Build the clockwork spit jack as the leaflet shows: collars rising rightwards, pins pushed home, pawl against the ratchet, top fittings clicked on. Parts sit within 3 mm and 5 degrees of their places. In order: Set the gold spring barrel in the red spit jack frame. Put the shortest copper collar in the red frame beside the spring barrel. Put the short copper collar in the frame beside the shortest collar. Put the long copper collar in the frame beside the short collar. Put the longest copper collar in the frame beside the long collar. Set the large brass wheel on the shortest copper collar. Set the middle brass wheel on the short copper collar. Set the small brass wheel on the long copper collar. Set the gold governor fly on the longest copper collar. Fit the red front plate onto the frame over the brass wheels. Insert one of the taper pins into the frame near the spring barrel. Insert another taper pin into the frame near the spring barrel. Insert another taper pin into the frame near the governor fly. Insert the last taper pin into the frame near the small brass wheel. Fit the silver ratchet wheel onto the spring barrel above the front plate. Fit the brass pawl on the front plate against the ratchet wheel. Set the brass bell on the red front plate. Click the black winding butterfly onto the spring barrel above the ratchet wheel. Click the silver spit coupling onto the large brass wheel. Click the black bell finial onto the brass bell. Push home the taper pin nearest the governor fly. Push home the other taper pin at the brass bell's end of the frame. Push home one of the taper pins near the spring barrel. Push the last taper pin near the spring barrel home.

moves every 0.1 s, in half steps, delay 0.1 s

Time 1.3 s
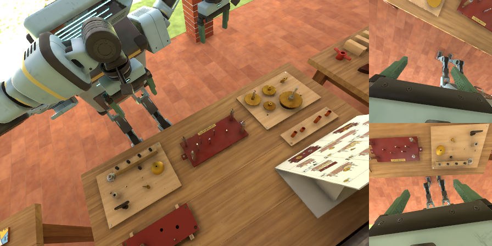C558 R447607336501600500422501437110e377571310 L513613420500600500423500437110e496572493

hold
B501501499
B502505497
B504511495
B507516492
B510521489
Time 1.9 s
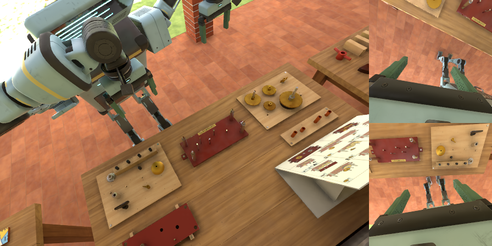C558 R448607336501600500422501438110e378571311 L514613419500600501422500437110e498572493

B512525487
B513529486
B514531484
B515533483
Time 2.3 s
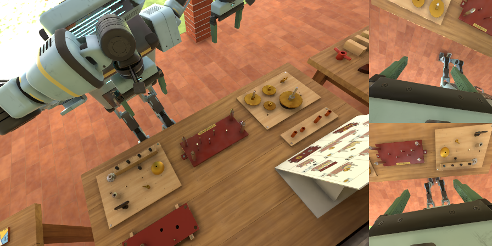C558 R456607336501600500419501441110e385571313 L526613417500600501420500440110e512572491

B516535482
B516536481
B517537481
B517536481
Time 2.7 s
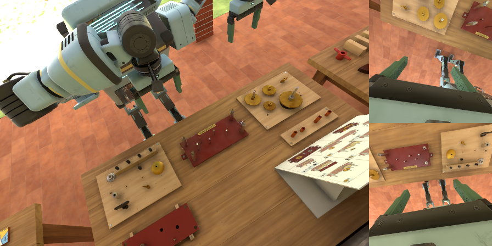C558 R467607337501600500416501445110e395571318 L541613413500600501417500445110e532572488

B516534482
B514532483
B513529486
B511525487
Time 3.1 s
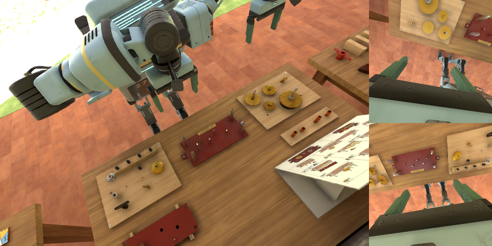C558 R479607336501600500413500450110e405571321 L557614408500600501414500449110e551572484

B509521489
B507516491
B506512494
B503507497
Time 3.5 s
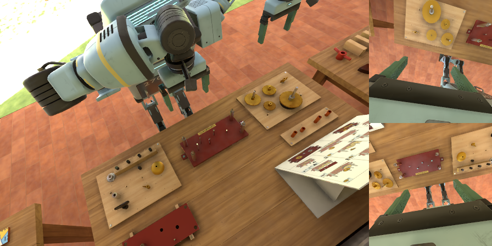C558 R486607336501600500412500453110e412571323 L566614406499600501412500452110e563572481

hold
hold
hold
hold
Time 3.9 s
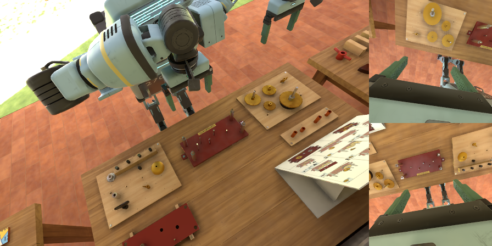C558 R487607336501600500411500453110e413571323 L568614405500600501412500453110e565572480

hold
hold
hold
hold
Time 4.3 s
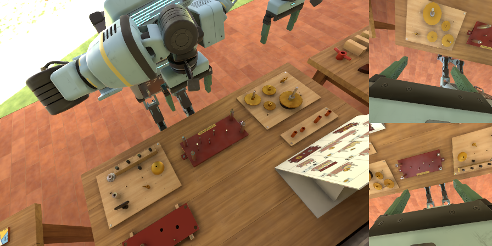C558 R487607335501600500411500453110e413571323 L568614405500600501412500453110e565572480

hold
L504500501
L507502504497498501500
L510502507497496501500
L514504509497494503500
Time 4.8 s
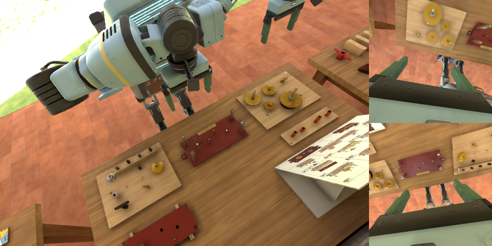C558 R487607335501600500411501453110e413571323 L569614405499600500412499452110e566573481

L519504512495492503500e501516517
L523506513494492505500e502520521
L526508516492490504500e504526522
L528514517492490506500e507534523
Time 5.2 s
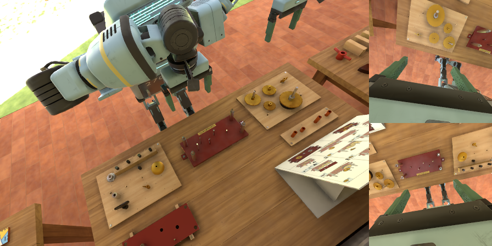C558 R487607335501600500411501453110e413571323 L572614407498600497414496448110e567577484

L530516518493490508500e510538522
L531520516493490508500e511542520
L531524514491490508500e511546518
L530528511493490508500e514550515
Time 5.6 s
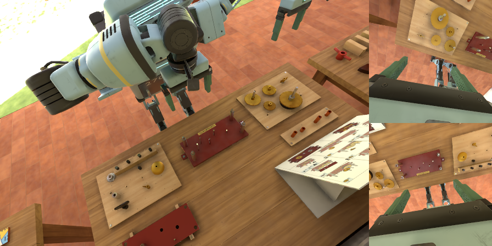C558 R487607335501600500411501453110e413571323 L579618411492599490420487442110e569585489

L529532507493490510500e516552509
L527538502493492510500e518556503
L525538495495496511500e520556498
L520540489495498511500e523556488
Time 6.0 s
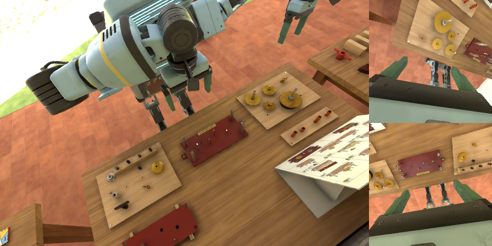C558 R487607335501600500411501453110e413571323 L585625413485597483425478438110e572597492

L516542482495498509500e522554484
L512540474498500508500e522548477
L509540469500504508500e525546468
L507536464500506506500e526542464
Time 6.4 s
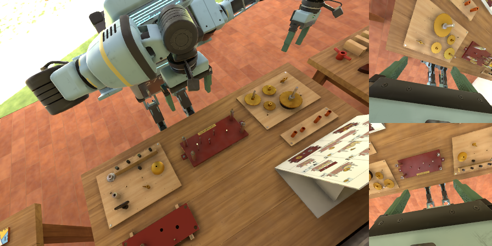C558 R487607335501600500411500454110e413571323 L589634409478595479428470438110e577608488

L503532457501506503500
L500528454502506501500
Re502500501 L498526453503508499500e519520451
L496518451503510497500e520512450
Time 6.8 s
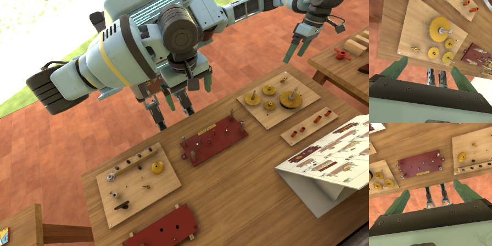C558 R487607336501600500411500453110e413571323 L590641400474595481426468441110e582617479

L496512446504510495500e520504443
L494510450506510494500e517496445
L497504455507510490500e513490450
L496500459505508489500e511486451
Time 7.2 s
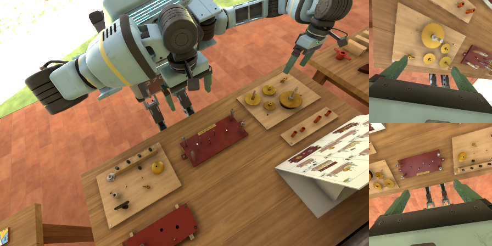C558 R487607335501600500411500453110e413570323 L589644389476596486421473446110e586618468

Re499500502 L497496461506508487500e507482456
L500492466506508487500e507480458
Re500502500 L501490469506506487500e504478461
L502490473506504487500e500476466
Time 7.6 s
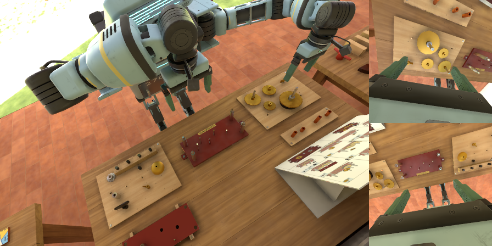C558 R487607335501600500411500454110e413570323 L588643381484599493415483450110e587614457

L503488478506504487500e498474472
L501488482504504489500e499478477
L503488484504502489500e498480479
L504488487503500490500e498480480
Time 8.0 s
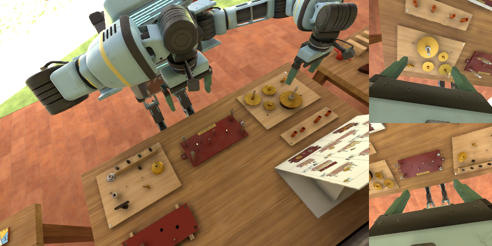C558 R487607335501600500411500454110e413571323 L589641376493600497412493452110e588609451

L503490490502502492500e498486485
L502494494502502494500e499492489
L501496496501500496500e499494496
Le499494496
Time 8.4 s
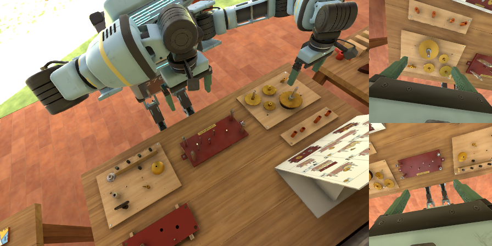C558 R487607336501600500412501453110e413570323 L590639374499600500412499453110e587606448

hold
hold
R488498492500504500500 L500506500500500500460
R474498482500512500500 L500516500500500500460
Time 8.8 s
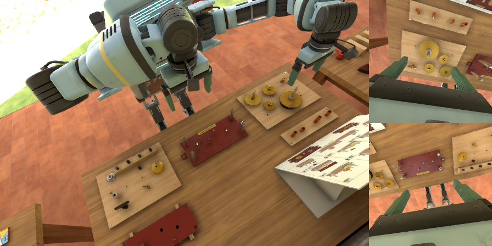C558 R487607335501600500411500453110e413571323 L590639374500600500412500453110e587605448

R451508468500520500500 L499530502500500500460
R432522456500526500500 L500540500500500500460
R420534446500532500500 L498540499500500500460
R415540442500534500500e410522481 L498530499500500500469
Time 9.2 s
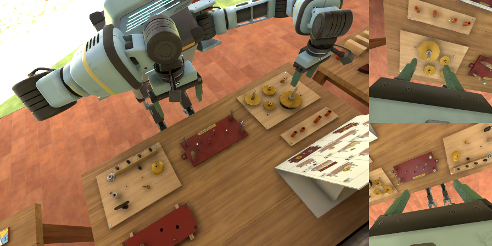C558 R480608330501600499407501463110e403572320 L590643374500600500412500453066e587607449

R415542442502536501500e410524487 L500516500
R417542445501536503500e415528491
R415546444499534502500e418534494
R417548445500534500500e416536499
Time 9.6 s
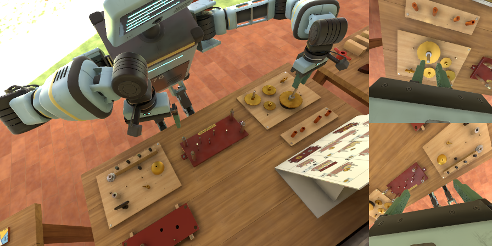C558 R459618317501600500400501492110e384578316 L590649374500600500412500453028e588609449

R418550446500536500500e422538503
R418550446499536502500e427540505
R424552449499534502500e435540507
R433552454499530502500e443536510
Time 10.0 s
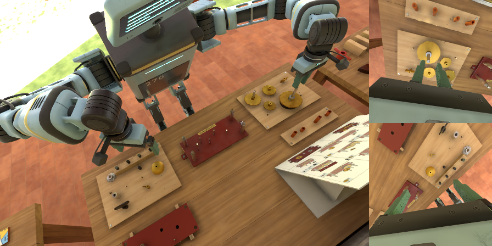C558 R441629304501600500402501519110e366587316 L590649374500600500412500453028e588609449

R452544466500522500500
R470532480500516500500
R488518492
R497506497
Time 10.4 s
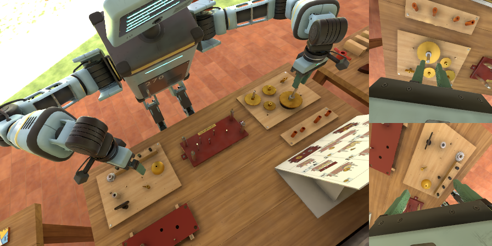C558 R430638297500600500407500536110e357593318 L590649374500600500412500453028e588609449

R500500500
hold
L500502500
L505514506
L508528509
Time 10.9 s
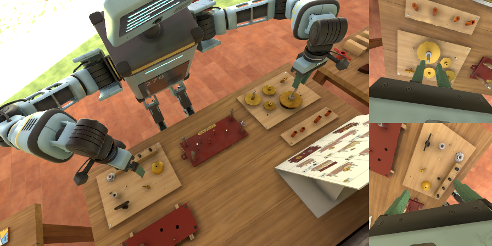C558 R430639297500600500407500537110e356594318 L590649374500600500412500453028e588609449

L506540508
L501546503
L500542500
L500534500
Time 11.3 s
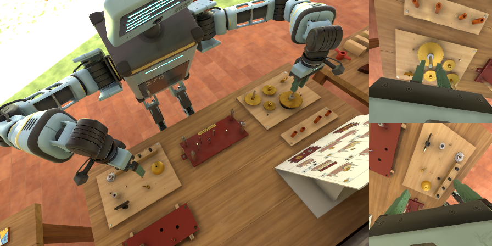C558 R430639297500600500407500537110e356594318 L591657375500600500412500453028e588612451

L500518500
L500506500
hold
L500500500500500500472
hold
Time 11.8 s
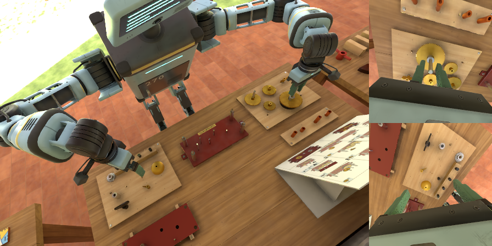C558 R430639297500600500407500537110e356594318 L591661375500600500412500453028e588613452

hold
hold
hold
hold
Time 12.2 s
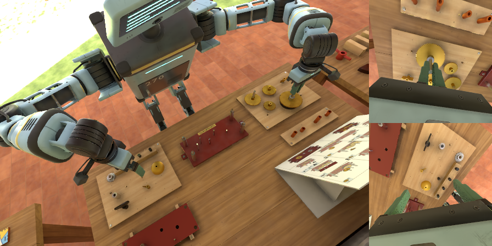C558 R430639297500600500407500537110e356594318 L591661375500600500412500453010e588613452

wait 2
L500484500
L498470499
L482460490
L461454484e498482485
L439452475e498474474
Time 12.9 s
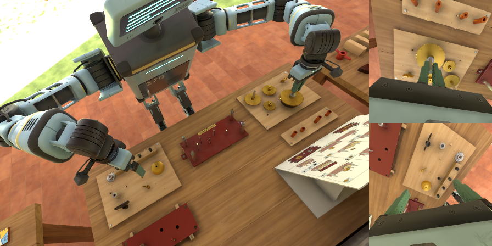C558 R430639297500600500407500537110e356594318 L589657374500600500412500453010e588612451

L424452468e497476461
L415456463e495478448
L412456460e492470445
L411460462
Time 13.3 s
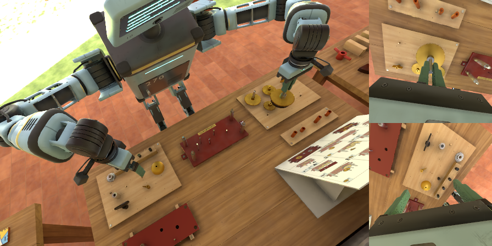C558 R430639297500600500407500537110e356594318 L576648369500600500412500453010e587607442

L409462462
L407466461499502502500
L407468461e478470437
L407472461e471470430
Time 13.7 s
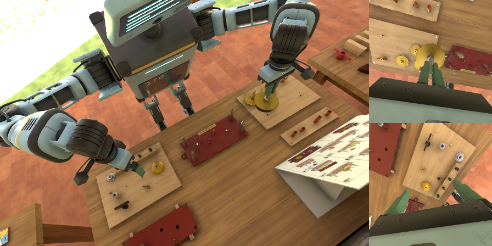C558 R430639297500600500407500537110e356594318 L557640360500600500412500453010e584601429

L407476461e467470431
L405482460e462474427
L407488461e459476431
L417500464
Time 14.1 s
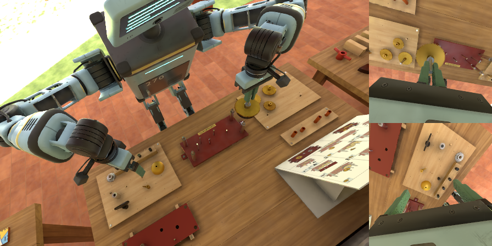C558 R430639297500600500407500537110e356594318 L534635351500600500412500453010e577595413

L432514471
L451530481
L473540487
L489552495
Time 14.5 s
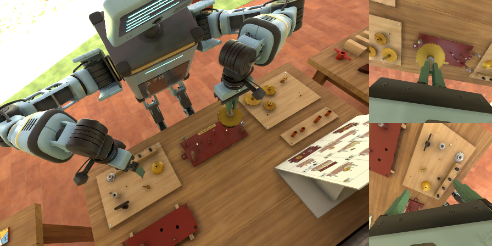C558 R430639296500600500407500537110e356594318 L520637344500600500412500453010e570594401

L496558499
L499550502e506520500
L502536501e504510501
L500516500
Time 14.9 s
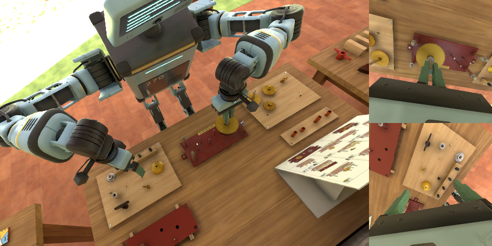C558 R430639297500600500407500537110e356594318 L518649343500600500412500453010e570599400

hold
hold
hold
L500506500
L502516501501500498500
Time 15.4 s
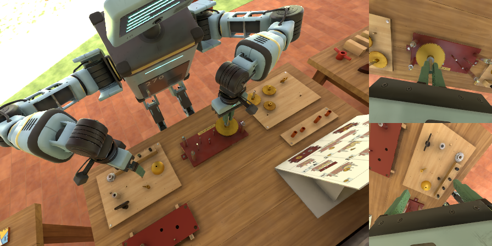C558 R430639297500600500407500537110e356594318 L518653343500600500412500453010e571600400

L502520501
L500520500
L500524500
L500524500
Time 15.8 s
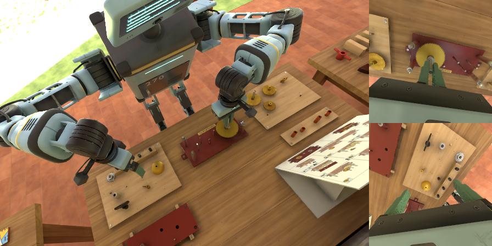C558 R430639297500600500407500537110e356594318 L518657343501600500412501453010e571602399

L500514500
hold
hold
L500500500500500500510
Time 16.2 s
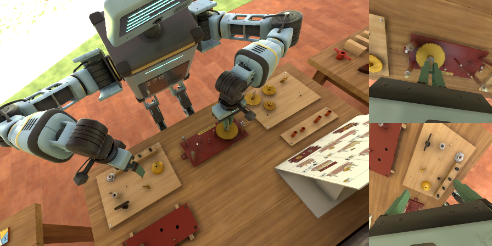C558 R430639297500600500407500537110e356594318 L518661343501600500412501453010e571604399

L500500500500500500507
hold
hold
L500492500
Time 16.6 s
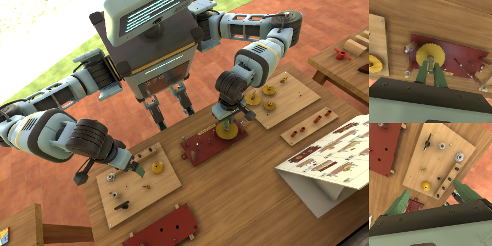C558 R430639297500600500407500537110e356594318 L518661343501600500412501453017e571604399

L500476500
L502462501
L504456501500498500500
L515460500500494500500
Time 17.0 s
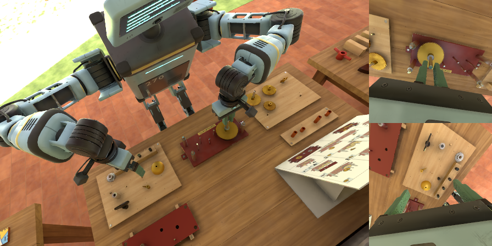C558 R430639297500600500407500537110e356594318 L518655343501600500412501453017e571602399

L536470499500490500500
L562486496502486501515e518490531
L588496494500480500500
L600504493500476500500
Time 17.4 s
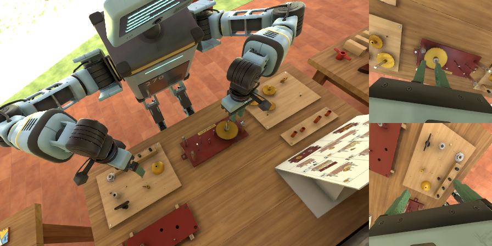C558 R430639297500600500407500537110e356594318 L528650343501600500416501446030e573599403

L604512494500476500500
L607518493500476500500
L607522493500476500500
L605526493500476500500e514514523
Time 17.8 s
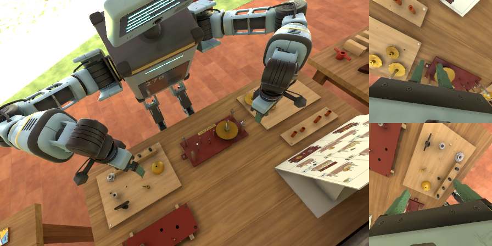C558 R430639297500600500407500537110e356594318 L551652341500600500427500431032e579603412

L602528494500476500500e511514518
L602532494499476497500e509514513
L600538493499476497500
L594540493500476500500
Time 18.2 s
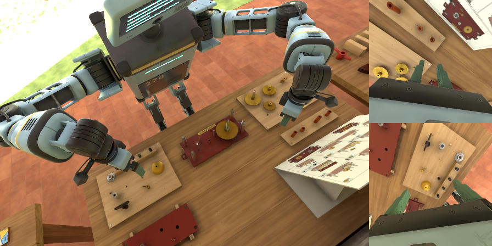C558 R430639297500600500407500537110e356594318 L573659340500600500441500419032e581606416

L587544496500476500500
L566544495500480500500
L541538496498488499500
L518526497499494497500
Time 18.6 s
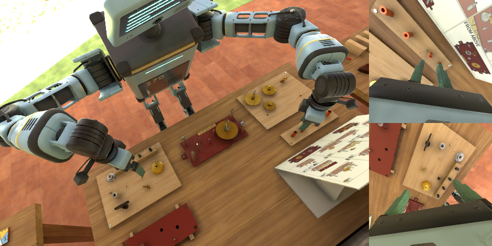C558 R430639297500600500407500537110e356594318 L590668339499600500455500411032e582611416

L506512500
hold
hold
L501510498
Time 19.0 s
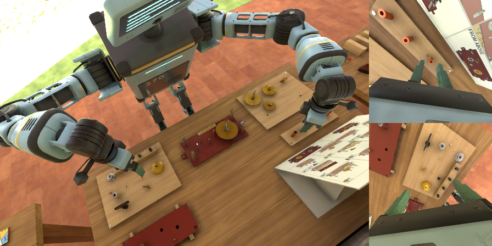C558 R430639297500600500407500537110e356594318 L591671339500600500456500410032e582613415

L501520498
L500524500
L500522500
L500512500
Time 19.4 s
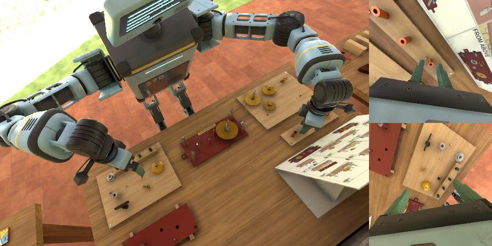C558 R430639297500600500407500537110e356594318 L592675339500600500456500410032e582615415

hold
hold
L500500500499500502468
hold
hold
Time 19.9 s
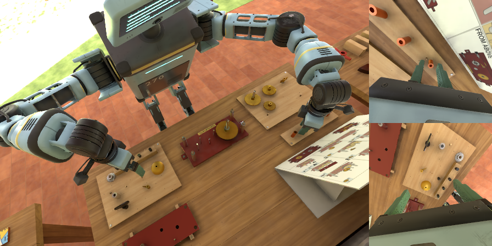C558 R430639297500600500407500537110e356594318 L591676339500600500456500410031e582615415

hold
hold
hold
L498484499e499488496
L494468500500498500500e499478502
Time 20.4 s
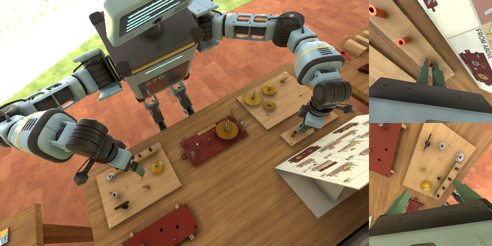C558 R430639297500600500407500537110e356594318 L592676339500600500456499410011e582616415

L475458501500494500500
L455456503500490500500
L430452502500486500500
L413450503500484500500
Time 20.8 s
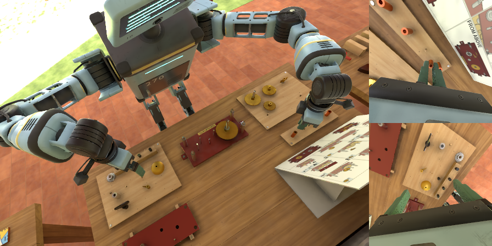C558 R430639297500600500407500537110e356594318 L586668339500600499460499408011e582611416

L401450503502484501500
L399452502502484501500e489468488
L396456504501484503500e488466486
L398460504499482502500
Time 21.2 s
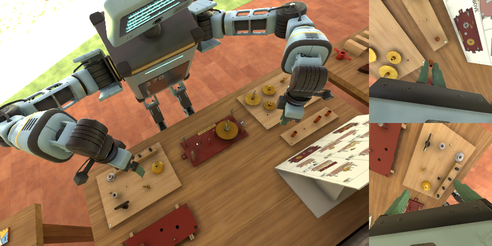C558 R430639297500600500407500537110e356594318 L566657339500600500471500404011e581605415

L396466504499482502500
L394470503501484503500
L393472502500484500500
L390478504500482500500e470474461
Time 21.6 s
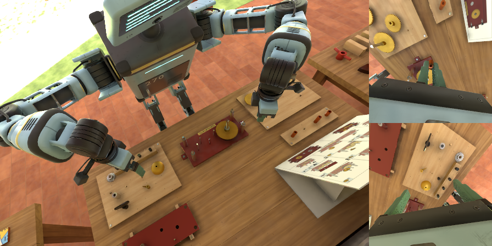C558 R430639297500600500407500537110e356593318 L544649340500600500484499401011e577600410

L392490504499482502500e465474458
L394500505501484503500e462480455
L403514503499484502500
L413532503500486500500
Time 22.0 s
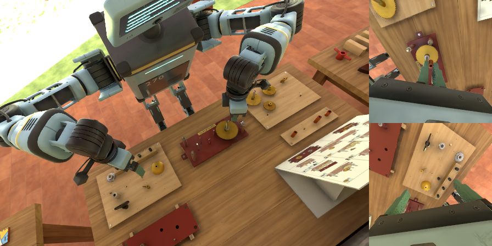C558 R430639297500600500407500537110e356594318 L523647341500600499496499400011e569595400

L435550501500486500500
L456560501499488502500
L477554499499490502500
L490542499500494500500
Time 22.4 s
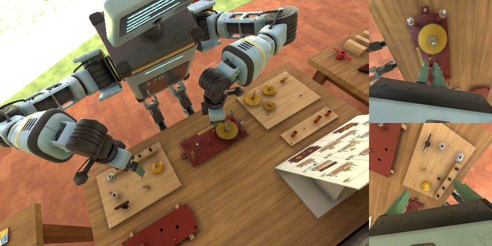C558 R429639297500600500407500537110e356594318 L505656341500600499507499400011e564598392

L498524499500496500500
hold
hold
hold
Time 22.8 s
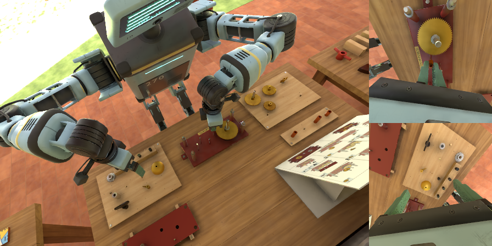C558 R430639297500600500407500537110e356594318 L504662341500600499511499401011e563600391

L500508500
L500516500503500499500
L500524500
L500528500e497508495
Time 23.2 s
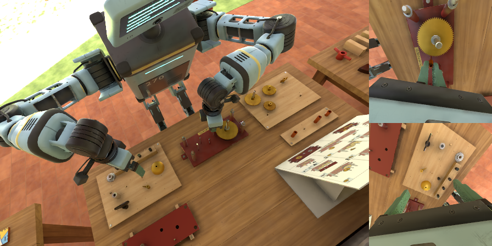C558 R430639297500600500407500537110e356594318 L504665341500600500511500401011e563601390

L500534500e501508498
L500538500
L500538500
L500530500
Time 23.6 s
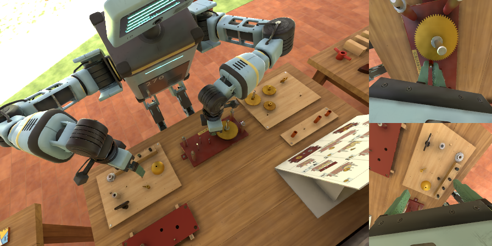C558 R430639297500600500407500537110e356594318 L504672341500600501511501401011e563604389

L500516500
hold
L500500500
hold
L500500500500500500510
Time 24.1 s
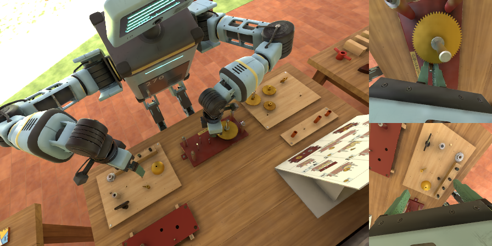C558 R430639297500600500407500537110e356594318 L504675341500600500511500401011e563606389

hold
hold
hold
L500498500
L500482500
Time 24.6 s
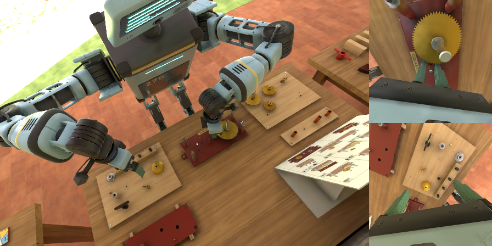C558 R430639297500600500407500537110e356594318 L504675341500600500511500401021e563606389

L500464500
L500452500
L502444501500500500510
L508436502500504500500
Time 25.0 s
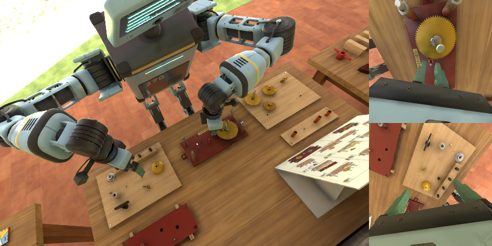C558 R430639297500600500407500537110e356594318 L504667341500600500511500401021e563603389

L518434501500508500500e509468519
L539440504500512500500e520472531
L563448507500516500500e527480540
L587464510500520500500e542494555
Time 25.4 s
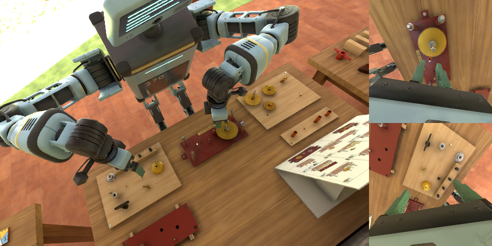C558 R429639297500600500407500537110e356594318 L510654342500600500504500400031e565597394

L603474511500522500500
L609486513500522500500
L612494511501522498500
L614500512501522498500
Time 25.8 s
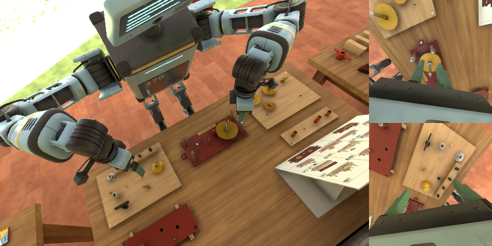C558 R430639297500600500407500537110e356594318 L532649345500600500488500401031e575598407

L612504511500522500500e529514555
L612508511500522500500e524510551
L612510511501522498500
L610516511501522498500
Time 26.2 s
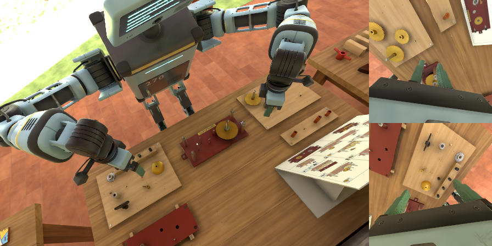C558 R430639297500600500407500537110e356594318 L557650347499600500471500404031e581601419

L610518511501522498500
L609518513500522500500
L609520513498522499500e508510521
L607524512499522497500
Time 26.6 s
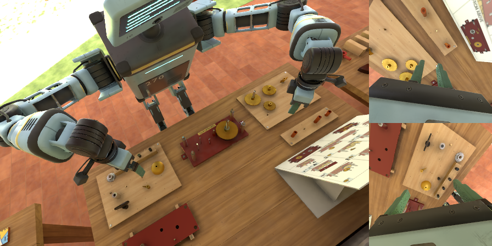C558 R430639297500600500407500537110e356594318 L581653350499600500456500410031e584606426

L608526510499522497500
L608532510500522500500
L604534509500522500500
L598538509499520497500
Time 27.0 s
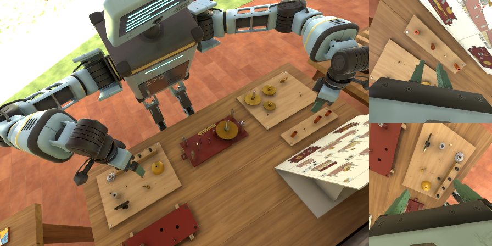C558 R430639297500600500407500537110e356594318 L604660353499600500441500419031e585609427

L587540508499520497500
L561538504501516498500
L535530500501510498500e494508486
L515518500e497500495
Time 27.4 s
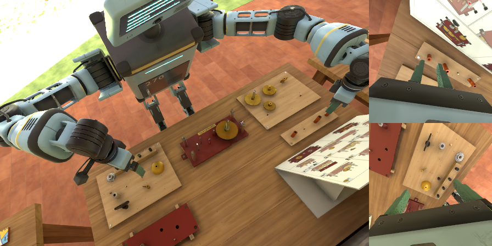C558 R430639297500600500407500537110e356594318 L621668354499600500432500427031e584613423

hold
hold
L498502499500500500500
hold
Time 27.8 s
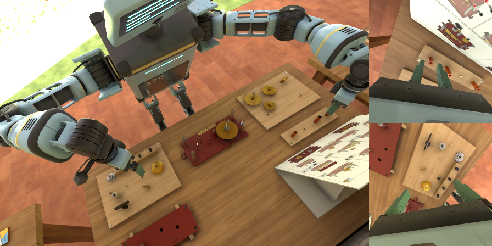C558 R430639297500600500407500537110e356594318 L622669355500600500431500428031e584613422

hold
L501498498
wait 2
L498500499
hold
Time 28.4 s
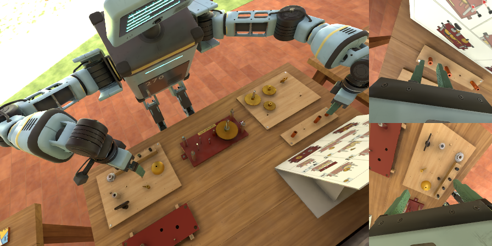C558 R430639297500600500407500537110e356594318 L622669354500600500431500428031e584613421

hold
L500510500
L500522500
L500528500
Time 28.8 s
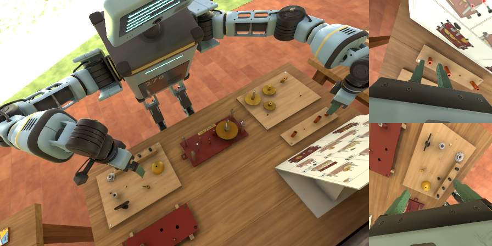C558 R430639297500600500407500537110e356594318 L622670354500600500431500428031e584614422

L500524500
L500514500
hold
hold
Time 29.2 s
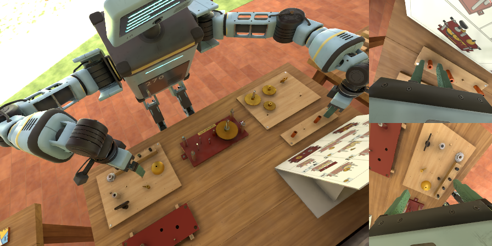C558 R430639297500600500407500537110e356594318 L622674354500600500431500428031e584616422

L500500500500500500469
hold
hold
hold
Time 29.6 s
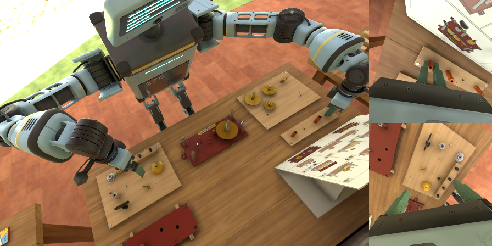C558 R430639297500600500407500537110e356594318 L622675354500600500431500428011e584616422

L500500500
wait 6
L500484500
L496466499
L482454497500502500500
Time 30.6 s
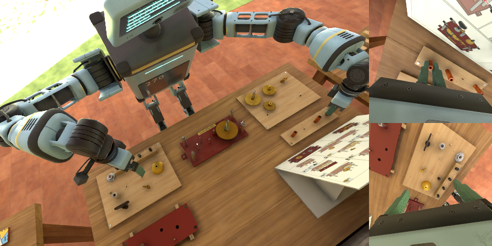C558 R430639297500600500407500537110e356594318 L622673354500600500431500428011e584616422

L464452495500504500500
L438454489500506500500
L415458484500508500500e504476516
L403468483500508500500e503478511
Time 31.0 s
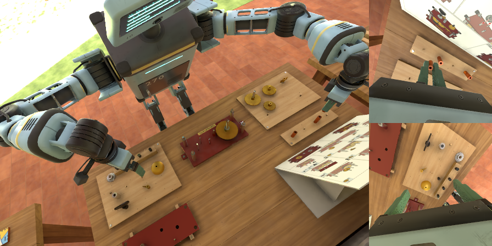C558 R430639297500600500407500537110e356594318 L611662352500600500428500430011e585612425

L397474481499508502500e499484504
L393482480501508503500e496490492
L393486480502508501500e495492484
L393488480500506500500e493492481
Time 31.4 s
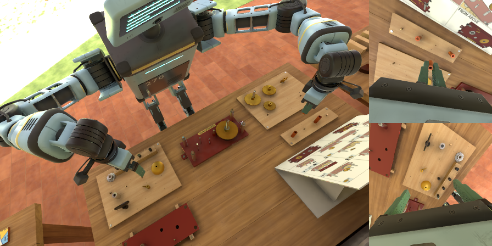C558 R430639297500600500407500537110e356594318 L589657348500600500424500435011e585608425

L393488480499506502500e491490476
L391494481499508502500e487488467
L391496481499508502500
L393494480499508502500
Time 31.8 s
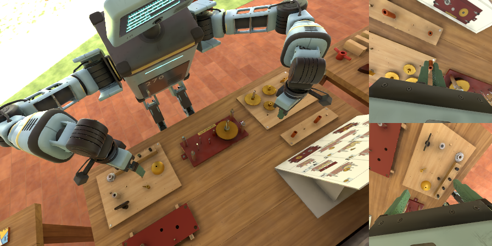C558 R430639297500600500407500537110e356594318 L565655344501600500421500439011e583606420

L393498480502508501500
L391500479502508501500e471486445
L391500479500508500500
L391502479499508502500
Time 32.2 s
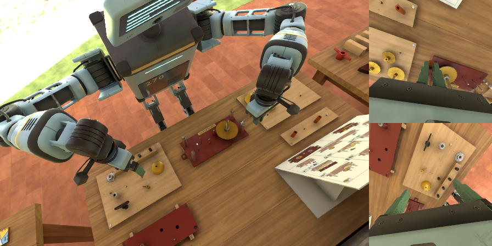C558 R430639297500600500407500537110e356594318 L542655339500600500417501444011e578604409

L391504481499508502500
L393506482500508500500
L393508480500508500500e446492437
L399510481499508502500e446490444
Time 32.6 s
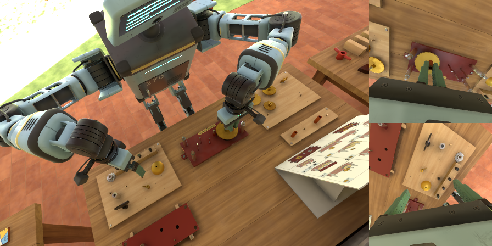C558 R430639297500600500407500537110e356593318 L519656335500600500414501449011e569603396

L409512484499506502500
L433514488499504502500
L457518491500504500500
L480508496
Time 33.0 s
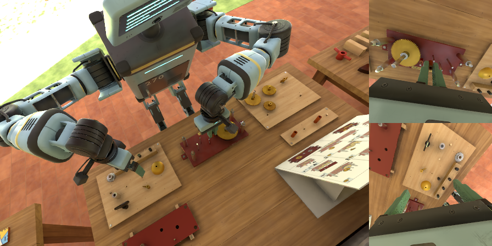C558 R430639297500600500407500537110e356593318 L501659332500600500412500452011e558602385

hold
L500500500
hold
L500502500
L501508498504500501500
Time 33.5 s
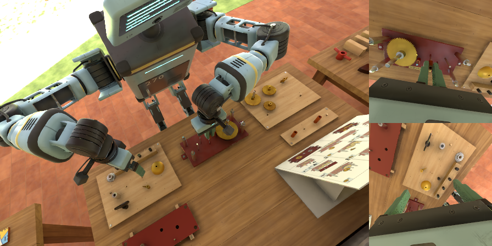C558 R430639297500600500407500537110e356593318 L500660331500600500412500453011e556603384

L501514498508500502500
L501518498
L501520498502500501500
L500526500
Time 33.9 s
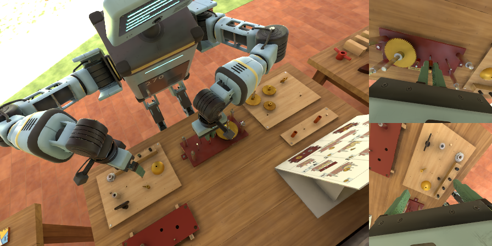C558 R430639297500600500407500537110e356593318 L500663331499600504412501453011e556605383

L500532500
L500536500
L501536498
L500534500
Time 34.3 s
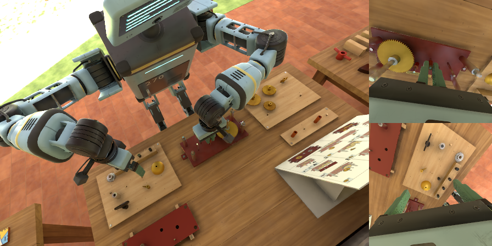C558 R430639297500600500407500537110e356593318 L500669331499600504412501453011e556608382

L502528501
L500514500
L501504498
hold
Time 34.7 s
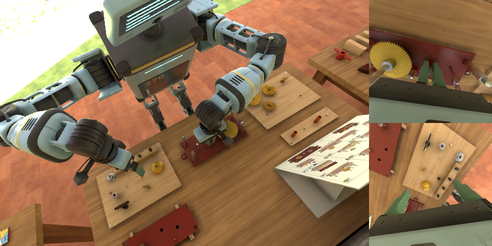C558 R430639297500600500407500537110e356593318 L500674331499600504412501453011e556612382

hold
L500502500500500500510
hold
hold
hold
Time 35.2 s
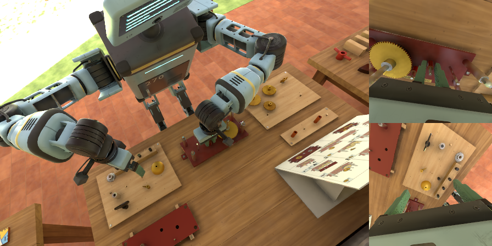C558 R430639297500600500407500537110e356593318 L500675331499600504412501453021e556612382

L500492500
L500476500e499478502
L500462500
L500456500
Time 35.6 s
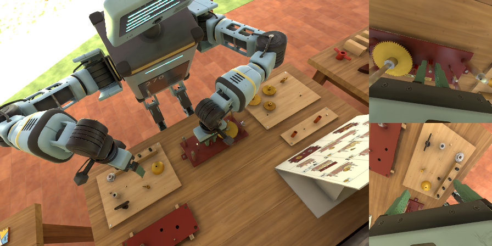C558 R430639297500600500407500537110e356594318 L500671331499600504412501453021e556610382

L510460501
L527470500
L550482501500500500510
L575486502
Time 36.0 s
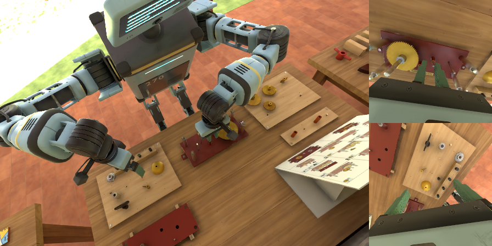C558 R430639297500600500407500537110e356594318 L502664331499600504412501453021e557606384

L591490503498500499500
L600494502e546500548
L602498502e540498546
L602498502498500499500e535500542
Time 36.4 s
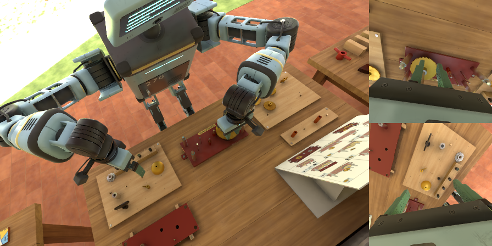C558 R430639297500600500407500537110e356594318 L521662332499600503412500453031e567606393

L604500503
L604502503499498497500
L604504503
L602506502498500499500
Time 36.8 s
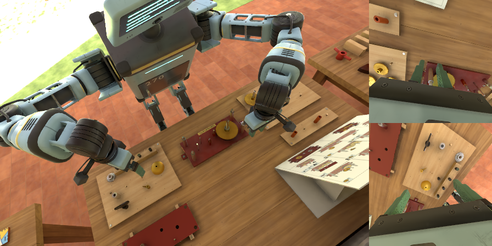C558 R430639297500600500407500537110e356594318 L546662332499600502412500453031e574607402

L602508502e519504533
L602510502
L596510502499500497500
L589514502
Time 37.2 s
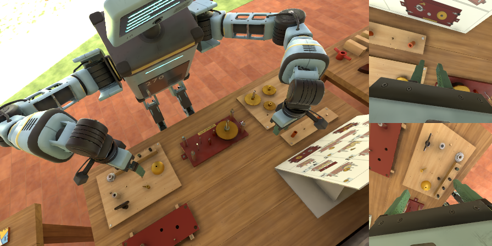C558 R430639297500600500407500537110e356594318 L568664333499600501412500453031e578609408

L571516501498500499500
L548516500
L525514501
L508506500
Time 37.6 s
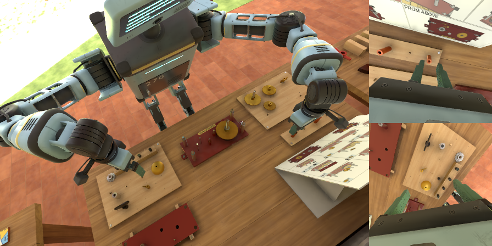C558 R430639297500600500407500537110e356594318 L581667333499600500412499453031e579612410

hold
hold
hold
L500512500
L500524500
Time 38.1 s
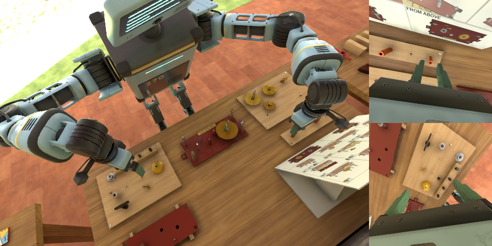C558 R430639297500600500407500537110e356594318 L582667333500600500412500453031e579612410

L500530500
L500526500e500502500
L500516500e500500500
hold
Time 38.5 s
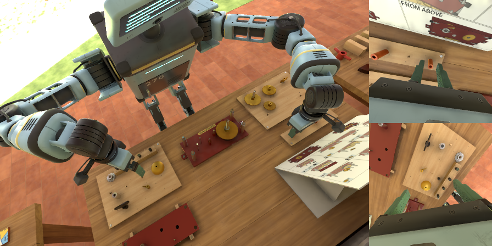C558 R430639297500600500407500537110e356594318 L582673333500600500412500453031e579614410

hold
L500498500500500500469
hold
hold
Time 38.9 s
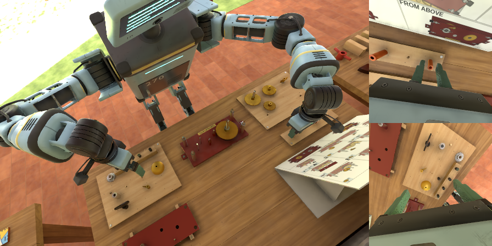C558 R430639297500600500407500537110e356594318 L582673333500600500412500453021e579614410

hold
hold
hold
L500484500
L494470500
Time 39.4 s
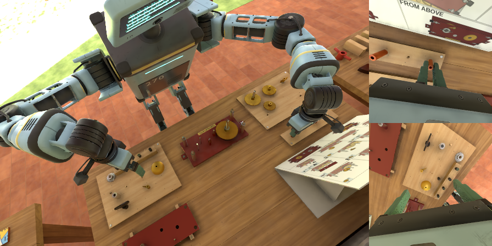C558 R430639297500600500407500537110e356594318 L582673333500600500412500453013e579614410

L475466501
L452472500
L425472498
L404474500e491480487
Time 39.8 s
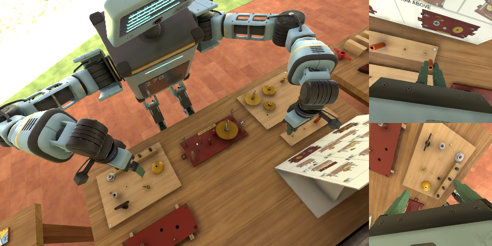C558 R430639297500600500407500537110e356594318 L575666333500600500412500453013e579611410

L393474501e490478486
L391478500e486482479
L389482499e482486471
L390480497e475486465
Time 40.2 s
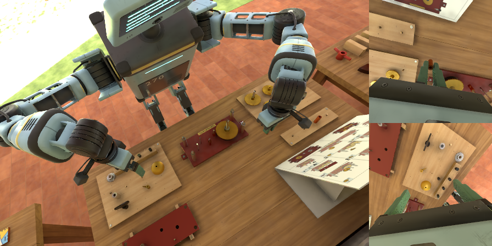C558 R430639297500600500407500537110e356594318 L552661333500600500412500453013e577607407

L391484500e471486460
L391484500e469486459
L389486499499500502500e464488455
L390488497e458484454
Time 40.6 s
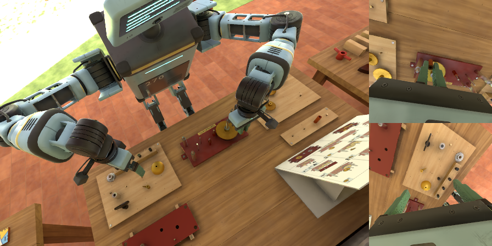C558 R430639297500600500407500537110e356594318 L528658333500600500412500453013e571604399

L389490499
L391490500
L395496501
L404500500
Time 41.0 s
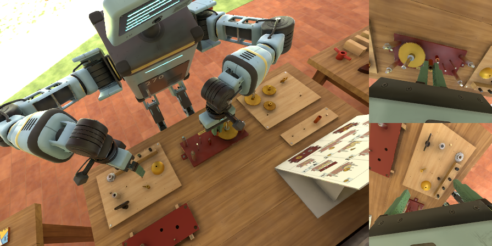C558 R430639297500600500407500537110e356593318 L504656333500600500412500453013e561601388

L429506499e458498468
L458510500e472496481
L481506500
hold
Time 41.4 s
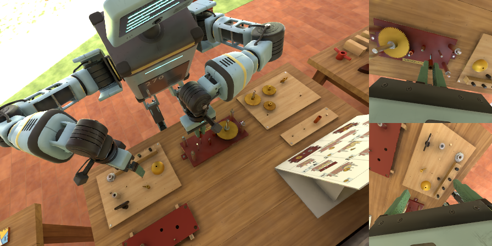C558 R430639297500600500407500537110e356594318 L490657332500600500412500453013e551601381

hold
hold
L501508498
L501518498
L501522498
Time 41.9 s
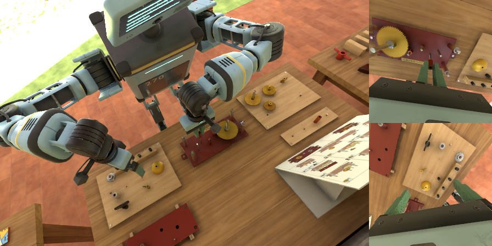C558 R430639297500600500407500537110e356594318 L490658332500600500412499453013e551601380

L500524500
L502530501
L502536501
L501538498
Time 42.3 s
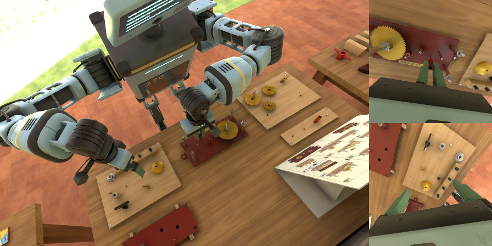C558 R430639297500600500407500537110e356594318 L490663332500600500412499453013e551604380

L501538498
L503536499
L503528499
L503516499
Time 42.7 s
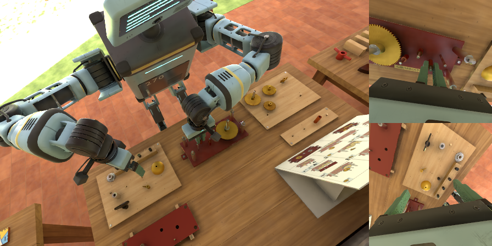C558 R430639297500600500407500537110e356594318 L490671332499600500412499453013e552609379

hold
hold
L500500500
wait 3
L500500500500500500510
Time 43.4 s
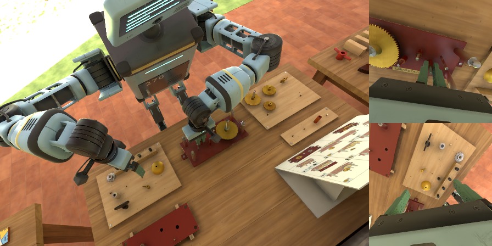C558 R430639297500600500407500537110e356594318 L490673332500600500412499453013e552610379

L500500500500500500508
hold
L500500500
L500494500
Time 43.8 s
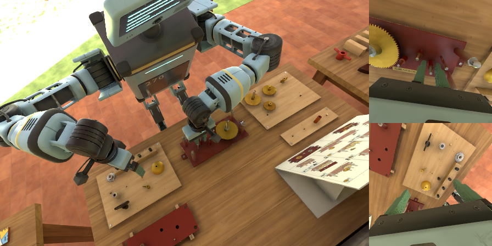C558 R430639297500600500407500537110e356594318 L490673332500600500412499453023e552610379

L502480501
L503466499
L503454499503500499500
L506452502503500499511
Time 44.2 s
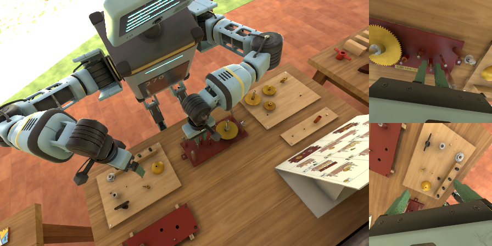C558 R430639297500600500407500537110e356594318 L491669332500600499412499453021e552608379

L520456504500500500500
L544464505
L573468508e545484539
L591474511e554484550
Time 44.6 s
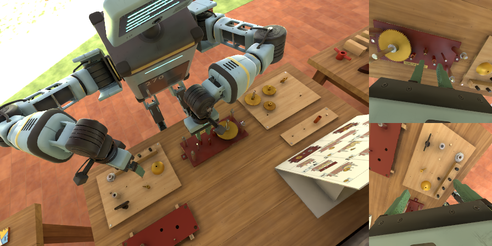C558 R429639297500600500407500537110e356594318 L494661333500600500412500453032e555604382

L601482512
L605488513
L607492514
L605496512
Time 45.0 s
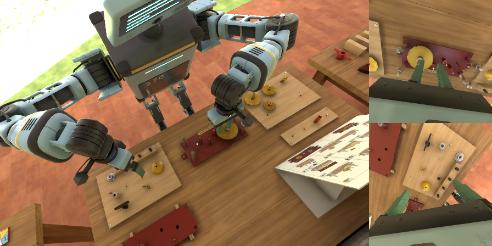C558 R430639297500600500407500537110e356594318 L517655336499600500412500453032e567602394

L607498512e539502556
L607500514
L605500513499500497500
L605504513
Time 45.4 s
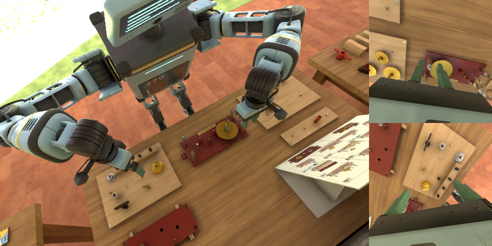C558 R430639297500600500407500537110e356594318 L540654339499600500412500453032e576604406

L605506513
L605506512e519506541
L603506511e515504534
L605508513e512506529
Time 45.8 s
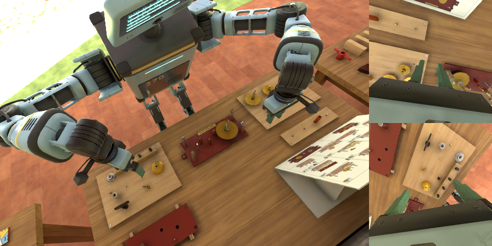C558 R430639297500600500407500537110e356594318 L562656342500600500412500453032e581606416

L605514513e510510522
L605514512e507508517
L603516513
L601520512
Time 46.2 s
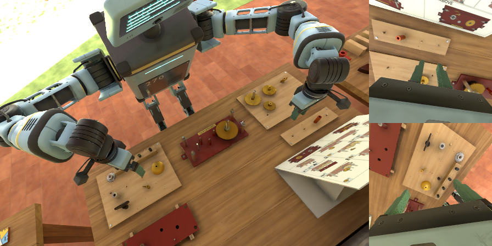C558 R430639297500600500407500537110e356594318 L585658344500600500412500453032e583608421

L593526512
L577528509
L551528505
L527522502
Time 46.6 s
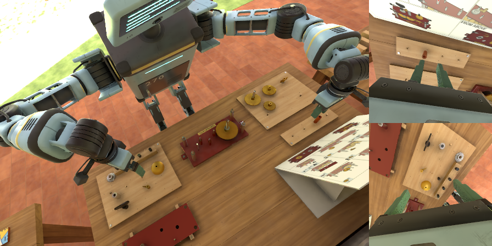C558 R430639297500600500407500537110e356594318 L605663347500600500412500453032e584611421

L510512501
hold
hold
L500512500
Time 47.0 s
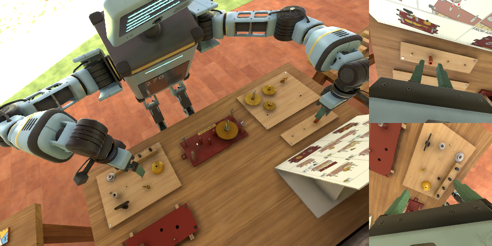C558 R430639297500600500407500537110e356594318 L609666347500600500412500453032e583613420

L500524500
L498530499
L498526499
L500516500
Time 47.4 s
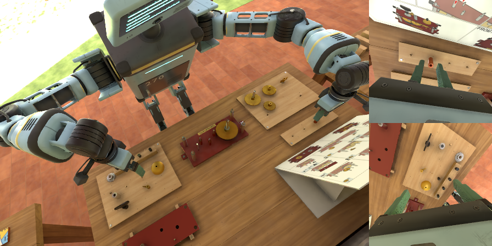C558 R430639297500600500407500537110e356594318 L609670347500600500412500453032e584615420

hold
hold
L500500500500500500469
hold
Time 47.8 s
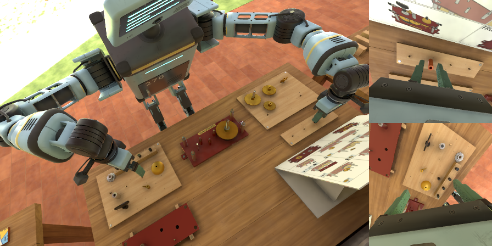C558 R430639297500600500407500537110e356594318 L609672348500600500412500453032e584616421

hold
hold
hold
hold
L498484499
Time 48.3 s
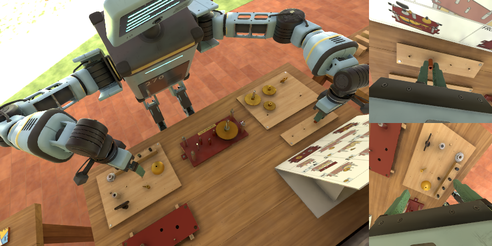C558 R430639297500600500407500537110e356594318 L609672348500600500412500453013e584616421

L494470498e499482504
L478468497e500478506
L456474493
L431476487
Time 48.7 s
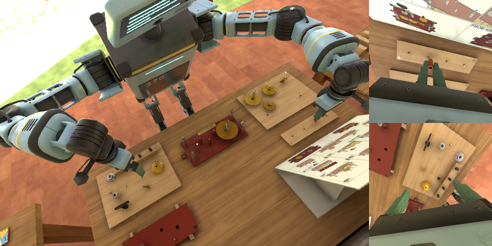C558 R430639297500600500407500537110e356594318 L605667347501600500412500453013e584613421

L411478483
L401480482
L397480481e493488487
L395482480e490482478
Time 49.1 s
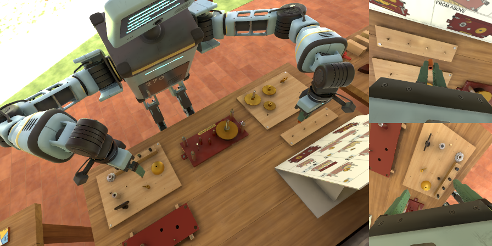C558 R430639297500600500407500537110e356594318 L589663344501600500412501453013e583611421

L395484480
L395488482
L395486480
L395484480499500502500e479486458
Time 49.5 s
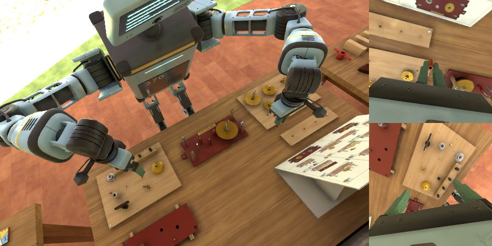C558 R430639297500600500407500537110e356593318 L563659339501600500412501453013e581608415

L395486480e474484456
L395488482e469482451
L395490482
L393488480
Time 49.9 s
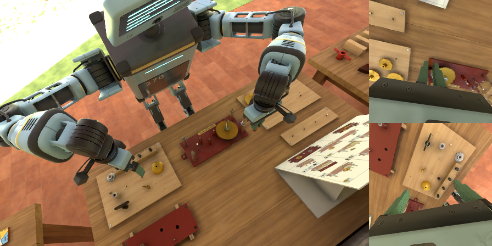C558 R430639297500600500407500537110e356594318 L540656335500600500412500453013e575605405

L393490480
L395490480
L395492482e446484446
L395494482
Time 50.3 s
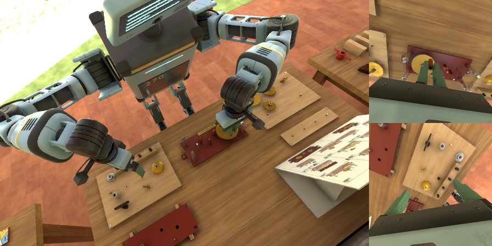C558 R430639297500600500407500537110e356593318 L517654330500600500412500453013e566603393

L397494481
L401496482
L410502485
L433506488499500502500e451498468
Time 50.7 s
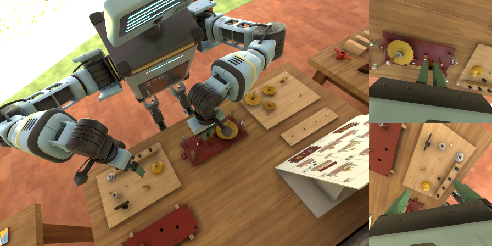C558 R430639297500600500407500537110e356594318 L495653326501600500412500453013e552601381

L458510493e470496482
L482506497e488502492
Le497504497
L500500500
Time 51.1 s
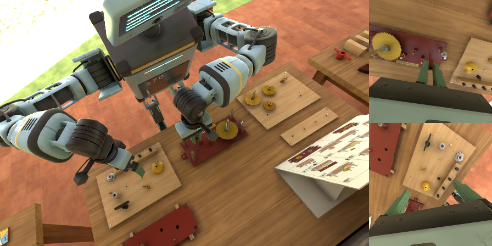C558 R430639297500600500407500537110e356593318 L487655325500600499412500453013e545601376

hold
L500500500
L500508500501500498500
L500518500
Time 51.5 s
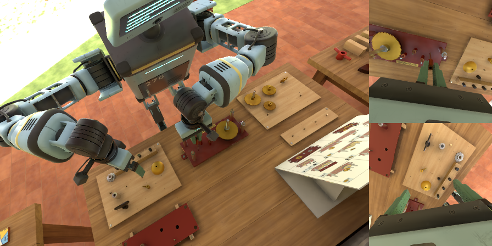C558 R430639297500600500407500537110e356594318 L487655325500600499412500453013e545601376

L500524500501500498500
L501528498
L500532500
L500538500
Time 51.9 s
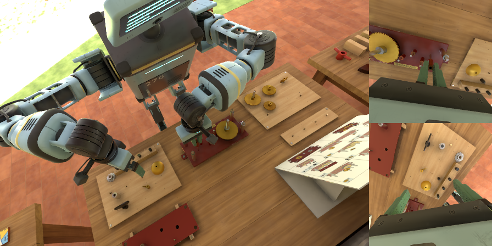C558 R430639297500600500407500537110e356594318 L487660325501600500412501453013e545603376

L501540498
L501540498
L500536500e499510497
L502530501e499508497
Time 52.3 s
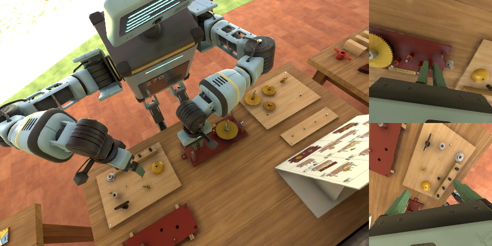C558 R430639297500600500407500537110e356594318 L487669325501600500412501453013e545608375

L502518501
hold
hold
L501502498500500500510
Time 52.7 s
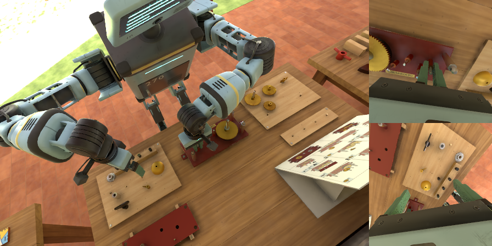C558 R430639297500600500407500537110e356594318 L487672325501600500412501453013e545609375

L501502498500500500508
hold
hold
L499490502
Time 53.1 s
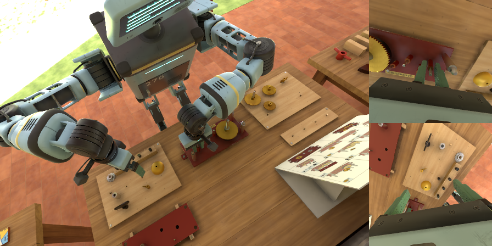C558 R430639297500600500407500537110e356594318 L488672325501600500412501453021e545609375

L499474502
L500458500
L500450500
L508448507500500500506
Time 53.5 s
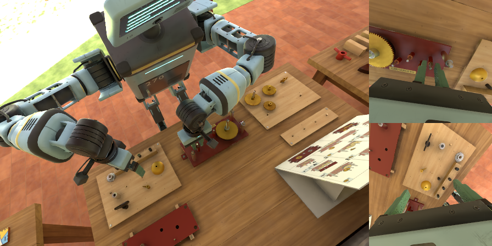C558 R430639297500600500407500537110e356594318 L487667325501600500412501453021e545607375

L520450517
L539456535e539470531
L561464552
L576470565
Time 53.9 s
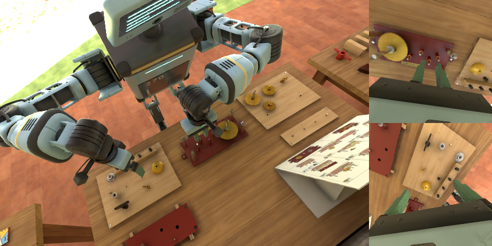C558 R430639296500600500407500537110e356594318 L492657329501600500412501453027e550601379

L581478571
L583484572e574496577
L583490572e567496581
L584496574e565502589
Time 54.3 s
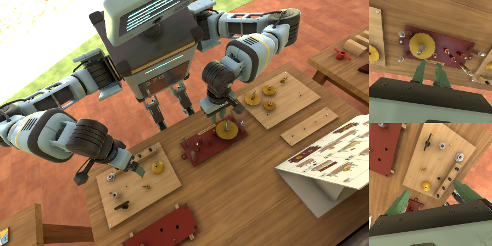C558 R430639297500600500407500537110e356594318 L511651345500600499412500453027e566599394

L584498574e558510591
L583500572e555516599
L583504572e546514602
L584508574
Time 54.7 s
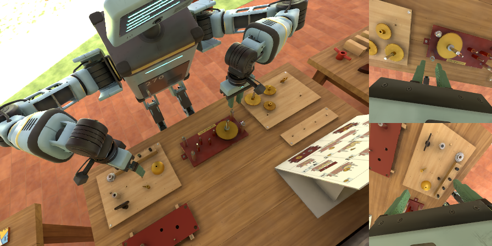C558 R430639297500600500407500537110e356594318 L529651361500600499412500453027e580601415

L584512574
L579520568
L573524562
L558528549
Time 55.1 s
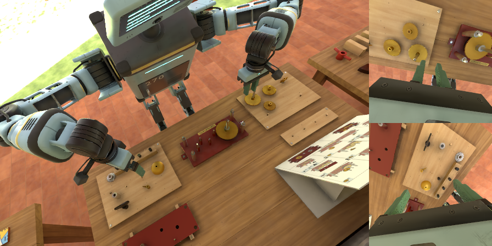C558 R430639297500600500407500537110e356594318 L546654377500600500412500453027e587607439

L535528530
L517522514
hold
L502502501
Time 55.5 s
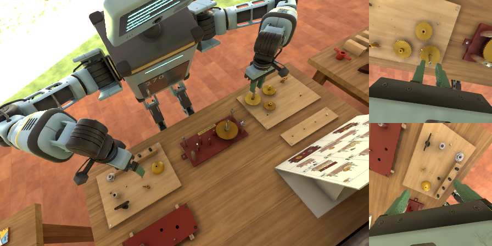C558 R430639297500600500407500537110e356594318 L553659383500600500412500453027e588611451

hold
hold
L497510501
L497522501
L499530502
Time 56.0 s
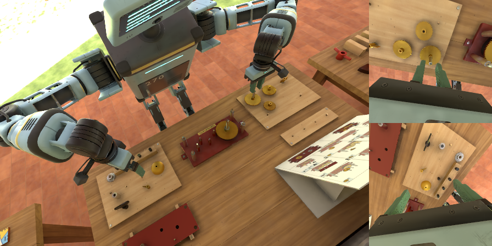C558 R430639297500600500407500537110e356594318 L553661383500600500412500453027e588612451

L500534500
L500530500
L498524499
L498512499e501498503
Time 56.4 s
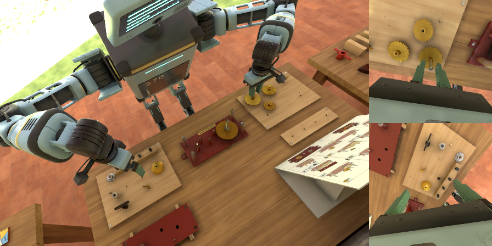C558 R430639297500600500407500537110e356594318 L553667383500600500412500453027e588614452

L500504500e500492500
hold
L500500500500500500474
hold
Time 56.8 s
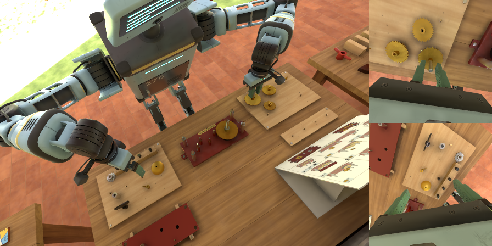C558 R430639297500600500407500537110e356594318 L552668383500600500412500453027e588613452

hold
hold
hold
hold
L500482500
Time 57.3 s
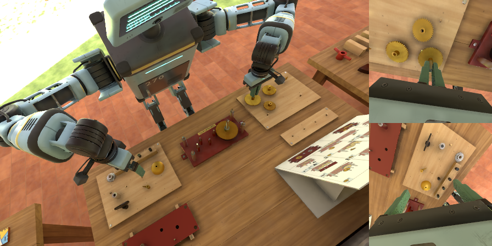C558 R430639297500600500407500537110e356594318 L552668383500600500412500453008e588613452

L499462497
L488444490
L475434480
L457430464
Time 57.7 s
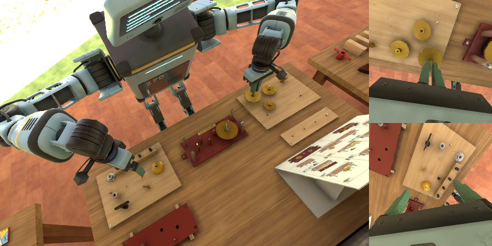C558 R430639297500600500407500537110e356594318 L551659382500600500412500453008e588611450

L441434448
L429444438e481454404
L422452434e474454402
L420460433e466460401
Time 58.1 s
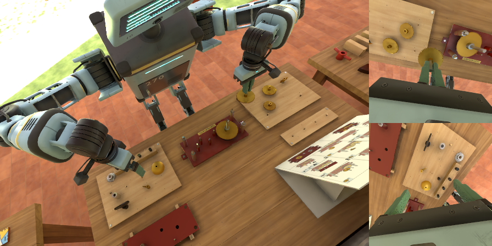C558 R430639297500600500407500537110e356594318 L538646370500600500412501453008e585603433

L419468431e457466401
L417476430e450472403
L417484430e446478410
L419492431e442484415
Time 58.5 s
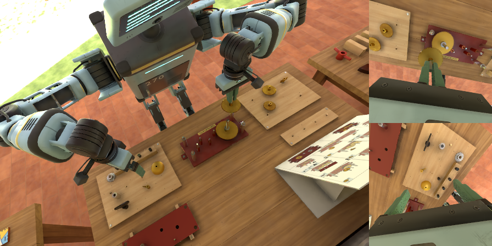C558 R430639297500600500407500537110e356593318 L520640355501600500412501453008e576595411

L424502435499500502500e442492423
L444516451e456502445
L466530469e475508467
L484544485
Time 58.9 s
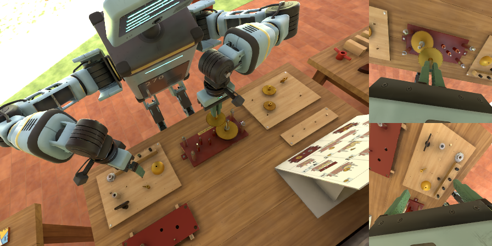C558 R429639296500600500407500537110e356594318 L506642343500600501412501452008e564593394

L495556496
L500556500
L502542501
L500522500
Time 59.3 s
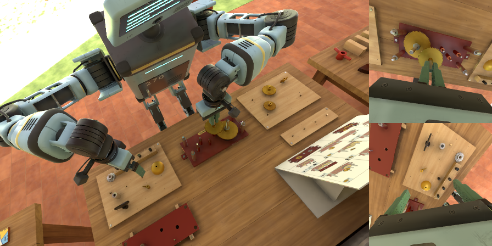C558 R430639297500600500407500537110e356594318 L505653341500600500412500452008e563598392

hold
hold
hold
L500506500
L498516499501500498500
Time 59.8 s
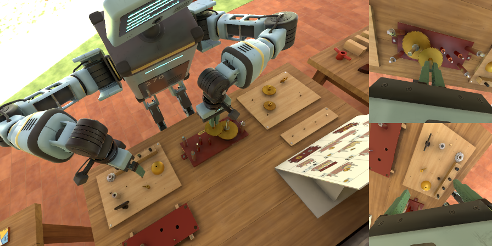C558 R430639297500600500407500537110e356594318 L505655341500600500412500453008e564600391

L498522499
L500524500
L502526501
L500524500
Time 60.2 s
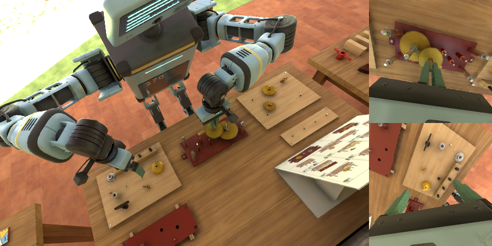C558 R430639297500600500407500537110e356594318 L505660341501600500412501453008e563602390

L500514500
hold
hold
L500500500500500500510
L500500500500500500508
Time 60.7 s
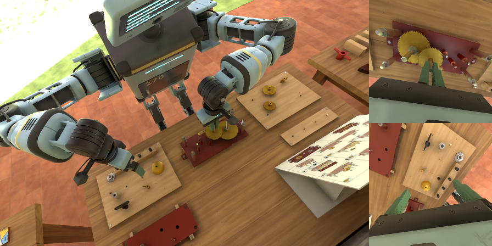C558 R430639297500600500407500537110e356594318 L505663341501600500412501453008e564604390

hold
hold
L500492500
L500476500
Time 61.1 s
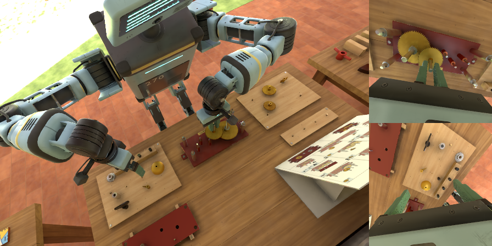C558 R430639297500600500407500537110e356594318 L505663341501600500412501453016e564604390

L502464501
L505460504e500472508
L515464513
L534474525
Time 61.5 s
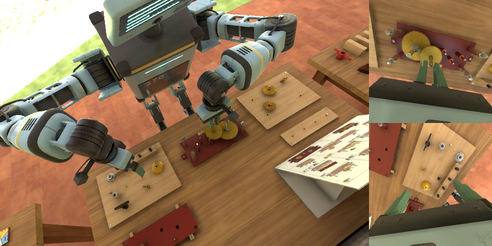C558 R430639297500600500407500537110e356594318 L505656342501600500412501453016e564600391

L555488540500500500515
L571496553
L580504560
L586510562e555512592
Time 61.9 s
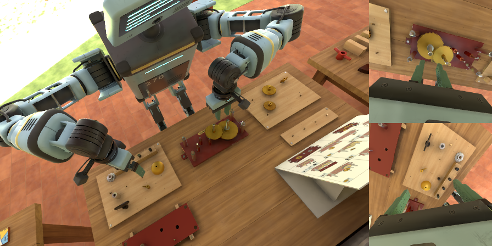C558 R430639297500600500407500537110e356594318 L514653348501600500412501452030e572599402

L584512561e548514594
L581514563e540520594
L583518563e536524601
L583520563e528526601
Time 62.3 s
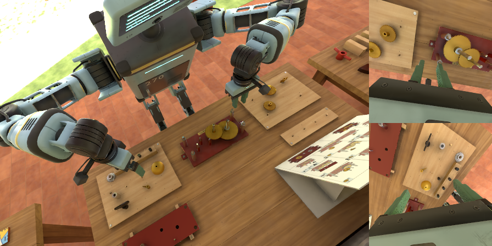C558 R430639297500600500407500537110e356593318 L534655364500600500412500453031e583603423

L584520561e521526603
L582522561e513528600
L584526561e505526600
L582526561
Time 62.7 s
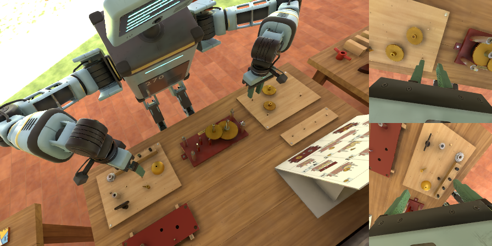C558 R430639297500600500407500537110e356594318 L552660377500600500412500453031e588609445

L578528560
L571530555
L558530543
L539526529
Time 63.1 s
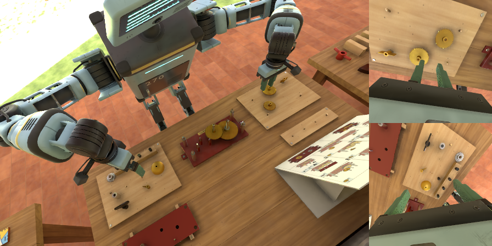C558 R430639297500600500407500537110e356594318 L568666390500600500412500453031e586615465

L521518515
hold
hold
L500500500
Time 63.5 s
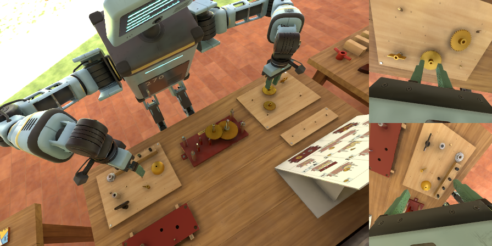C558 R430639297500600500407500537110e356594318 L574670394500600500412500453031e585617471

hold
L500506500
L498518499
L498526499
L498526499
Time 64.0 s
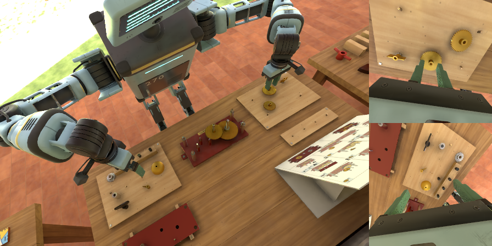C558 R430639297500600500407500537110e356594318 L574671394500600500412500453031e585617471

L500520500
hold
L500502500
L500500500500500500469
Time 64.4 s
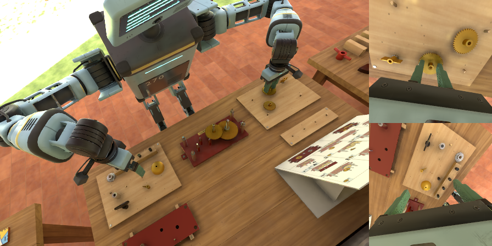C558 R430639297500600500407500537110e356594318 L573676394500600500412500453031e585618470

hold
hold
hold
hold
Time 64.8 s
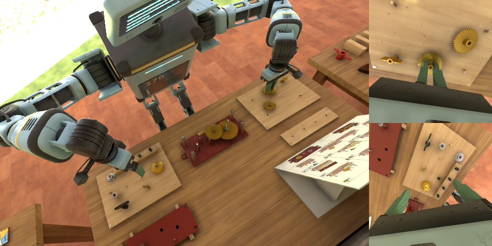C558 R430639297500600500407500537110e356594318 L573676394500600500412500453013e585618470

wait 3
L499484497
L495468494
L480460483
L461458469
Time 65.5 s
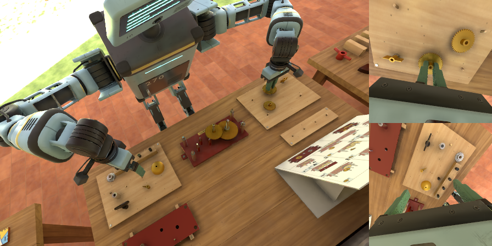C558 R430639297500600500407500537110e356594318 L573672394500600500412500453013e585617470

Re500500500 L443454453e511476438
L430454441e511468418
L424454435e508468406
L422458434e501468402
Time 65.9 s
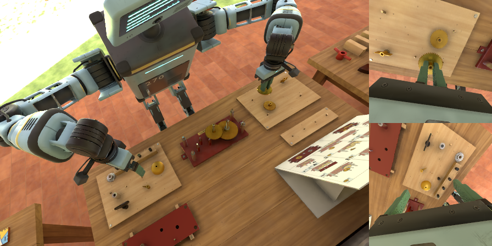C558 R430639297500600500407500537110e356594318 L562663384500600500412500453013e587612457

L420460433e495466402
L418462433e486468397
L418466433e477466399
L418468433e471468403
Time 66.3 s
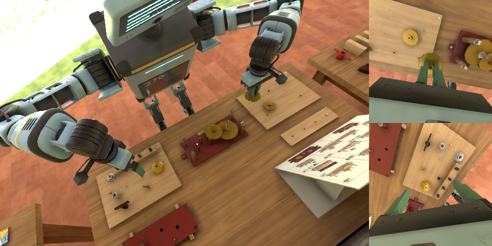C558 R430639297500600500407500537110e356593318 L545654370501600501412501453013e586605434

L419470431e463472403
L419472431499502502500e456472407
L417480430e450476411
L415482430e442482411
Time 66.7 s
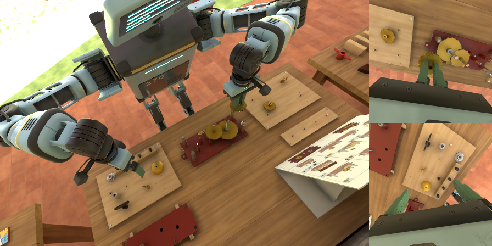C558 R430639297500600500407500537110e356594318 L527648355500600501412501453013e578598412

L415492430e436484415
L418502433
L428516440
L444530451
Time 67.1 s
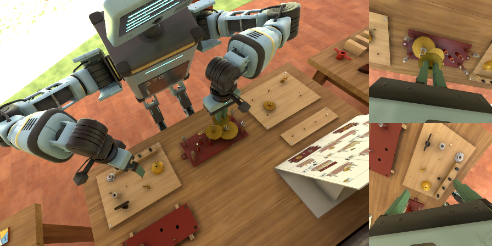C558 R430639297500600500407500537110e356594318 L509646339501600501412501453013e564595393

L464546468
L481556481
L492552491
L499542497
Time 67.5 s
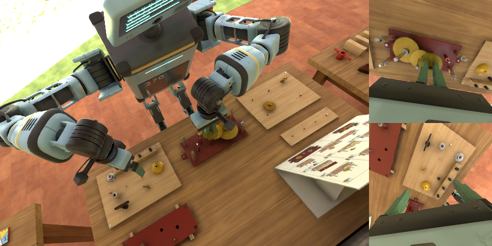C558 R430639297500600500407500537110e356594318 L500655332501600500412501453013e556600384

L502524501
hold
hold
hold
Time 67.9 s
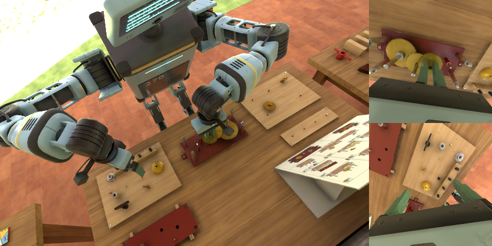C558 R430639297500600500407500537110e356594318 L500661331500600500412500453013e556603384

L498506499e498496499
L498516499501500498500
L498522499
L500526500
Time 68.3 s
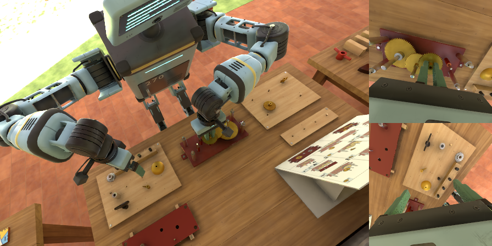C558 R430639297500600500407500537110e356593318 L500662331501600500412501453013e556603383

L500524500
L500522500
L500514500
hold
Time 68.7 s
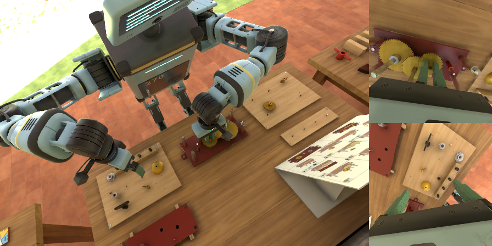C558 R430639297500600500407500537110e356593318 L500668331501600500412501453013e556606383

hold
L500500500500500500510
L500500500500500500508
hold
hold
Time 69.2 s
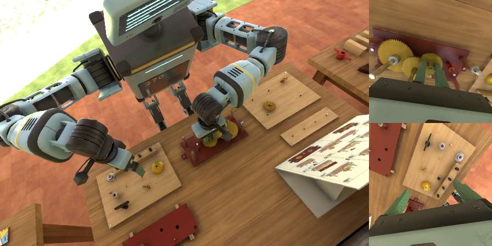C558 R430639297500600500407500537110e356593318 L500668331501600500412501453021e556606383

L500498500
L500482500
L501464503
L510448507
L521438513500500500511e514464521
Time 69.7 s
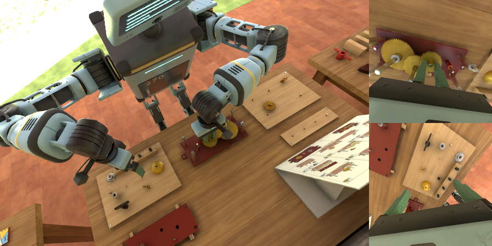C558 R430639297500600500407500537110e356593318 L500665331501600500412501453021e556605383

L541440523e531466537
L561450533e545478550
L578466545e556486563
L591476551
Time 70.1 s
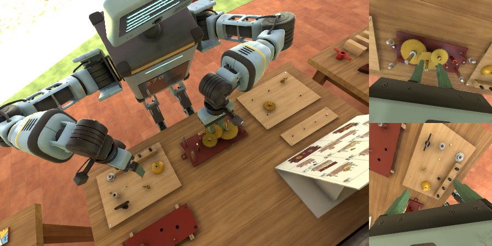C558 R429639297500600500407500537110e356594318 L508653336501600500412501453032e562598390

L596490557
L597500557500500500500
L596510555e554518590
L596516555e544514589
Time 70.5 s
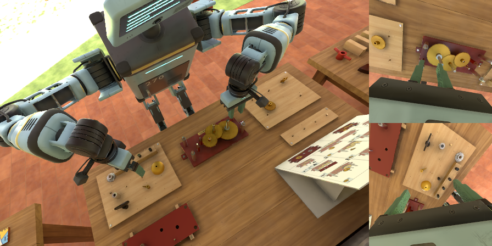C558 R430639297500600500407500537110e356594318 L528650348501600500412500453032e576599408

L594520554
L592526554
L591536551
L589542550
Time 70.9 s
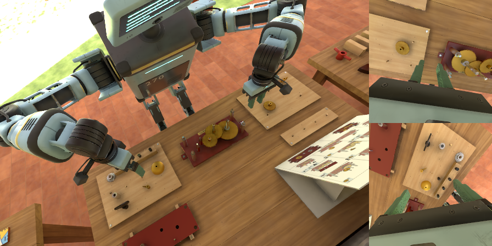C558 R430639297500600500407500537110e356594318 L549654360500600500412500453032e585604428

L582548546500498500500
L568552538e510524562
L544550526e503516539
L523540513
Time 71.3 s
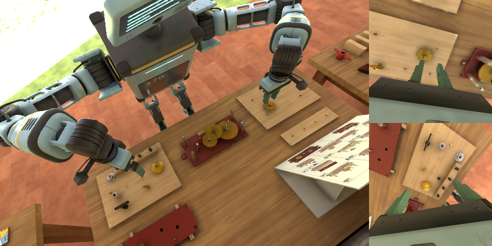C558 R430639297500600500407500537110e356594318 L566664370500600500412499453032e588611444

L507522504
hold
hold
hold
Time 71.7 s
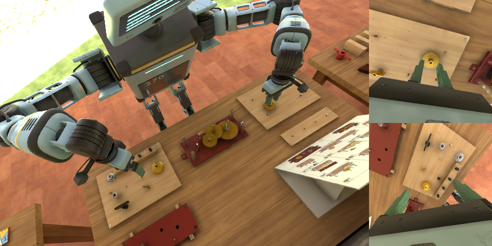C558 R430639297500600500407500537110e356594318 L569670372500600500412500453032e588613447

hold
L501512498
L501524498
L500528500
L500526500
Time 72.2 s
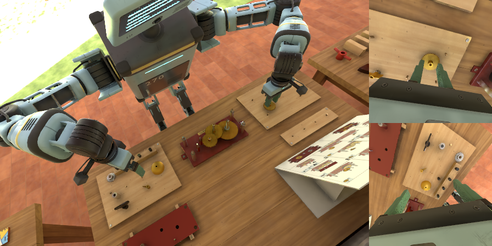C558 R430639297500600500407500537110e356593318 L569673372500600500412500453032e588614447

hold
L500506500
hold
L499500502500500500468
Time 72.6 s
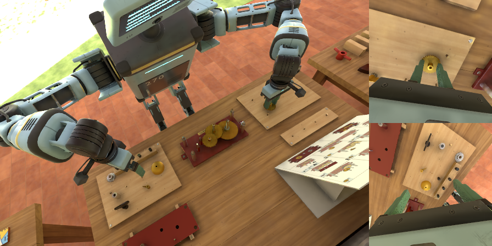C558 R430639297500600500407500537110e356593318 L569676372500600500412500453032e588615446

hold
hold
hold
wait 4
L500482500
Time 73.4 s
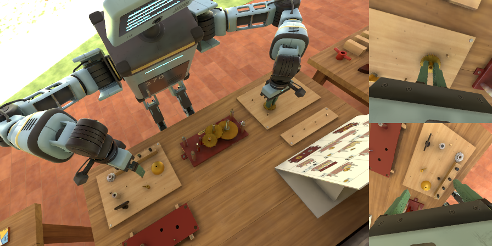C558 R430639297500600500407500537110e356593318 L569675372500600500412500453013e588615447

L497464497
L484452491
L467446484
Re500500500 L444442472e495468456
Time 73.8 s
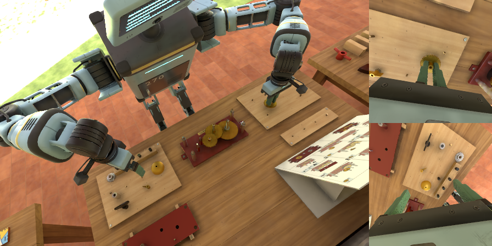C558 R430639297500600500407500537110e356593318 L567669371500600500412500453013e588613446

L426442462e490466436
L416450460e486468429
L410456458e480466423
L409460455
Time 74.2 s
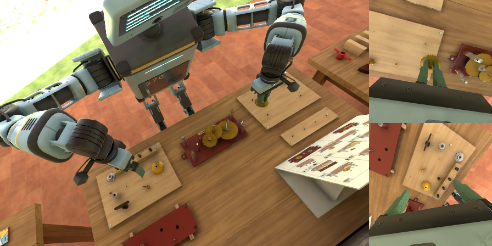C558 R430639297500600500407500537110e356593318 L555658365500600500412500453013e586606433

L407466455
L407470455
L405476454499502502500e456470419
L405480454
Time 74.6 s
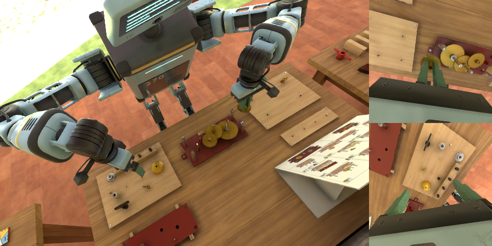C558 R430639297500600500407500537110e356594318 L533649354501600500412501452013e579600415

L405484454
L404492452
L404500452
L407510455e431492431
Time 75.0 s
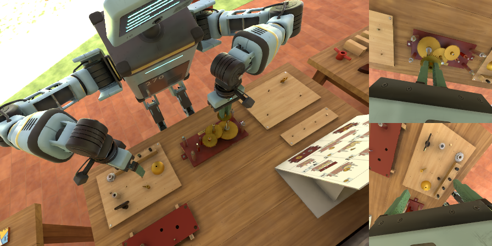C558 R430639297500600500407500537110e356594318 L512646343500600500412500453013e567596397

L414522459
L433536467
L453548477
L473548485
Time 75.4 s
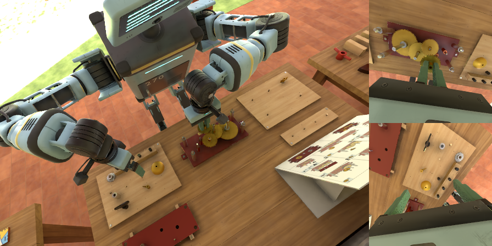C558 R429639297500600500407500537110e356594318 L494651334501600500412500453013e554596383

L488538492
L498520499
L500506500
hold
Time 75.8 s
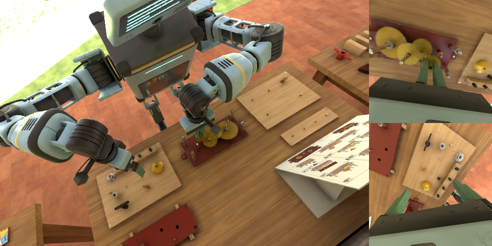C558 R430639297500600500407500537110e356594318 L490659332500600500412500453013e551601380

L500500500
hold
L500508500
L500516500501500498500
L500522500
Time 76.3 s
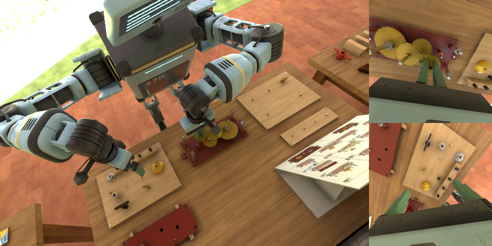C558 R430639297500600500407500537110e356594318 L490660332500600499412500453013e551601380

L500524500
L500526500e501510498
L500524500e499506497
L500516500e500502500
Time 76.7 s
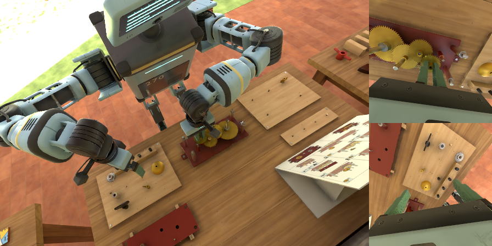C558 R430639297500600500407500537110e356594318 L490666332501600500412501453013e551603379

hold
hold
L500500500500500500510
L500500500500500500508
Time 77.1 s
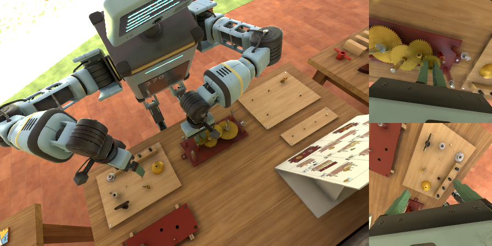C558 R430639297500600500407500537110e356594318 L490667332501600500412501453013e551604379

hold
hold
L500498500
L500484500
L502468501500502500500
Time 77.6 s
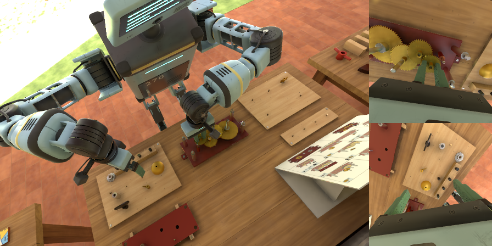C558 R430639297500600500407500537110e356594318 L490667332501600500412501453021e551604379

L509454505500508500500
L519448514500518500510
L539452529500524500500
L558460541500528500500
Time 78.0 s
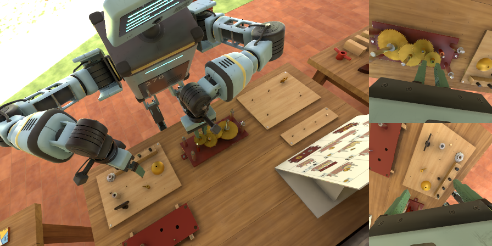C558 R430639297500600500407500537110e356594318 L492658334501600499409501459021e553600382

L574472552500532500500e565490562
L583482557500534500500e568496571
L586490560503536499500e568504578
L588496561503536499500e561510580
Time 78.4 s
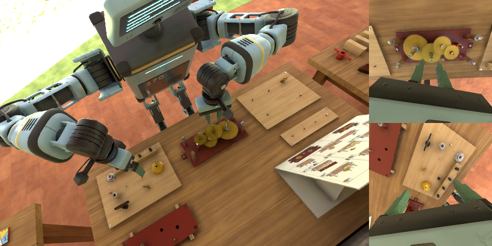C558 R430639297500600500407500537110e356594318 L507651344501600499402500482031e566598395

L588502561501534498500
L586504560500534500500
L586508560500536500500
L588512561501536498500
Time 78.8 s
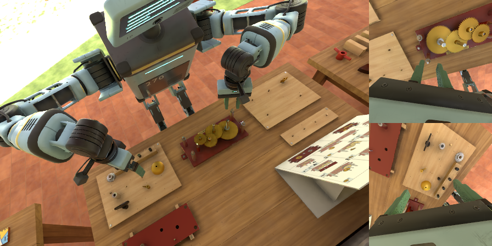C558 R430639297500600500407500537110e356594318 L526651358500600499400500508031e579602414

L586514560501534498500e531520597
L584514561503534499500e524516599
L586516562503536499500
L586518560501536498500
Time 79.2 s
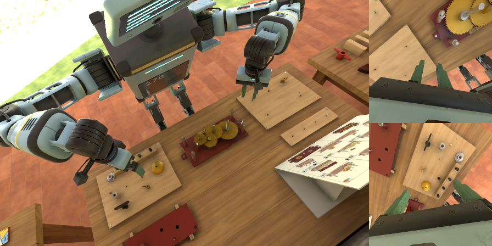C558 R430639297500600500407500537110e356593318 L544654371500600499406500534031e586607436

L584518559501536498500
L584522559501536498500
L584522559500534500500
L586524560500534500500
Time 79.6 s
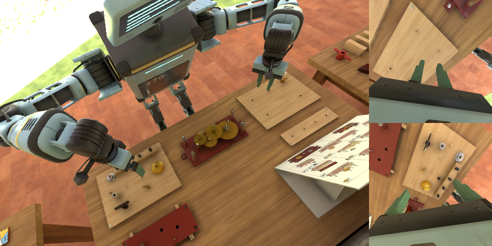C558 R430639297500600500407500537110e356594318 L563658384500600499419501558031e587613457

L586526560501536498500
L583526557501536498500
L575528555503534499500
L569530548501530498500
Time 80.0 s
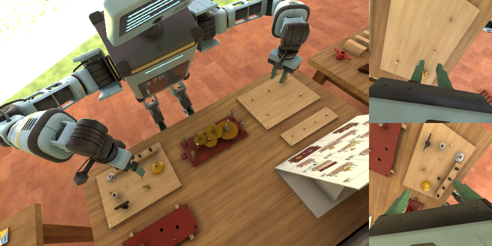C558 R430639297500600500407500537110e356594318 L581663397500600499437500578031e584617474

L551528537501524498500
L533520523501516498500
L514512509500508500500
hold
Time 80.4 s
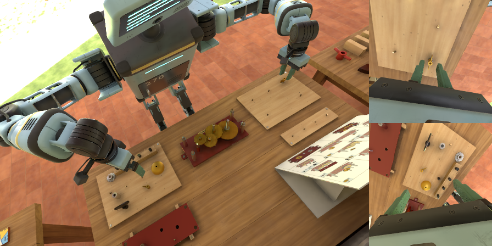C558 R430639297500600500407500537110e356594318 L592669406500600500452500588031e581618482

L500500500
hold
L500500500
L498510499
L498520499
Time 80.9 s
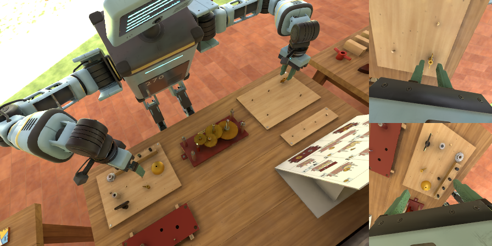C558 R430639297500600500407500537110e356594318 L593670406500600500453500588031e580618482

L498524499
L498522499
L500514500
hold
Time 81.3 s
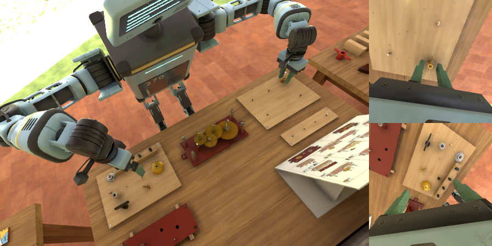C558 R430639297500600500407500537110e356594318 L592675406500600500453500588031e580619482

hold
L500500500500500500469
hold
hold
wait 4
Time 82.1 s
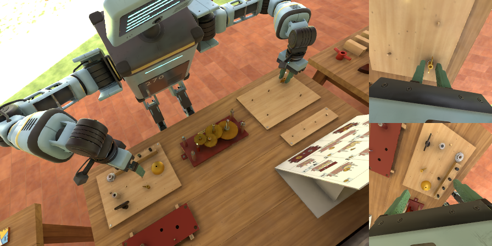C558 R430639297500600500407500537110e356594318 L593675406500600500453500588020e580619482

hold
hold
hold
L498484499
L495466496
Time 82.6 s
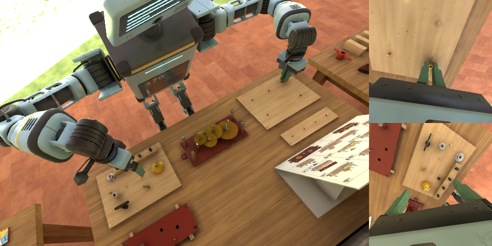C558 R430639297500600500407500537110e356594318 L593675406500600500453500588010e580619482

L481458486
L463458472
L441460455
L425460443
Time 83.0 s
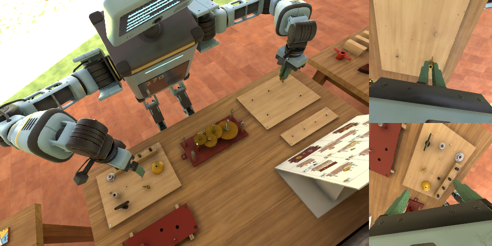C558 R430639297500600500407500537110e356594318 L587666402500600500453500588010e582618480

Re500502500 L417462437e522480429
L415464436e518472420
L416466434
L413472436
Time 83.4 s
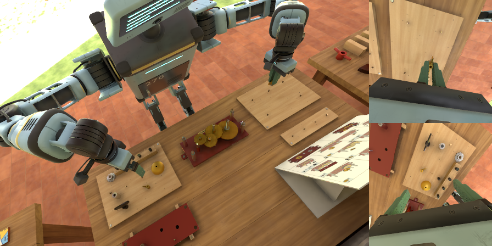C558 R430639297500600500407500537110e356594318 L569657388501600500453500588010e586614465

L414474434
L414474434
L414476434e488468396
L413478436e481468398
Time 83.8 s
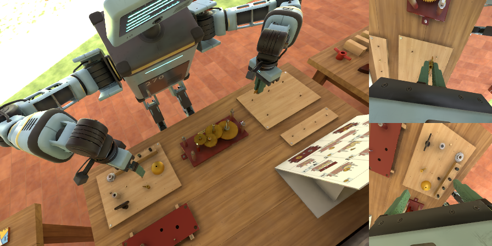C558 R430639297500600500407500537110e356594318 L550652373501600500453500588010e587609443

L411480435e476474401
L412482433e467478398
L412484433e459476402
L412488433e452476406
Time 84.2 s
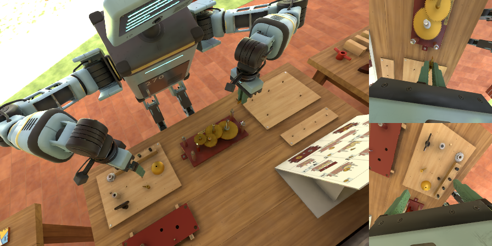C558 R430639297500600500407500537110e356594318 L531647359501600500453500588010e582603420

L412490433499500502500e443480407
L412492433e437484412
L411498435e434490417
L412500433e430496422
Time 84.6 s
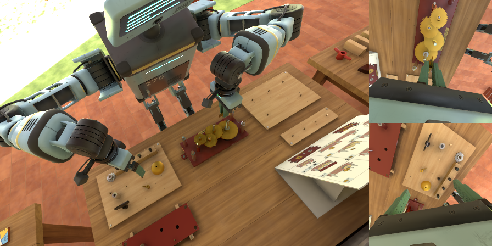C558 R430639297500600500407500537110e356594318 L512646344500600500452500588010e570598399

L414510434e424500426
L417520437e424504435
L427532444
L446540458
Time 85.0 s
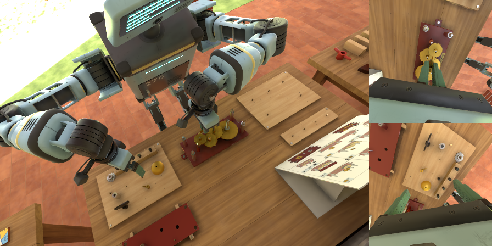C558 R430639297500600500407500537110e356594318 L496648331501600500452500588010e553598383

L468542475
L486538490
L497522495
hold
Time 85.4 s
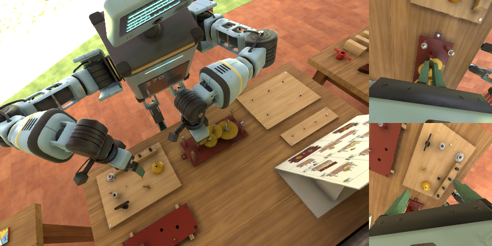C558 R430639297500600500407500537110e356594318 L488657325501600500452501588010e546603376

L500500500
hold
L500502500
L499508502
L497516501
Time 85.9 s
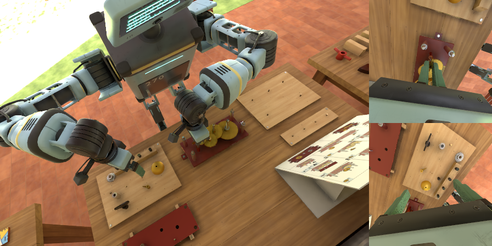C558 R430639297500600500407500537110e356594318 L488657325500600499452501588010e546603376

L500522500
L500524500
L500526500
L500524500
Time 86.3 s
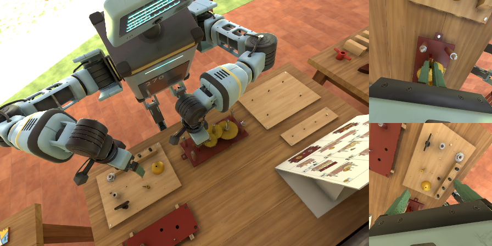C558 R430639297500600500407500537110e356594318 L487661325500600499452501588010e546606376

L500516500
Le498496499
hold
hold
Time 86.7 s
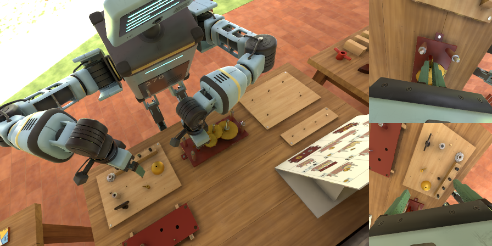C558 R430639297500600500407500537110e356594318 L487665325500600500453501588010e546607375

L500500500502500501510
hold
hold
hold
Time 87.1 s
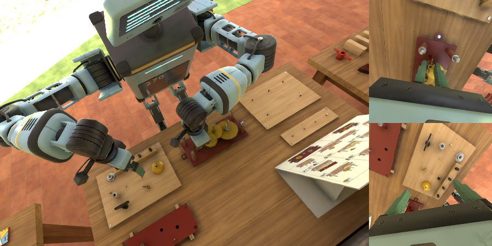C558 R430639297500600500407500537110e356594318 L487665325500600500453500588020e546607375

R501500498500502500500 L502498501
R505498489500506500500 L502484501
R510500474500510500500 L503470503497496501500
R519512453500516500500 L515462513495486503500
R528528435500524500500 L530462524492478504540
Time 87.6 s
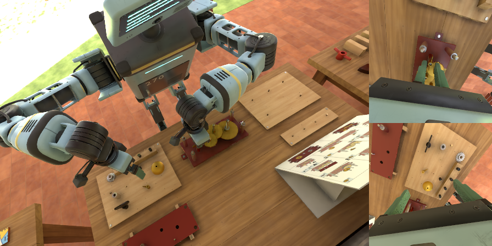C558 R431639294500600500409500541110e358593317 L488661325500600500451500587020e546605376

R535542421500530500500 L544464533490472505540
R537550415500532500500e560510475 L551466539489468507540e566478558
R535556413497534501500e566512476 L554466542489466509540e567478562
R535556414497536501500e570520476 L555468544487468509540e563484568
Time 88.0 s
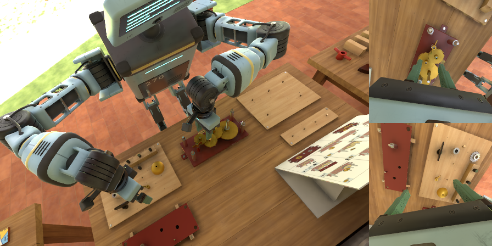C558 R437646280500600501417499556110e369596312 L495655331497600493437504578041e558601385

R537560415498536499500e574528477 L555470544487468507540e558488570
R536562417498534499500 L556472542489466507533
R532562422498532499500 L558472543489466507500
R529558432498530499500 L557472545489468507500
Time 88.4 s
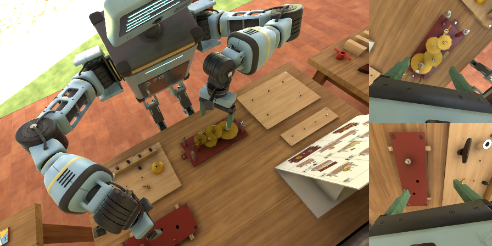C558 R444658262500600501435499576110e386601307 L507648341495598482420506559099e571598401

R521548452498522499500 L557474545489468507500
R513536471498514499500 L559474545489466507500e538496587
R504520487498508499500 L559476545489466507500
L559480547489468507500
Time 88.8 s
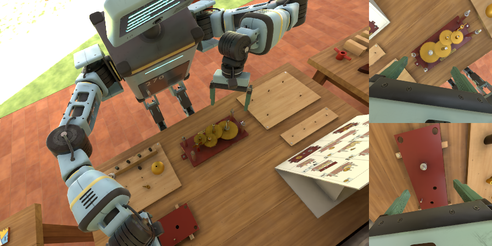C558 R450670248500600501452499588110e399609306 L521641352495596471406505533110e580598419

L559482545489468507500
L558488543489470507500
L544496533490476505500
L527504521495484503500
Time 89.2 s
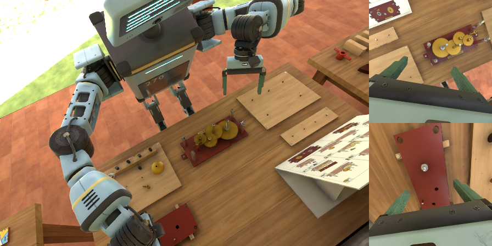C558 R450671248500600501453500588110e400610306 L532637360497593463401502512110e586601438

L512506510497492501500
L503504503500498500500
hold
hold
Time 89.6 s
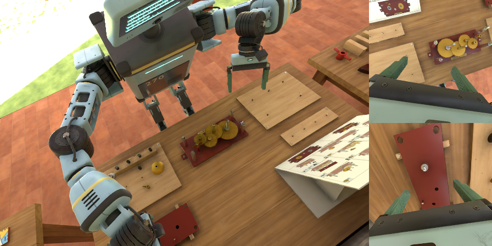C558 R450671248500600500453500588110e400610306 L537638364499591459400500502110e587603444

R504512501
R507524504498500499500
R505530504 L501500498
R502526501
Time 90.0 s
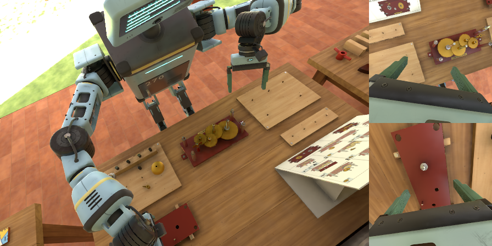C558 R451674248500600500453500588110e400611306 L537638365499591459400500502110e587603444

R502516501
hold
hold
R500500500499500502460
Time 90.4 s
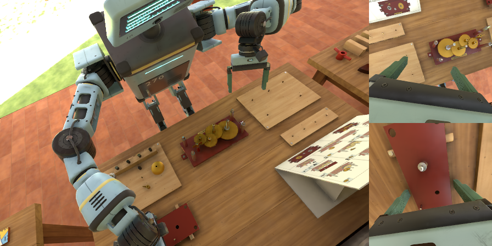C558 R451677249500600500453500588110e400613305 L537638364499591459400500502110e587603444

R500500500499500502460
R500500500500500500460
R498500499500500500460
R498500499500500500490
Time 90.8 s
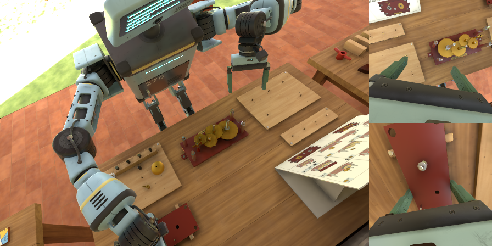C558 R451677249500600499453500588092e400613305 L537638364499591459400500502110e587603444

R500500500500500500490
R500500500500500500490
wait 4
R502484501
R505468506
R516454524
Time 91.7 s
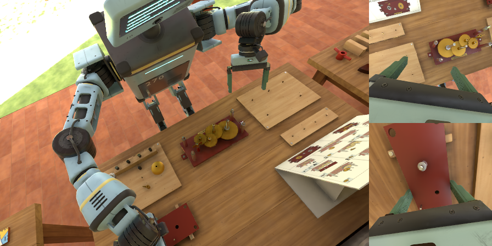C558 R451676249499600500453500588092e400612305 L537638364499591459400500502110e587603444

R527448548
R540448569
R550454582e489460507
R554462588e500460508
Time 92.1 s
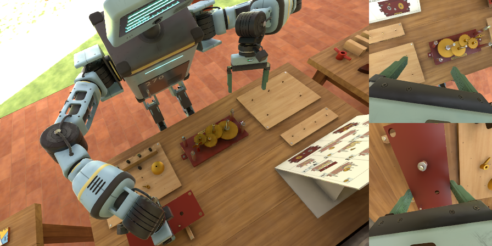C558 R458667260499600499453500588092e397606306 L537638364499591459400500502110e587603444

R556464590
R555466592
R555468592
R555470592
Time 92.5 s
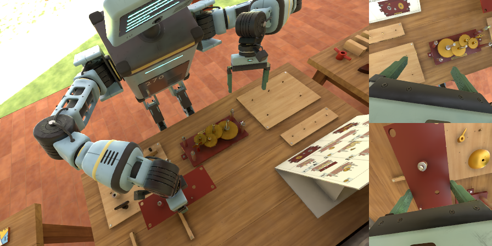C558 R468661277500600499453501588092e398599308 L537638364499591459400500502110e587603444

R556472590
R557474593e544472514
R555474592e543472515
R555476592e549476517
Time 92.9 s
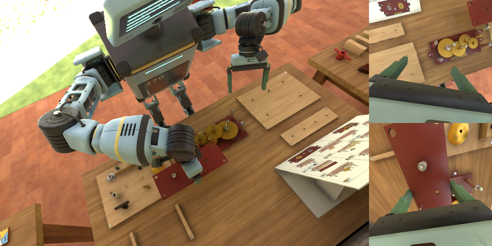C558 R482655300500600499453500588092e405593310 L537638364499591459400500502110e587603444

R555476592e552476520
R555480592
R554482590
R553486587
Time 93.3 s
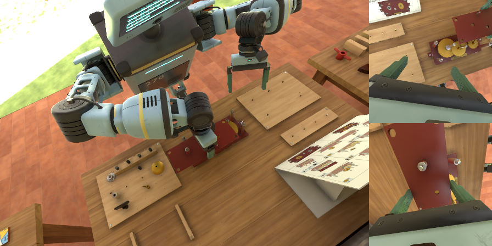C558 R494651320500600500453500588092e416589314 L537638364499591459400500502110e587603444

R547492579
R534498559
R520504536
R510502516
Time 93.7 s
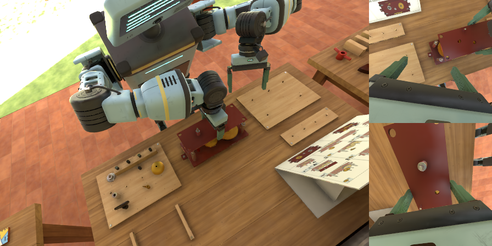C558 R503651335500600499453500588092e428587319 L537638364499591459400500502110e587603444

hold
hold
R500504500
R502512501
R502518501
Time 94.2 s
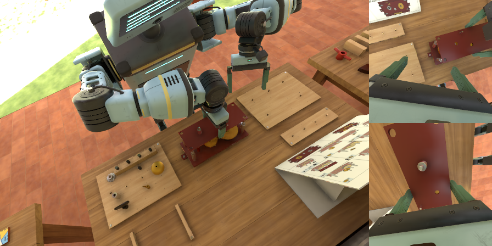C558 R504652336500600500453500588092e429588320 L537638364499591459400500502110e587603444

R500518500e504506499
R500524500e504506499
R500528500e505512497
R497528501e503512497
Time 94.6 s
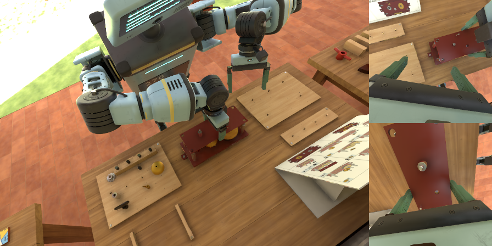C558 R504657336500600500453500588092e430590319 L537638364499591459400500502110e587603444

R497522501e504508499
R500508500
R500502500
hold
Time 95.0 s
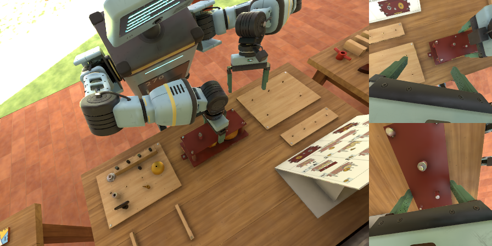C558 R504662336500600499453500588092e431592319 L537638364499591459400500502110e587603444

hold
R500496500
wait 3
R500500500500500500514
hold
hold
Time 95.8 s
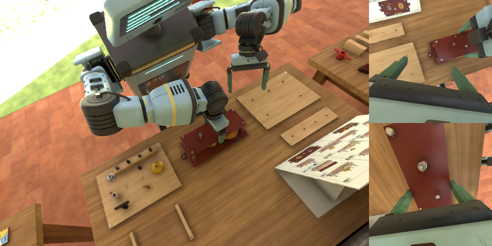C558 R504662336500600499453500588099e431592319 L537638364499591459400500502110e587603444

hold
R500496500
R500482500
R500464500
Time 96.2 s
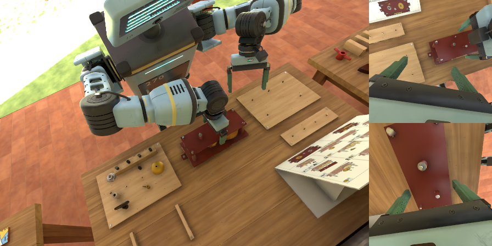C558 R504661336500600500453500588106e431592319 L537638364499591459400500502110e587603444

R500450500
R494446500504508501500 L494498498500500500460
R478454495509522505500 L483494493497504501460
R457464489514536509460 L463492484497512503460
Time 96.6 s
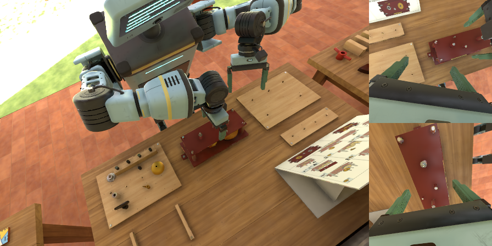C558 R503651336499600501457498590106e429588320 L536638364499591459400500502099e587603444

R432472483520552510460 L439496475495518503460
R412476479523564513460e416488474 L418502466492524504460
R403484476525570514460e403492474 L405510462492528506467
R399490475525572514460e394498478 L399514461490530505500
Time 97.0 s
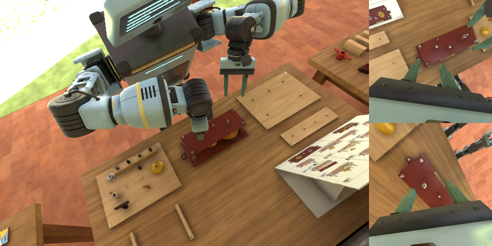C558 R487645332495598518497482598069e416585316 L522637358490589456402498517041e585601434

R399496475527572515468 L399516461490530505500
R399496473527572515500 L399516461490530505500e471502418
R401498474526572516500 L401518461489530507500e467504423
R401500474526572516500 L400520463491530508500
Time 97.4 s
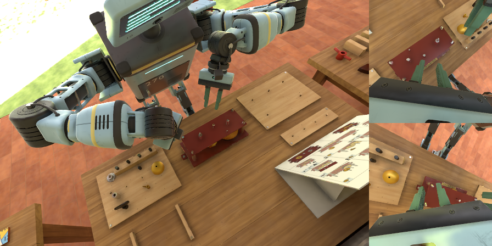C558 R465644327501592538551466579030e392586311 L500641349477585454408496539030e580601416

R404502472527570515500 L402522464492528506500
R404504471527570515500e382526524 L400524463490528505500
R404506471527572515500e384540531 L400526463489530507500
R406506471525570514500e388552539 L404526464489530507500
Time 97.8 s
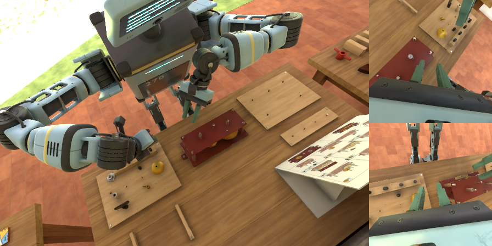C558 R444644320517584552586462533030e365592314 L478646341463581455419496559030e571604399

R407508469524570516500e394560547 L406530465489530507500
R408508467524570516500e401558555 L406532465490528505500
R406510465527572515500 L408538465492528506500
R404512464527572515500 L412540467492530506500
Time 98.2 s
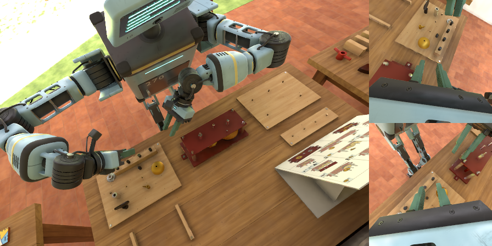C558 R426646314535577553594469484030e341604325 L460652334451577458432497574030e559611384

R406514465527570515500 L423546472490528505500
R408516465525568514500 L438548477490522505500e458538472
R416520466523564513500 L465540485494516505500
R431520472519554512500 L485528493497510503500
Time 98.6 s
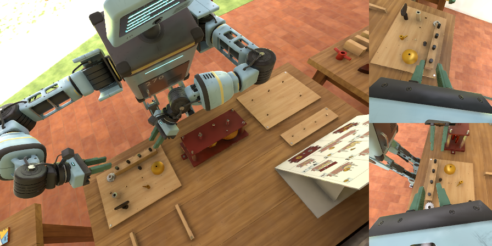C558 R403649305556571542568489428030e325616340 L442663328439572465450500587030e548620376

R454518480514540509500 L496514499
R474516488509524505500
R487510494503510503500
R496502499
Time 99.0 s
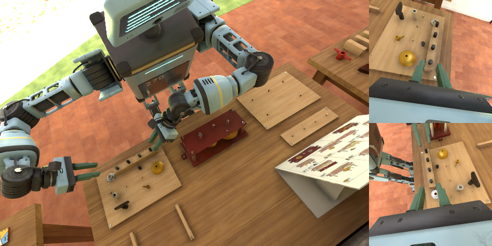C558 R394653302563570534547500412030e320622348 L441666327438571467453500588030e546623375

hold
hold
L491510495
L481518492
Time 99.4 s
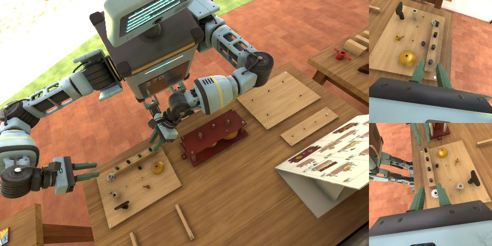C558 R394653302562571533547500412030e320622349 L441666327438571467453500588030e546623375

L480522492
L483518493
L491512495
hold
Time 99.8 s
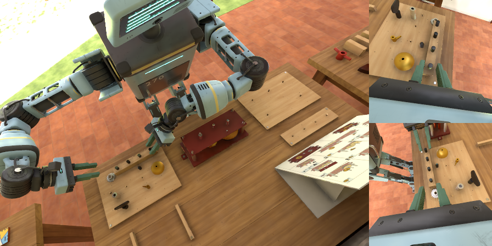C558 R394653302562571533547500412030e320622349 L437670326438571467453500588030e543626373

L500500500
L500500500500500500470
hold
hold
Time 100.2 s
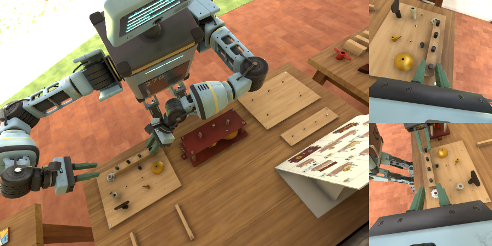C558 R394653302562571533547500412030e320622349 L437670325438571467453500588017e542626373

hold
hold
hold
L500484500
L500466500
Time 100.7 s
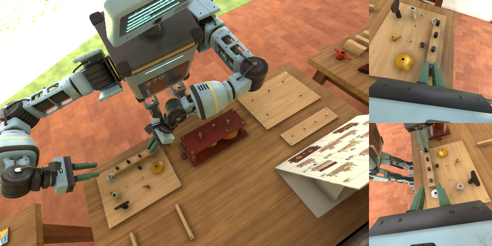C558 R394653302562571533547500412030e320622349 L437670325438571467453500588010e542626373

L500454500
L501452503502498501500
L511454504509490505500e513472506
L525460506518480510500
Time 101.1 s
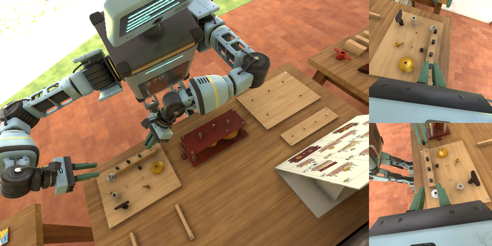C558 R394653302562571533547500412030e320622349 L437660326438571467451499587010e543622373

L551466510529468515500
L573472514538458520500
L591476518545450524500e573500550
L600478521551446526500e578500560
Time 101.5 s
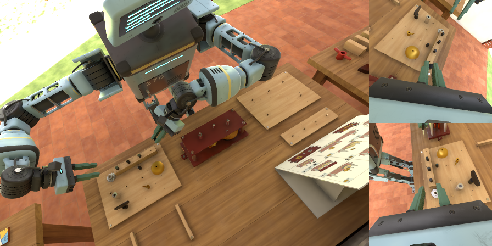C558 R394653302562571533547500412030e320622349 L450653328438571466432473568010e551619378

L602480523552444529500e576502567
L600486522550444528500
L602490521551444526500
L604492522552444527500
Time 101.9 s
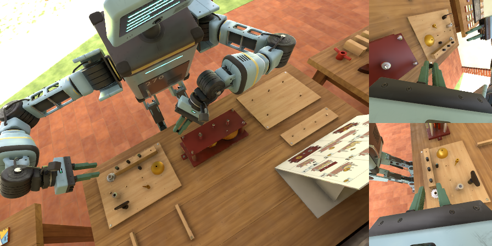C558 R394653302562571533547500412030e320622349 L472649333438570466422440518010e568620393

L604492522552444527500e553498579
L602494521551444526500e548494582
L602498521551444526500e538498579
L602500521551444526500e534500580
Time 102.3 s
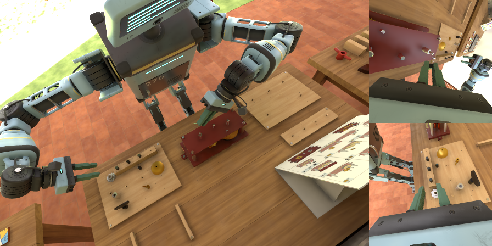C558 R394653302562571533547500412030e320622349 L494647338438571466441429462010e579620410

L604502522551444526500e528498578
L604504522550444528500e523498576
L602508521550444528500
L602514521551444526500
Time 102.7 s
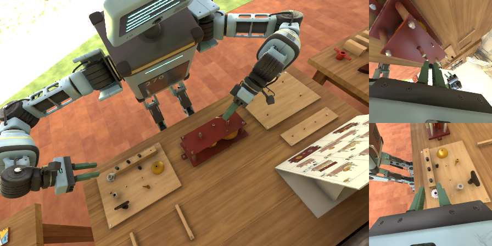C558 R394653302562571533547500412030e320622349 L517648343437570466481444419010e586620427

L600520521551444526500
L597526519549446525500
L581534517544452522500
L563538513538458520500
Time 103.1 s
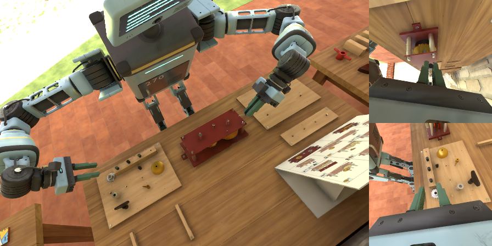C558 R394653302562571533547500412030e320622349 L538653347437570466527479406010e588621440

L537536507527468515500
L518530501519480508500
L506518500510490503500
hold
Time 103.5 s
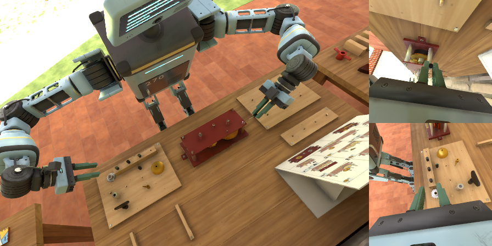C558 R394653302562571533547500412030e320622349 L545660349438571467547500412010e588622444

hold
hold
L490504497e500494494
L483506493503500499500
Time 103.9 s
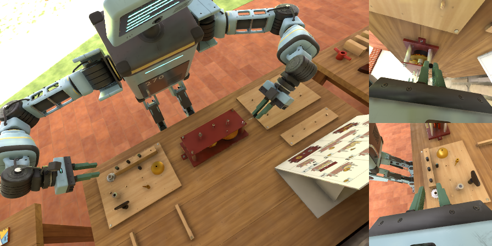C558 R394653302562571533547500412030e320622349 L545660349438571466547500412010e588623444

L480504490
L478502489
L478502489499500502500
L478502489
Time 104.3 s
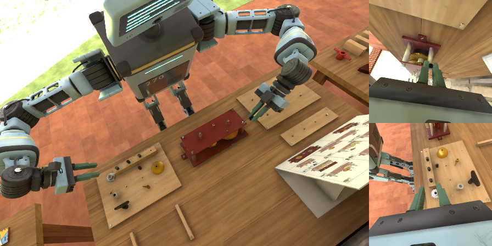C558 R394653302562571533547500412030e320622349 L541661347438572467547501412010e588622441

L479500487497500503500
L480500490496500505500
L489500495
L496500499499500504500
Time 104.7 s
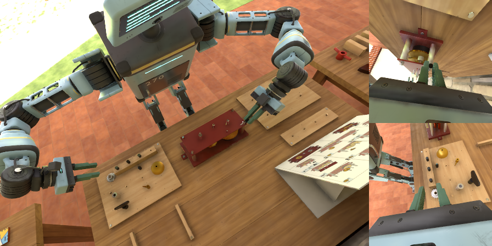C558 R394653302562571533548500412030e320622349 L537661345436569466547501412010e588623439

L498500499498500506500
L500502500496500507500
L502502501496500505500
hold
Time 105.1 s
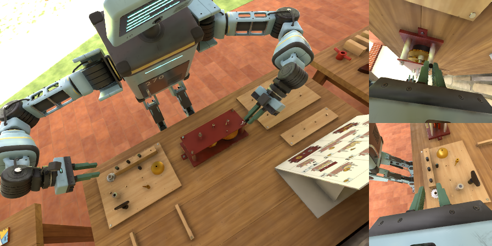C558 R394653302562571533547500412030e320622349 L537661345434566465548501412010e588624440

hold
L500500500500500500514
hold
hold
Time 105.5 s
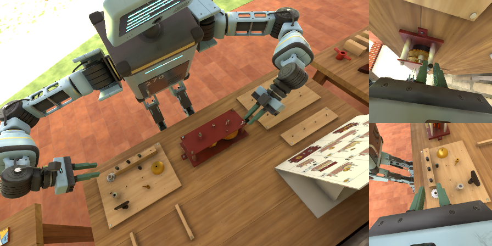C558 R394653302562571533547500412030e320622349 L537662345433565465547501412023e588624440

hold
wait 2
L511490505
L520478510498502499500
L514464509491510495500
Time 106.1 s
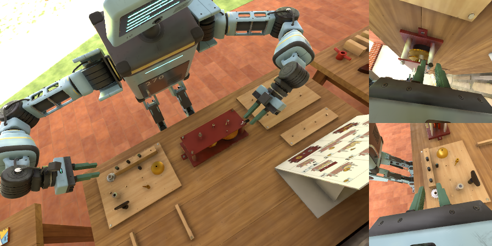C558 R394653301562571533547500412030e320622349 L538660345433566465547500412024e588624441

L495456503480520490506
L470454497471530485500
L446458492466538481500e498484472
L421466484459544477500
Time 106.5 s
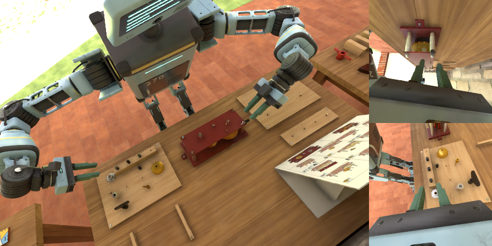C558 R394653302562571533547500412030e320622349 L535651346433566465531482407030e588622441

L401476480451550475500
L392486477448554473500
L392494477448556471500
L394500478448554471500e477500424
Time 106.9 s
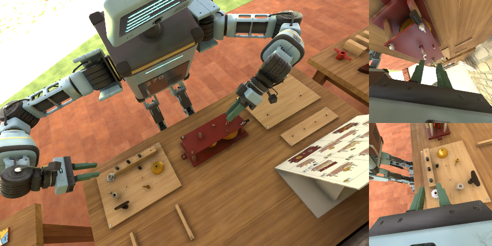C558 R394653302562571533548500412030e320622349 L514646341433567467488447416030e586621429

L394504478448554473500e470498420
L392508477448554473500e467502419
L392512477448554473500e459504416
L394512476448554473500e451502416
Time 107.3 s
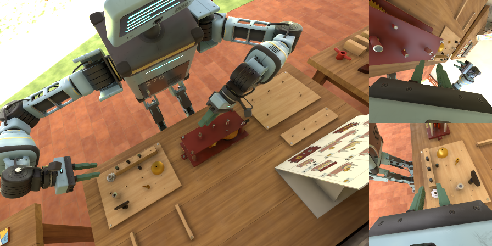C558 R394653302562571533548500412030e320622349 L494647337434568469451429450030e580621412

L396514476448554473500e446502418
L394518476448554473500e441502421
L394520476448554473500e432500422
L394522476448554471500e425498425
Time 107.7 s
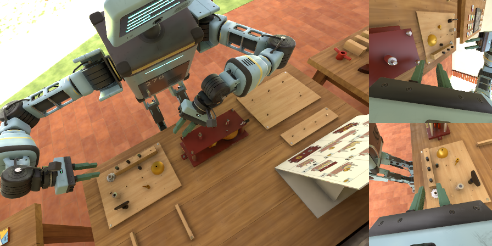C558 R394653302562571533548500412030e320622349 L468651331435569469425435512030e569622393

L396526476448552471500e423498432
L398528477448554473500e420498440
L400530478448554473500e417498445
L406536477451550475500e419502452
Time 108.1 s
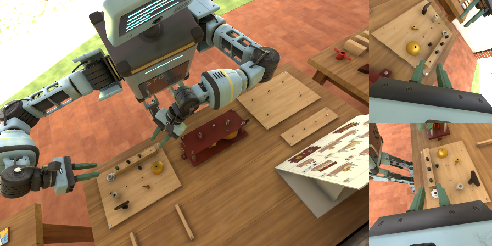C558 R394653302562571533548500412030e320621349 L445657326437571468430466563030e552622378

L420536480456544478500e426502462
L446532485467532484500
L471528493478520489500
L490518497489510495500
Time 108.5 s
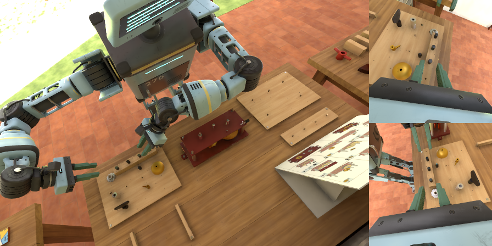C558 R394653302562571533548500412030e320622349 L431664322438571467449495586030e536622370

hold
hold
hold
L493508496500500500500
L484516491
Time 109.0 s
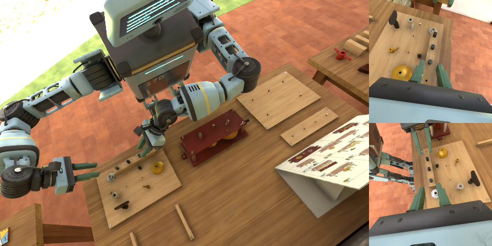C558 R394653302562571533547500412030e320622349 L429666322438571467453500588030e535623369

L482520490
L486518491
L491512495
hold
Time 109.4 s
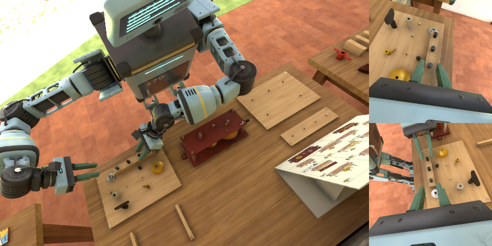C558 R394653302562571533547500412030e320622349 L426669320438571467453500588030e531625368

hold
L503500499500500500470
hold
L500500500
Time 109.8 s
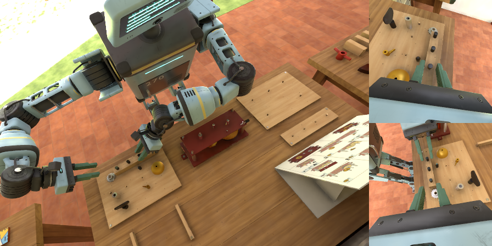C558 R394653302562571533547500412030e320622349 L426670320438571467453500588029e531626368

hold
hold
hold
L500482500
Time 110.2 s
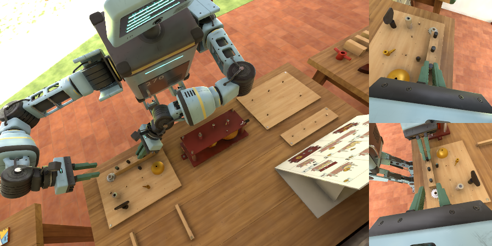C558 R394653302562571533547500412030e320622349 L426670320438571467453500588010e531626368

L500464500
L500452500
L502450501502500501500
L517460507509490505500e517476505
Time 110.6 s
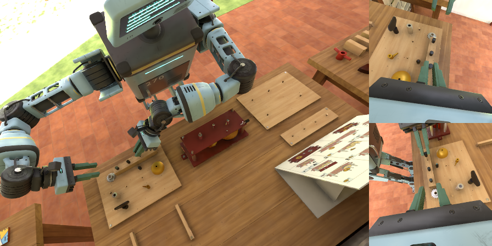C558 R394653302562571533547500412030e320622349 L426664320438571467453500588011e531622368

L534470513518480510500e536484513
L560476523530466518500e561496525
L582478532541454523500e581502537
L595480538547448525500e586506545
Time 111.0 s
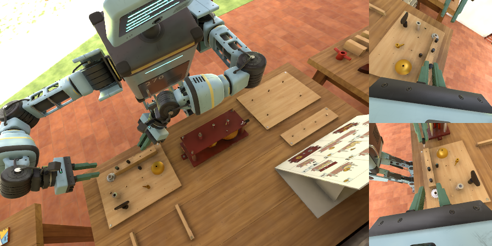C558 R394653302562571533547500412030e320622349 L435656323438570466437481575010e539619371

L598482541551446526500e588508554
L600486541552444527500e589510563
L601486539551446526500e583508570
L603490540551446526500e579508577
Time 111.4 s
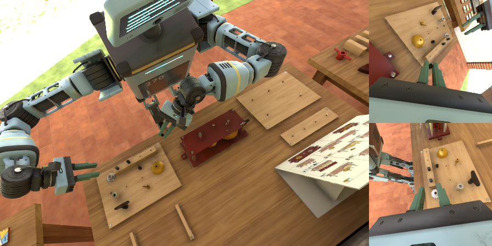C558 R394653302562571533547500412030e320622349 L457652332438571466422446531010e558620383

L604492543552444527500e578506587
L602494542552444527500e570506591
L603494540551444526500e563504595
L603496540551444526500e557502601
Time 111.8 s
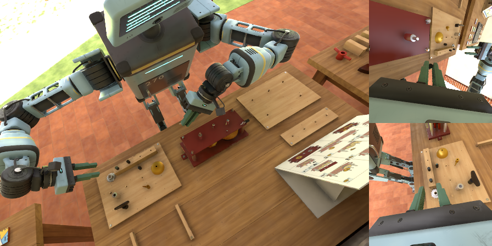C558 R394653302562571533547500412030e320622349 L479650341438571467433430476010e574622401

L604498543550444528500e549500607
L605498541550444528500e538498606
L603502540551446526500e531498604
L603504540551444526500
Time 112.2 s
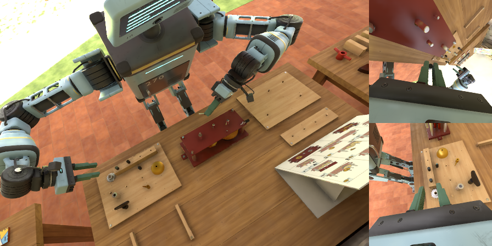C558 R394653302562571533547500412030e320622349 L501649350437570466469438428010e585622424

L602510542551444526500
L601514539551444526500
L599520539551446526500
L586530533545452524500
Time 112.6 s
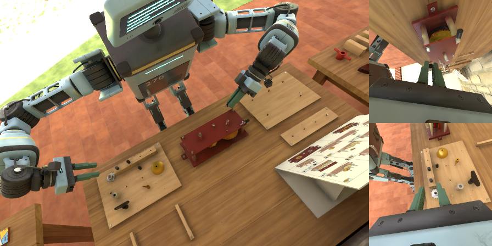C558 R394653302562571533547500412030e320622349 L523651359438570466515469406010e588622446

L569536528538458520500
L543538517529468515500
L520532508520478510500
L508520502
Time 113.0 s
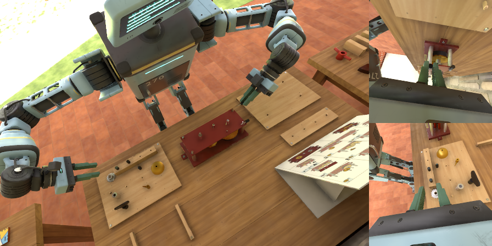C558 R394653302562571533547500412030e320622349 L536659365437570467544497410010e587623458

hold
L500502500501500498500
hold
L500500500500500500500
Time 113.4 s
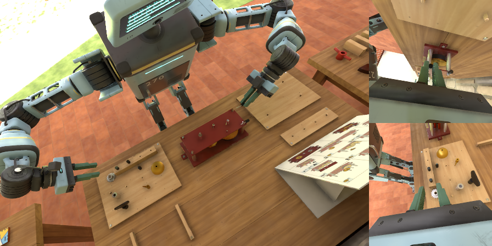C558 R394653302562571533547500412030e320622349 L537660365438571467547500412010e587623458

L498500499
L493502496502500501500
L487504494504502499500e503492484
L483504493e501496482
L482500490e501502484
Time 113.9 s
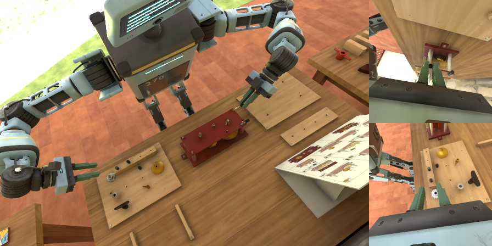C558 R394653302562571533547500412030e320622349 L535661364437571468546501411010e588622457

L482502490e501504484
L482502490499500502500e502500488
L481500492499500504500
L483500493496500505500
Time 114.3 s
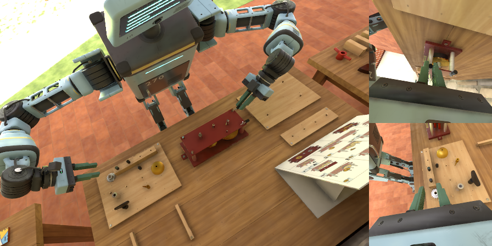C558 R394653302562571533547500412030e320622349 L531661362437571469546502411010e588623453

L491502495495500509500
L499502497495498509500
L503502499496498505500
L500502500499500502500
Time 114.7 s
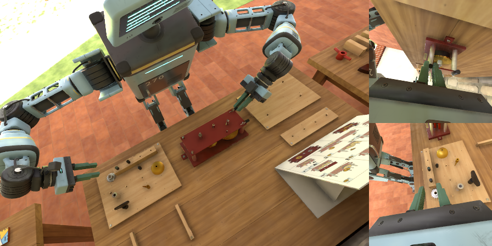C558 R394653302562571533547500412030e320622349 L529661361433567466546502411010e588624453

hold
hold
L500500500500500500514
hold
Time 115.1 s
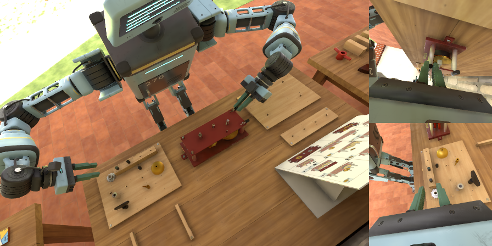C558 R394653302562571533547500412030e320622349 L529661361433566466546502411010e588624454

hold
hold
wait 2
R507502504 L511488505
R516508509 L526474512
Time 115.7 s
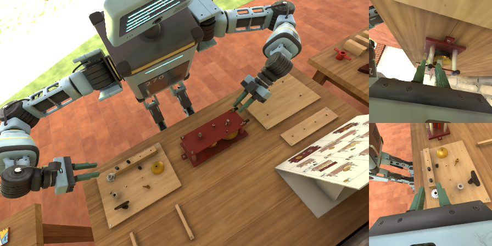C558 R394653302562571533547500412030e320622349 L529661361433566466546502411024e588624454

R525526514 L540452514497500503500
R531546516 L548432513494500506526
R525548514 L558418509493500510500
R516538509 L561414506495500511500
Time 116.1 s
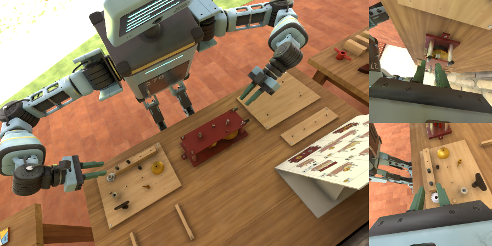C558 R399659304562571533548500412030e320622348 L537652364431563464547501412030e587622459

R507520504 L555426506495500509500
L544442505494500506500
L532468504
L521492500499500502500
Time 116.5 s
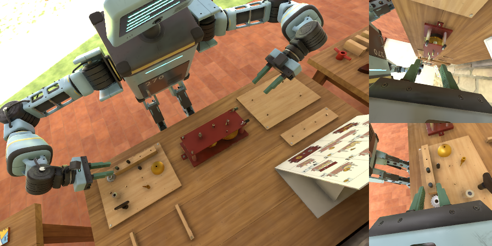C558 R401664305562571533548500412030e320622348 L549636365427557461547500412050e587619462

L509500499499500502500
hold
hold
hold
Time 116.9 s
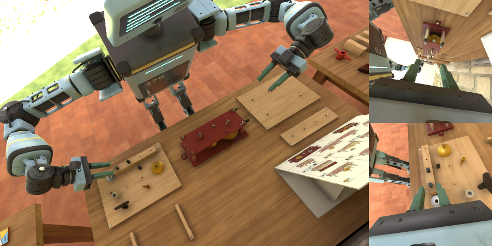C558 R401664305562571533548500412030e320622348 L552634365427556461547500412050e587619462

R509510505
R518520510
R519522512
R516518509
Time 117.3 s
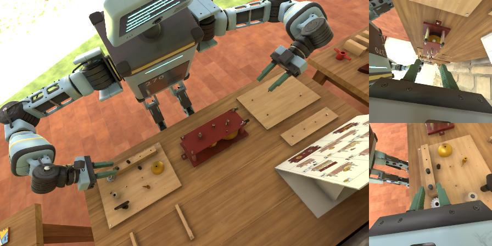C558 R403667307562571533548500412030e320622348 L552634365427556461547500412050e587619462

R509510505
R503504503
hold
R500500500500500500470
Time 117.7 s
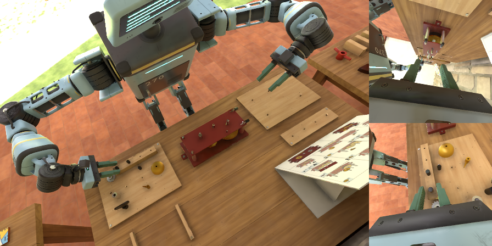C558 R405668308562571533548500412030e321622347 L552634365427556461547500412050e587619462

hold
hold
hold
hold
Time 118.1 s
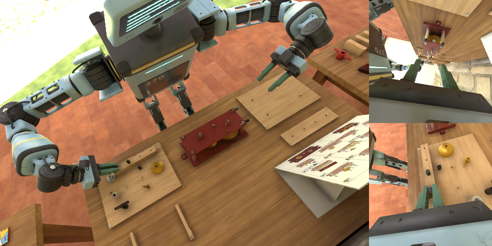C558 R405668308562571533548500412011e321622347 L552634365427556461547500412050e587619462

hold
R500484500
R500466500
R500454500
R503452499498498499500
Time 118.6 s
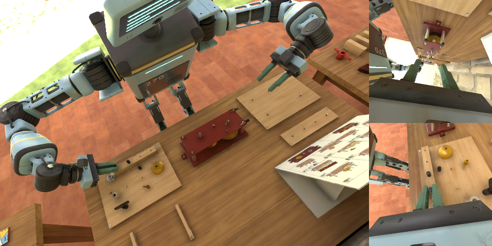C558 R405665308562571533548500412010e320621347 L552634365427556461547500412050e587619462

R511462499491488495500
R521474500481476488500
R538482499466462481500
R551486499455450476500
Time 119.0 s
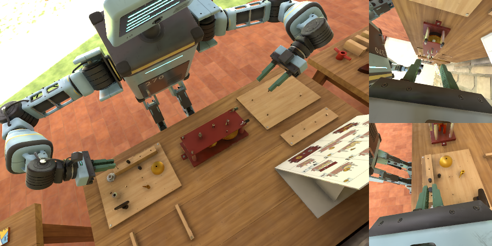C558 R407657308562571534553494415010e321620346 L552634365427556461547500412050e587619462

R560490502448442471500
R565494501446438471500
R565496501446438471500
R567496500445438468500e535478461
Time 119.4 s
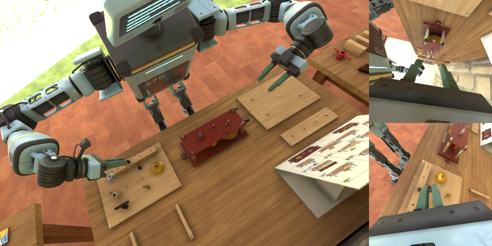C558 R420654308562571533577453456010e326616338 L552634365427556461547500412050e587619462

R567498500445438468500e537478461
R565498499444438470500e540480460
R565500501444438470500e539488462
R565500499445438468500e543486463
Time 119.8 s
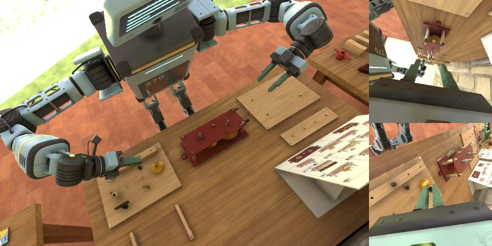C558 R434654308562571534570431517011e335612329 L552635365427556461547500412050e587619462

R565504499445436468500e545492462 L500500500
R567502500445436468500e547498462
R566504502444438470500e551500463
R566506502442438470500e550504465
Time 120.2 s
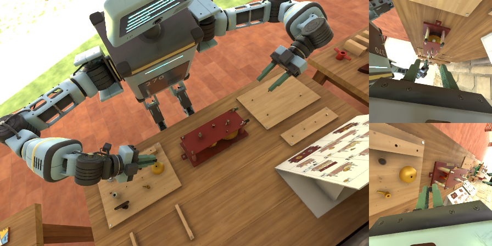C558 R449654308562571534532438571011e345610321 L552634365427556461547500412050e587619462

R565506501445438468500e549504469
R563508500447440469500e551508472 Le500498500
R557512499450444472500
R548514500457452476500
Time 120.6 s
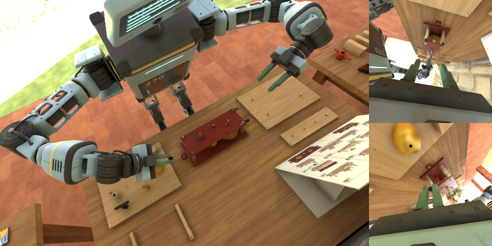C558 R463655308562571533481472594011e356611314 L552634365427556461547500412050e587619462

R532512499469466484500
R516512501480478490500
R506508500489490495500
hold
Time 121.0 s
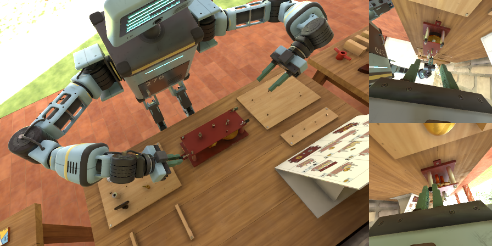C558 R471658308562571533454499589011e363614311 L552634365427556461547500412050e587619462

hold
R502502501497496497500
R506504502494492494500
R511504505493494496500
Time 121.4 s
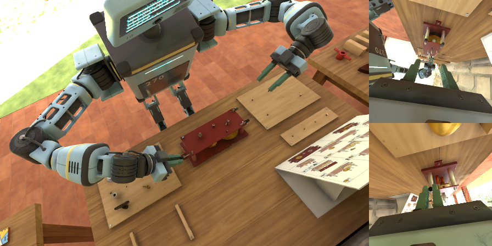C558 R471659308563571533452502587011e363614311 L552634365427556461547500412050e587619462

R514502509
R518500510
R518500510501500498500
R517500507504500495500
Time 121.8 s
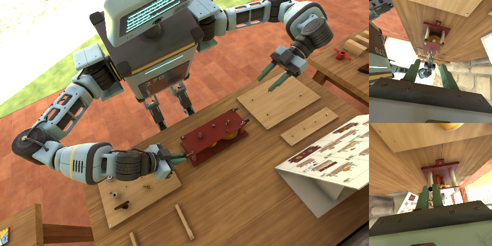C558 R473659310563571532449506586011e365615310 L552634365427556461547500412050e587619462

R515502507504500493500
R509502505505500491500
R503502503505500491500
R500502500
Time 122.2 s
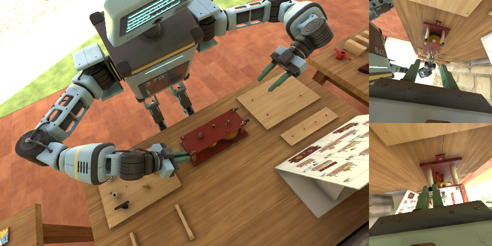C558 R477660311566567534449506586011e366617309 L552634365427556461547500412050e587619462

R501500498501500498500
R500500500
hold
hold
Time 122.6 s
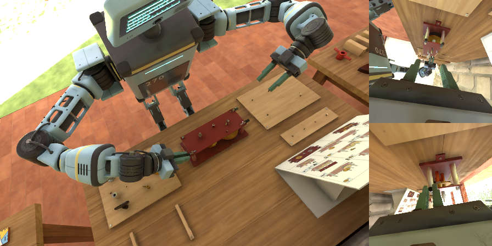C558 R477660312568565535449506586011e365618310 L552634365427556461547500412050e587619462

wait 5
R502500501500500500513
hold
hold
hold
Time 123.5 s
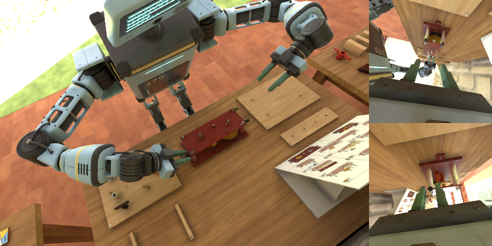C558 R477660312568565535450506586024e365618310 L552634365427556461547500412050e587619462

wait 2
R487490494
R476480489502502501500
R470480489515514507500e474484511
R464486493529530515506
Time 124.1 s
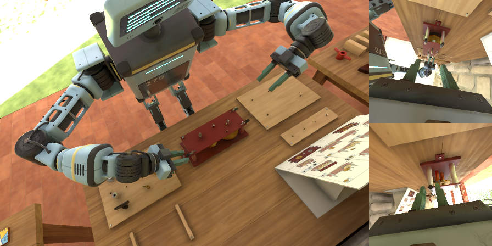C558 R475658310568565535450506586024e363617311 L552634365427556461547500412050e587619462

R456492495543544524500
R446496498552554529500
R442498499556558530500
R439500502558560530500
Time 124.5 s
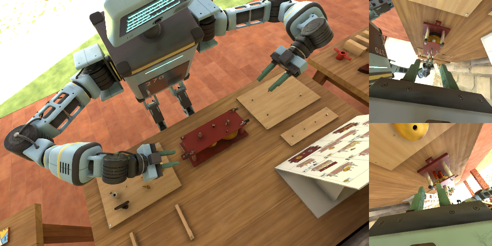C558 R465656309568565533480473594030e355614314 L552634365427556461547500412050e587619462

R439502502558560530500
R441502501558560530500e453490531
R441504503558558530500e458490533 Le501494498
R441506503558558530500
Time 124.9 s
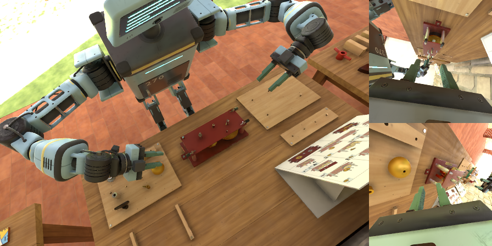C558 R454656309568566531524440576030e344612322 L552634365427556461547500412050e587619462

R439508502559560533500
R441504503557560532500
R440508505558560530500
R440508505558560530500
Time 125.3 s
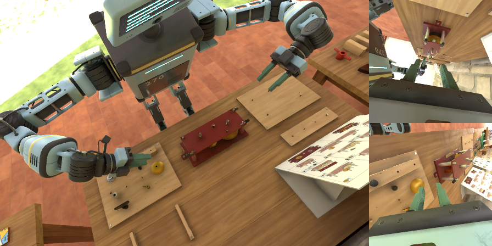C558 R439657310566569530567428518030e335613329 L552634365427556461547500412050e587619462

R440510505558558530500
R440510505560560531500
R440512505560560531500
R443514503556558530500
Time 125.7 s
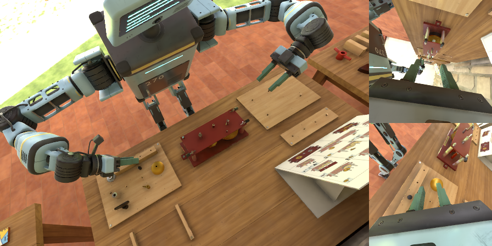C558 R427659311565570531576446464030e327616338 L552634365427556461547500412050e587619462

R449516503550552528500
R459516504545544524500
R472516502532532518500
R485514502522520511500
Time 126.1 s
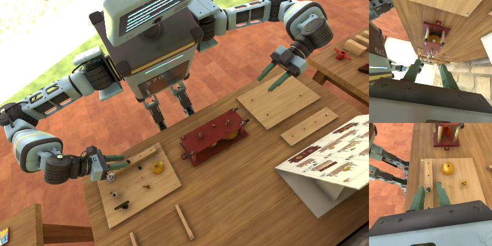C558 R414662312563571533555489418030e322620344 L552634365427556461547500412050e587619462

R496508501511510505500
hold
R500500500
hold
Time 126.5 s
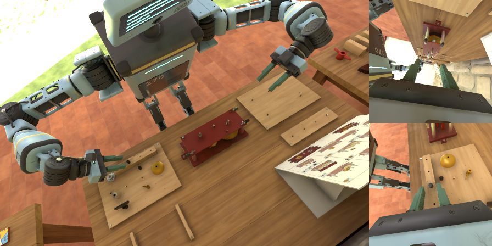C558 R412664312562571533547500412030e322620345 L552634365427556461547500412050e587619462

R502500501
R507508504
R514516509500502500500
R518520510
R516518509
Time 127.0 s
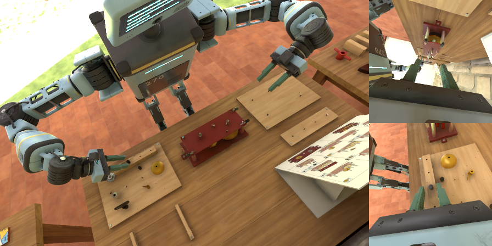C558 R415667313563571533547500412030e322620345 L552634365427556461547500412050e587619462

R509510505
hold
R500500500
R500500500500500500470
hold
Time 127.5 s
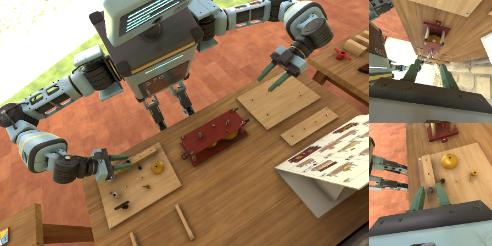C558 R416668314563571533547500412030e323620344 L552634365427556461547500412050e587619462

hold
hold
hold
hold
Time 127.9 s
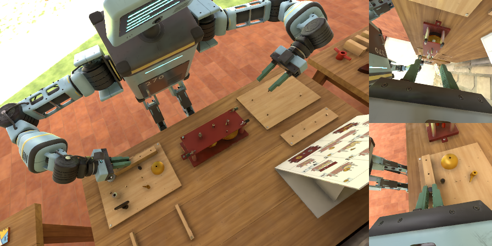C558 R416668314563571533547500412011e323620344 L552634365427556461547500412050e587619462

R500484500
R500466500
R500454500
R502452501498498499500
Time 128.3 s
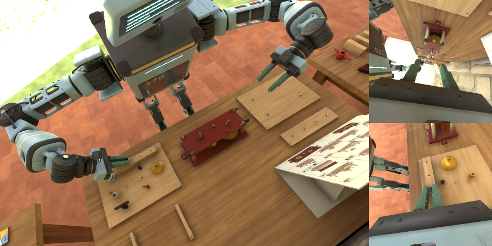C558 R416665314563571533547500412010e322620344 L552634365427556461547500412050e587619462

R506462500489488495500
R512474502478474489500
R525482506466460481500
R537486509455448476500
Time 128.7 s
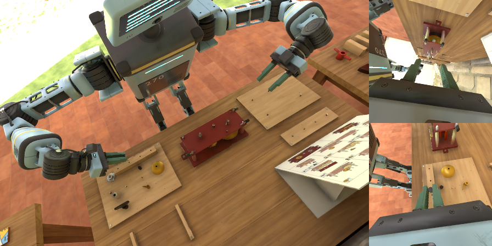C558 R417657314562571533555491417011e323619343 L552634365427556461547500412050e587619462

R543490509448442471500
R545494510446440471500
R547496510446438471500e523480472 Le502500501
R547496510444436470500e528480471
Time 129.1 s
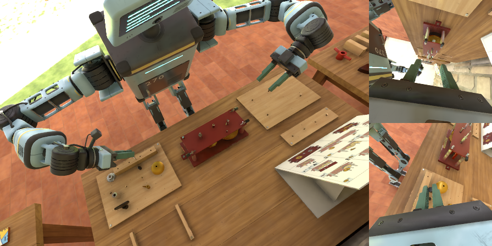C558 R426654316562571533577453456010e326617338 L552634365427556461547500412050e587619462

R547496510444438470500e525482472
R546500512446438471500e526488470
R547498510445438468500e530486471
R547502510445438468500
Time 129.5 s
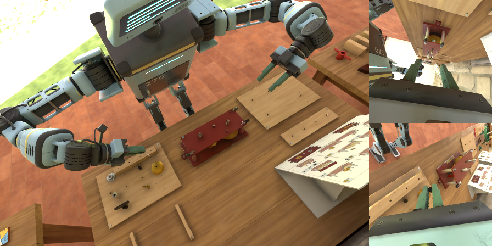C558 R437654318562571533570431518010e332613331 L552634365427556461547500412050e587619462

R545502510444438470500
R547502510446438471500
R547504510446438471500
R547506510444438470500
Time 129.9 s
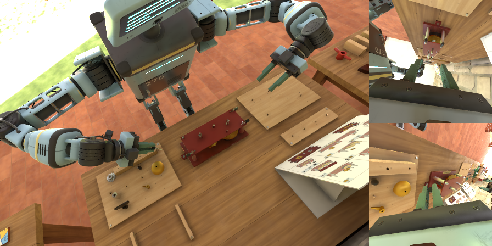C558 R446654320562571533538436566010e340611325 L552634365427556461547500412050e587619462

R545508510445438468500
R543510509446438471500e537500474
R539512508452444473500e534500477
R533512508459452477500
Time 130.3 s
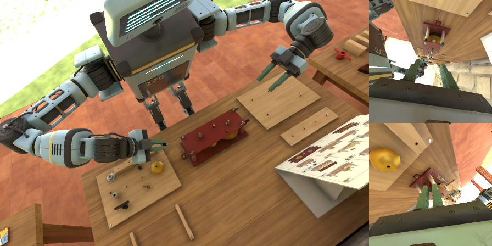C558 R456656323562571533488467594010e348611319 L552634365427556461547500412050e587619462

R522514505470466482500
R510510501480478490500
R502506501489490495500
hold
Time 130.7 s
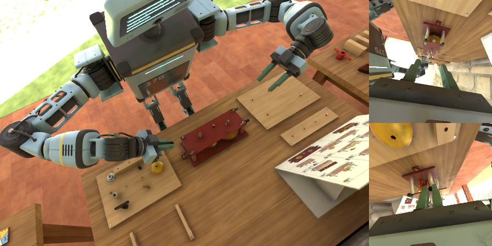C558 R462658324562571533454498589010e352612316 L552634365427556461547500412050e587619462

R500500500500500500500
R500500500
hold
R506504502
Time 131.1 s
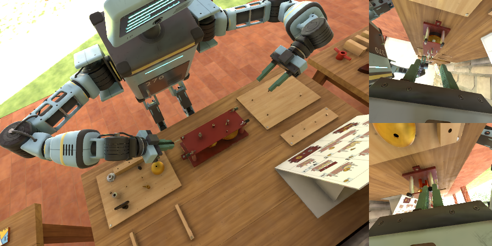C558 R462659324562571533453500588011e352613316 L552634365427556461547500412050e587619462

R511508505499500502500
R515506507
R516502509
R520500510
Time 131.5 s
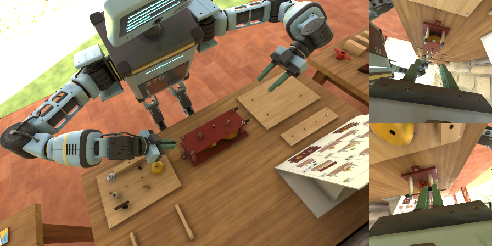C558 R464660325561572533453500588011e354612315 L552634365427556461547500412050e587619462

R527500515
R533500516502500494500
R533502516505500491500
R511504505505502491500
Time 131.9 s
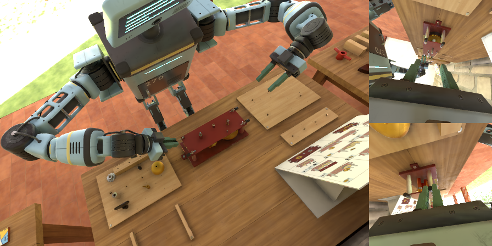C558 R468660327562571533453500588011e357612313 L551634365427556461547500412050e587619462

R500504500505502491500
hold
hold
hold
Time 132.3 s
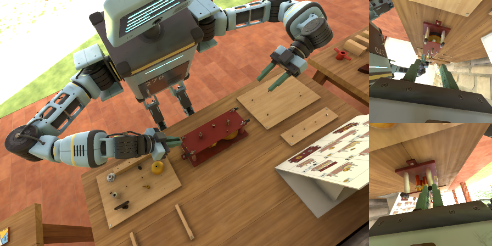C558 R470660328567566535453500588011e357615313 L552634365427556461547500412050e587619462

R500500500500500500500
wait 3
R500500500500500500513
hold
hold
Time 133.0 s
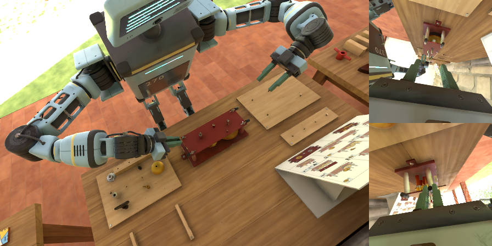C558 R470660328567566535453500588012e357615313 L552634365427556461547500412050e587619462

hold
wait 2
R497500497
R491500495501500498476
hold
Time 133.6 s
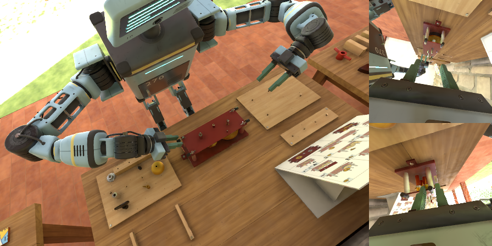C558 R469660328567566535453500588024e356615313 L552634365427556461547500412050e587619462

hold
hold
hold
R502500501
hold
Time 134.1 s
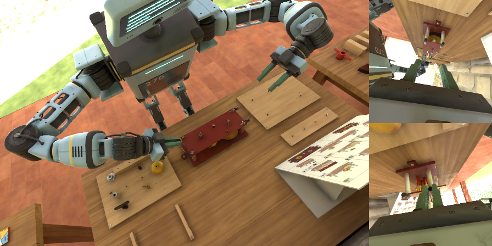C558 R468660327567565535453500588010e355615314 L552634365427556461547500412050e587619462

R503500503
R503500503
hold
hold
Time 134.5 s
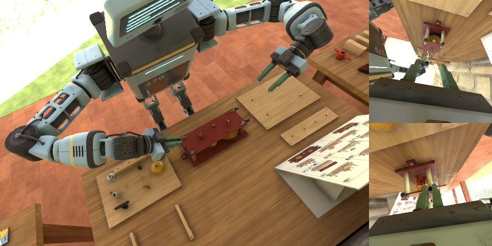C558 R469660328567565535453500588010e356615314 L552634365427556461547500412050e587619462

R500500500500500500514
hold
hold
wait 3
R491490495
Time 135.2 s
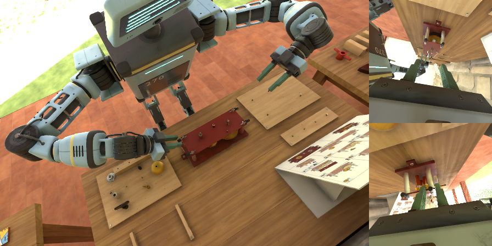C558 R469660328567565535453500588024e356615314 L552634365427556461547500412050e587619462

R476482489497498501500
R453484481493496508500
R434490476488492517513
R420496469485490522500
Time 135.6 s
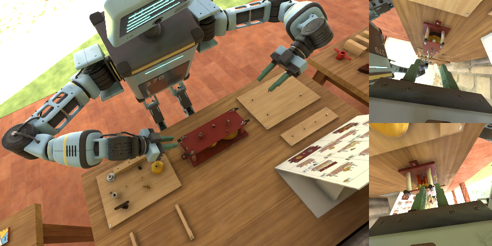C558 R464657325565568535452501588024e352614316 L552634365427556461547500412050e587619462

R408504465482488526500e460484527 Le500502500
R402508466479488527500
R402510466479488527500
R402512466481488528500
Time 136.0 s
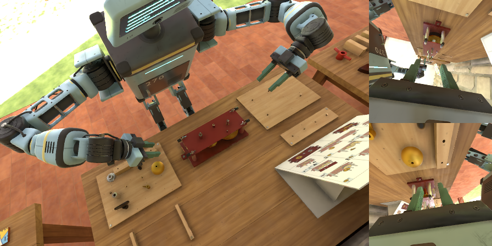C558 R445657318549582529445504583037e343612322 L552634365427556461547500412050e587619462

R402514466481488528500
R402516466479488527500
R402518464479488527500
R402520464480488530500
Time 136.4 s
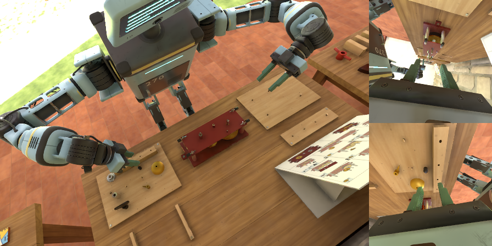C558 R424660311530593519438504578037e335613328 L552634365427556461547500412050e587619462

R404524466480488530500
R409530468482490526500
R423532472483490522500
R446532479486492519500
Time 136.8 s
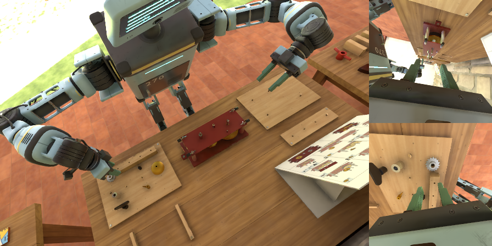C558 R403665304510599507431502572037e329616335 L552634365427556461547500412050e587619462

R472530489490494514500
R489518495
hold
hold
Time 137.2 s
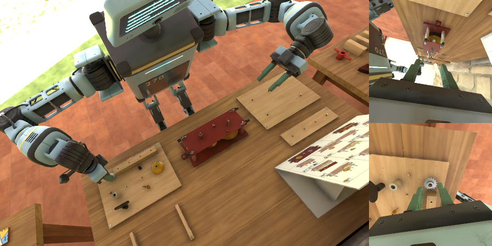C558 R395671301500600500428500569037e327617337 L552634365427556461547500412050e587619462

hold
R500510500
R500520500
R498524499
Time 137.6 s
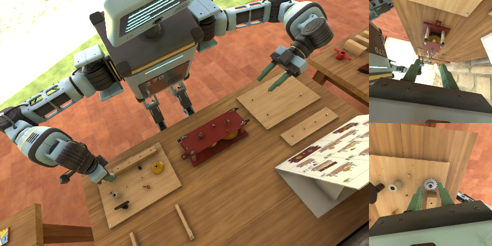C558 R395673300500600500428500569037e327617337 L552634365427556461547500412050e587619462

R498520499
R500512500
hold
hold
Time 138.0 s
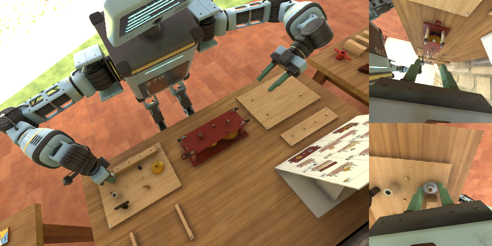C558 R395676300500600500428500569037e327618337 L552634365427556461547500412050e587619462

R500500500500500500463
hold
hold
hold
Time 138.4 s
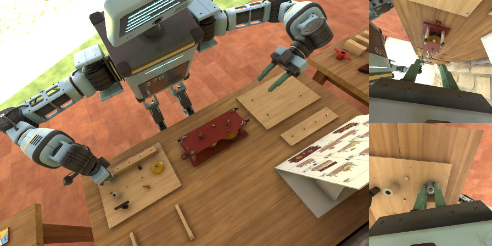C558 R395676300500600500428500569018e327618337 L552634365427556461547500412050e587619462

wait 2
R500484500
R500466500
R502456501
R508456502500498500500
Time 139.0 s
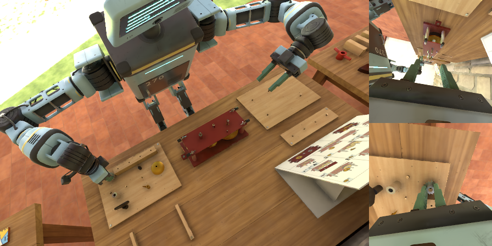C558 R395673300500600500428500569017e327618337 L552634365427556461547500412050e587619462

R529462509500492500500e517480480 Le502500501
R550468515499486502500e529474467
R572470524499480502500e546470453
R587470529502478501500e557470444
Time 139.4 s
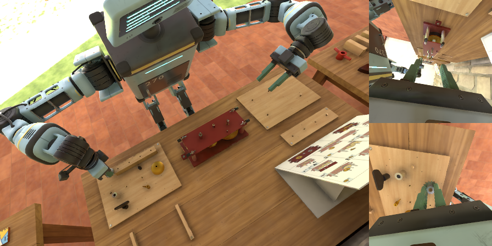C558 R401664302500600499424500565017e331614333 L552634365427556461547500412050e587619462

R595470531503476499500e568464443
R595472531501474498500
R596474534500474500500
R596476534500476500500
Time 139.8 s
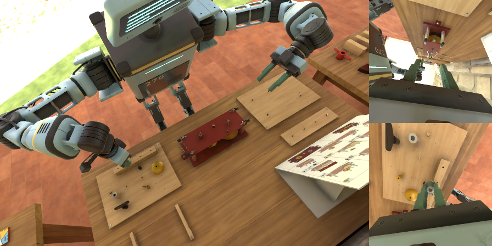C558 R421658309500600500413500550017e345606321 L552634365427556461547500412050e587619462

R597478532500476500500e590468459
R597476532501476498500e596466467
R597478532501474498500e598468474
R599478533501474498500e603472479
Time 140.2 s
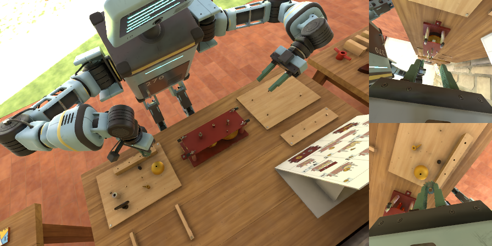C558 R439653315499600500406499535017e365599312 L552634365427556461547500412050e587620462

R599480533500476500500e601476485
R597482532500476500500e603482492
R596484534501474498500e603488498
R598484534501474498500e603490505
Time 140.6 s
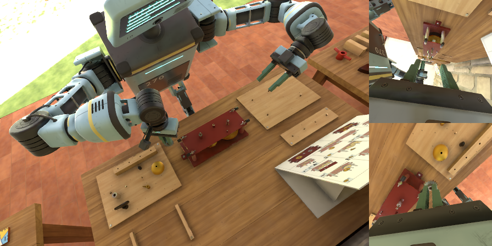C558 R463648324499600500401499515000e388594309 L552634365427556461547500412050e587620462

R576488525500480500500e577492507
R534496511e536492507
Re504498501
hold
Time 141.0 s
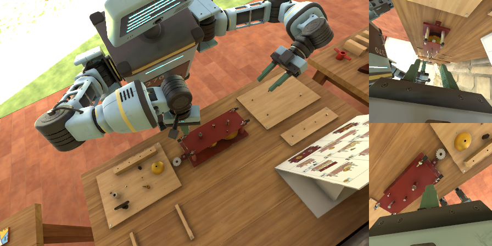C558 R479646329499600500400499501000e405592310 L552635365427556461547500412050e587620462

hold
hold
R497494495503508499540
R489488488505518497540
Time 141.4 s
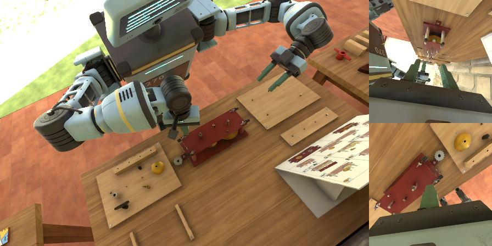C558 R478646329499600500400499501000e404592310 L552634365427556461547500412050e587620462

R478496476510530495540
R468512467515540492535
R459534456518554489500
R457552451521566488500
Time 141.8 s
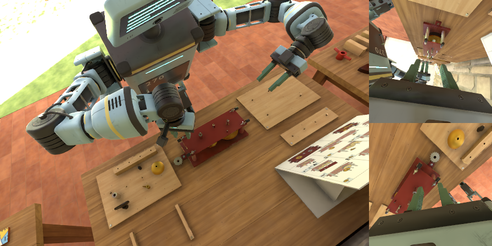C558 R474646324504600507402502522044e396594309 L552634365427556461547500412050e587620462

R460566454523572486500e409548497
R468574463525570487500e424548502
R480574475523562488500
R491570487516548490500
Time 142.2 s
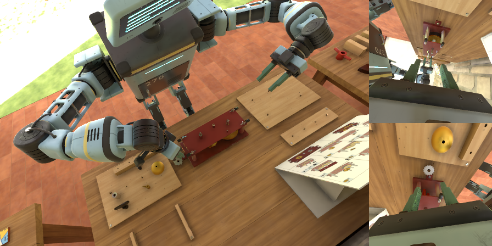C558 R466659314520596518426503568050e378605308 L552634365427556461547500412050e587619462

R497554495508526496500
R500538500503508499500
R502520501
hold
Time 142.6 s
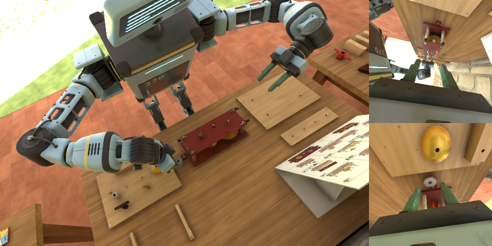C558 R465671313529594520444500583050e373612308 L552634365427556461547500412050e587620462

hold
hold
R501514503497500501500
R503526503
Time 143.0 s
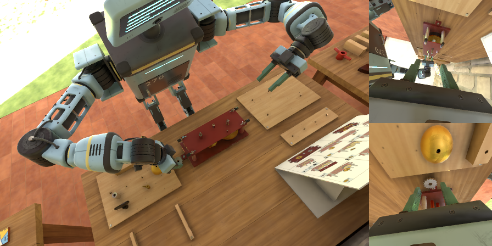C558 R465672313529594519444500583050e373613308 L552634365427556461547500412050e587619462

R505530506
R505524504498502499500
R503514503
R501504503500500500500
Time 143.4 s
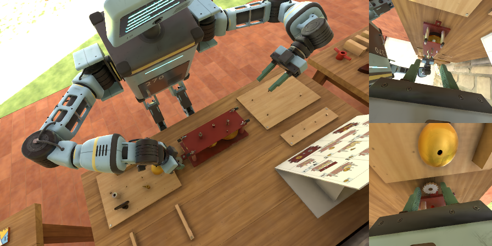C558 R466678313529594518444501583050e374615307 L552634365427556461547500412050e587620462

R500500500
hold
hold
R500500500500500500460
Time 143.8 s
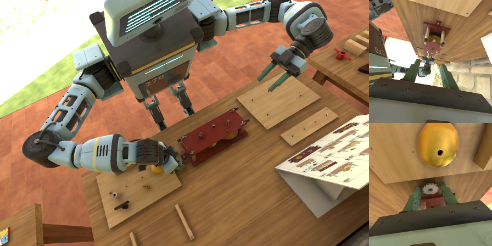C558 R466678314529594518444501583050e374615307 L552634365427556461547500412050e587619462

R500500500500500500460
R500500500500500500460
R500500500500500500490
R500500500500500500490
R500500500500500500490
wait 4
R500484500e502486501
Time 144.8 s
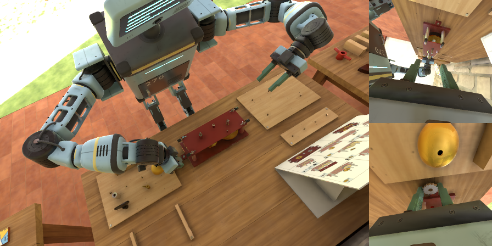C558 R466678314529594518444501583037e374615307 L552634365427556461547500412050e587620462

R500464500
R502448501504502499500
R503438505514508496500
R510426514537520488500
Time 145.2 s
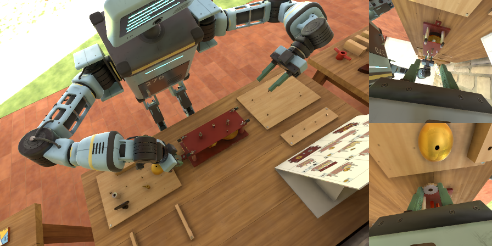C558 R466672314529594519445500583037e374612308 L552634365427556461547500412050e587620462

R520420523558530480500 L498498499500500500481
R529416530572536476500e473520506 L489486495496502501500
R534412531575538475500 L476470489491504501500
R538412533575538475500 L456456480489504501500
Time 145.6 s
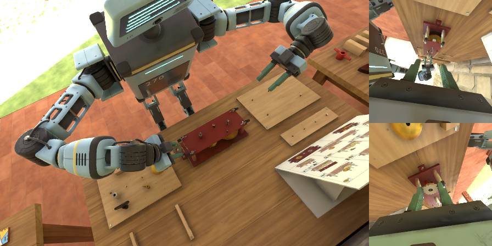C558 R470655319546577545460472588037e369613309 L551633365426555461546499411050e587620461

R540414533577538475500 L438446470485506502500
R540412533577538475500 L423442464480508502500
R542412532577540475500 L416444461480508504500
R543416530577540475500 L413446463480508504500
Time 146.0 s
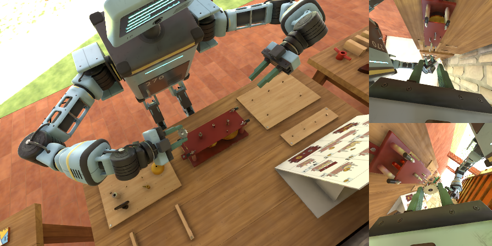C558 R478635326572535560475433570037e364621310 L538622358424550458542489410031e588619454

R541418529577540475500 L412446460478510504500e500486439
R542420528575538475500 L412450458478508504500
R540424525572538476500 L412454460480508504500
R535438521565534480500 L419462465482508503500
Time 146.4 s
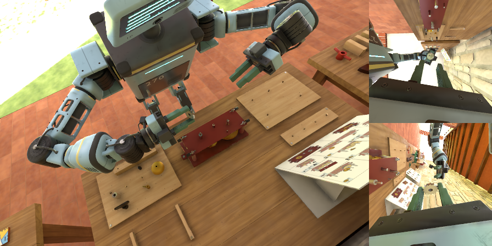C558 R487617332589490543475408530036e362632312 L519611350420542456536476410031e588616441

R530456520553528483500 L428470467482506503500
R521474515538520486500 L449486476487504502500
R512490508524512491500 L469500486493502502500
R507498504512506495500 L487504496
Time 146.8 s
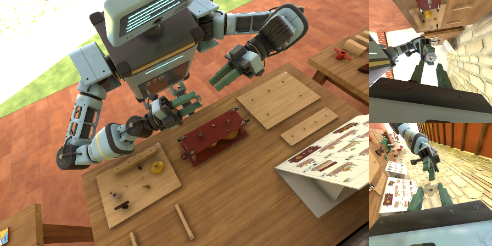C558 R493607336593467515466406499036e371652315 L504605343417535456532466412031e586615428

L496502499498500499500
hold
R499500502
L498500499
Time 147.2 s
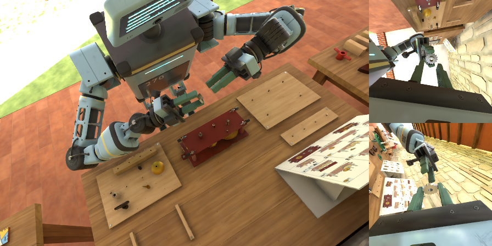C558 R494607336593464511464407495036e374656316 L502605342417534456532464412031e586615427

L490504493
L478508485501502498500
L472510481e490486472
L472510483503500499500e493490477
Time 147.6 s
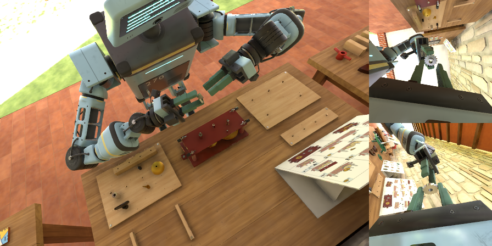C558 R494607336593464511464407495036e374656316 L499606340417535457531465412031e585615424

L474510488e492492479
L480508490500500500500
L489504495
hold
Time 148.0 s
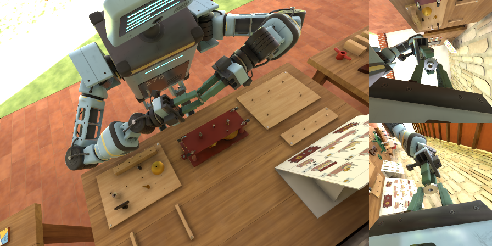C558 R494607336593464511464407495036e374656316 L494608337417536457531465412031e583613420

hold
L500498500500500500469
hold
hold
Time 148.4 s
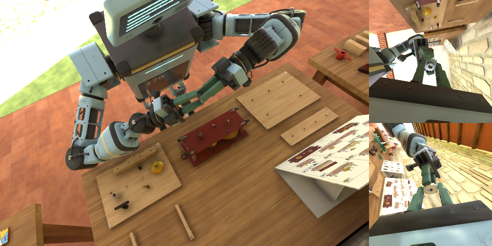C558 R494607336593464511464407495036e373656316 L494608337417536457531465412026e583613419

hold
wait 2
R500500500500500500512
hold
hold
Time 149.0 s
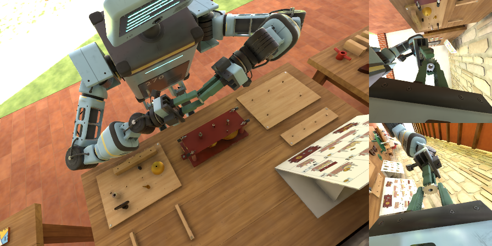C558 R494607336593464511464407495044e374656316 L494608337417536457531465412018e583613419

hold
R494502500
R484506499
R471510497
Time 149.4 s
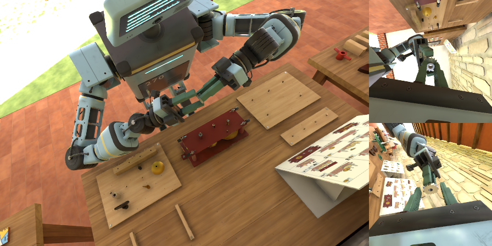C558 R493607336593464511464407495048e373656317 L494608337417536457531465412018e583613419

R460514494
R460516494
R468512496
R482508499
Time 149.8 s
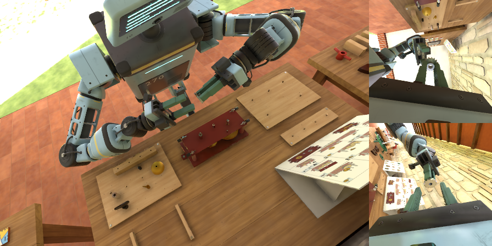C558 R486610335593464511465407495048e364657320 L494608337417536457531465412018e583613419

hold
hold
R500500500
hold
R497496503494498500500 L502502501501500498500
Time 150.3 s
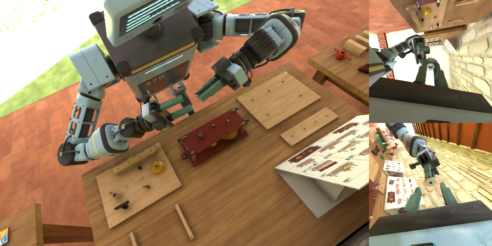C558 R484611335593464511464407495048e361658322 L494608337417536457531465412018e583613419

R495490509486494498500 L506502502502502494500
R493486515478488497500 L508502502501504490500
R492484519471486497500 L508504502501504490500
R488486519467484498500 L510512503504506487500
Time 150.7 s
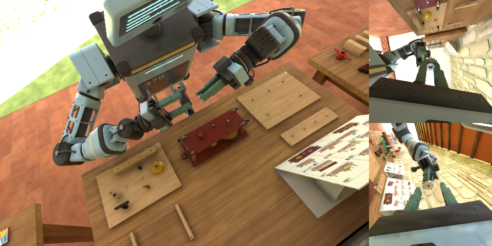C558 R483609337592464519463407502048e360654320 L495609337418540458528464411018e583612419

R485494521465480500500 L515522505504508480500
R483502520460478502500 L517530505505510476500
R483512522456478505500 L519532506506510475500
R482524517455478511500 L521536506507512471500
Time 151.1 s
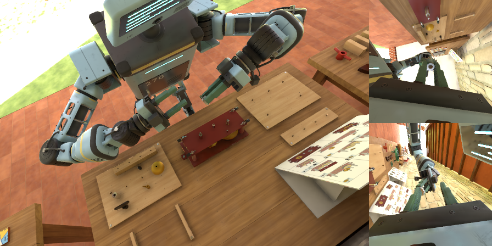C558 R480608342587474543461411525048e358643317 L498614338423554465516464408018e582610418

R480536511452478514500 L523544507507514464500
R477550501450478518483 L525550508508514461500
R476562490449478524500 L529552507508514461500
R473572479449480528500e502448492 L529550507508516461500
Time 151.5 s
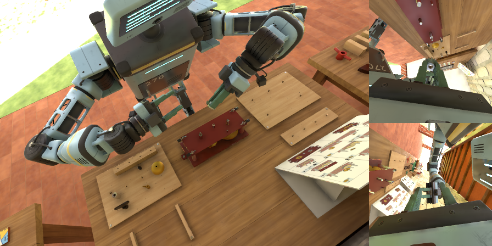C558 R475617344579503561465421550039e356631315 L504624340437574476498467405018e580607414

R471578466448482532500 L529552507509516459500e486478479
R466580454449484537500 L527550506509516459500e484474478
R462582440450488541500 L529548507509516459500
R457580428451492543500 L527548506508516461500
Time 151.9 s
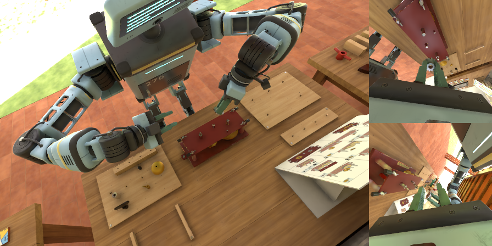C558 R469631337567540562473434571031e357621313 L509633341456589486480476405018e577603409

R454572419453496544500 L524542505507514464500
R451562416455500545500 L522538505508512469500
R447552413457502545500 L520536504507512471500
R444542411459506544500e511466497 L516530503504510474500
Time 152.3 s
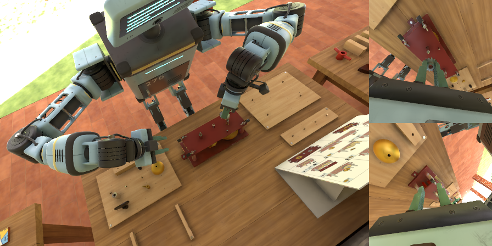C558 R458649317543581540491460591031e359615312 L515644343483599497463491407018e574600404

R442530415464508541500 L510522503502508480500
R444518422467510538500 L506516502502506486500
R446508431470512537500 L506514502504504489500
R449500440475512532500 L506510502502502492500
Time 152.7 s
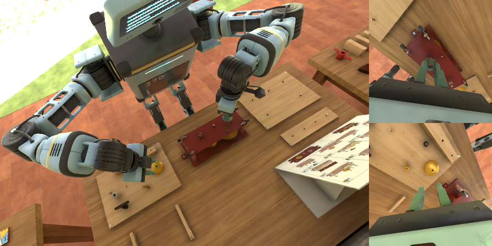C558 R447654301520596517504482598031e362609312 L517648343496600499457498410018e571599401

R455494449479512527500 L502504501501502496500
R467494465485508521500
R484498485493504510500
hold
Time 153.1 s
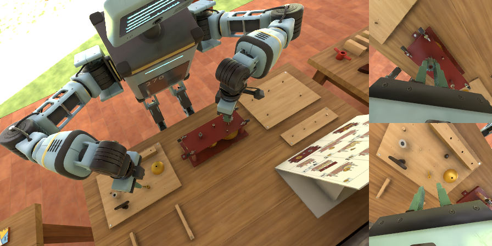C558 R436653289500600500515500599031e363605312 L518650344500600501456501410018e570599400

hold
hold
L500508500500502500500
L503514499500504500500
L503518499500504500500
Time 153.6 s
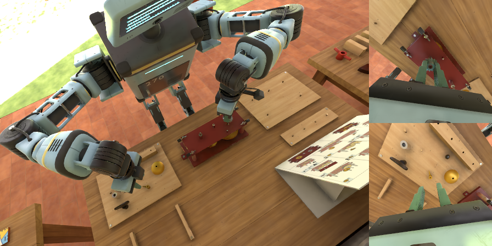C558 R436653289499600500516500599031e363605312 L518651343500600501455501411018e570599400

L502518501
L500524500e502504501
L502532501500500500500
L500530500
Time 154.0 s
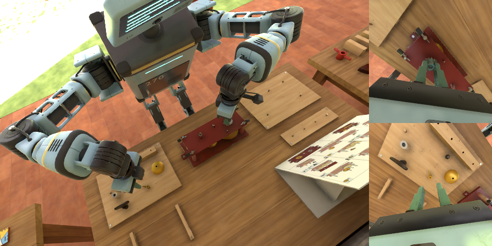C558 R436653289500600500516500599031e363605312 L518655343500600500454500411018e571601400

L500524500
L500514500
hold
hold
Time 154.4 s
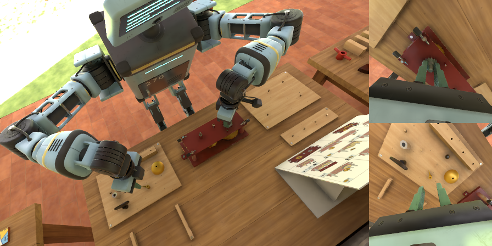C558 R436653289500600500515500599031e363605312 L518659343500600500454500411018e571603399

hold
L500500500
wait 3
L500500500500500500510
L500500500500500500508
hold
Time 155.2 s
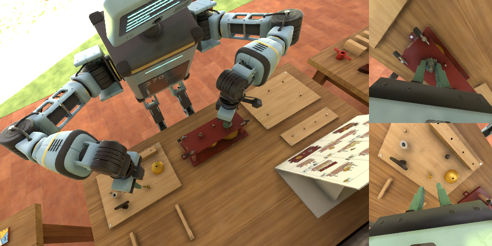C558 R436653289500600500515500599031e363605312 L518659343500600500454500411028e571603399

hold
L500494500
R500504500 L500482500
R500514500 L500470500499498502500
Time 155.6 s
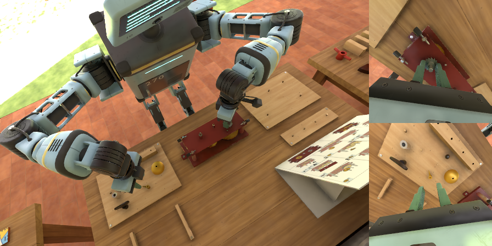C558 R436653289500600500515500599031e363605312 L518659343500600500454500411026e571603399

R500534500 L501460503499496504500
R500552500 L508458507499490510524
R499562502 L521458515501480523500
R499560502 L536462526501470536500
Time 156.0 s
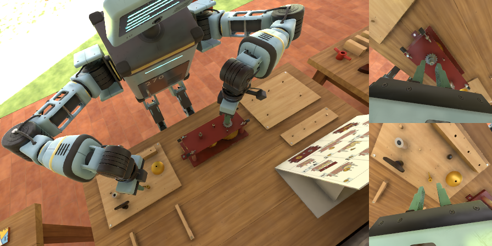C558 R436662289499600500515500599031e363608311 L519650344494600500459497409033e572600402

R502548501 L551462537500460546500
R502530501 L562460544500454554500e555532620
L567460546499452556500e546532629
L568462544499450556500
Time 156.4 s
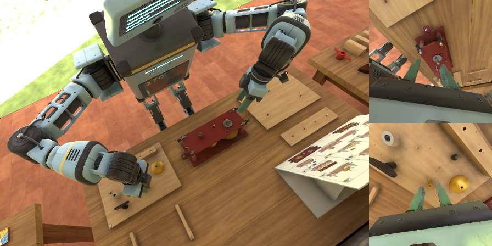C558 R436671289499600500516500599031e363612311 L529643351464593494487489401050e583606422

L570466545501450557500
R500500500 L571470541500454554500
L562478536500460548500
L548490527501468538500
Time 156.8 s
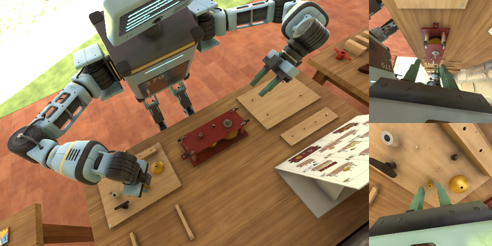C558 R436671289500600500516500599031e363612311 L546634362433568472533493406050e588613449

L531500516501478525500
L517506507500488515500
hold
L502502501499498502500
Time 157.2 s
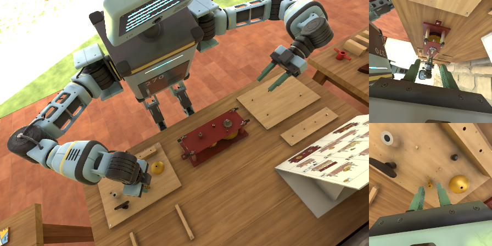C558 R436671289500600500516500599031e363612311 L552634365427556461547500412050e587617462

hold
hold
R500510500
R499520497
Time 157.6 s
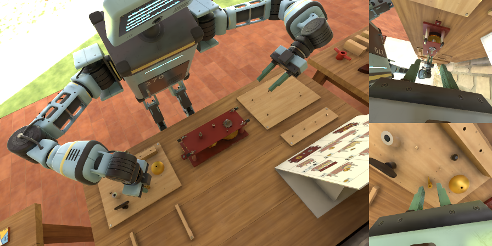C558 R436671289500600500516500599031e363612311 L552634365427556461547500412050e587617463

R499524497
R499520497
R500512500
hold
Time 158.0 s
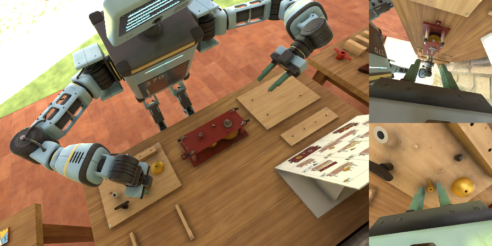C558 R436676289499600500515500599031e363614311 L552634365427556461547500412050e587617462

hold
R500500500501500498469
hold
hold
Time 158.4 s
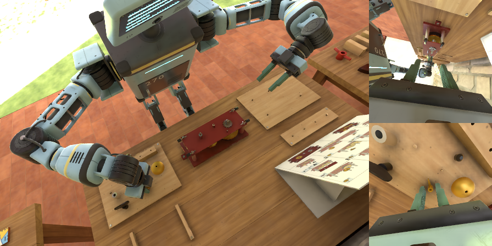C558 R436676289500600500515500599026e363615311 L552634365427556461547500412050e587617462

hold
hold
hold
R500484500
R502466501500504500500
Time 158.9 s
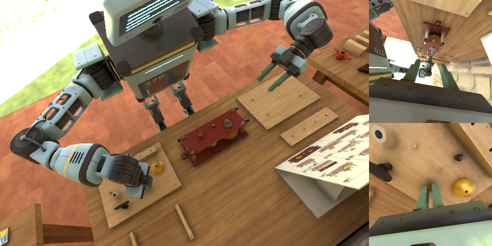C558 R436676289500600500515500599011e363615311 L552634365427556461547500412050e587617462

R511452505500518500500e509472499
R525448514499532502500
R549446525499548502500
R570448538500560500500
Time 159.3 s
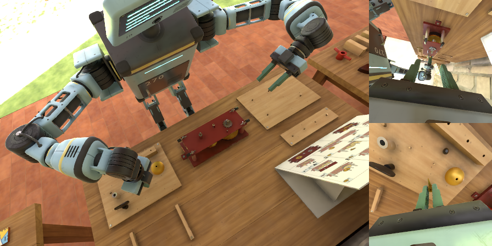C558 R440665291500600500532500595011e365610310 L552634365427556461547500412050e587617462

R583452544500566500500
R586460547500568500500
R590464549500568500500e582468492
R590468549500568500500e589462498
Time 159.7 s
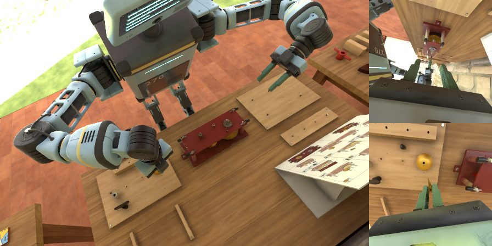C558 R458655301500600500574500568011e379604307 L552634365427556461547500412050e587617462

R592470549498570499500
R591474551498568499500
R593478552500568500500
R593482550500568500500
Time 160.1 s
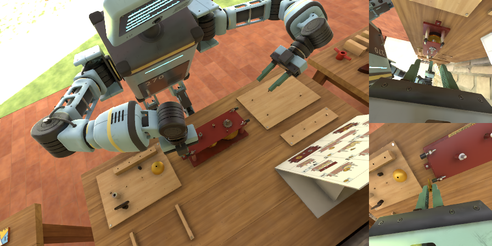C558 R478649312500600499597500523011e399597308 L552634365427556461547500412050e587617462

R595486552498570499500
R593488552498568499500
R593494552501568498500
R592500549501566498500
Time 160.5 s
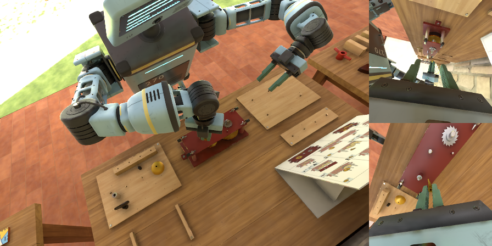C558 R498646323499600499596500472011e420592314 L552634365427556461547500412050e587617462

R583510544498560499500e580492546
R568520538498552499500
R543526524499540497500
R522526511501526498500
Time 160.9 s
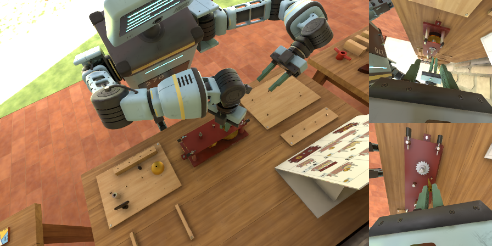C558 R514648332499600499578500437011e438591323 L552634365427556461547500412050e587617462

R508518502500514500500
R502506501500504500500
hold
hold
R500508500
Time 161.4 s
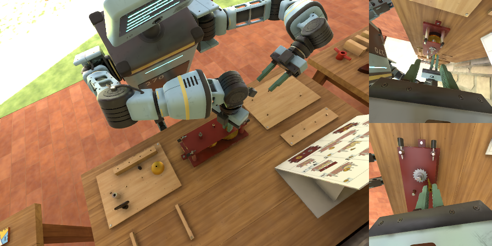C558 R517652333500600499569499428011e440593325 L552634365427556461547500412050e587617462

R502514501501500498500
R501512503
R500506500
R498506499
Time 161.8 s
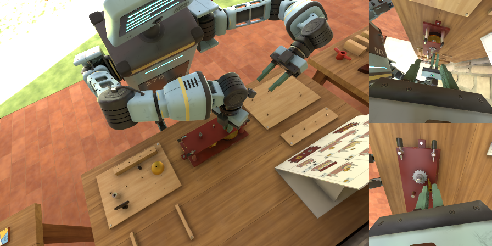C558 R517654334501600499569499428011e440594324 L552634365427556461547500412050e587617462

R501506498
R500508500
R500512500
R500512500
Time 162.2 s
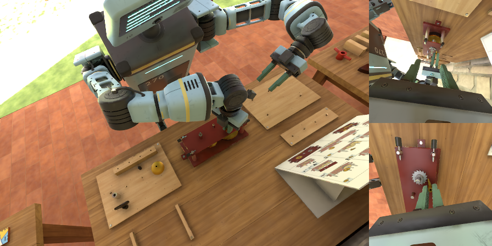C558 R517655334501600499569499428011e440595324 L552634365427556461547500412050e587617462

R500512500
hold
R500502500
hold
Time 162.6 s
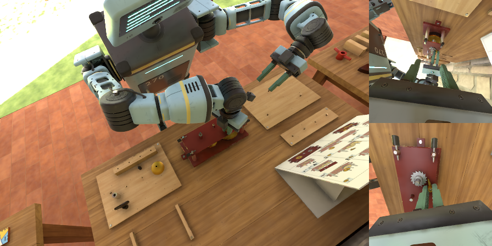C558 R517658334501600499569499428011e441596324 L552634365427556461547500412050e587617462

hold
R500500500500502500510
hold
hold
hold
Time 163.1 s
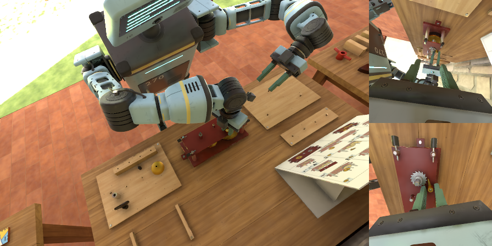C558 R517658334501600499569499427021e441596324 L552634365427556461547500412050e587617462

R500492500500498500500
R500476500
R494464498500484500500
R487462496500460500500
R474466490500436500540
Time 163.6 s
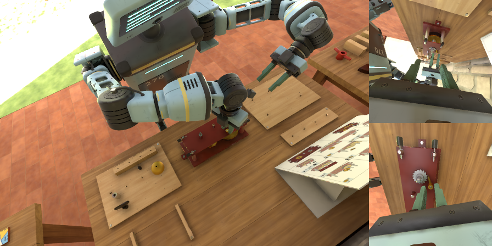C558 R516653333501600499573499431021e440594324 L552634365427556461547500412050e587617462

R459472485500420500540
R447478482500412500540
R443486480500408500540
R441492480499408502500
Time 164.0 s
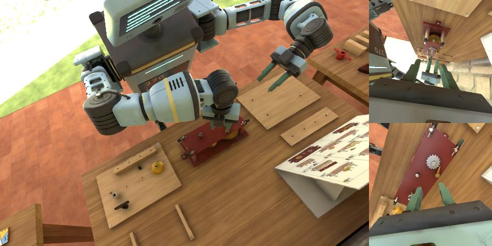C558 R508647331501600500598499480049e431593319 L552634365427556461547500412050e587617462

R441496480501408503500
R439500479502408501500
R439502479500408500500
R439504479500408500500e441512480
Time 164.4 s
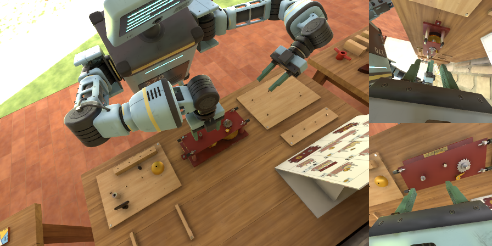C558 R497646327501600500591500540075e419596312 L552634365427556461547500412050e587617462

R439506479500408500500e443514482
R441508480500408500500e442518484
R441510480502406501500e443520487
R440512477502408501500
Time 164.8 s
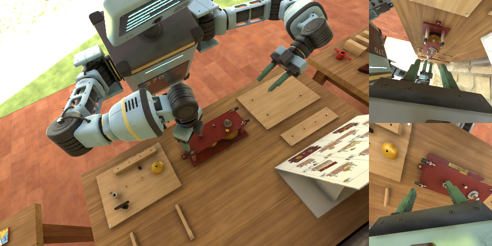C558 R482647321501600500537500593075e406599308 L552634365427556461547500412050e587617462

R440514477500408500500
R441514480500408500500
R443516480500408500500
R443520480500408500500e446520500
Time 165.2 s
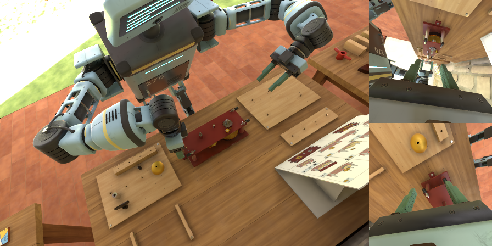C558 R469650317501600500469500595075e393604306 L552634365427556461547500412050e587617462

R445522481500408500500e447520502
R445524481500406500500e446522504
R445528481500408500500e448522507
R449532482500408500500e451524508
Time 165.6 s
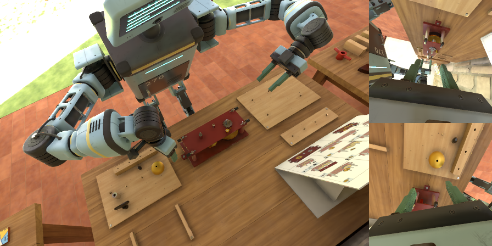C558 R457655312501600500415500552075e381609306 L552634365427556461547500412050e587617462

R453538483500406500500e449526509
R460542488500412500500e462526509
R470542489500422500500e472518508
R481538494500438500500
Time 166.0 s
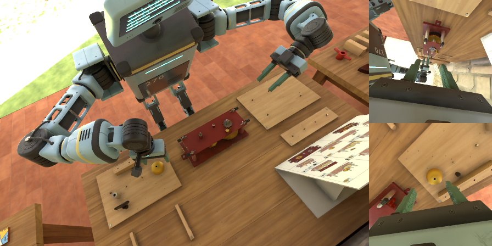C558 R447663309501600500401500487075e370615308 L552634365427556461547500412050e587617462

R490526497500456500500
R498516499500474500500
R501506498
hold
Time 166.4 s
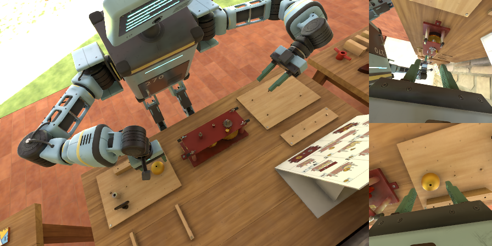C558 R444669308500600500411500454075e367618309 L552634365427556461547500412050e587617462

hold
R500516500
R500534500
R500540500
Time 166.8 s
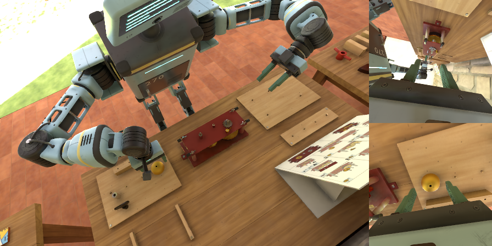C558 R444670308500600500412500453075e367618309 L552634365427556461547500412050e587617462

R500534500
R500520500
R500506500
hold
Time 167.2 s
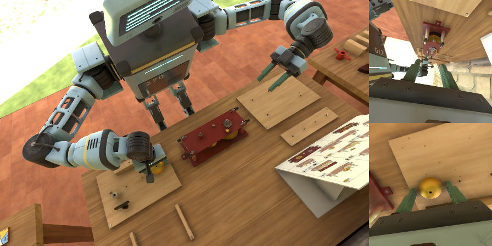C558 R444677308500600500412500453075e367621309 L552634365427556461547500412050e587617462

R500500500500500500460
R500500500500500500460
R500500500500500500460
R500500500500500500460
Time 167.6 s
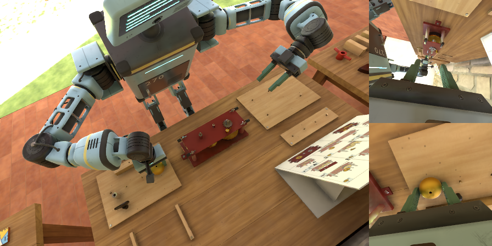C558 R444677308500600500412500453055e367622309 L552634365427556461547500412050e587617462

R500500500500500500490
R500500500500500500490
R500500500500500500490
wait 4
R500484500
R504468501
R517456507
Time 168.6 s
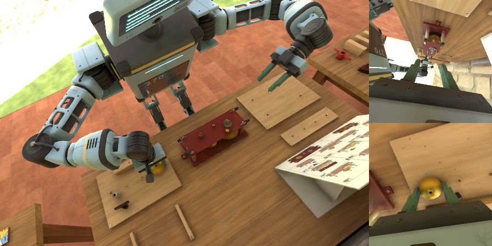C558 R444675308500600500412500453055e367621309 L552634365427556461547500412050e587617462

R535452517
R555446525
R568442529e572468484
R575442534e583462488
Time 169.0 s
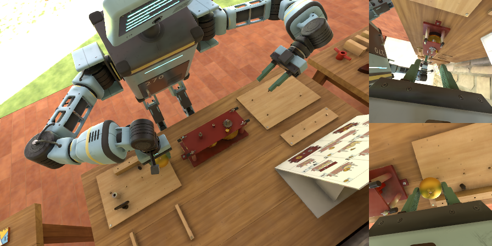C558 R453664312500600500412500453055e374617307 L552634365427556461547500412050e587617462

R577444536e586464493
R581446537
R582450538
R584454539
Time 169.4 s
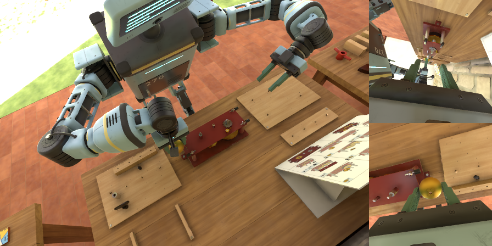C558 R470652320500600500412500453055e393609305 L552634365427556461547500412050e587617462

R581462537
R572474533
R557488526
R539502516
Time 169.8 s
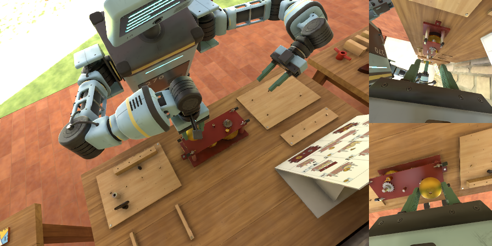C558 R487645328500600500412500453055e412604308 L552634365427556461547500412050e587617462

R520512508
R507512504
hold
hold
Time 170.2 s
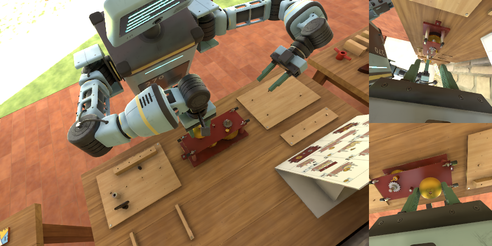C558 R491647329500600500412500453055e417605310 L552634365427556461547500412050e587617462

hold
R500510500497500501500e500496500
R502522501
R502528501498500499500
R500528500
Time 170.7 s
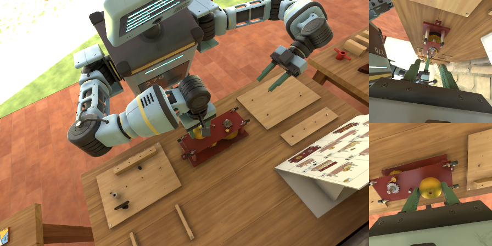C558 R491649330500600499412499453055e418605310 L552634365427556461547500412050e587617462

R498520499
R500512500
R500506500
R500506500
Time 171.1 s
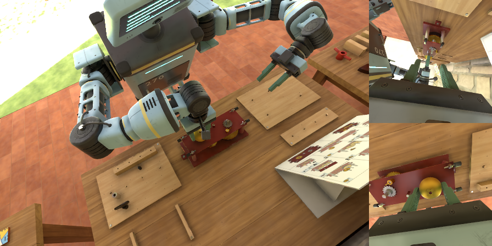C558 R491654329500600499412500453055e417607309 L552634365427556461547500412050e587617462

R500508500
R500510500
R500512500
R500514500
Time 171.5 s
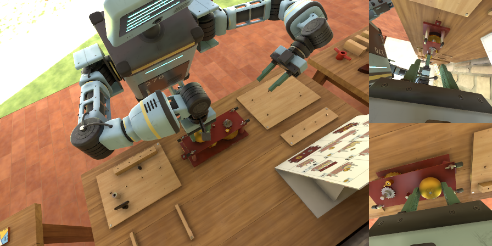C558 R491655329500600499412500453055e417608309 L552634365427556461547500412050e587617462

hold
R500502500
hold
hold
R500500500500500500510
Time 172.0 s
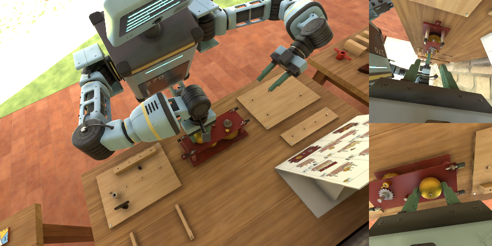C558 R491657329500600499412500453055e417609309 L552634365427556461547500412050e587617462

R500500500500500500508
hold
hold
R500492500
R500476500
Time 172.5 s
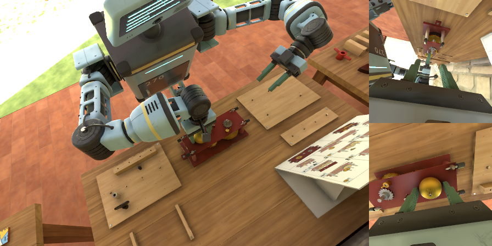C558 R491657329500600499412500453063e417609309 L552634365427556461547500412050e587617462

R498462499500502500500
R495456496500508500500
R483460486500516500500
R466468473500524500500
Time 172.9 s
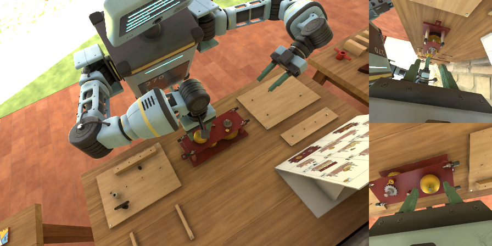C558 R491650329500600499410500456063e417606309 L552634365427556461547500412050e587617462

R451480462500530500473
R442488457500534500500
R439496454502534501500e431492491
R437502453502534501500e431496493
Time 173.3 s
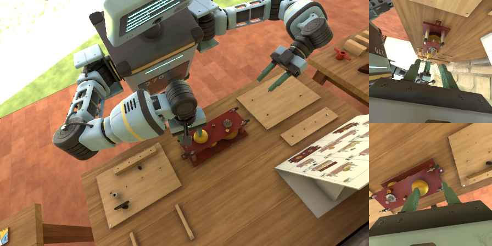C558 R481645322500600499403500476049e406604307 L552634365427556461547500412050e587617462

R437504453500536500500
R437508453500536500500
R437510453499536502500
R439510454499534502500
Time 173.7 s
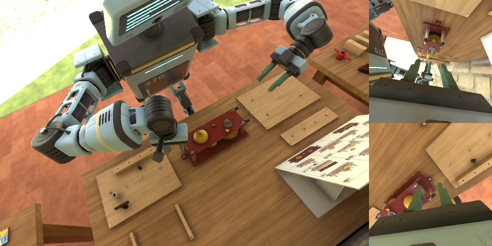C558 R467646311501600499400501502036e391604306 L552634365427556461547500412050e587617462

R439512454500534500500
R439512454500536500500
R439514452500536500500
R439514452500534500500
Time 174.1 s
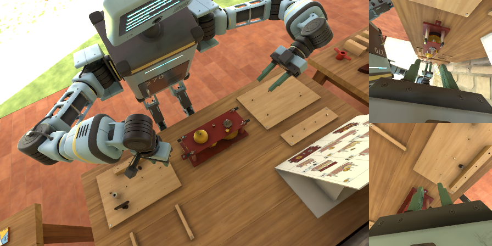C558 R454648301500600499404500529036e378607307 L552634365427556461547500412050e587617462

R439516454500536500500e446504513
R439518454499536502500
R439518454500534500500
R441518455500534500500
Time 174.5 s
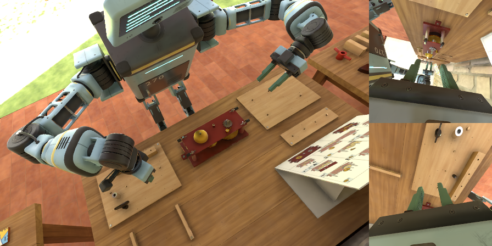C558 R440652291500600499415500553036e367609310 L552634365427556461547500412050e587617462

R441520455500536500500
R441522455500536500500
R441524455500536500500
R442526457499534502500
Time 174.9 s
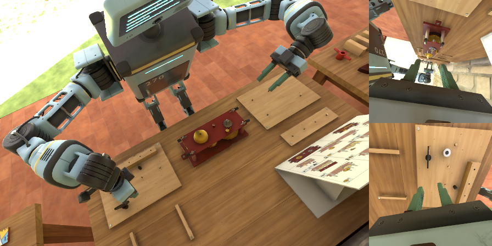C558 R427656281500600500433500574036e358612313 L552634365427556461547500412050e587617462

R450528464499530502500
R466524475500522500500
R479518485500514500500
hold
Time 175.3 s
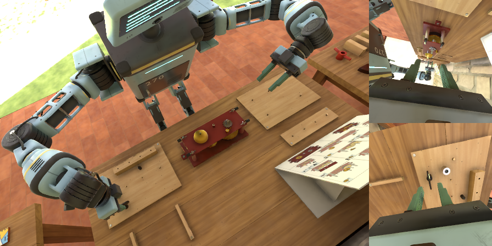C558 R417662273500600500451500587036e353615315 L552634365427556461547500412050e587617462

hold
hold
hold
R498514499
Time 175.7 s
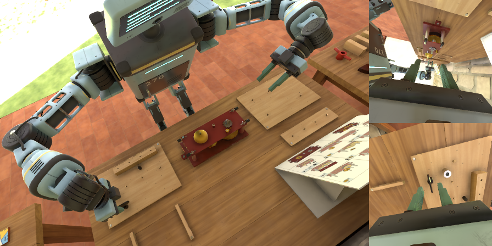C558 R416663272500600500453500588036e353615315 L552634365427556461547500412050e587617462

R499530497
R498542499e495506503
R500546500
R500540500
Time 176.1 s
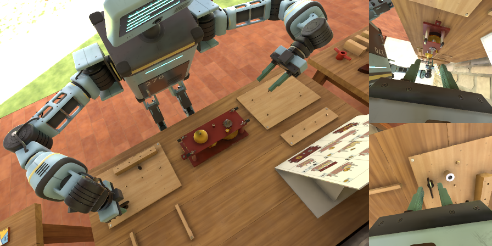C558 R416670272500600500453500588036e352616316 L552634365427556461547500412050e587617462

R500534500
R500518500
R500506500
hold
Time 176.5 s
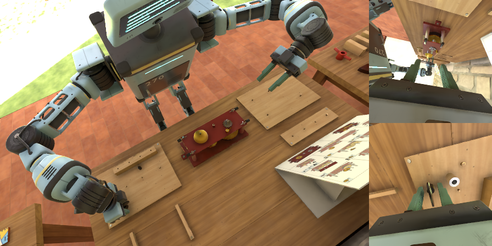C558 R416676272500600500453500588036e352618316 L552634365427556461547500412050e587617462

R500500500500500500464
hold
hold
hold
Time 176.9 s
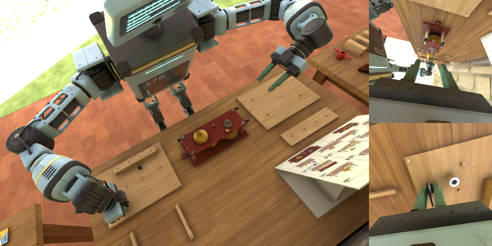C558 R416676272500600500453500588017e352618316 L552634365427556461547500412050e587617462

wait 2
R502482501
R505466504
R519458514
R538458526
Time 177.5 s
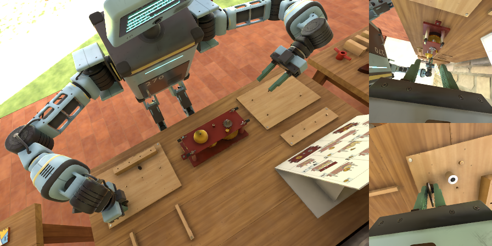C558 R416672272500600500453500588017e352617316 L552634365427556461547500412050e587617462

R561456540
R578458551
R585460558e548478479
R586464560e555478479
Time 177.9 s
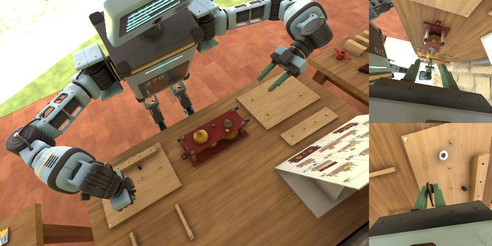C558 R428663281500600500453500588017e359614312 L552634365427556461547500412050e587617462

R588468561e563476480
R590470561
R591470559
R588472561
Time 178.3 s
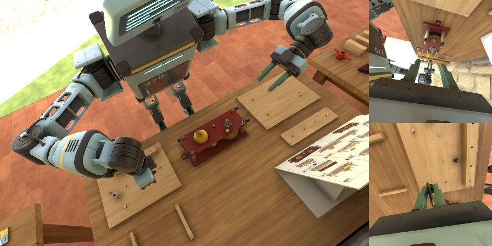C558 R447655294500600500453500588017e373609308 L552634365427556461547500412050e587617462

R590472561
R590474561
R591478559e591476503
R590478561
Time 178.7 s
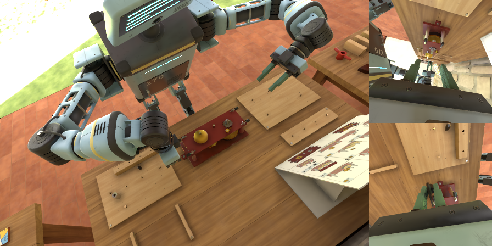C558 R465650306500600500453500588017e391606306 L552634365427556461547500412050e587617462

R592480562
R592480562
R590486561
R592488562
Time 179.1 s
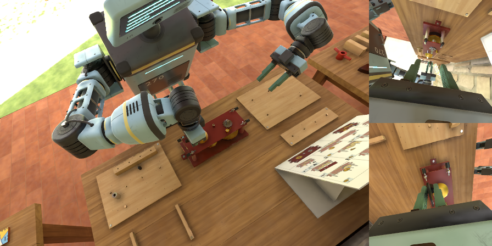C558 R487645321499600500453499588017e412601309 L552634365427556461547500412050e587617462

R594490562
R592494562
R583504557
R571512549e568498544
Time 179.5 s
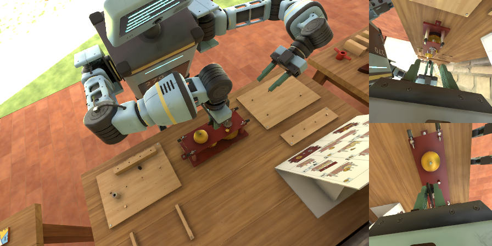C558 R505643333499600501453499588017e433599318 L552634365427556461547500412050e587617462

R547520531
R524524516
R508518507
R502506501500500500500
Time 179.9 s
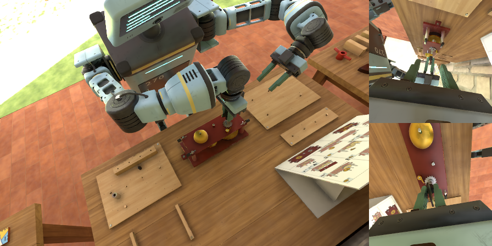C558 R518647342500600500453500588017e444600325 L552634365427556461547500412050e587617462

R500500500
hold
hold
R500508500
R498518499
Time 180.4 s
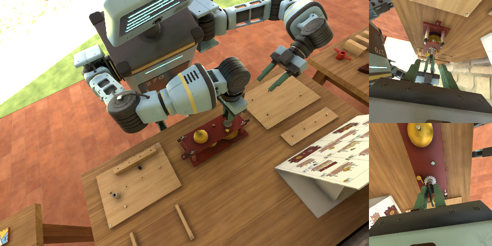C558 R518648342500600500453500588017e444601325 L552634365427556461547500412050e587617462

R498524499
R499524497
R500520500
R500518500
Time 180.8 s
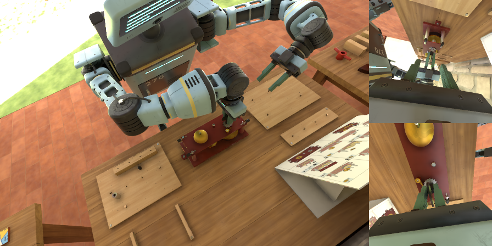C558 R518653342500600500453500588017e444603324 L552634365427556461547500412050e587617462

R500518500
R500524500500500500500
R500526500
hold
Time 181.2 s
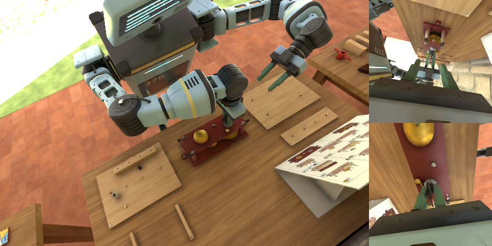C558 R518654342501600500453501588017e444604324 L552634365427556461547500412050e587617462

R500516500
R500508500
R500502500
R500496500
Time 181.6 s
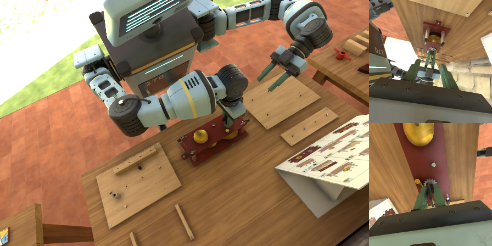C558 R518654342500600500453500588017e443604323 L552634365427556461547500412050e587617462

R500494500
hold
hold
hold
R500500500
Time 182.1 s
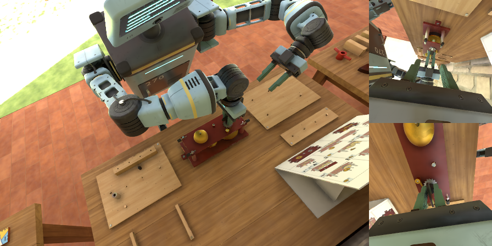C558 R518654342500600500453500588017e444604324 L552634365427556461547500412050e587617462

hold
hold
hold
R500500500
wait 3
R500500500500500500510
R500500500500500500508
hold
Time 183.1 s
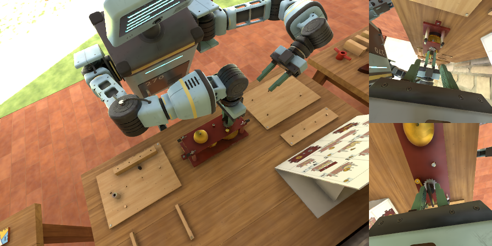C558 R518654342500600500453500588026e444604323 L552634365427556461547500412050e587617462

hold
R500496500
R500480500
R500462500
R500452500
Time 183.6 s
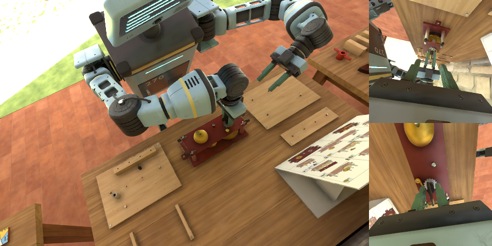C558 R518652342500600500453500588025e444603324 L552634365427556461547500412050e587617462

R498452499500498500500
R487466494500494500500
R471480485500490500500
R448492471500484500500
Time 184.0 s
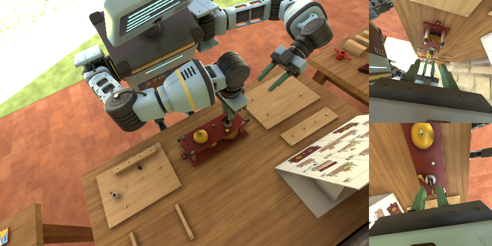C558 R517643342500600500451500587025e443598324 L552634365427556461547500412050e587617462

R428498461500476500513
R415504455502472501500
R408508451502470501500
R407512450499468502500
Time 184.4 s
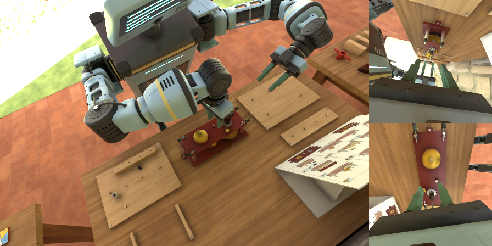C558 R505642335501600500439501580037e429599315 L552634365427556461547500412050e587617462

R407512450499468502500
R408512451502468501500
R408514451502470501500e403514481
R407516450499470502500
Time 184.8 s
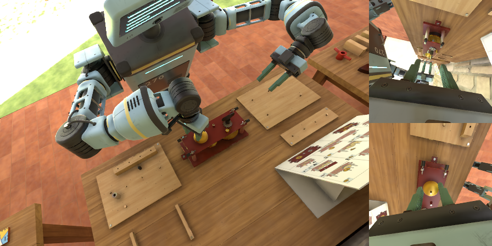C558 R485644324501600500422501563038e408603308 L552634365427556461547500412050e587617462

R408516451499468502500
R408518451500468500500
R408518451500470500500
R409518449500470500500
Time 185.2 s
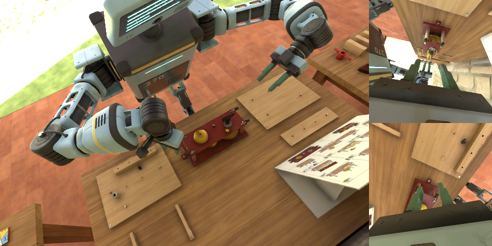C558 R463648312501600500408501540038e387608306 L552634365427556461547500412050e587617462

R409518449500468500500e415512518
R408520451501468503500
R410520451500468500500
R408524451500468500500
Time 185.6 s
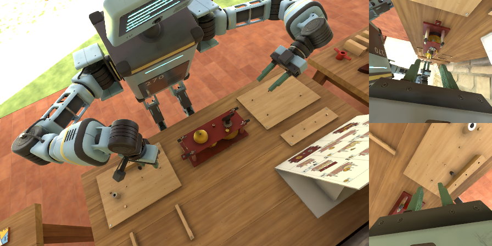C558 R445652302501600500402501521038e367611309 L552634365427556461547500412050e587617462

R410524453500468500500
R412526452499468502500
R412530452499470502500
R417534456500472500500
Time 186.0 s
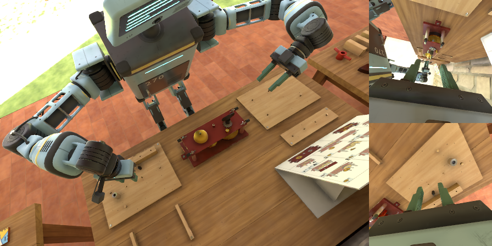C558 R425657292501600500400501496038e351616316 L552634365427556461547500412050e587617462

R430534462500474500500
R451532475500480500500
R473526485500486500500
R489514495
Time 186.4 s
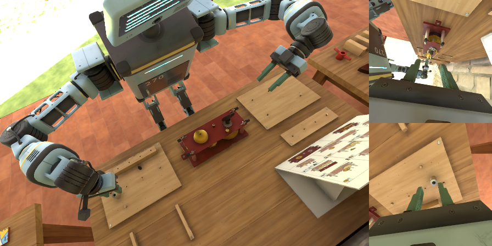C558 R408665282500600500403501475038e342619322 L552634365427556461547500412050e587617462

hold
hold
R500502500
R502514501
R502528501
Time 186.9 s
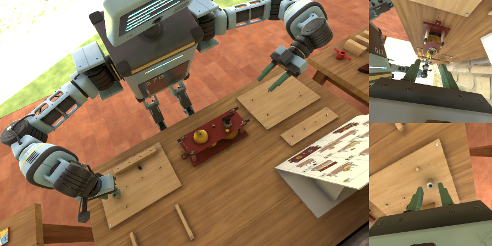C558 R406667282500600500404500472038e342619323 L552634365427556461547500412050e587617462

R500534500e497502501
R500532500
R500518500
hold
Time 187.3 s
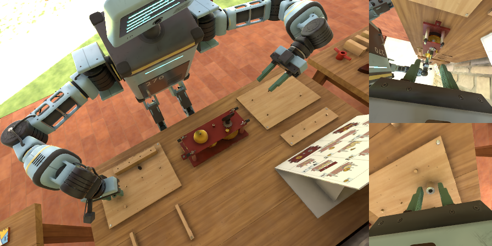C558 R406673281500600500404500472038e341620323 L552635365427556461547500412050e587617462

hold
R500500500500500500462
hold
hold
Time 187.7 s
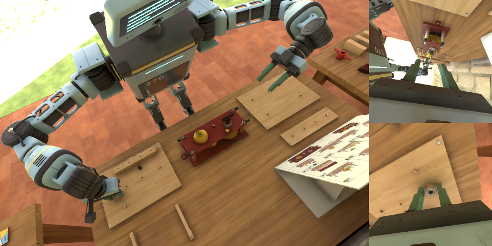C558 R406674281500600500404500472025e341620323 L552634365427556461547500412050e587617462

hold
hold
hold
R502486501
R505470504
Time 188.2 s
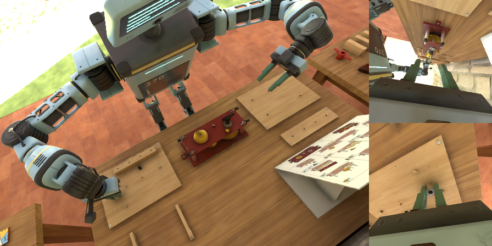C558 R406674281500600500404500472019e341620323 L552634365427556461547500412050e587617462

R519464512500498500500
R537466522
R559464533499496502500
R574462544500494500500
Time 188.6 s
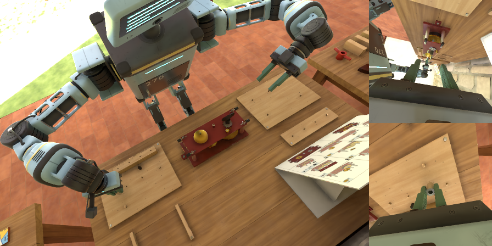C558 R412666285500600500404500471019e343619321 L552634365427556461547500412050e587617462

R583462549500494500500
R585464551500496500500e561478466
R587464552500496500500
R587466552500494500500
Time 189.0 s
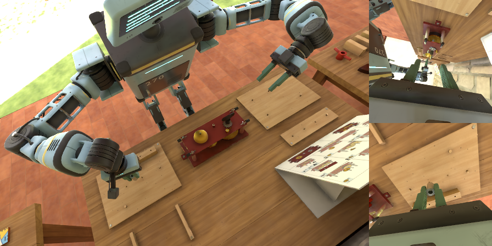C558 R430658296500600500405500467019e355616314 L552634365427556461547500412050e587617462

R588470552502494501500
R588470552501494498500
R588472552501494498500e584474480
R587472552
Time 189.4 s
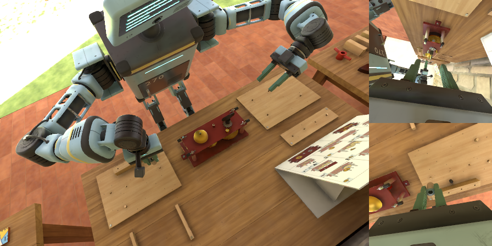C558 R449651307500600500407500463019e372612308 L552634365427556461547500412050e587617462

R588474552500496500500
R590476553500494500500
R588478552500494500500
R588480552501494498500
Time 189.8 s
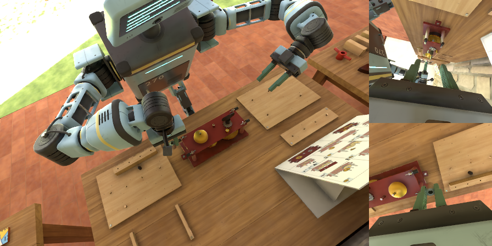C558 R466647317500600500408500460019e392607306 L552634365427556461547500412050e587617462

R590484553501494498500
R592488554e598482522
R590492553500496500500e592478528
R588500552500494500500
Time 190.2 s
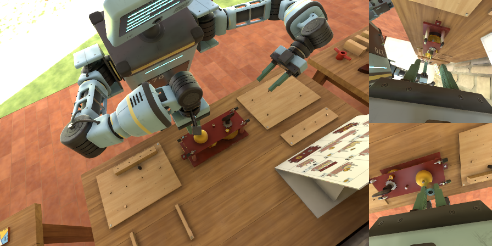C558 R488643331500600500410500457019e413604309 L552634365427556461547500412050e587617462

R576512546501494498500
R560518535
R535528521501498498500
R518528510
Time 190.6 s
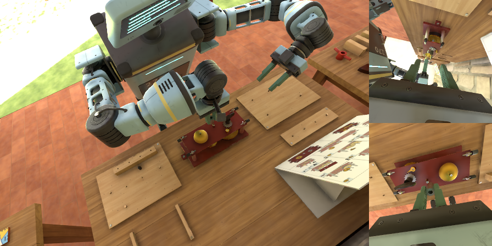C558 R503646340500600501411500454019e430603315 L552634365427556461547500412050e587618462

R507518504500498500500
hold
R498500499
hold
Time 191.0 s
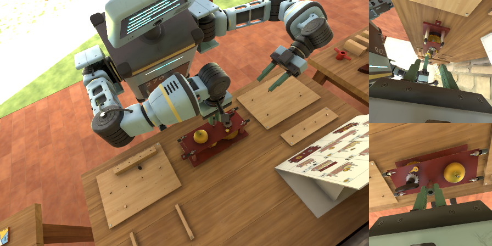C558 R505649341500600501412500453019e433605316 L552634365427556461547500412050e587618462

hold
R501508498
R501516498
R498520499501500498500
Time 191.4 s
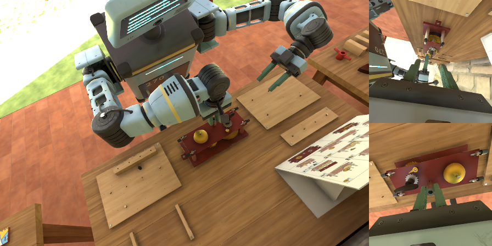C558 R505650340500600501412500453019e432605316 L552634365427556461547500412050e587618462

R498520499
R500520500
R500522500
R500524500
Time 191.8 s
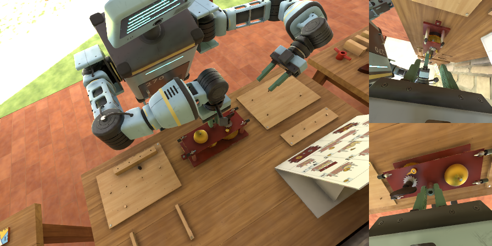C558 R505654340501600501412501453019e432607315 L552634365427556461547500412050e587618462

R500526500
R500524500499500502500
hold
R500512500
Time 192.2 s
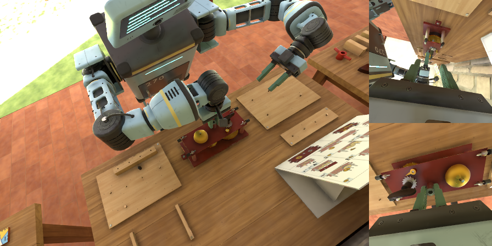C558 R505655340501600501412501453019e432609315 L552634365427556461547500412050e587618462

R500506500
R500502500
R500498500
R500496500
hold
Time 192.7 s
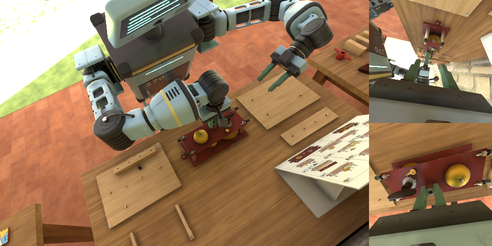C558 R505655340500600501412501453019e432608315 L552634365427556461547500412050e587618462

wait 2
R500498500500500500510
R500498500500500500508
R500500500
hold
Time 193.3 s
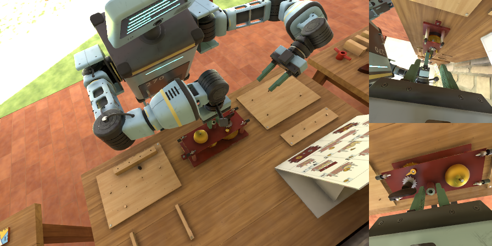C558 R505655340501600501412501453028e432608315 L552634365427556461547500412050e587618462

R500492500
R500476500
R500460500
R500450500
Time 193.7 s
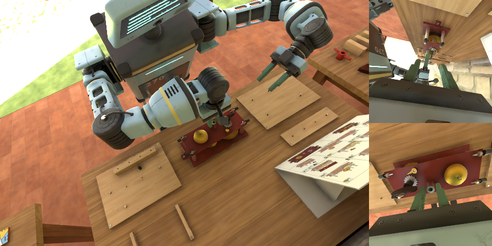C558 R505651340500600500412501453027e432607315 L552634365427556461547500412050e587618462

R490456497
R476474490
R454494480
R430508470
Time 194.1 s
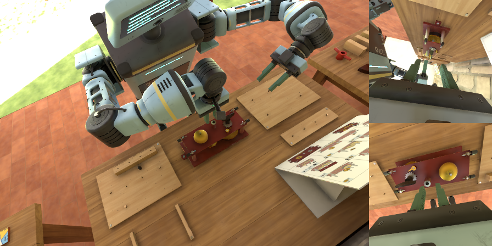C558 R502644339501600501412501453027e430603315 L552634365427556461547500412050e587618462

R413518465500500500505
R403522462e403516468
R401526461e397512474
R400528463e396518483
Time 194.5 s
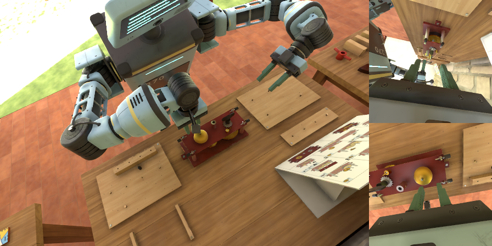C558 R482647331501600500412501453032e412606308 L552634365427556461547500412050e587618462

R401530461
R403530462
R403532462
R403534462499500502500
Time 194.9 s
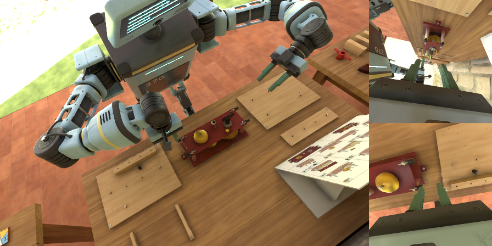C558 R461654323501600500412501453032e389611305 L552634365427556461547500412050e587618462

R403536462
R405536462e395520528
R407538463e403514535
R414540467
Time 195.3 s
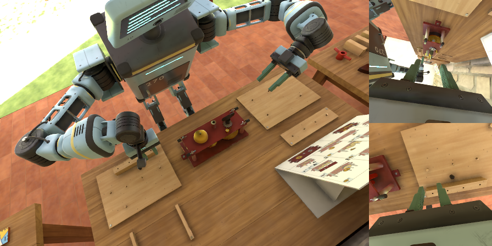C558 R439662314501600500412501453032e365616310 L552634365427556461547500412050e587618462

R429538472
R451532481
R476520490
hold
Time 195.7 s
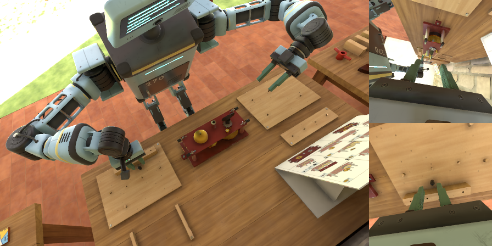C558 R426669309500600500412500453032e350620317 L552634365427556461547500412050e587618462

R500502500
hold
hold
R498514499
R499528497
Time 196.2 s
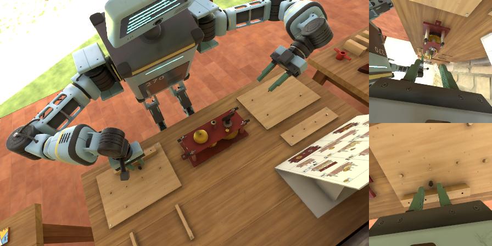C558 R426670309500600500412500453032e349620317 L552634365427556461547500412050e587618462

R498532499
R500526500
R500516500
hold
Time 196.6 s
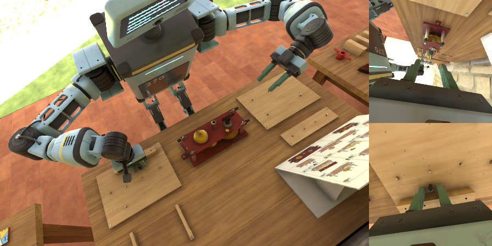C558 R425676308500600500412500453032e349623318 L552634365427556461547500412050e587618462

hold
R500500500500500500468
hold
hold
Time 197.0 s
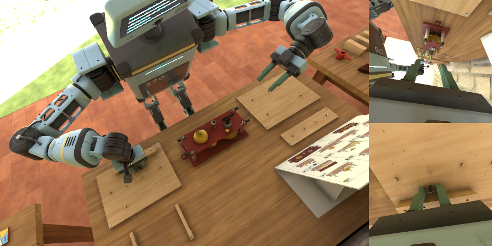C558 R425677308500600500412500453024e349623318 L552634365427556461547500412050e587618462

hold
hold
hold
R502486501
R504470501
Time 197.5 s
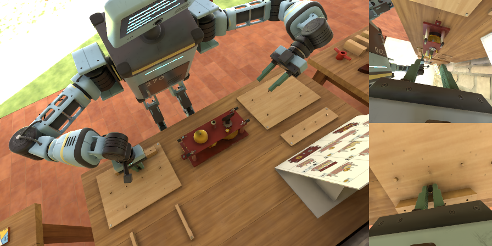C558 R425677308500600500412500453013e349623318 L552634365427556461547500412050e587618462

R519462506
R538462512
R561458519e558480468
R578454524e576476463
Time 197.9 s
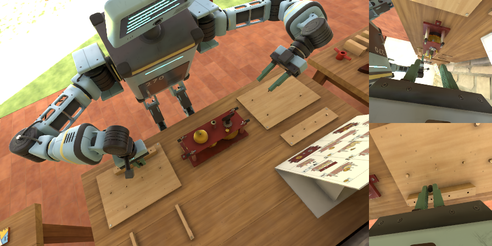C558 R431668310500600500412500453013e353621315 L552634365427556461547500412050e587618462

R586454527e588474464
R590456528e593474470
R591460530e599472476
R593462531
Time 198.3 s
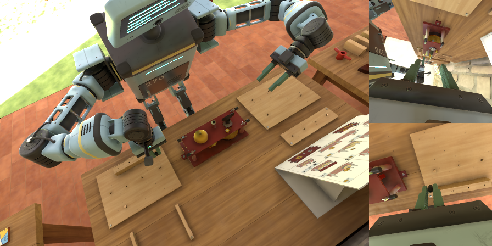C558 R450658316500600500412500453013e372615308 L552634365427556461547500412050e587618462

R594462529
R594462529
R594466529
R592470528
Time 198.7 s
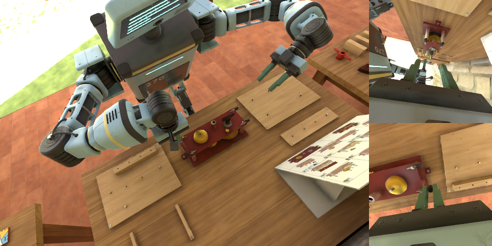C558 R471650323500600500412500453013e394610305 L552634365427556461547500412050e587618462

R587474529
R576482525e576482519
R555494517e552484516
R532504510e531494509
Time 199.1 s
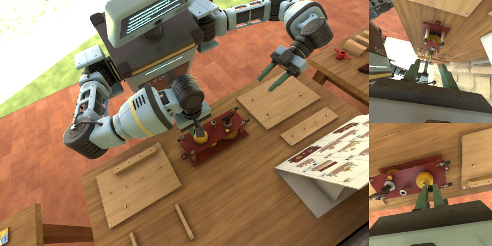C558 R487645328500600500412500453013e414605309 L552634365427556461547500412050e587618462

R513506504
hold
hold
R500500500
hold
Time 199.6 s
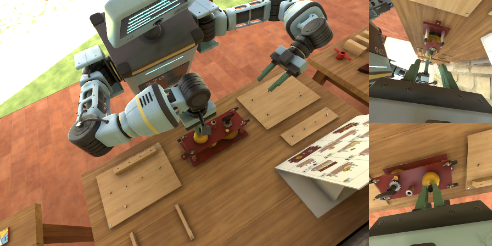C558 R491646330500600500412500453013e418605310 L552634365427556461547500412050e587618462

R500506500
R499512497
R499512497498500499500
R500508500
R500506500
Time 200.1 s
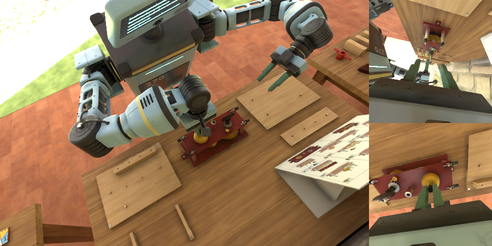C558 R491648329500600500412500453013e418606310 L552634365427556461547500412050e587618462

R500506500
R500508500
R500508500
R500510500
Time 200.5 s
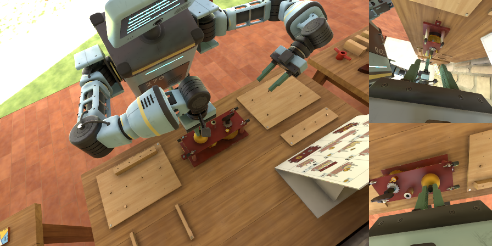C558 R491649329500600499412500453013e418606310 L552634365427556461547500412050e587618462

R500510500
R500510500
R500510500
R500514500
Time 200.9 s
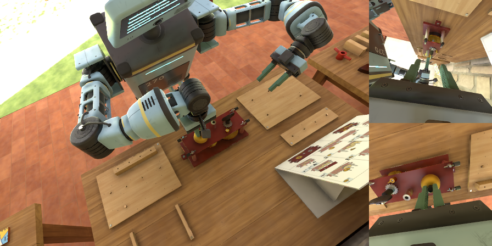C558 R491651329501600499412500453013e417607309 L552634365427556461547500412050e587618462

R500516500
R500518500502500501500
hold
R500512500
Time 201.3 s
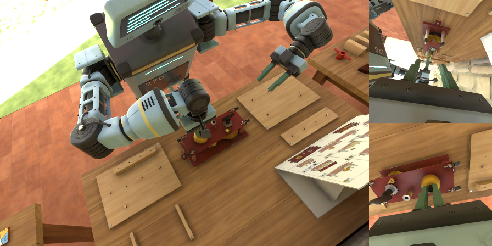C558 R491651329501600499412500453013e417608309 L552634365427556461547500412050e587618462

R500508500
R500502500
R500500500
R502498501
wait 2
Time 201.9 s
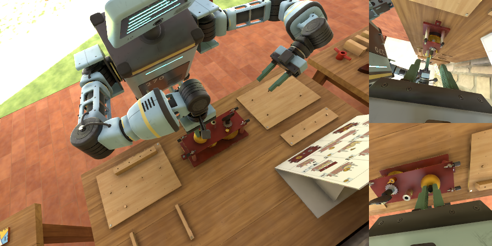C558 R491651329500600500412500453013e417608309 L552634365427556461547500412050e587618462

R500498500500500500510
R500498500500500500508
hold
hold
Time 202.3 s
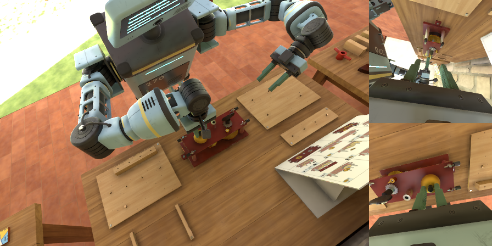C558 R491651329500600500412500453021e418608309 L552634365427556461547500412050e587618462

R500498500
R500484500
R501468503498500499500
R501462511491498495500
R500462519484494491500
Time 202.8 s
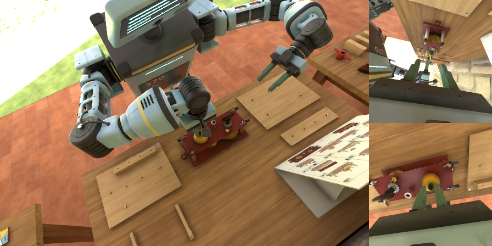C558 R491647330501600499412500453021e418606310 L552634365427556461547500412050e587618462

R500466535479492485500
R501472552474492484511
R502478561472492483500
R502484561472492483500
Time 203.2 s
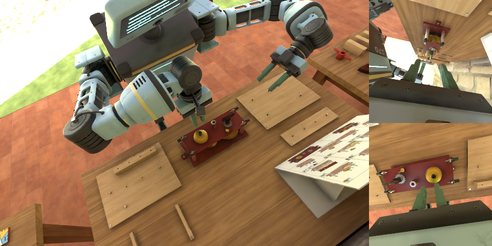C558 R491640337511598484414501448023e418599311 L552634365427556461547500412050e587618462

R500494561472492483500
R501502557474492484500
R502510542479492487500
R501514525486494491500
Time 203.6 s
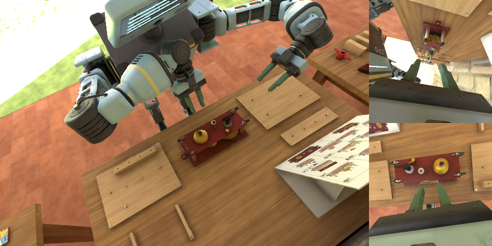C558 R491638349523591467417501444032e423593315 L552634365427556461547500412050e587618462

R499510510493498496500
hold
R500500500500500500500
hold
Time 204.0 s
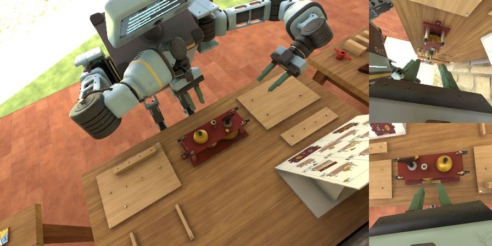C558 R492640354529587459419500441032e426592317 L552634365427556461547500412050e587618462

R501500498503502499494
R497496491509508499500e485502493
R489494482520518498500e469508484
R481500467535532496500e450526472
R475508451548546494500
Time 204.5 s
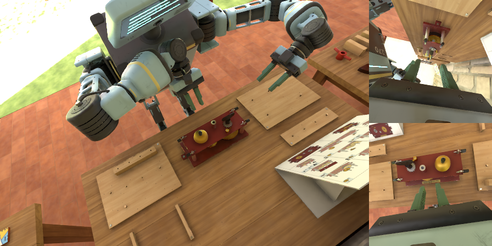C558 R491639352528589464416505447026e423592315 L552634365427556461547500412050e587618462

R473516439559556493500
R471520437565560493500
R470524434567564492500
R472524435566564491500
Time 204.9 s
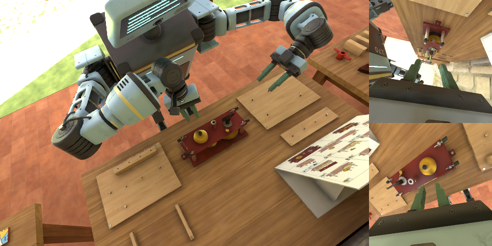C558 R485642340524597494403523490026e406605307 L552634365427556461547500412050e587618462

R474524435566562491500
R476526434566562491500
R478528435567562493500e420556509
R478528435565562493500
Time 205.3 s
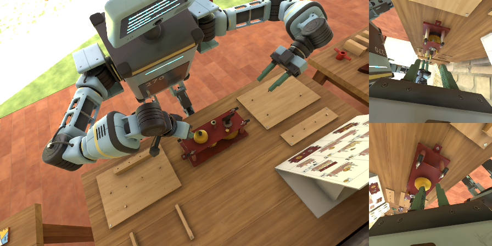C558 R479648325536589528414520547026e386621305 L552634365427556461547500412050e587618462

R483526440559556493500
R485526447550548493500
R490524464537536495500
R496520480524524497500
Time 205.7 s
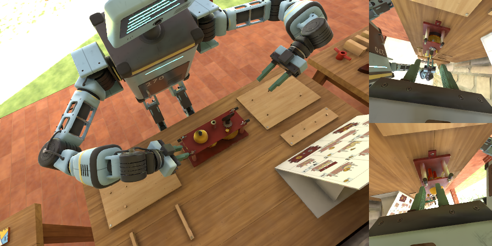C558 R475654312556569545442493581026e372631308 L552634365427556461547500412050e587618462

R500510494513512498500
hold
R500500500
hold
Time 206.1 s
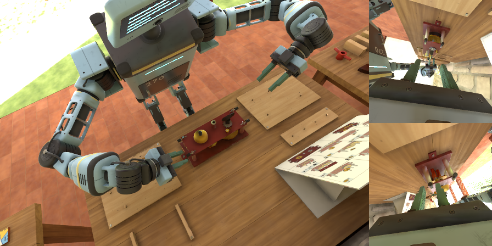C558 R474656309562563547451484586026e369634310 L552634365427556461547500412050e587618462

R502502501
R506508506498502499500
R514516510
R517518514498502499500
R517516514
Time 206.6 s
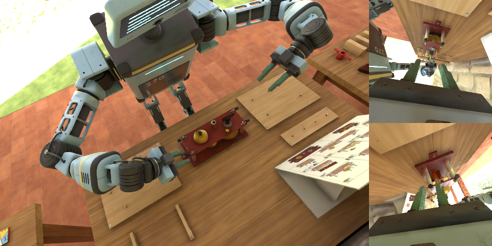C558 R476658311563563545452485587026e369635310 L552634365427556461547500412050e587618462

R510510507
hold
hold
R498500499500500500474
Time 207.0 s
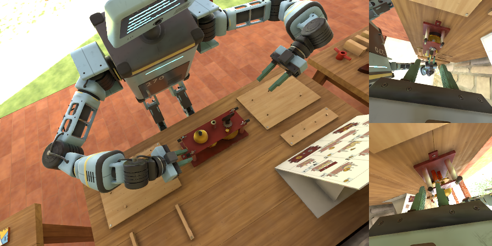C558 R478660312563563545453486587026e370636310 L552634365427556461547500412050e587618462

hold
hold
hold
R500500500500500500506
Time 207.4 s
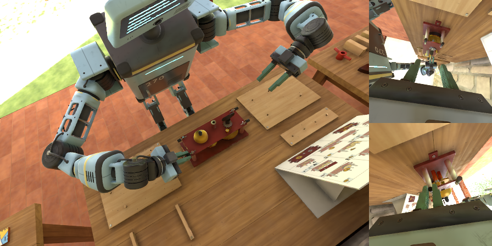C558 R478660312563563545453486587011e370636310 L552634365427556461547500412050e587618462

hold
hold
hold
R500500500500500500483
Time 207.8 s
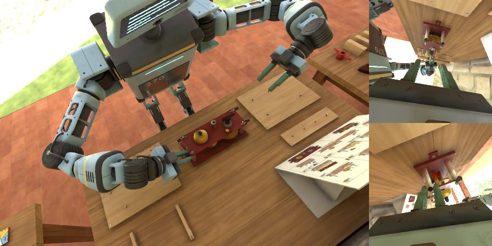C558 R478660312563563545453486587017e370636310 L552634365427556461547500412050e587618462

hold
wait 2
R500500500498500499500
R500500500489502495500
R500500500480502490500
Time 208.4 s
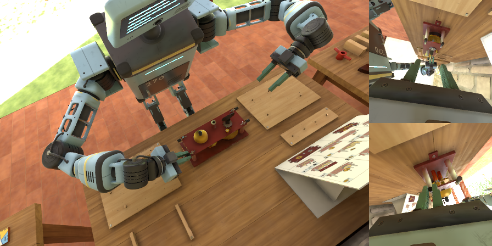C558 R478660312563563545453486587011e370636310 L552634365427556461547500412050e587618462

R500500500476502489500
R501500498477502487500
R500500500477502487500
R500500500476502489500e475492507
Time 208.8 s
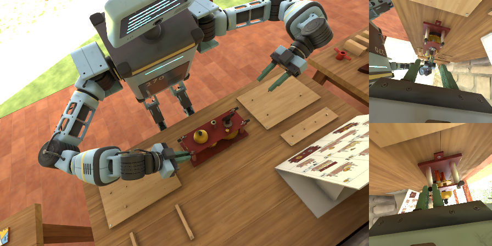C558 R478660312569564533454504589011e366636311 L552634365427556461547500412050e587618462

R500500500485502493500
R500500500497500497513
hold
hold
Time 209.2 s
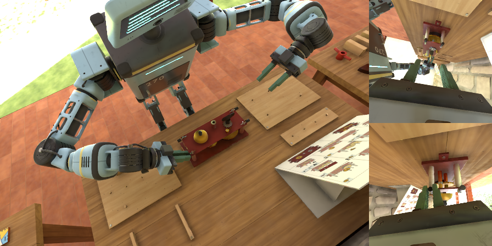C558 R478660312573563525456517588012e362635312 L552634365427556461547500412050e587618462

hold
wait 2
R489490496
R476480497503500503500
R467476513512498508500
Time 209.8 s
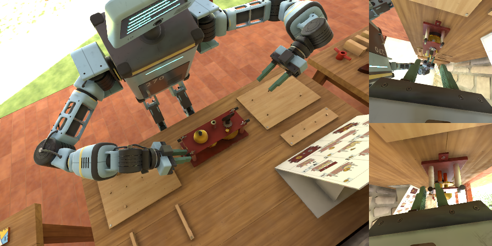C558 R478660312573563526455517588024e362635312 L552634365427556461547500412050e587618462

R462478534522496511503
R463482551529496515500
R466490556531496516500
R475502547525496514500
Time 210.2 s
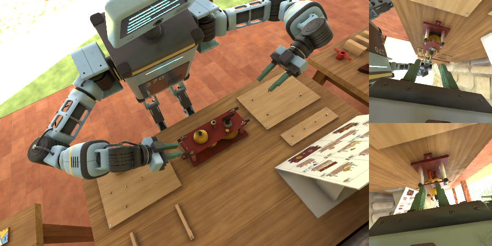C558 R470655316569564534453504588027e358632314 L552634365427556461547500412050e587618462

R484510531518498510500
R493508517
hold
hold
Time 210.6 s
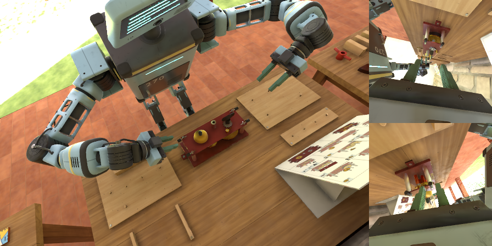C558 R465656325563563546452485587027e356633315 L552634365427556461547500412050e587618462

hold
R507510504
R516520509
R519522512
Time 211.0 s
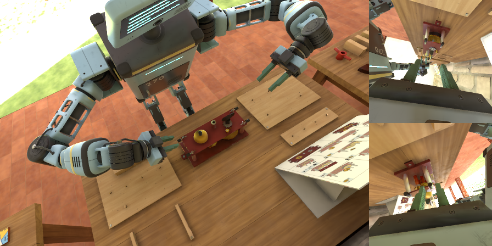C558 R466657326563563546452485587027e357633314 L552634365427556461547500412050e587618462

R515516511
R508510507
hold
hold
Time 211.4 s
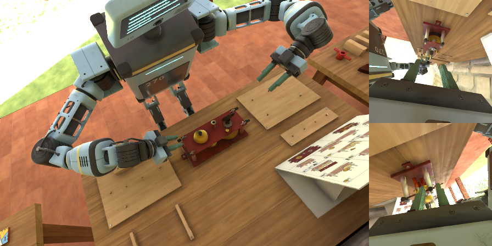C558 R469660328563563546452485586027e359635314 L552634365427556461547500412050e587618462

R500500500500500500473
hold
hold
hold
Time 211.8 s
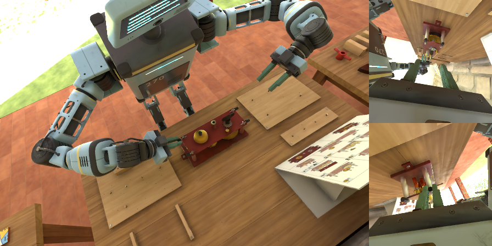C558 R469660328563563546452485586011e359635314 L552634365427556461547500412050e587618462

R500500500500500500506
hold
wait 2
R500500500500500500484
hold
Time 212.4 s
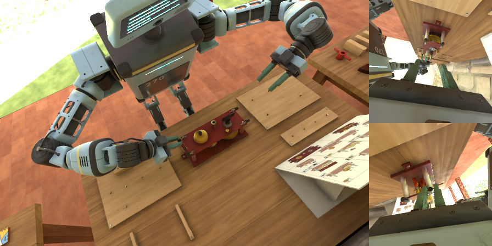C558 R469660328563563546452485586017e359635314 L552634365427556461547500412050e587618462

hold
hold
R500500500498502499500
R501500498489502495500
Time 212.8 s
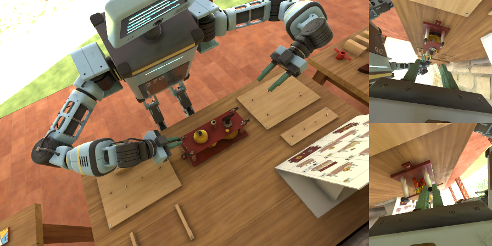C558 R469660328563563545452485587011e359635314 L552634365427556461547500412050e587618462

R501500498480502490500e484488505
R500500500476502489500
R500500500474502488500
R500500500475502486500
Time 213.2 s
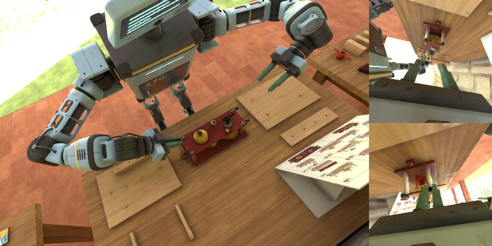C558 R469660328567564537453499588011e356633315 L552634365427556461547500412050e587618462

R500500500479502487500
R500498500488502492500
R500498500497500497514
hold
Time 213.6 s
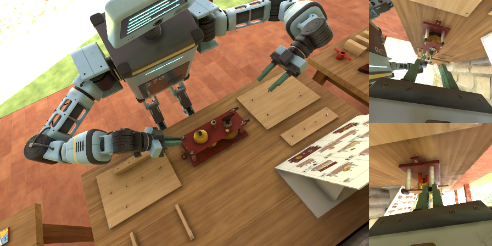C558 R469660328573563525455516588011e353633317 L552634365427556461547500412050e587618462

hold
hold
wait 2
R489492496
R479482494497498501500
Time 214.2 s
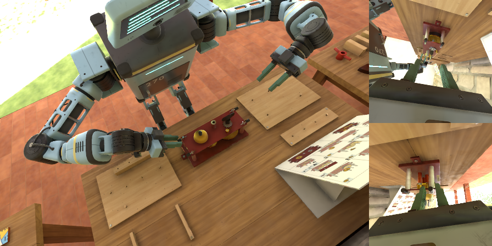C558 R469660328573563526455516588025e353633317 L552634365427556461547500412050e587618462

R482476499488492505500
R493476508479482508508
R509476519465468512500
R520474531454458515500
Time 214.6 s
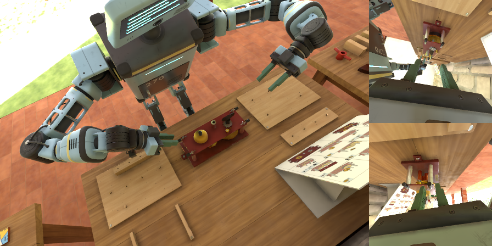C558 R466655328570567525449522583031e352630316 L552634365427556461547500412050e587618462

R530472539446450519500
R533472542441448522500e614446458
R538472541439446523500e621428466
R538472541439444521500
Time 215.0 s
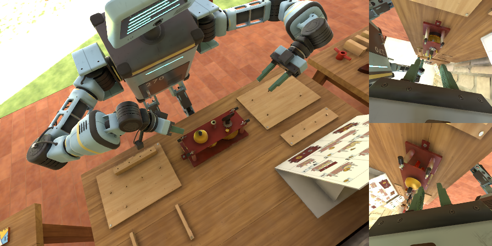C558 R472650335551584517421539547033e371622308 L552634365427556461547500412050e587618462

R540474540439444521500
R543476538439446521500
R545474539439446521500
R545476539439446521500
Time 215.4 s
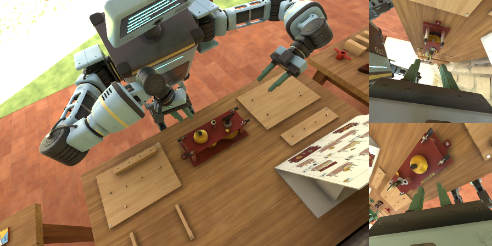C558 R481644344535594492406534492033e399606306 L552634365427556461547500412050e587618462

R539482535446452519500
R535488530455460516500
R525498520467470511500
R515504511479480506500
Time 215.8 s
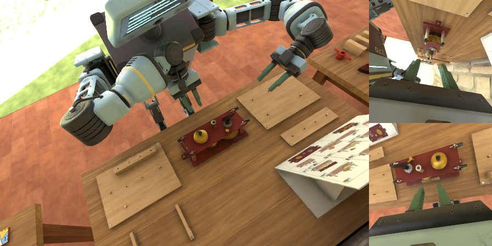C558 R489640351529590468413511452033e421593314 L552634365427556461547500412050e587618462

R507504504491490503500
hold
hold
hold
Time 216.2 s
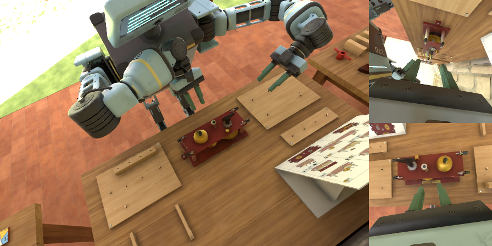C558 R492640354529587460419500441033e426591317 L552634365427556461547500412050e587618462

L495498494502500501476
L492498485504500499500
L485512472507502498500
L479532460509502499500
L474556450513500500500
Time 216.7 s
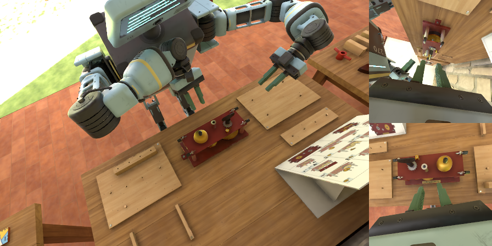C558 R492640354529587460419500441033e426591317 L550635362427557463546502411026e587618458

L471568445515500498500
L472574447515500498500
L478572456513500500500
L485556472509500499500
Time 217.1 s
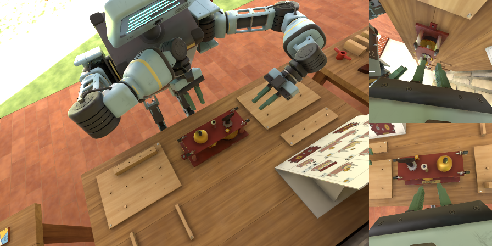C558 R492640354529587460419500441033e426591317 L544649351427561470546511412026e588621444

L492538485507500498500
L497518495
hold
hold
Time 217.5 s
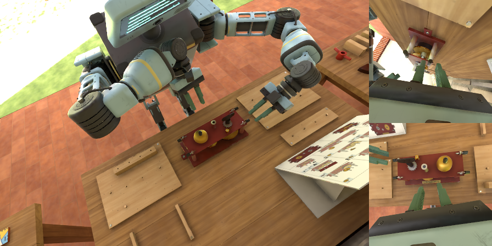C558 R492640354529587460419500441033e426591317 L542658347428564473546516412026e588623438

L500500500
L498502499
L490508497
L483514495502502501500
L479518494e498498485
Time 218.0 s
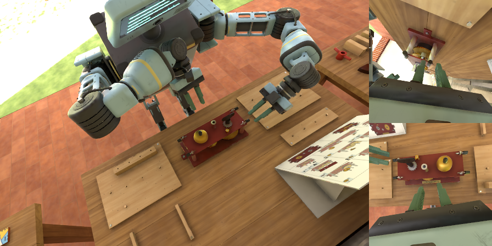C558 R492640354529587460419500441033e426591317 L541658346428564473546515413026e588624438

Re497490503 L483516493
L489508496
hold
L500500500
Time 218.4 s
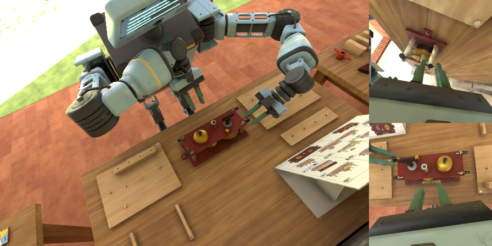C558 R492640354529587460419500441033e425589317 L538662345427564474545516412026e587624436

L503500499500500500474
hold
hold
hold
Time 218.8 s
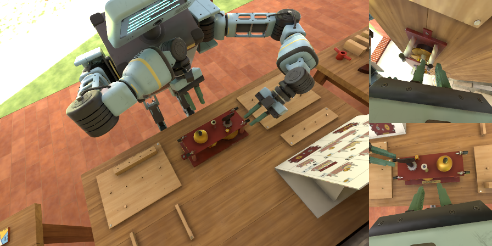C558 R492640354529587460419500441033e425589317 L538662345427564474545516412026e587624436

hold
hold
hold
hold
L500500500500500500506
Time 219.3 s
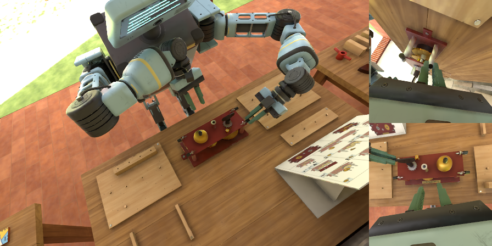C558 R492640354529587460419500441033e425589317 L538662345427564474545516412011e587624436

hold
hold
hold
L500500500500500500483
hold
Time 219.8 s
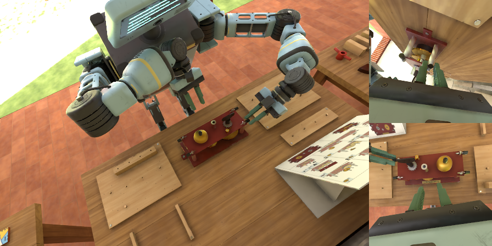C558 R492640354529587460419500441033e425589317 L538662345427564474545516412017e587624436

hold
hold
L500500500498500499500
L500500500489500495500
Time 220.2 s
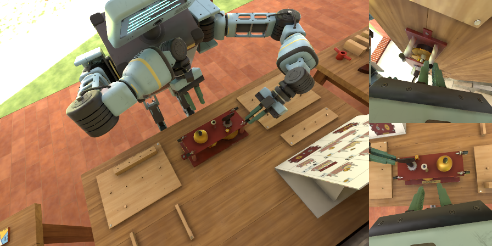C558 R492640354529587460419500441033e425589317 L538662345427564474545516412010e587624436

L500500500481498488500
L500500500477498487500
L500500500476498489500
L503500499476498489500
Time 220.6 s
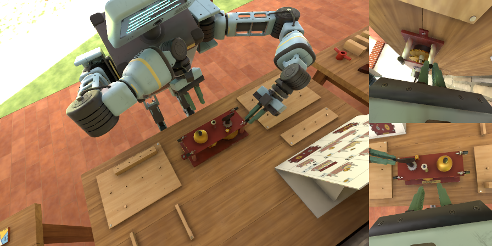C558 R492640354529587460419500441033e425589317 L538662345432565466547502412010e588624440

L502500501478498489500
L500498500486498491500
L500498500495500496514
hold
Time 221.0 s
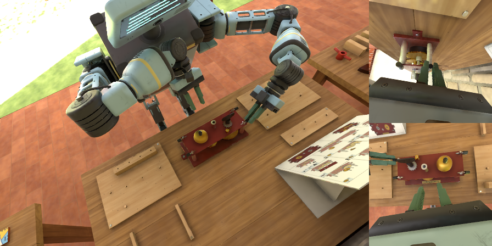C558 R492640354529587460419500441033e425589317 L538662345438564455548485413010e588624445

hold
hold
hold
hold
L510492507
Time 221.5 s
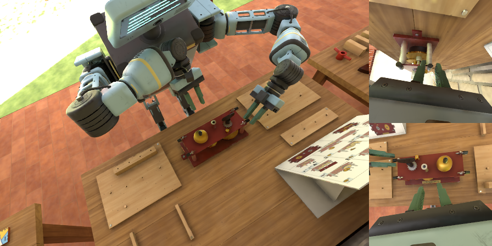C558 R492640354529587460419500441033e425589317 L538661345438564455547485413024e588624445

L517482518503500503500
L508476534512500508500
L492480548522502511500
L478486558527504515500
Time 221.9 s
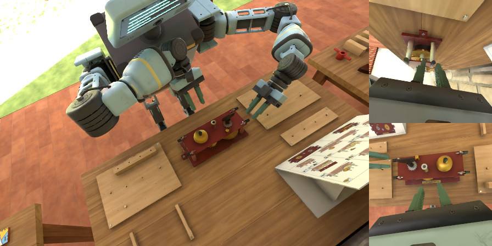C558 R492640354529587460419500441033e425589317 L539658350435564459548492412024e588623448

L470494562529504515500
L475504549523504513500
L482510530516502509500
L491510514509502505500
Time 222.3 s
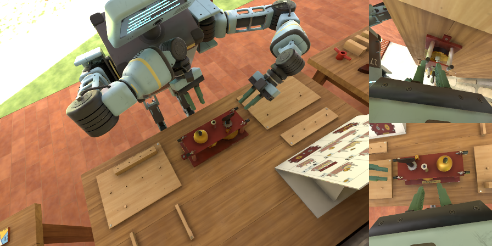C558 R492640354529587460419500441033e425589317 L534657362428564472545513412024e588623452

Le501490498
hold
hold
hold
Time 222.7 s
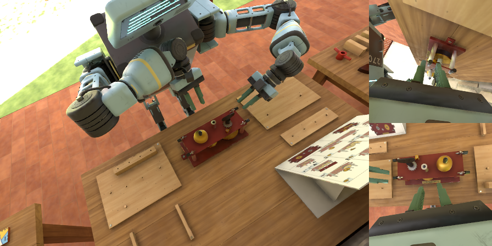C558 R492640354529587460419500441033e425590317 L533658362427563474544515412024e588622452

L492508498503500499500
L483516495
L479518494502498501500
L481516494
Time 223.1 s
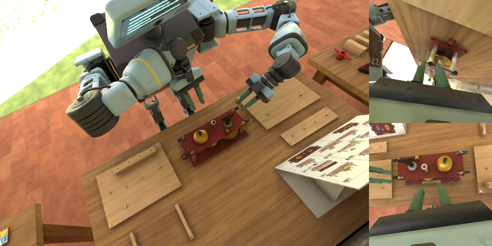C558 R492640354529587460419500441033e425590317 L531660362427564475545516412024e588622451

L489510496500500500500
hold
hold
L500500500500500500476
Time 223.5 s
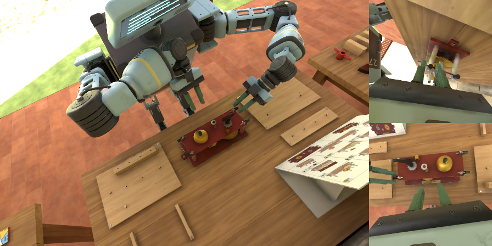C558 R492640354529587460419500441033e425590317 L529662361427564475545517412024e588623450

hold
hold
hold
L500498500500500500506
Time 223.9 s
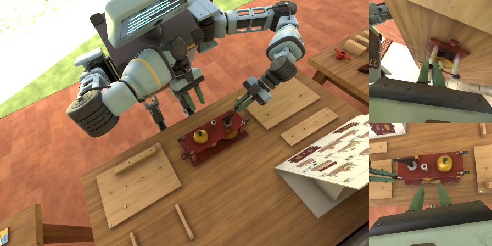C558 R492640354529587460419500441033e425590317 L529662361427564475545517412010e588623450

hold
hold
hold
L500500500500500500484
hold
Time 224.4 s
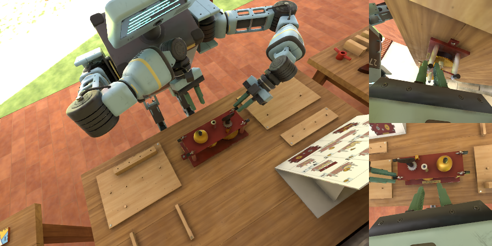C558 R492640354529587460419500441033e425590317 L529661361427564475545517412017e588623450

hold
hold
L501502498498500499500
L501500498489498495500
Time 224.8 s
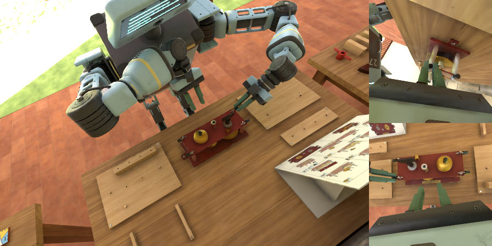C558 R492640354529587460419500441033e425590317 L529661361427564475545517412010e588623450

L500500500481498488500
L502500501477498487500
L500500500476498489500
L500500500476498489500
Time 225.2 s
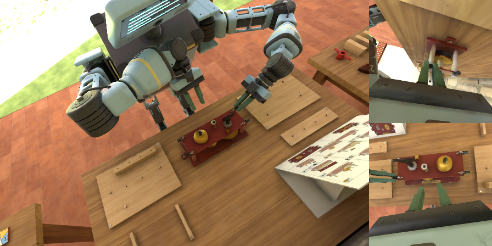C558 R492640354529587460419500441033e425590317 L529661361431565468546505412010e588622454

L500500500477498487500
hold
L500500500494500498514
hold
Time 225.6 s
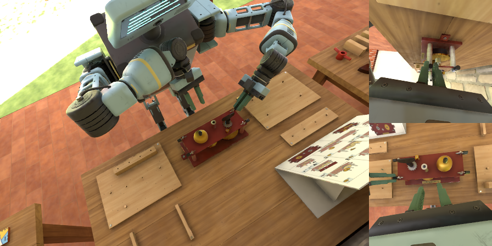C558 R492640354529587460419500441033e425590317 L529661361438565456547486413010e587622459

L500500500500500500500
hold
hold
hold
L512490508
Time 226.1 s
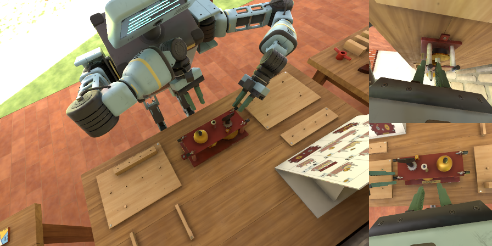C558 R492640354529587460419500441033e425590317 L529661361438564455547485413024e587623459

L525474514501500503500
L539450516504500508500
L550432515505502512526
L557418511506502514500
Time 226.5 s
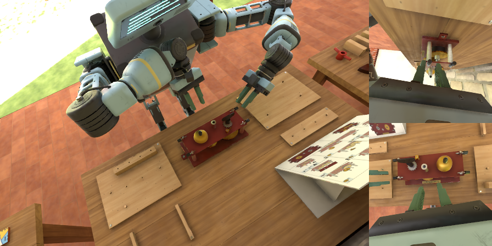C558 R492640354529587460419500441033e425590317 L534656363436563456548487413024e587621463

L558414508508502515500
L556424503507502513500
L546442500505502512500
L534468500
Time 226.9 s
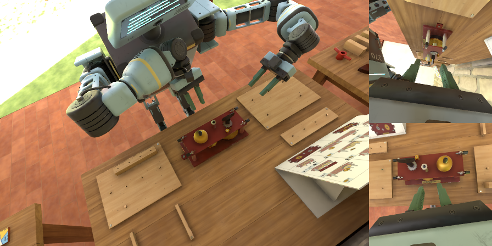C558 R492640354529587460419500441033e425590317 L547638365430558460547496412050e587619463

L521492500501500504500
L508502500501500503500
L503502499
hold
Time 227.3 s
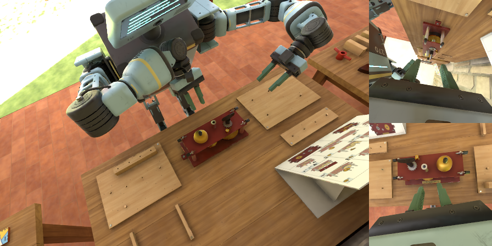C558 R492640354529587460419500441033e425590317 L552634365427556461547500412050e587619462

L500500500
hold
hold
hold
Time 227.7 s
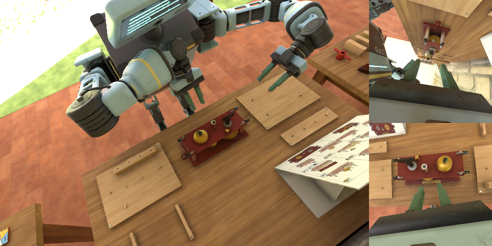C558 R492640354529587460419500441033e425590317 L552634365427556461547500412050e587619462

hold
hold
hold
hold
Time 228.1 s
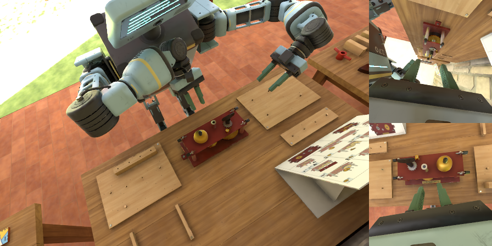C558 R492640354529587460419500441033e425590317 L552634365427556461547500412050e587619462

done
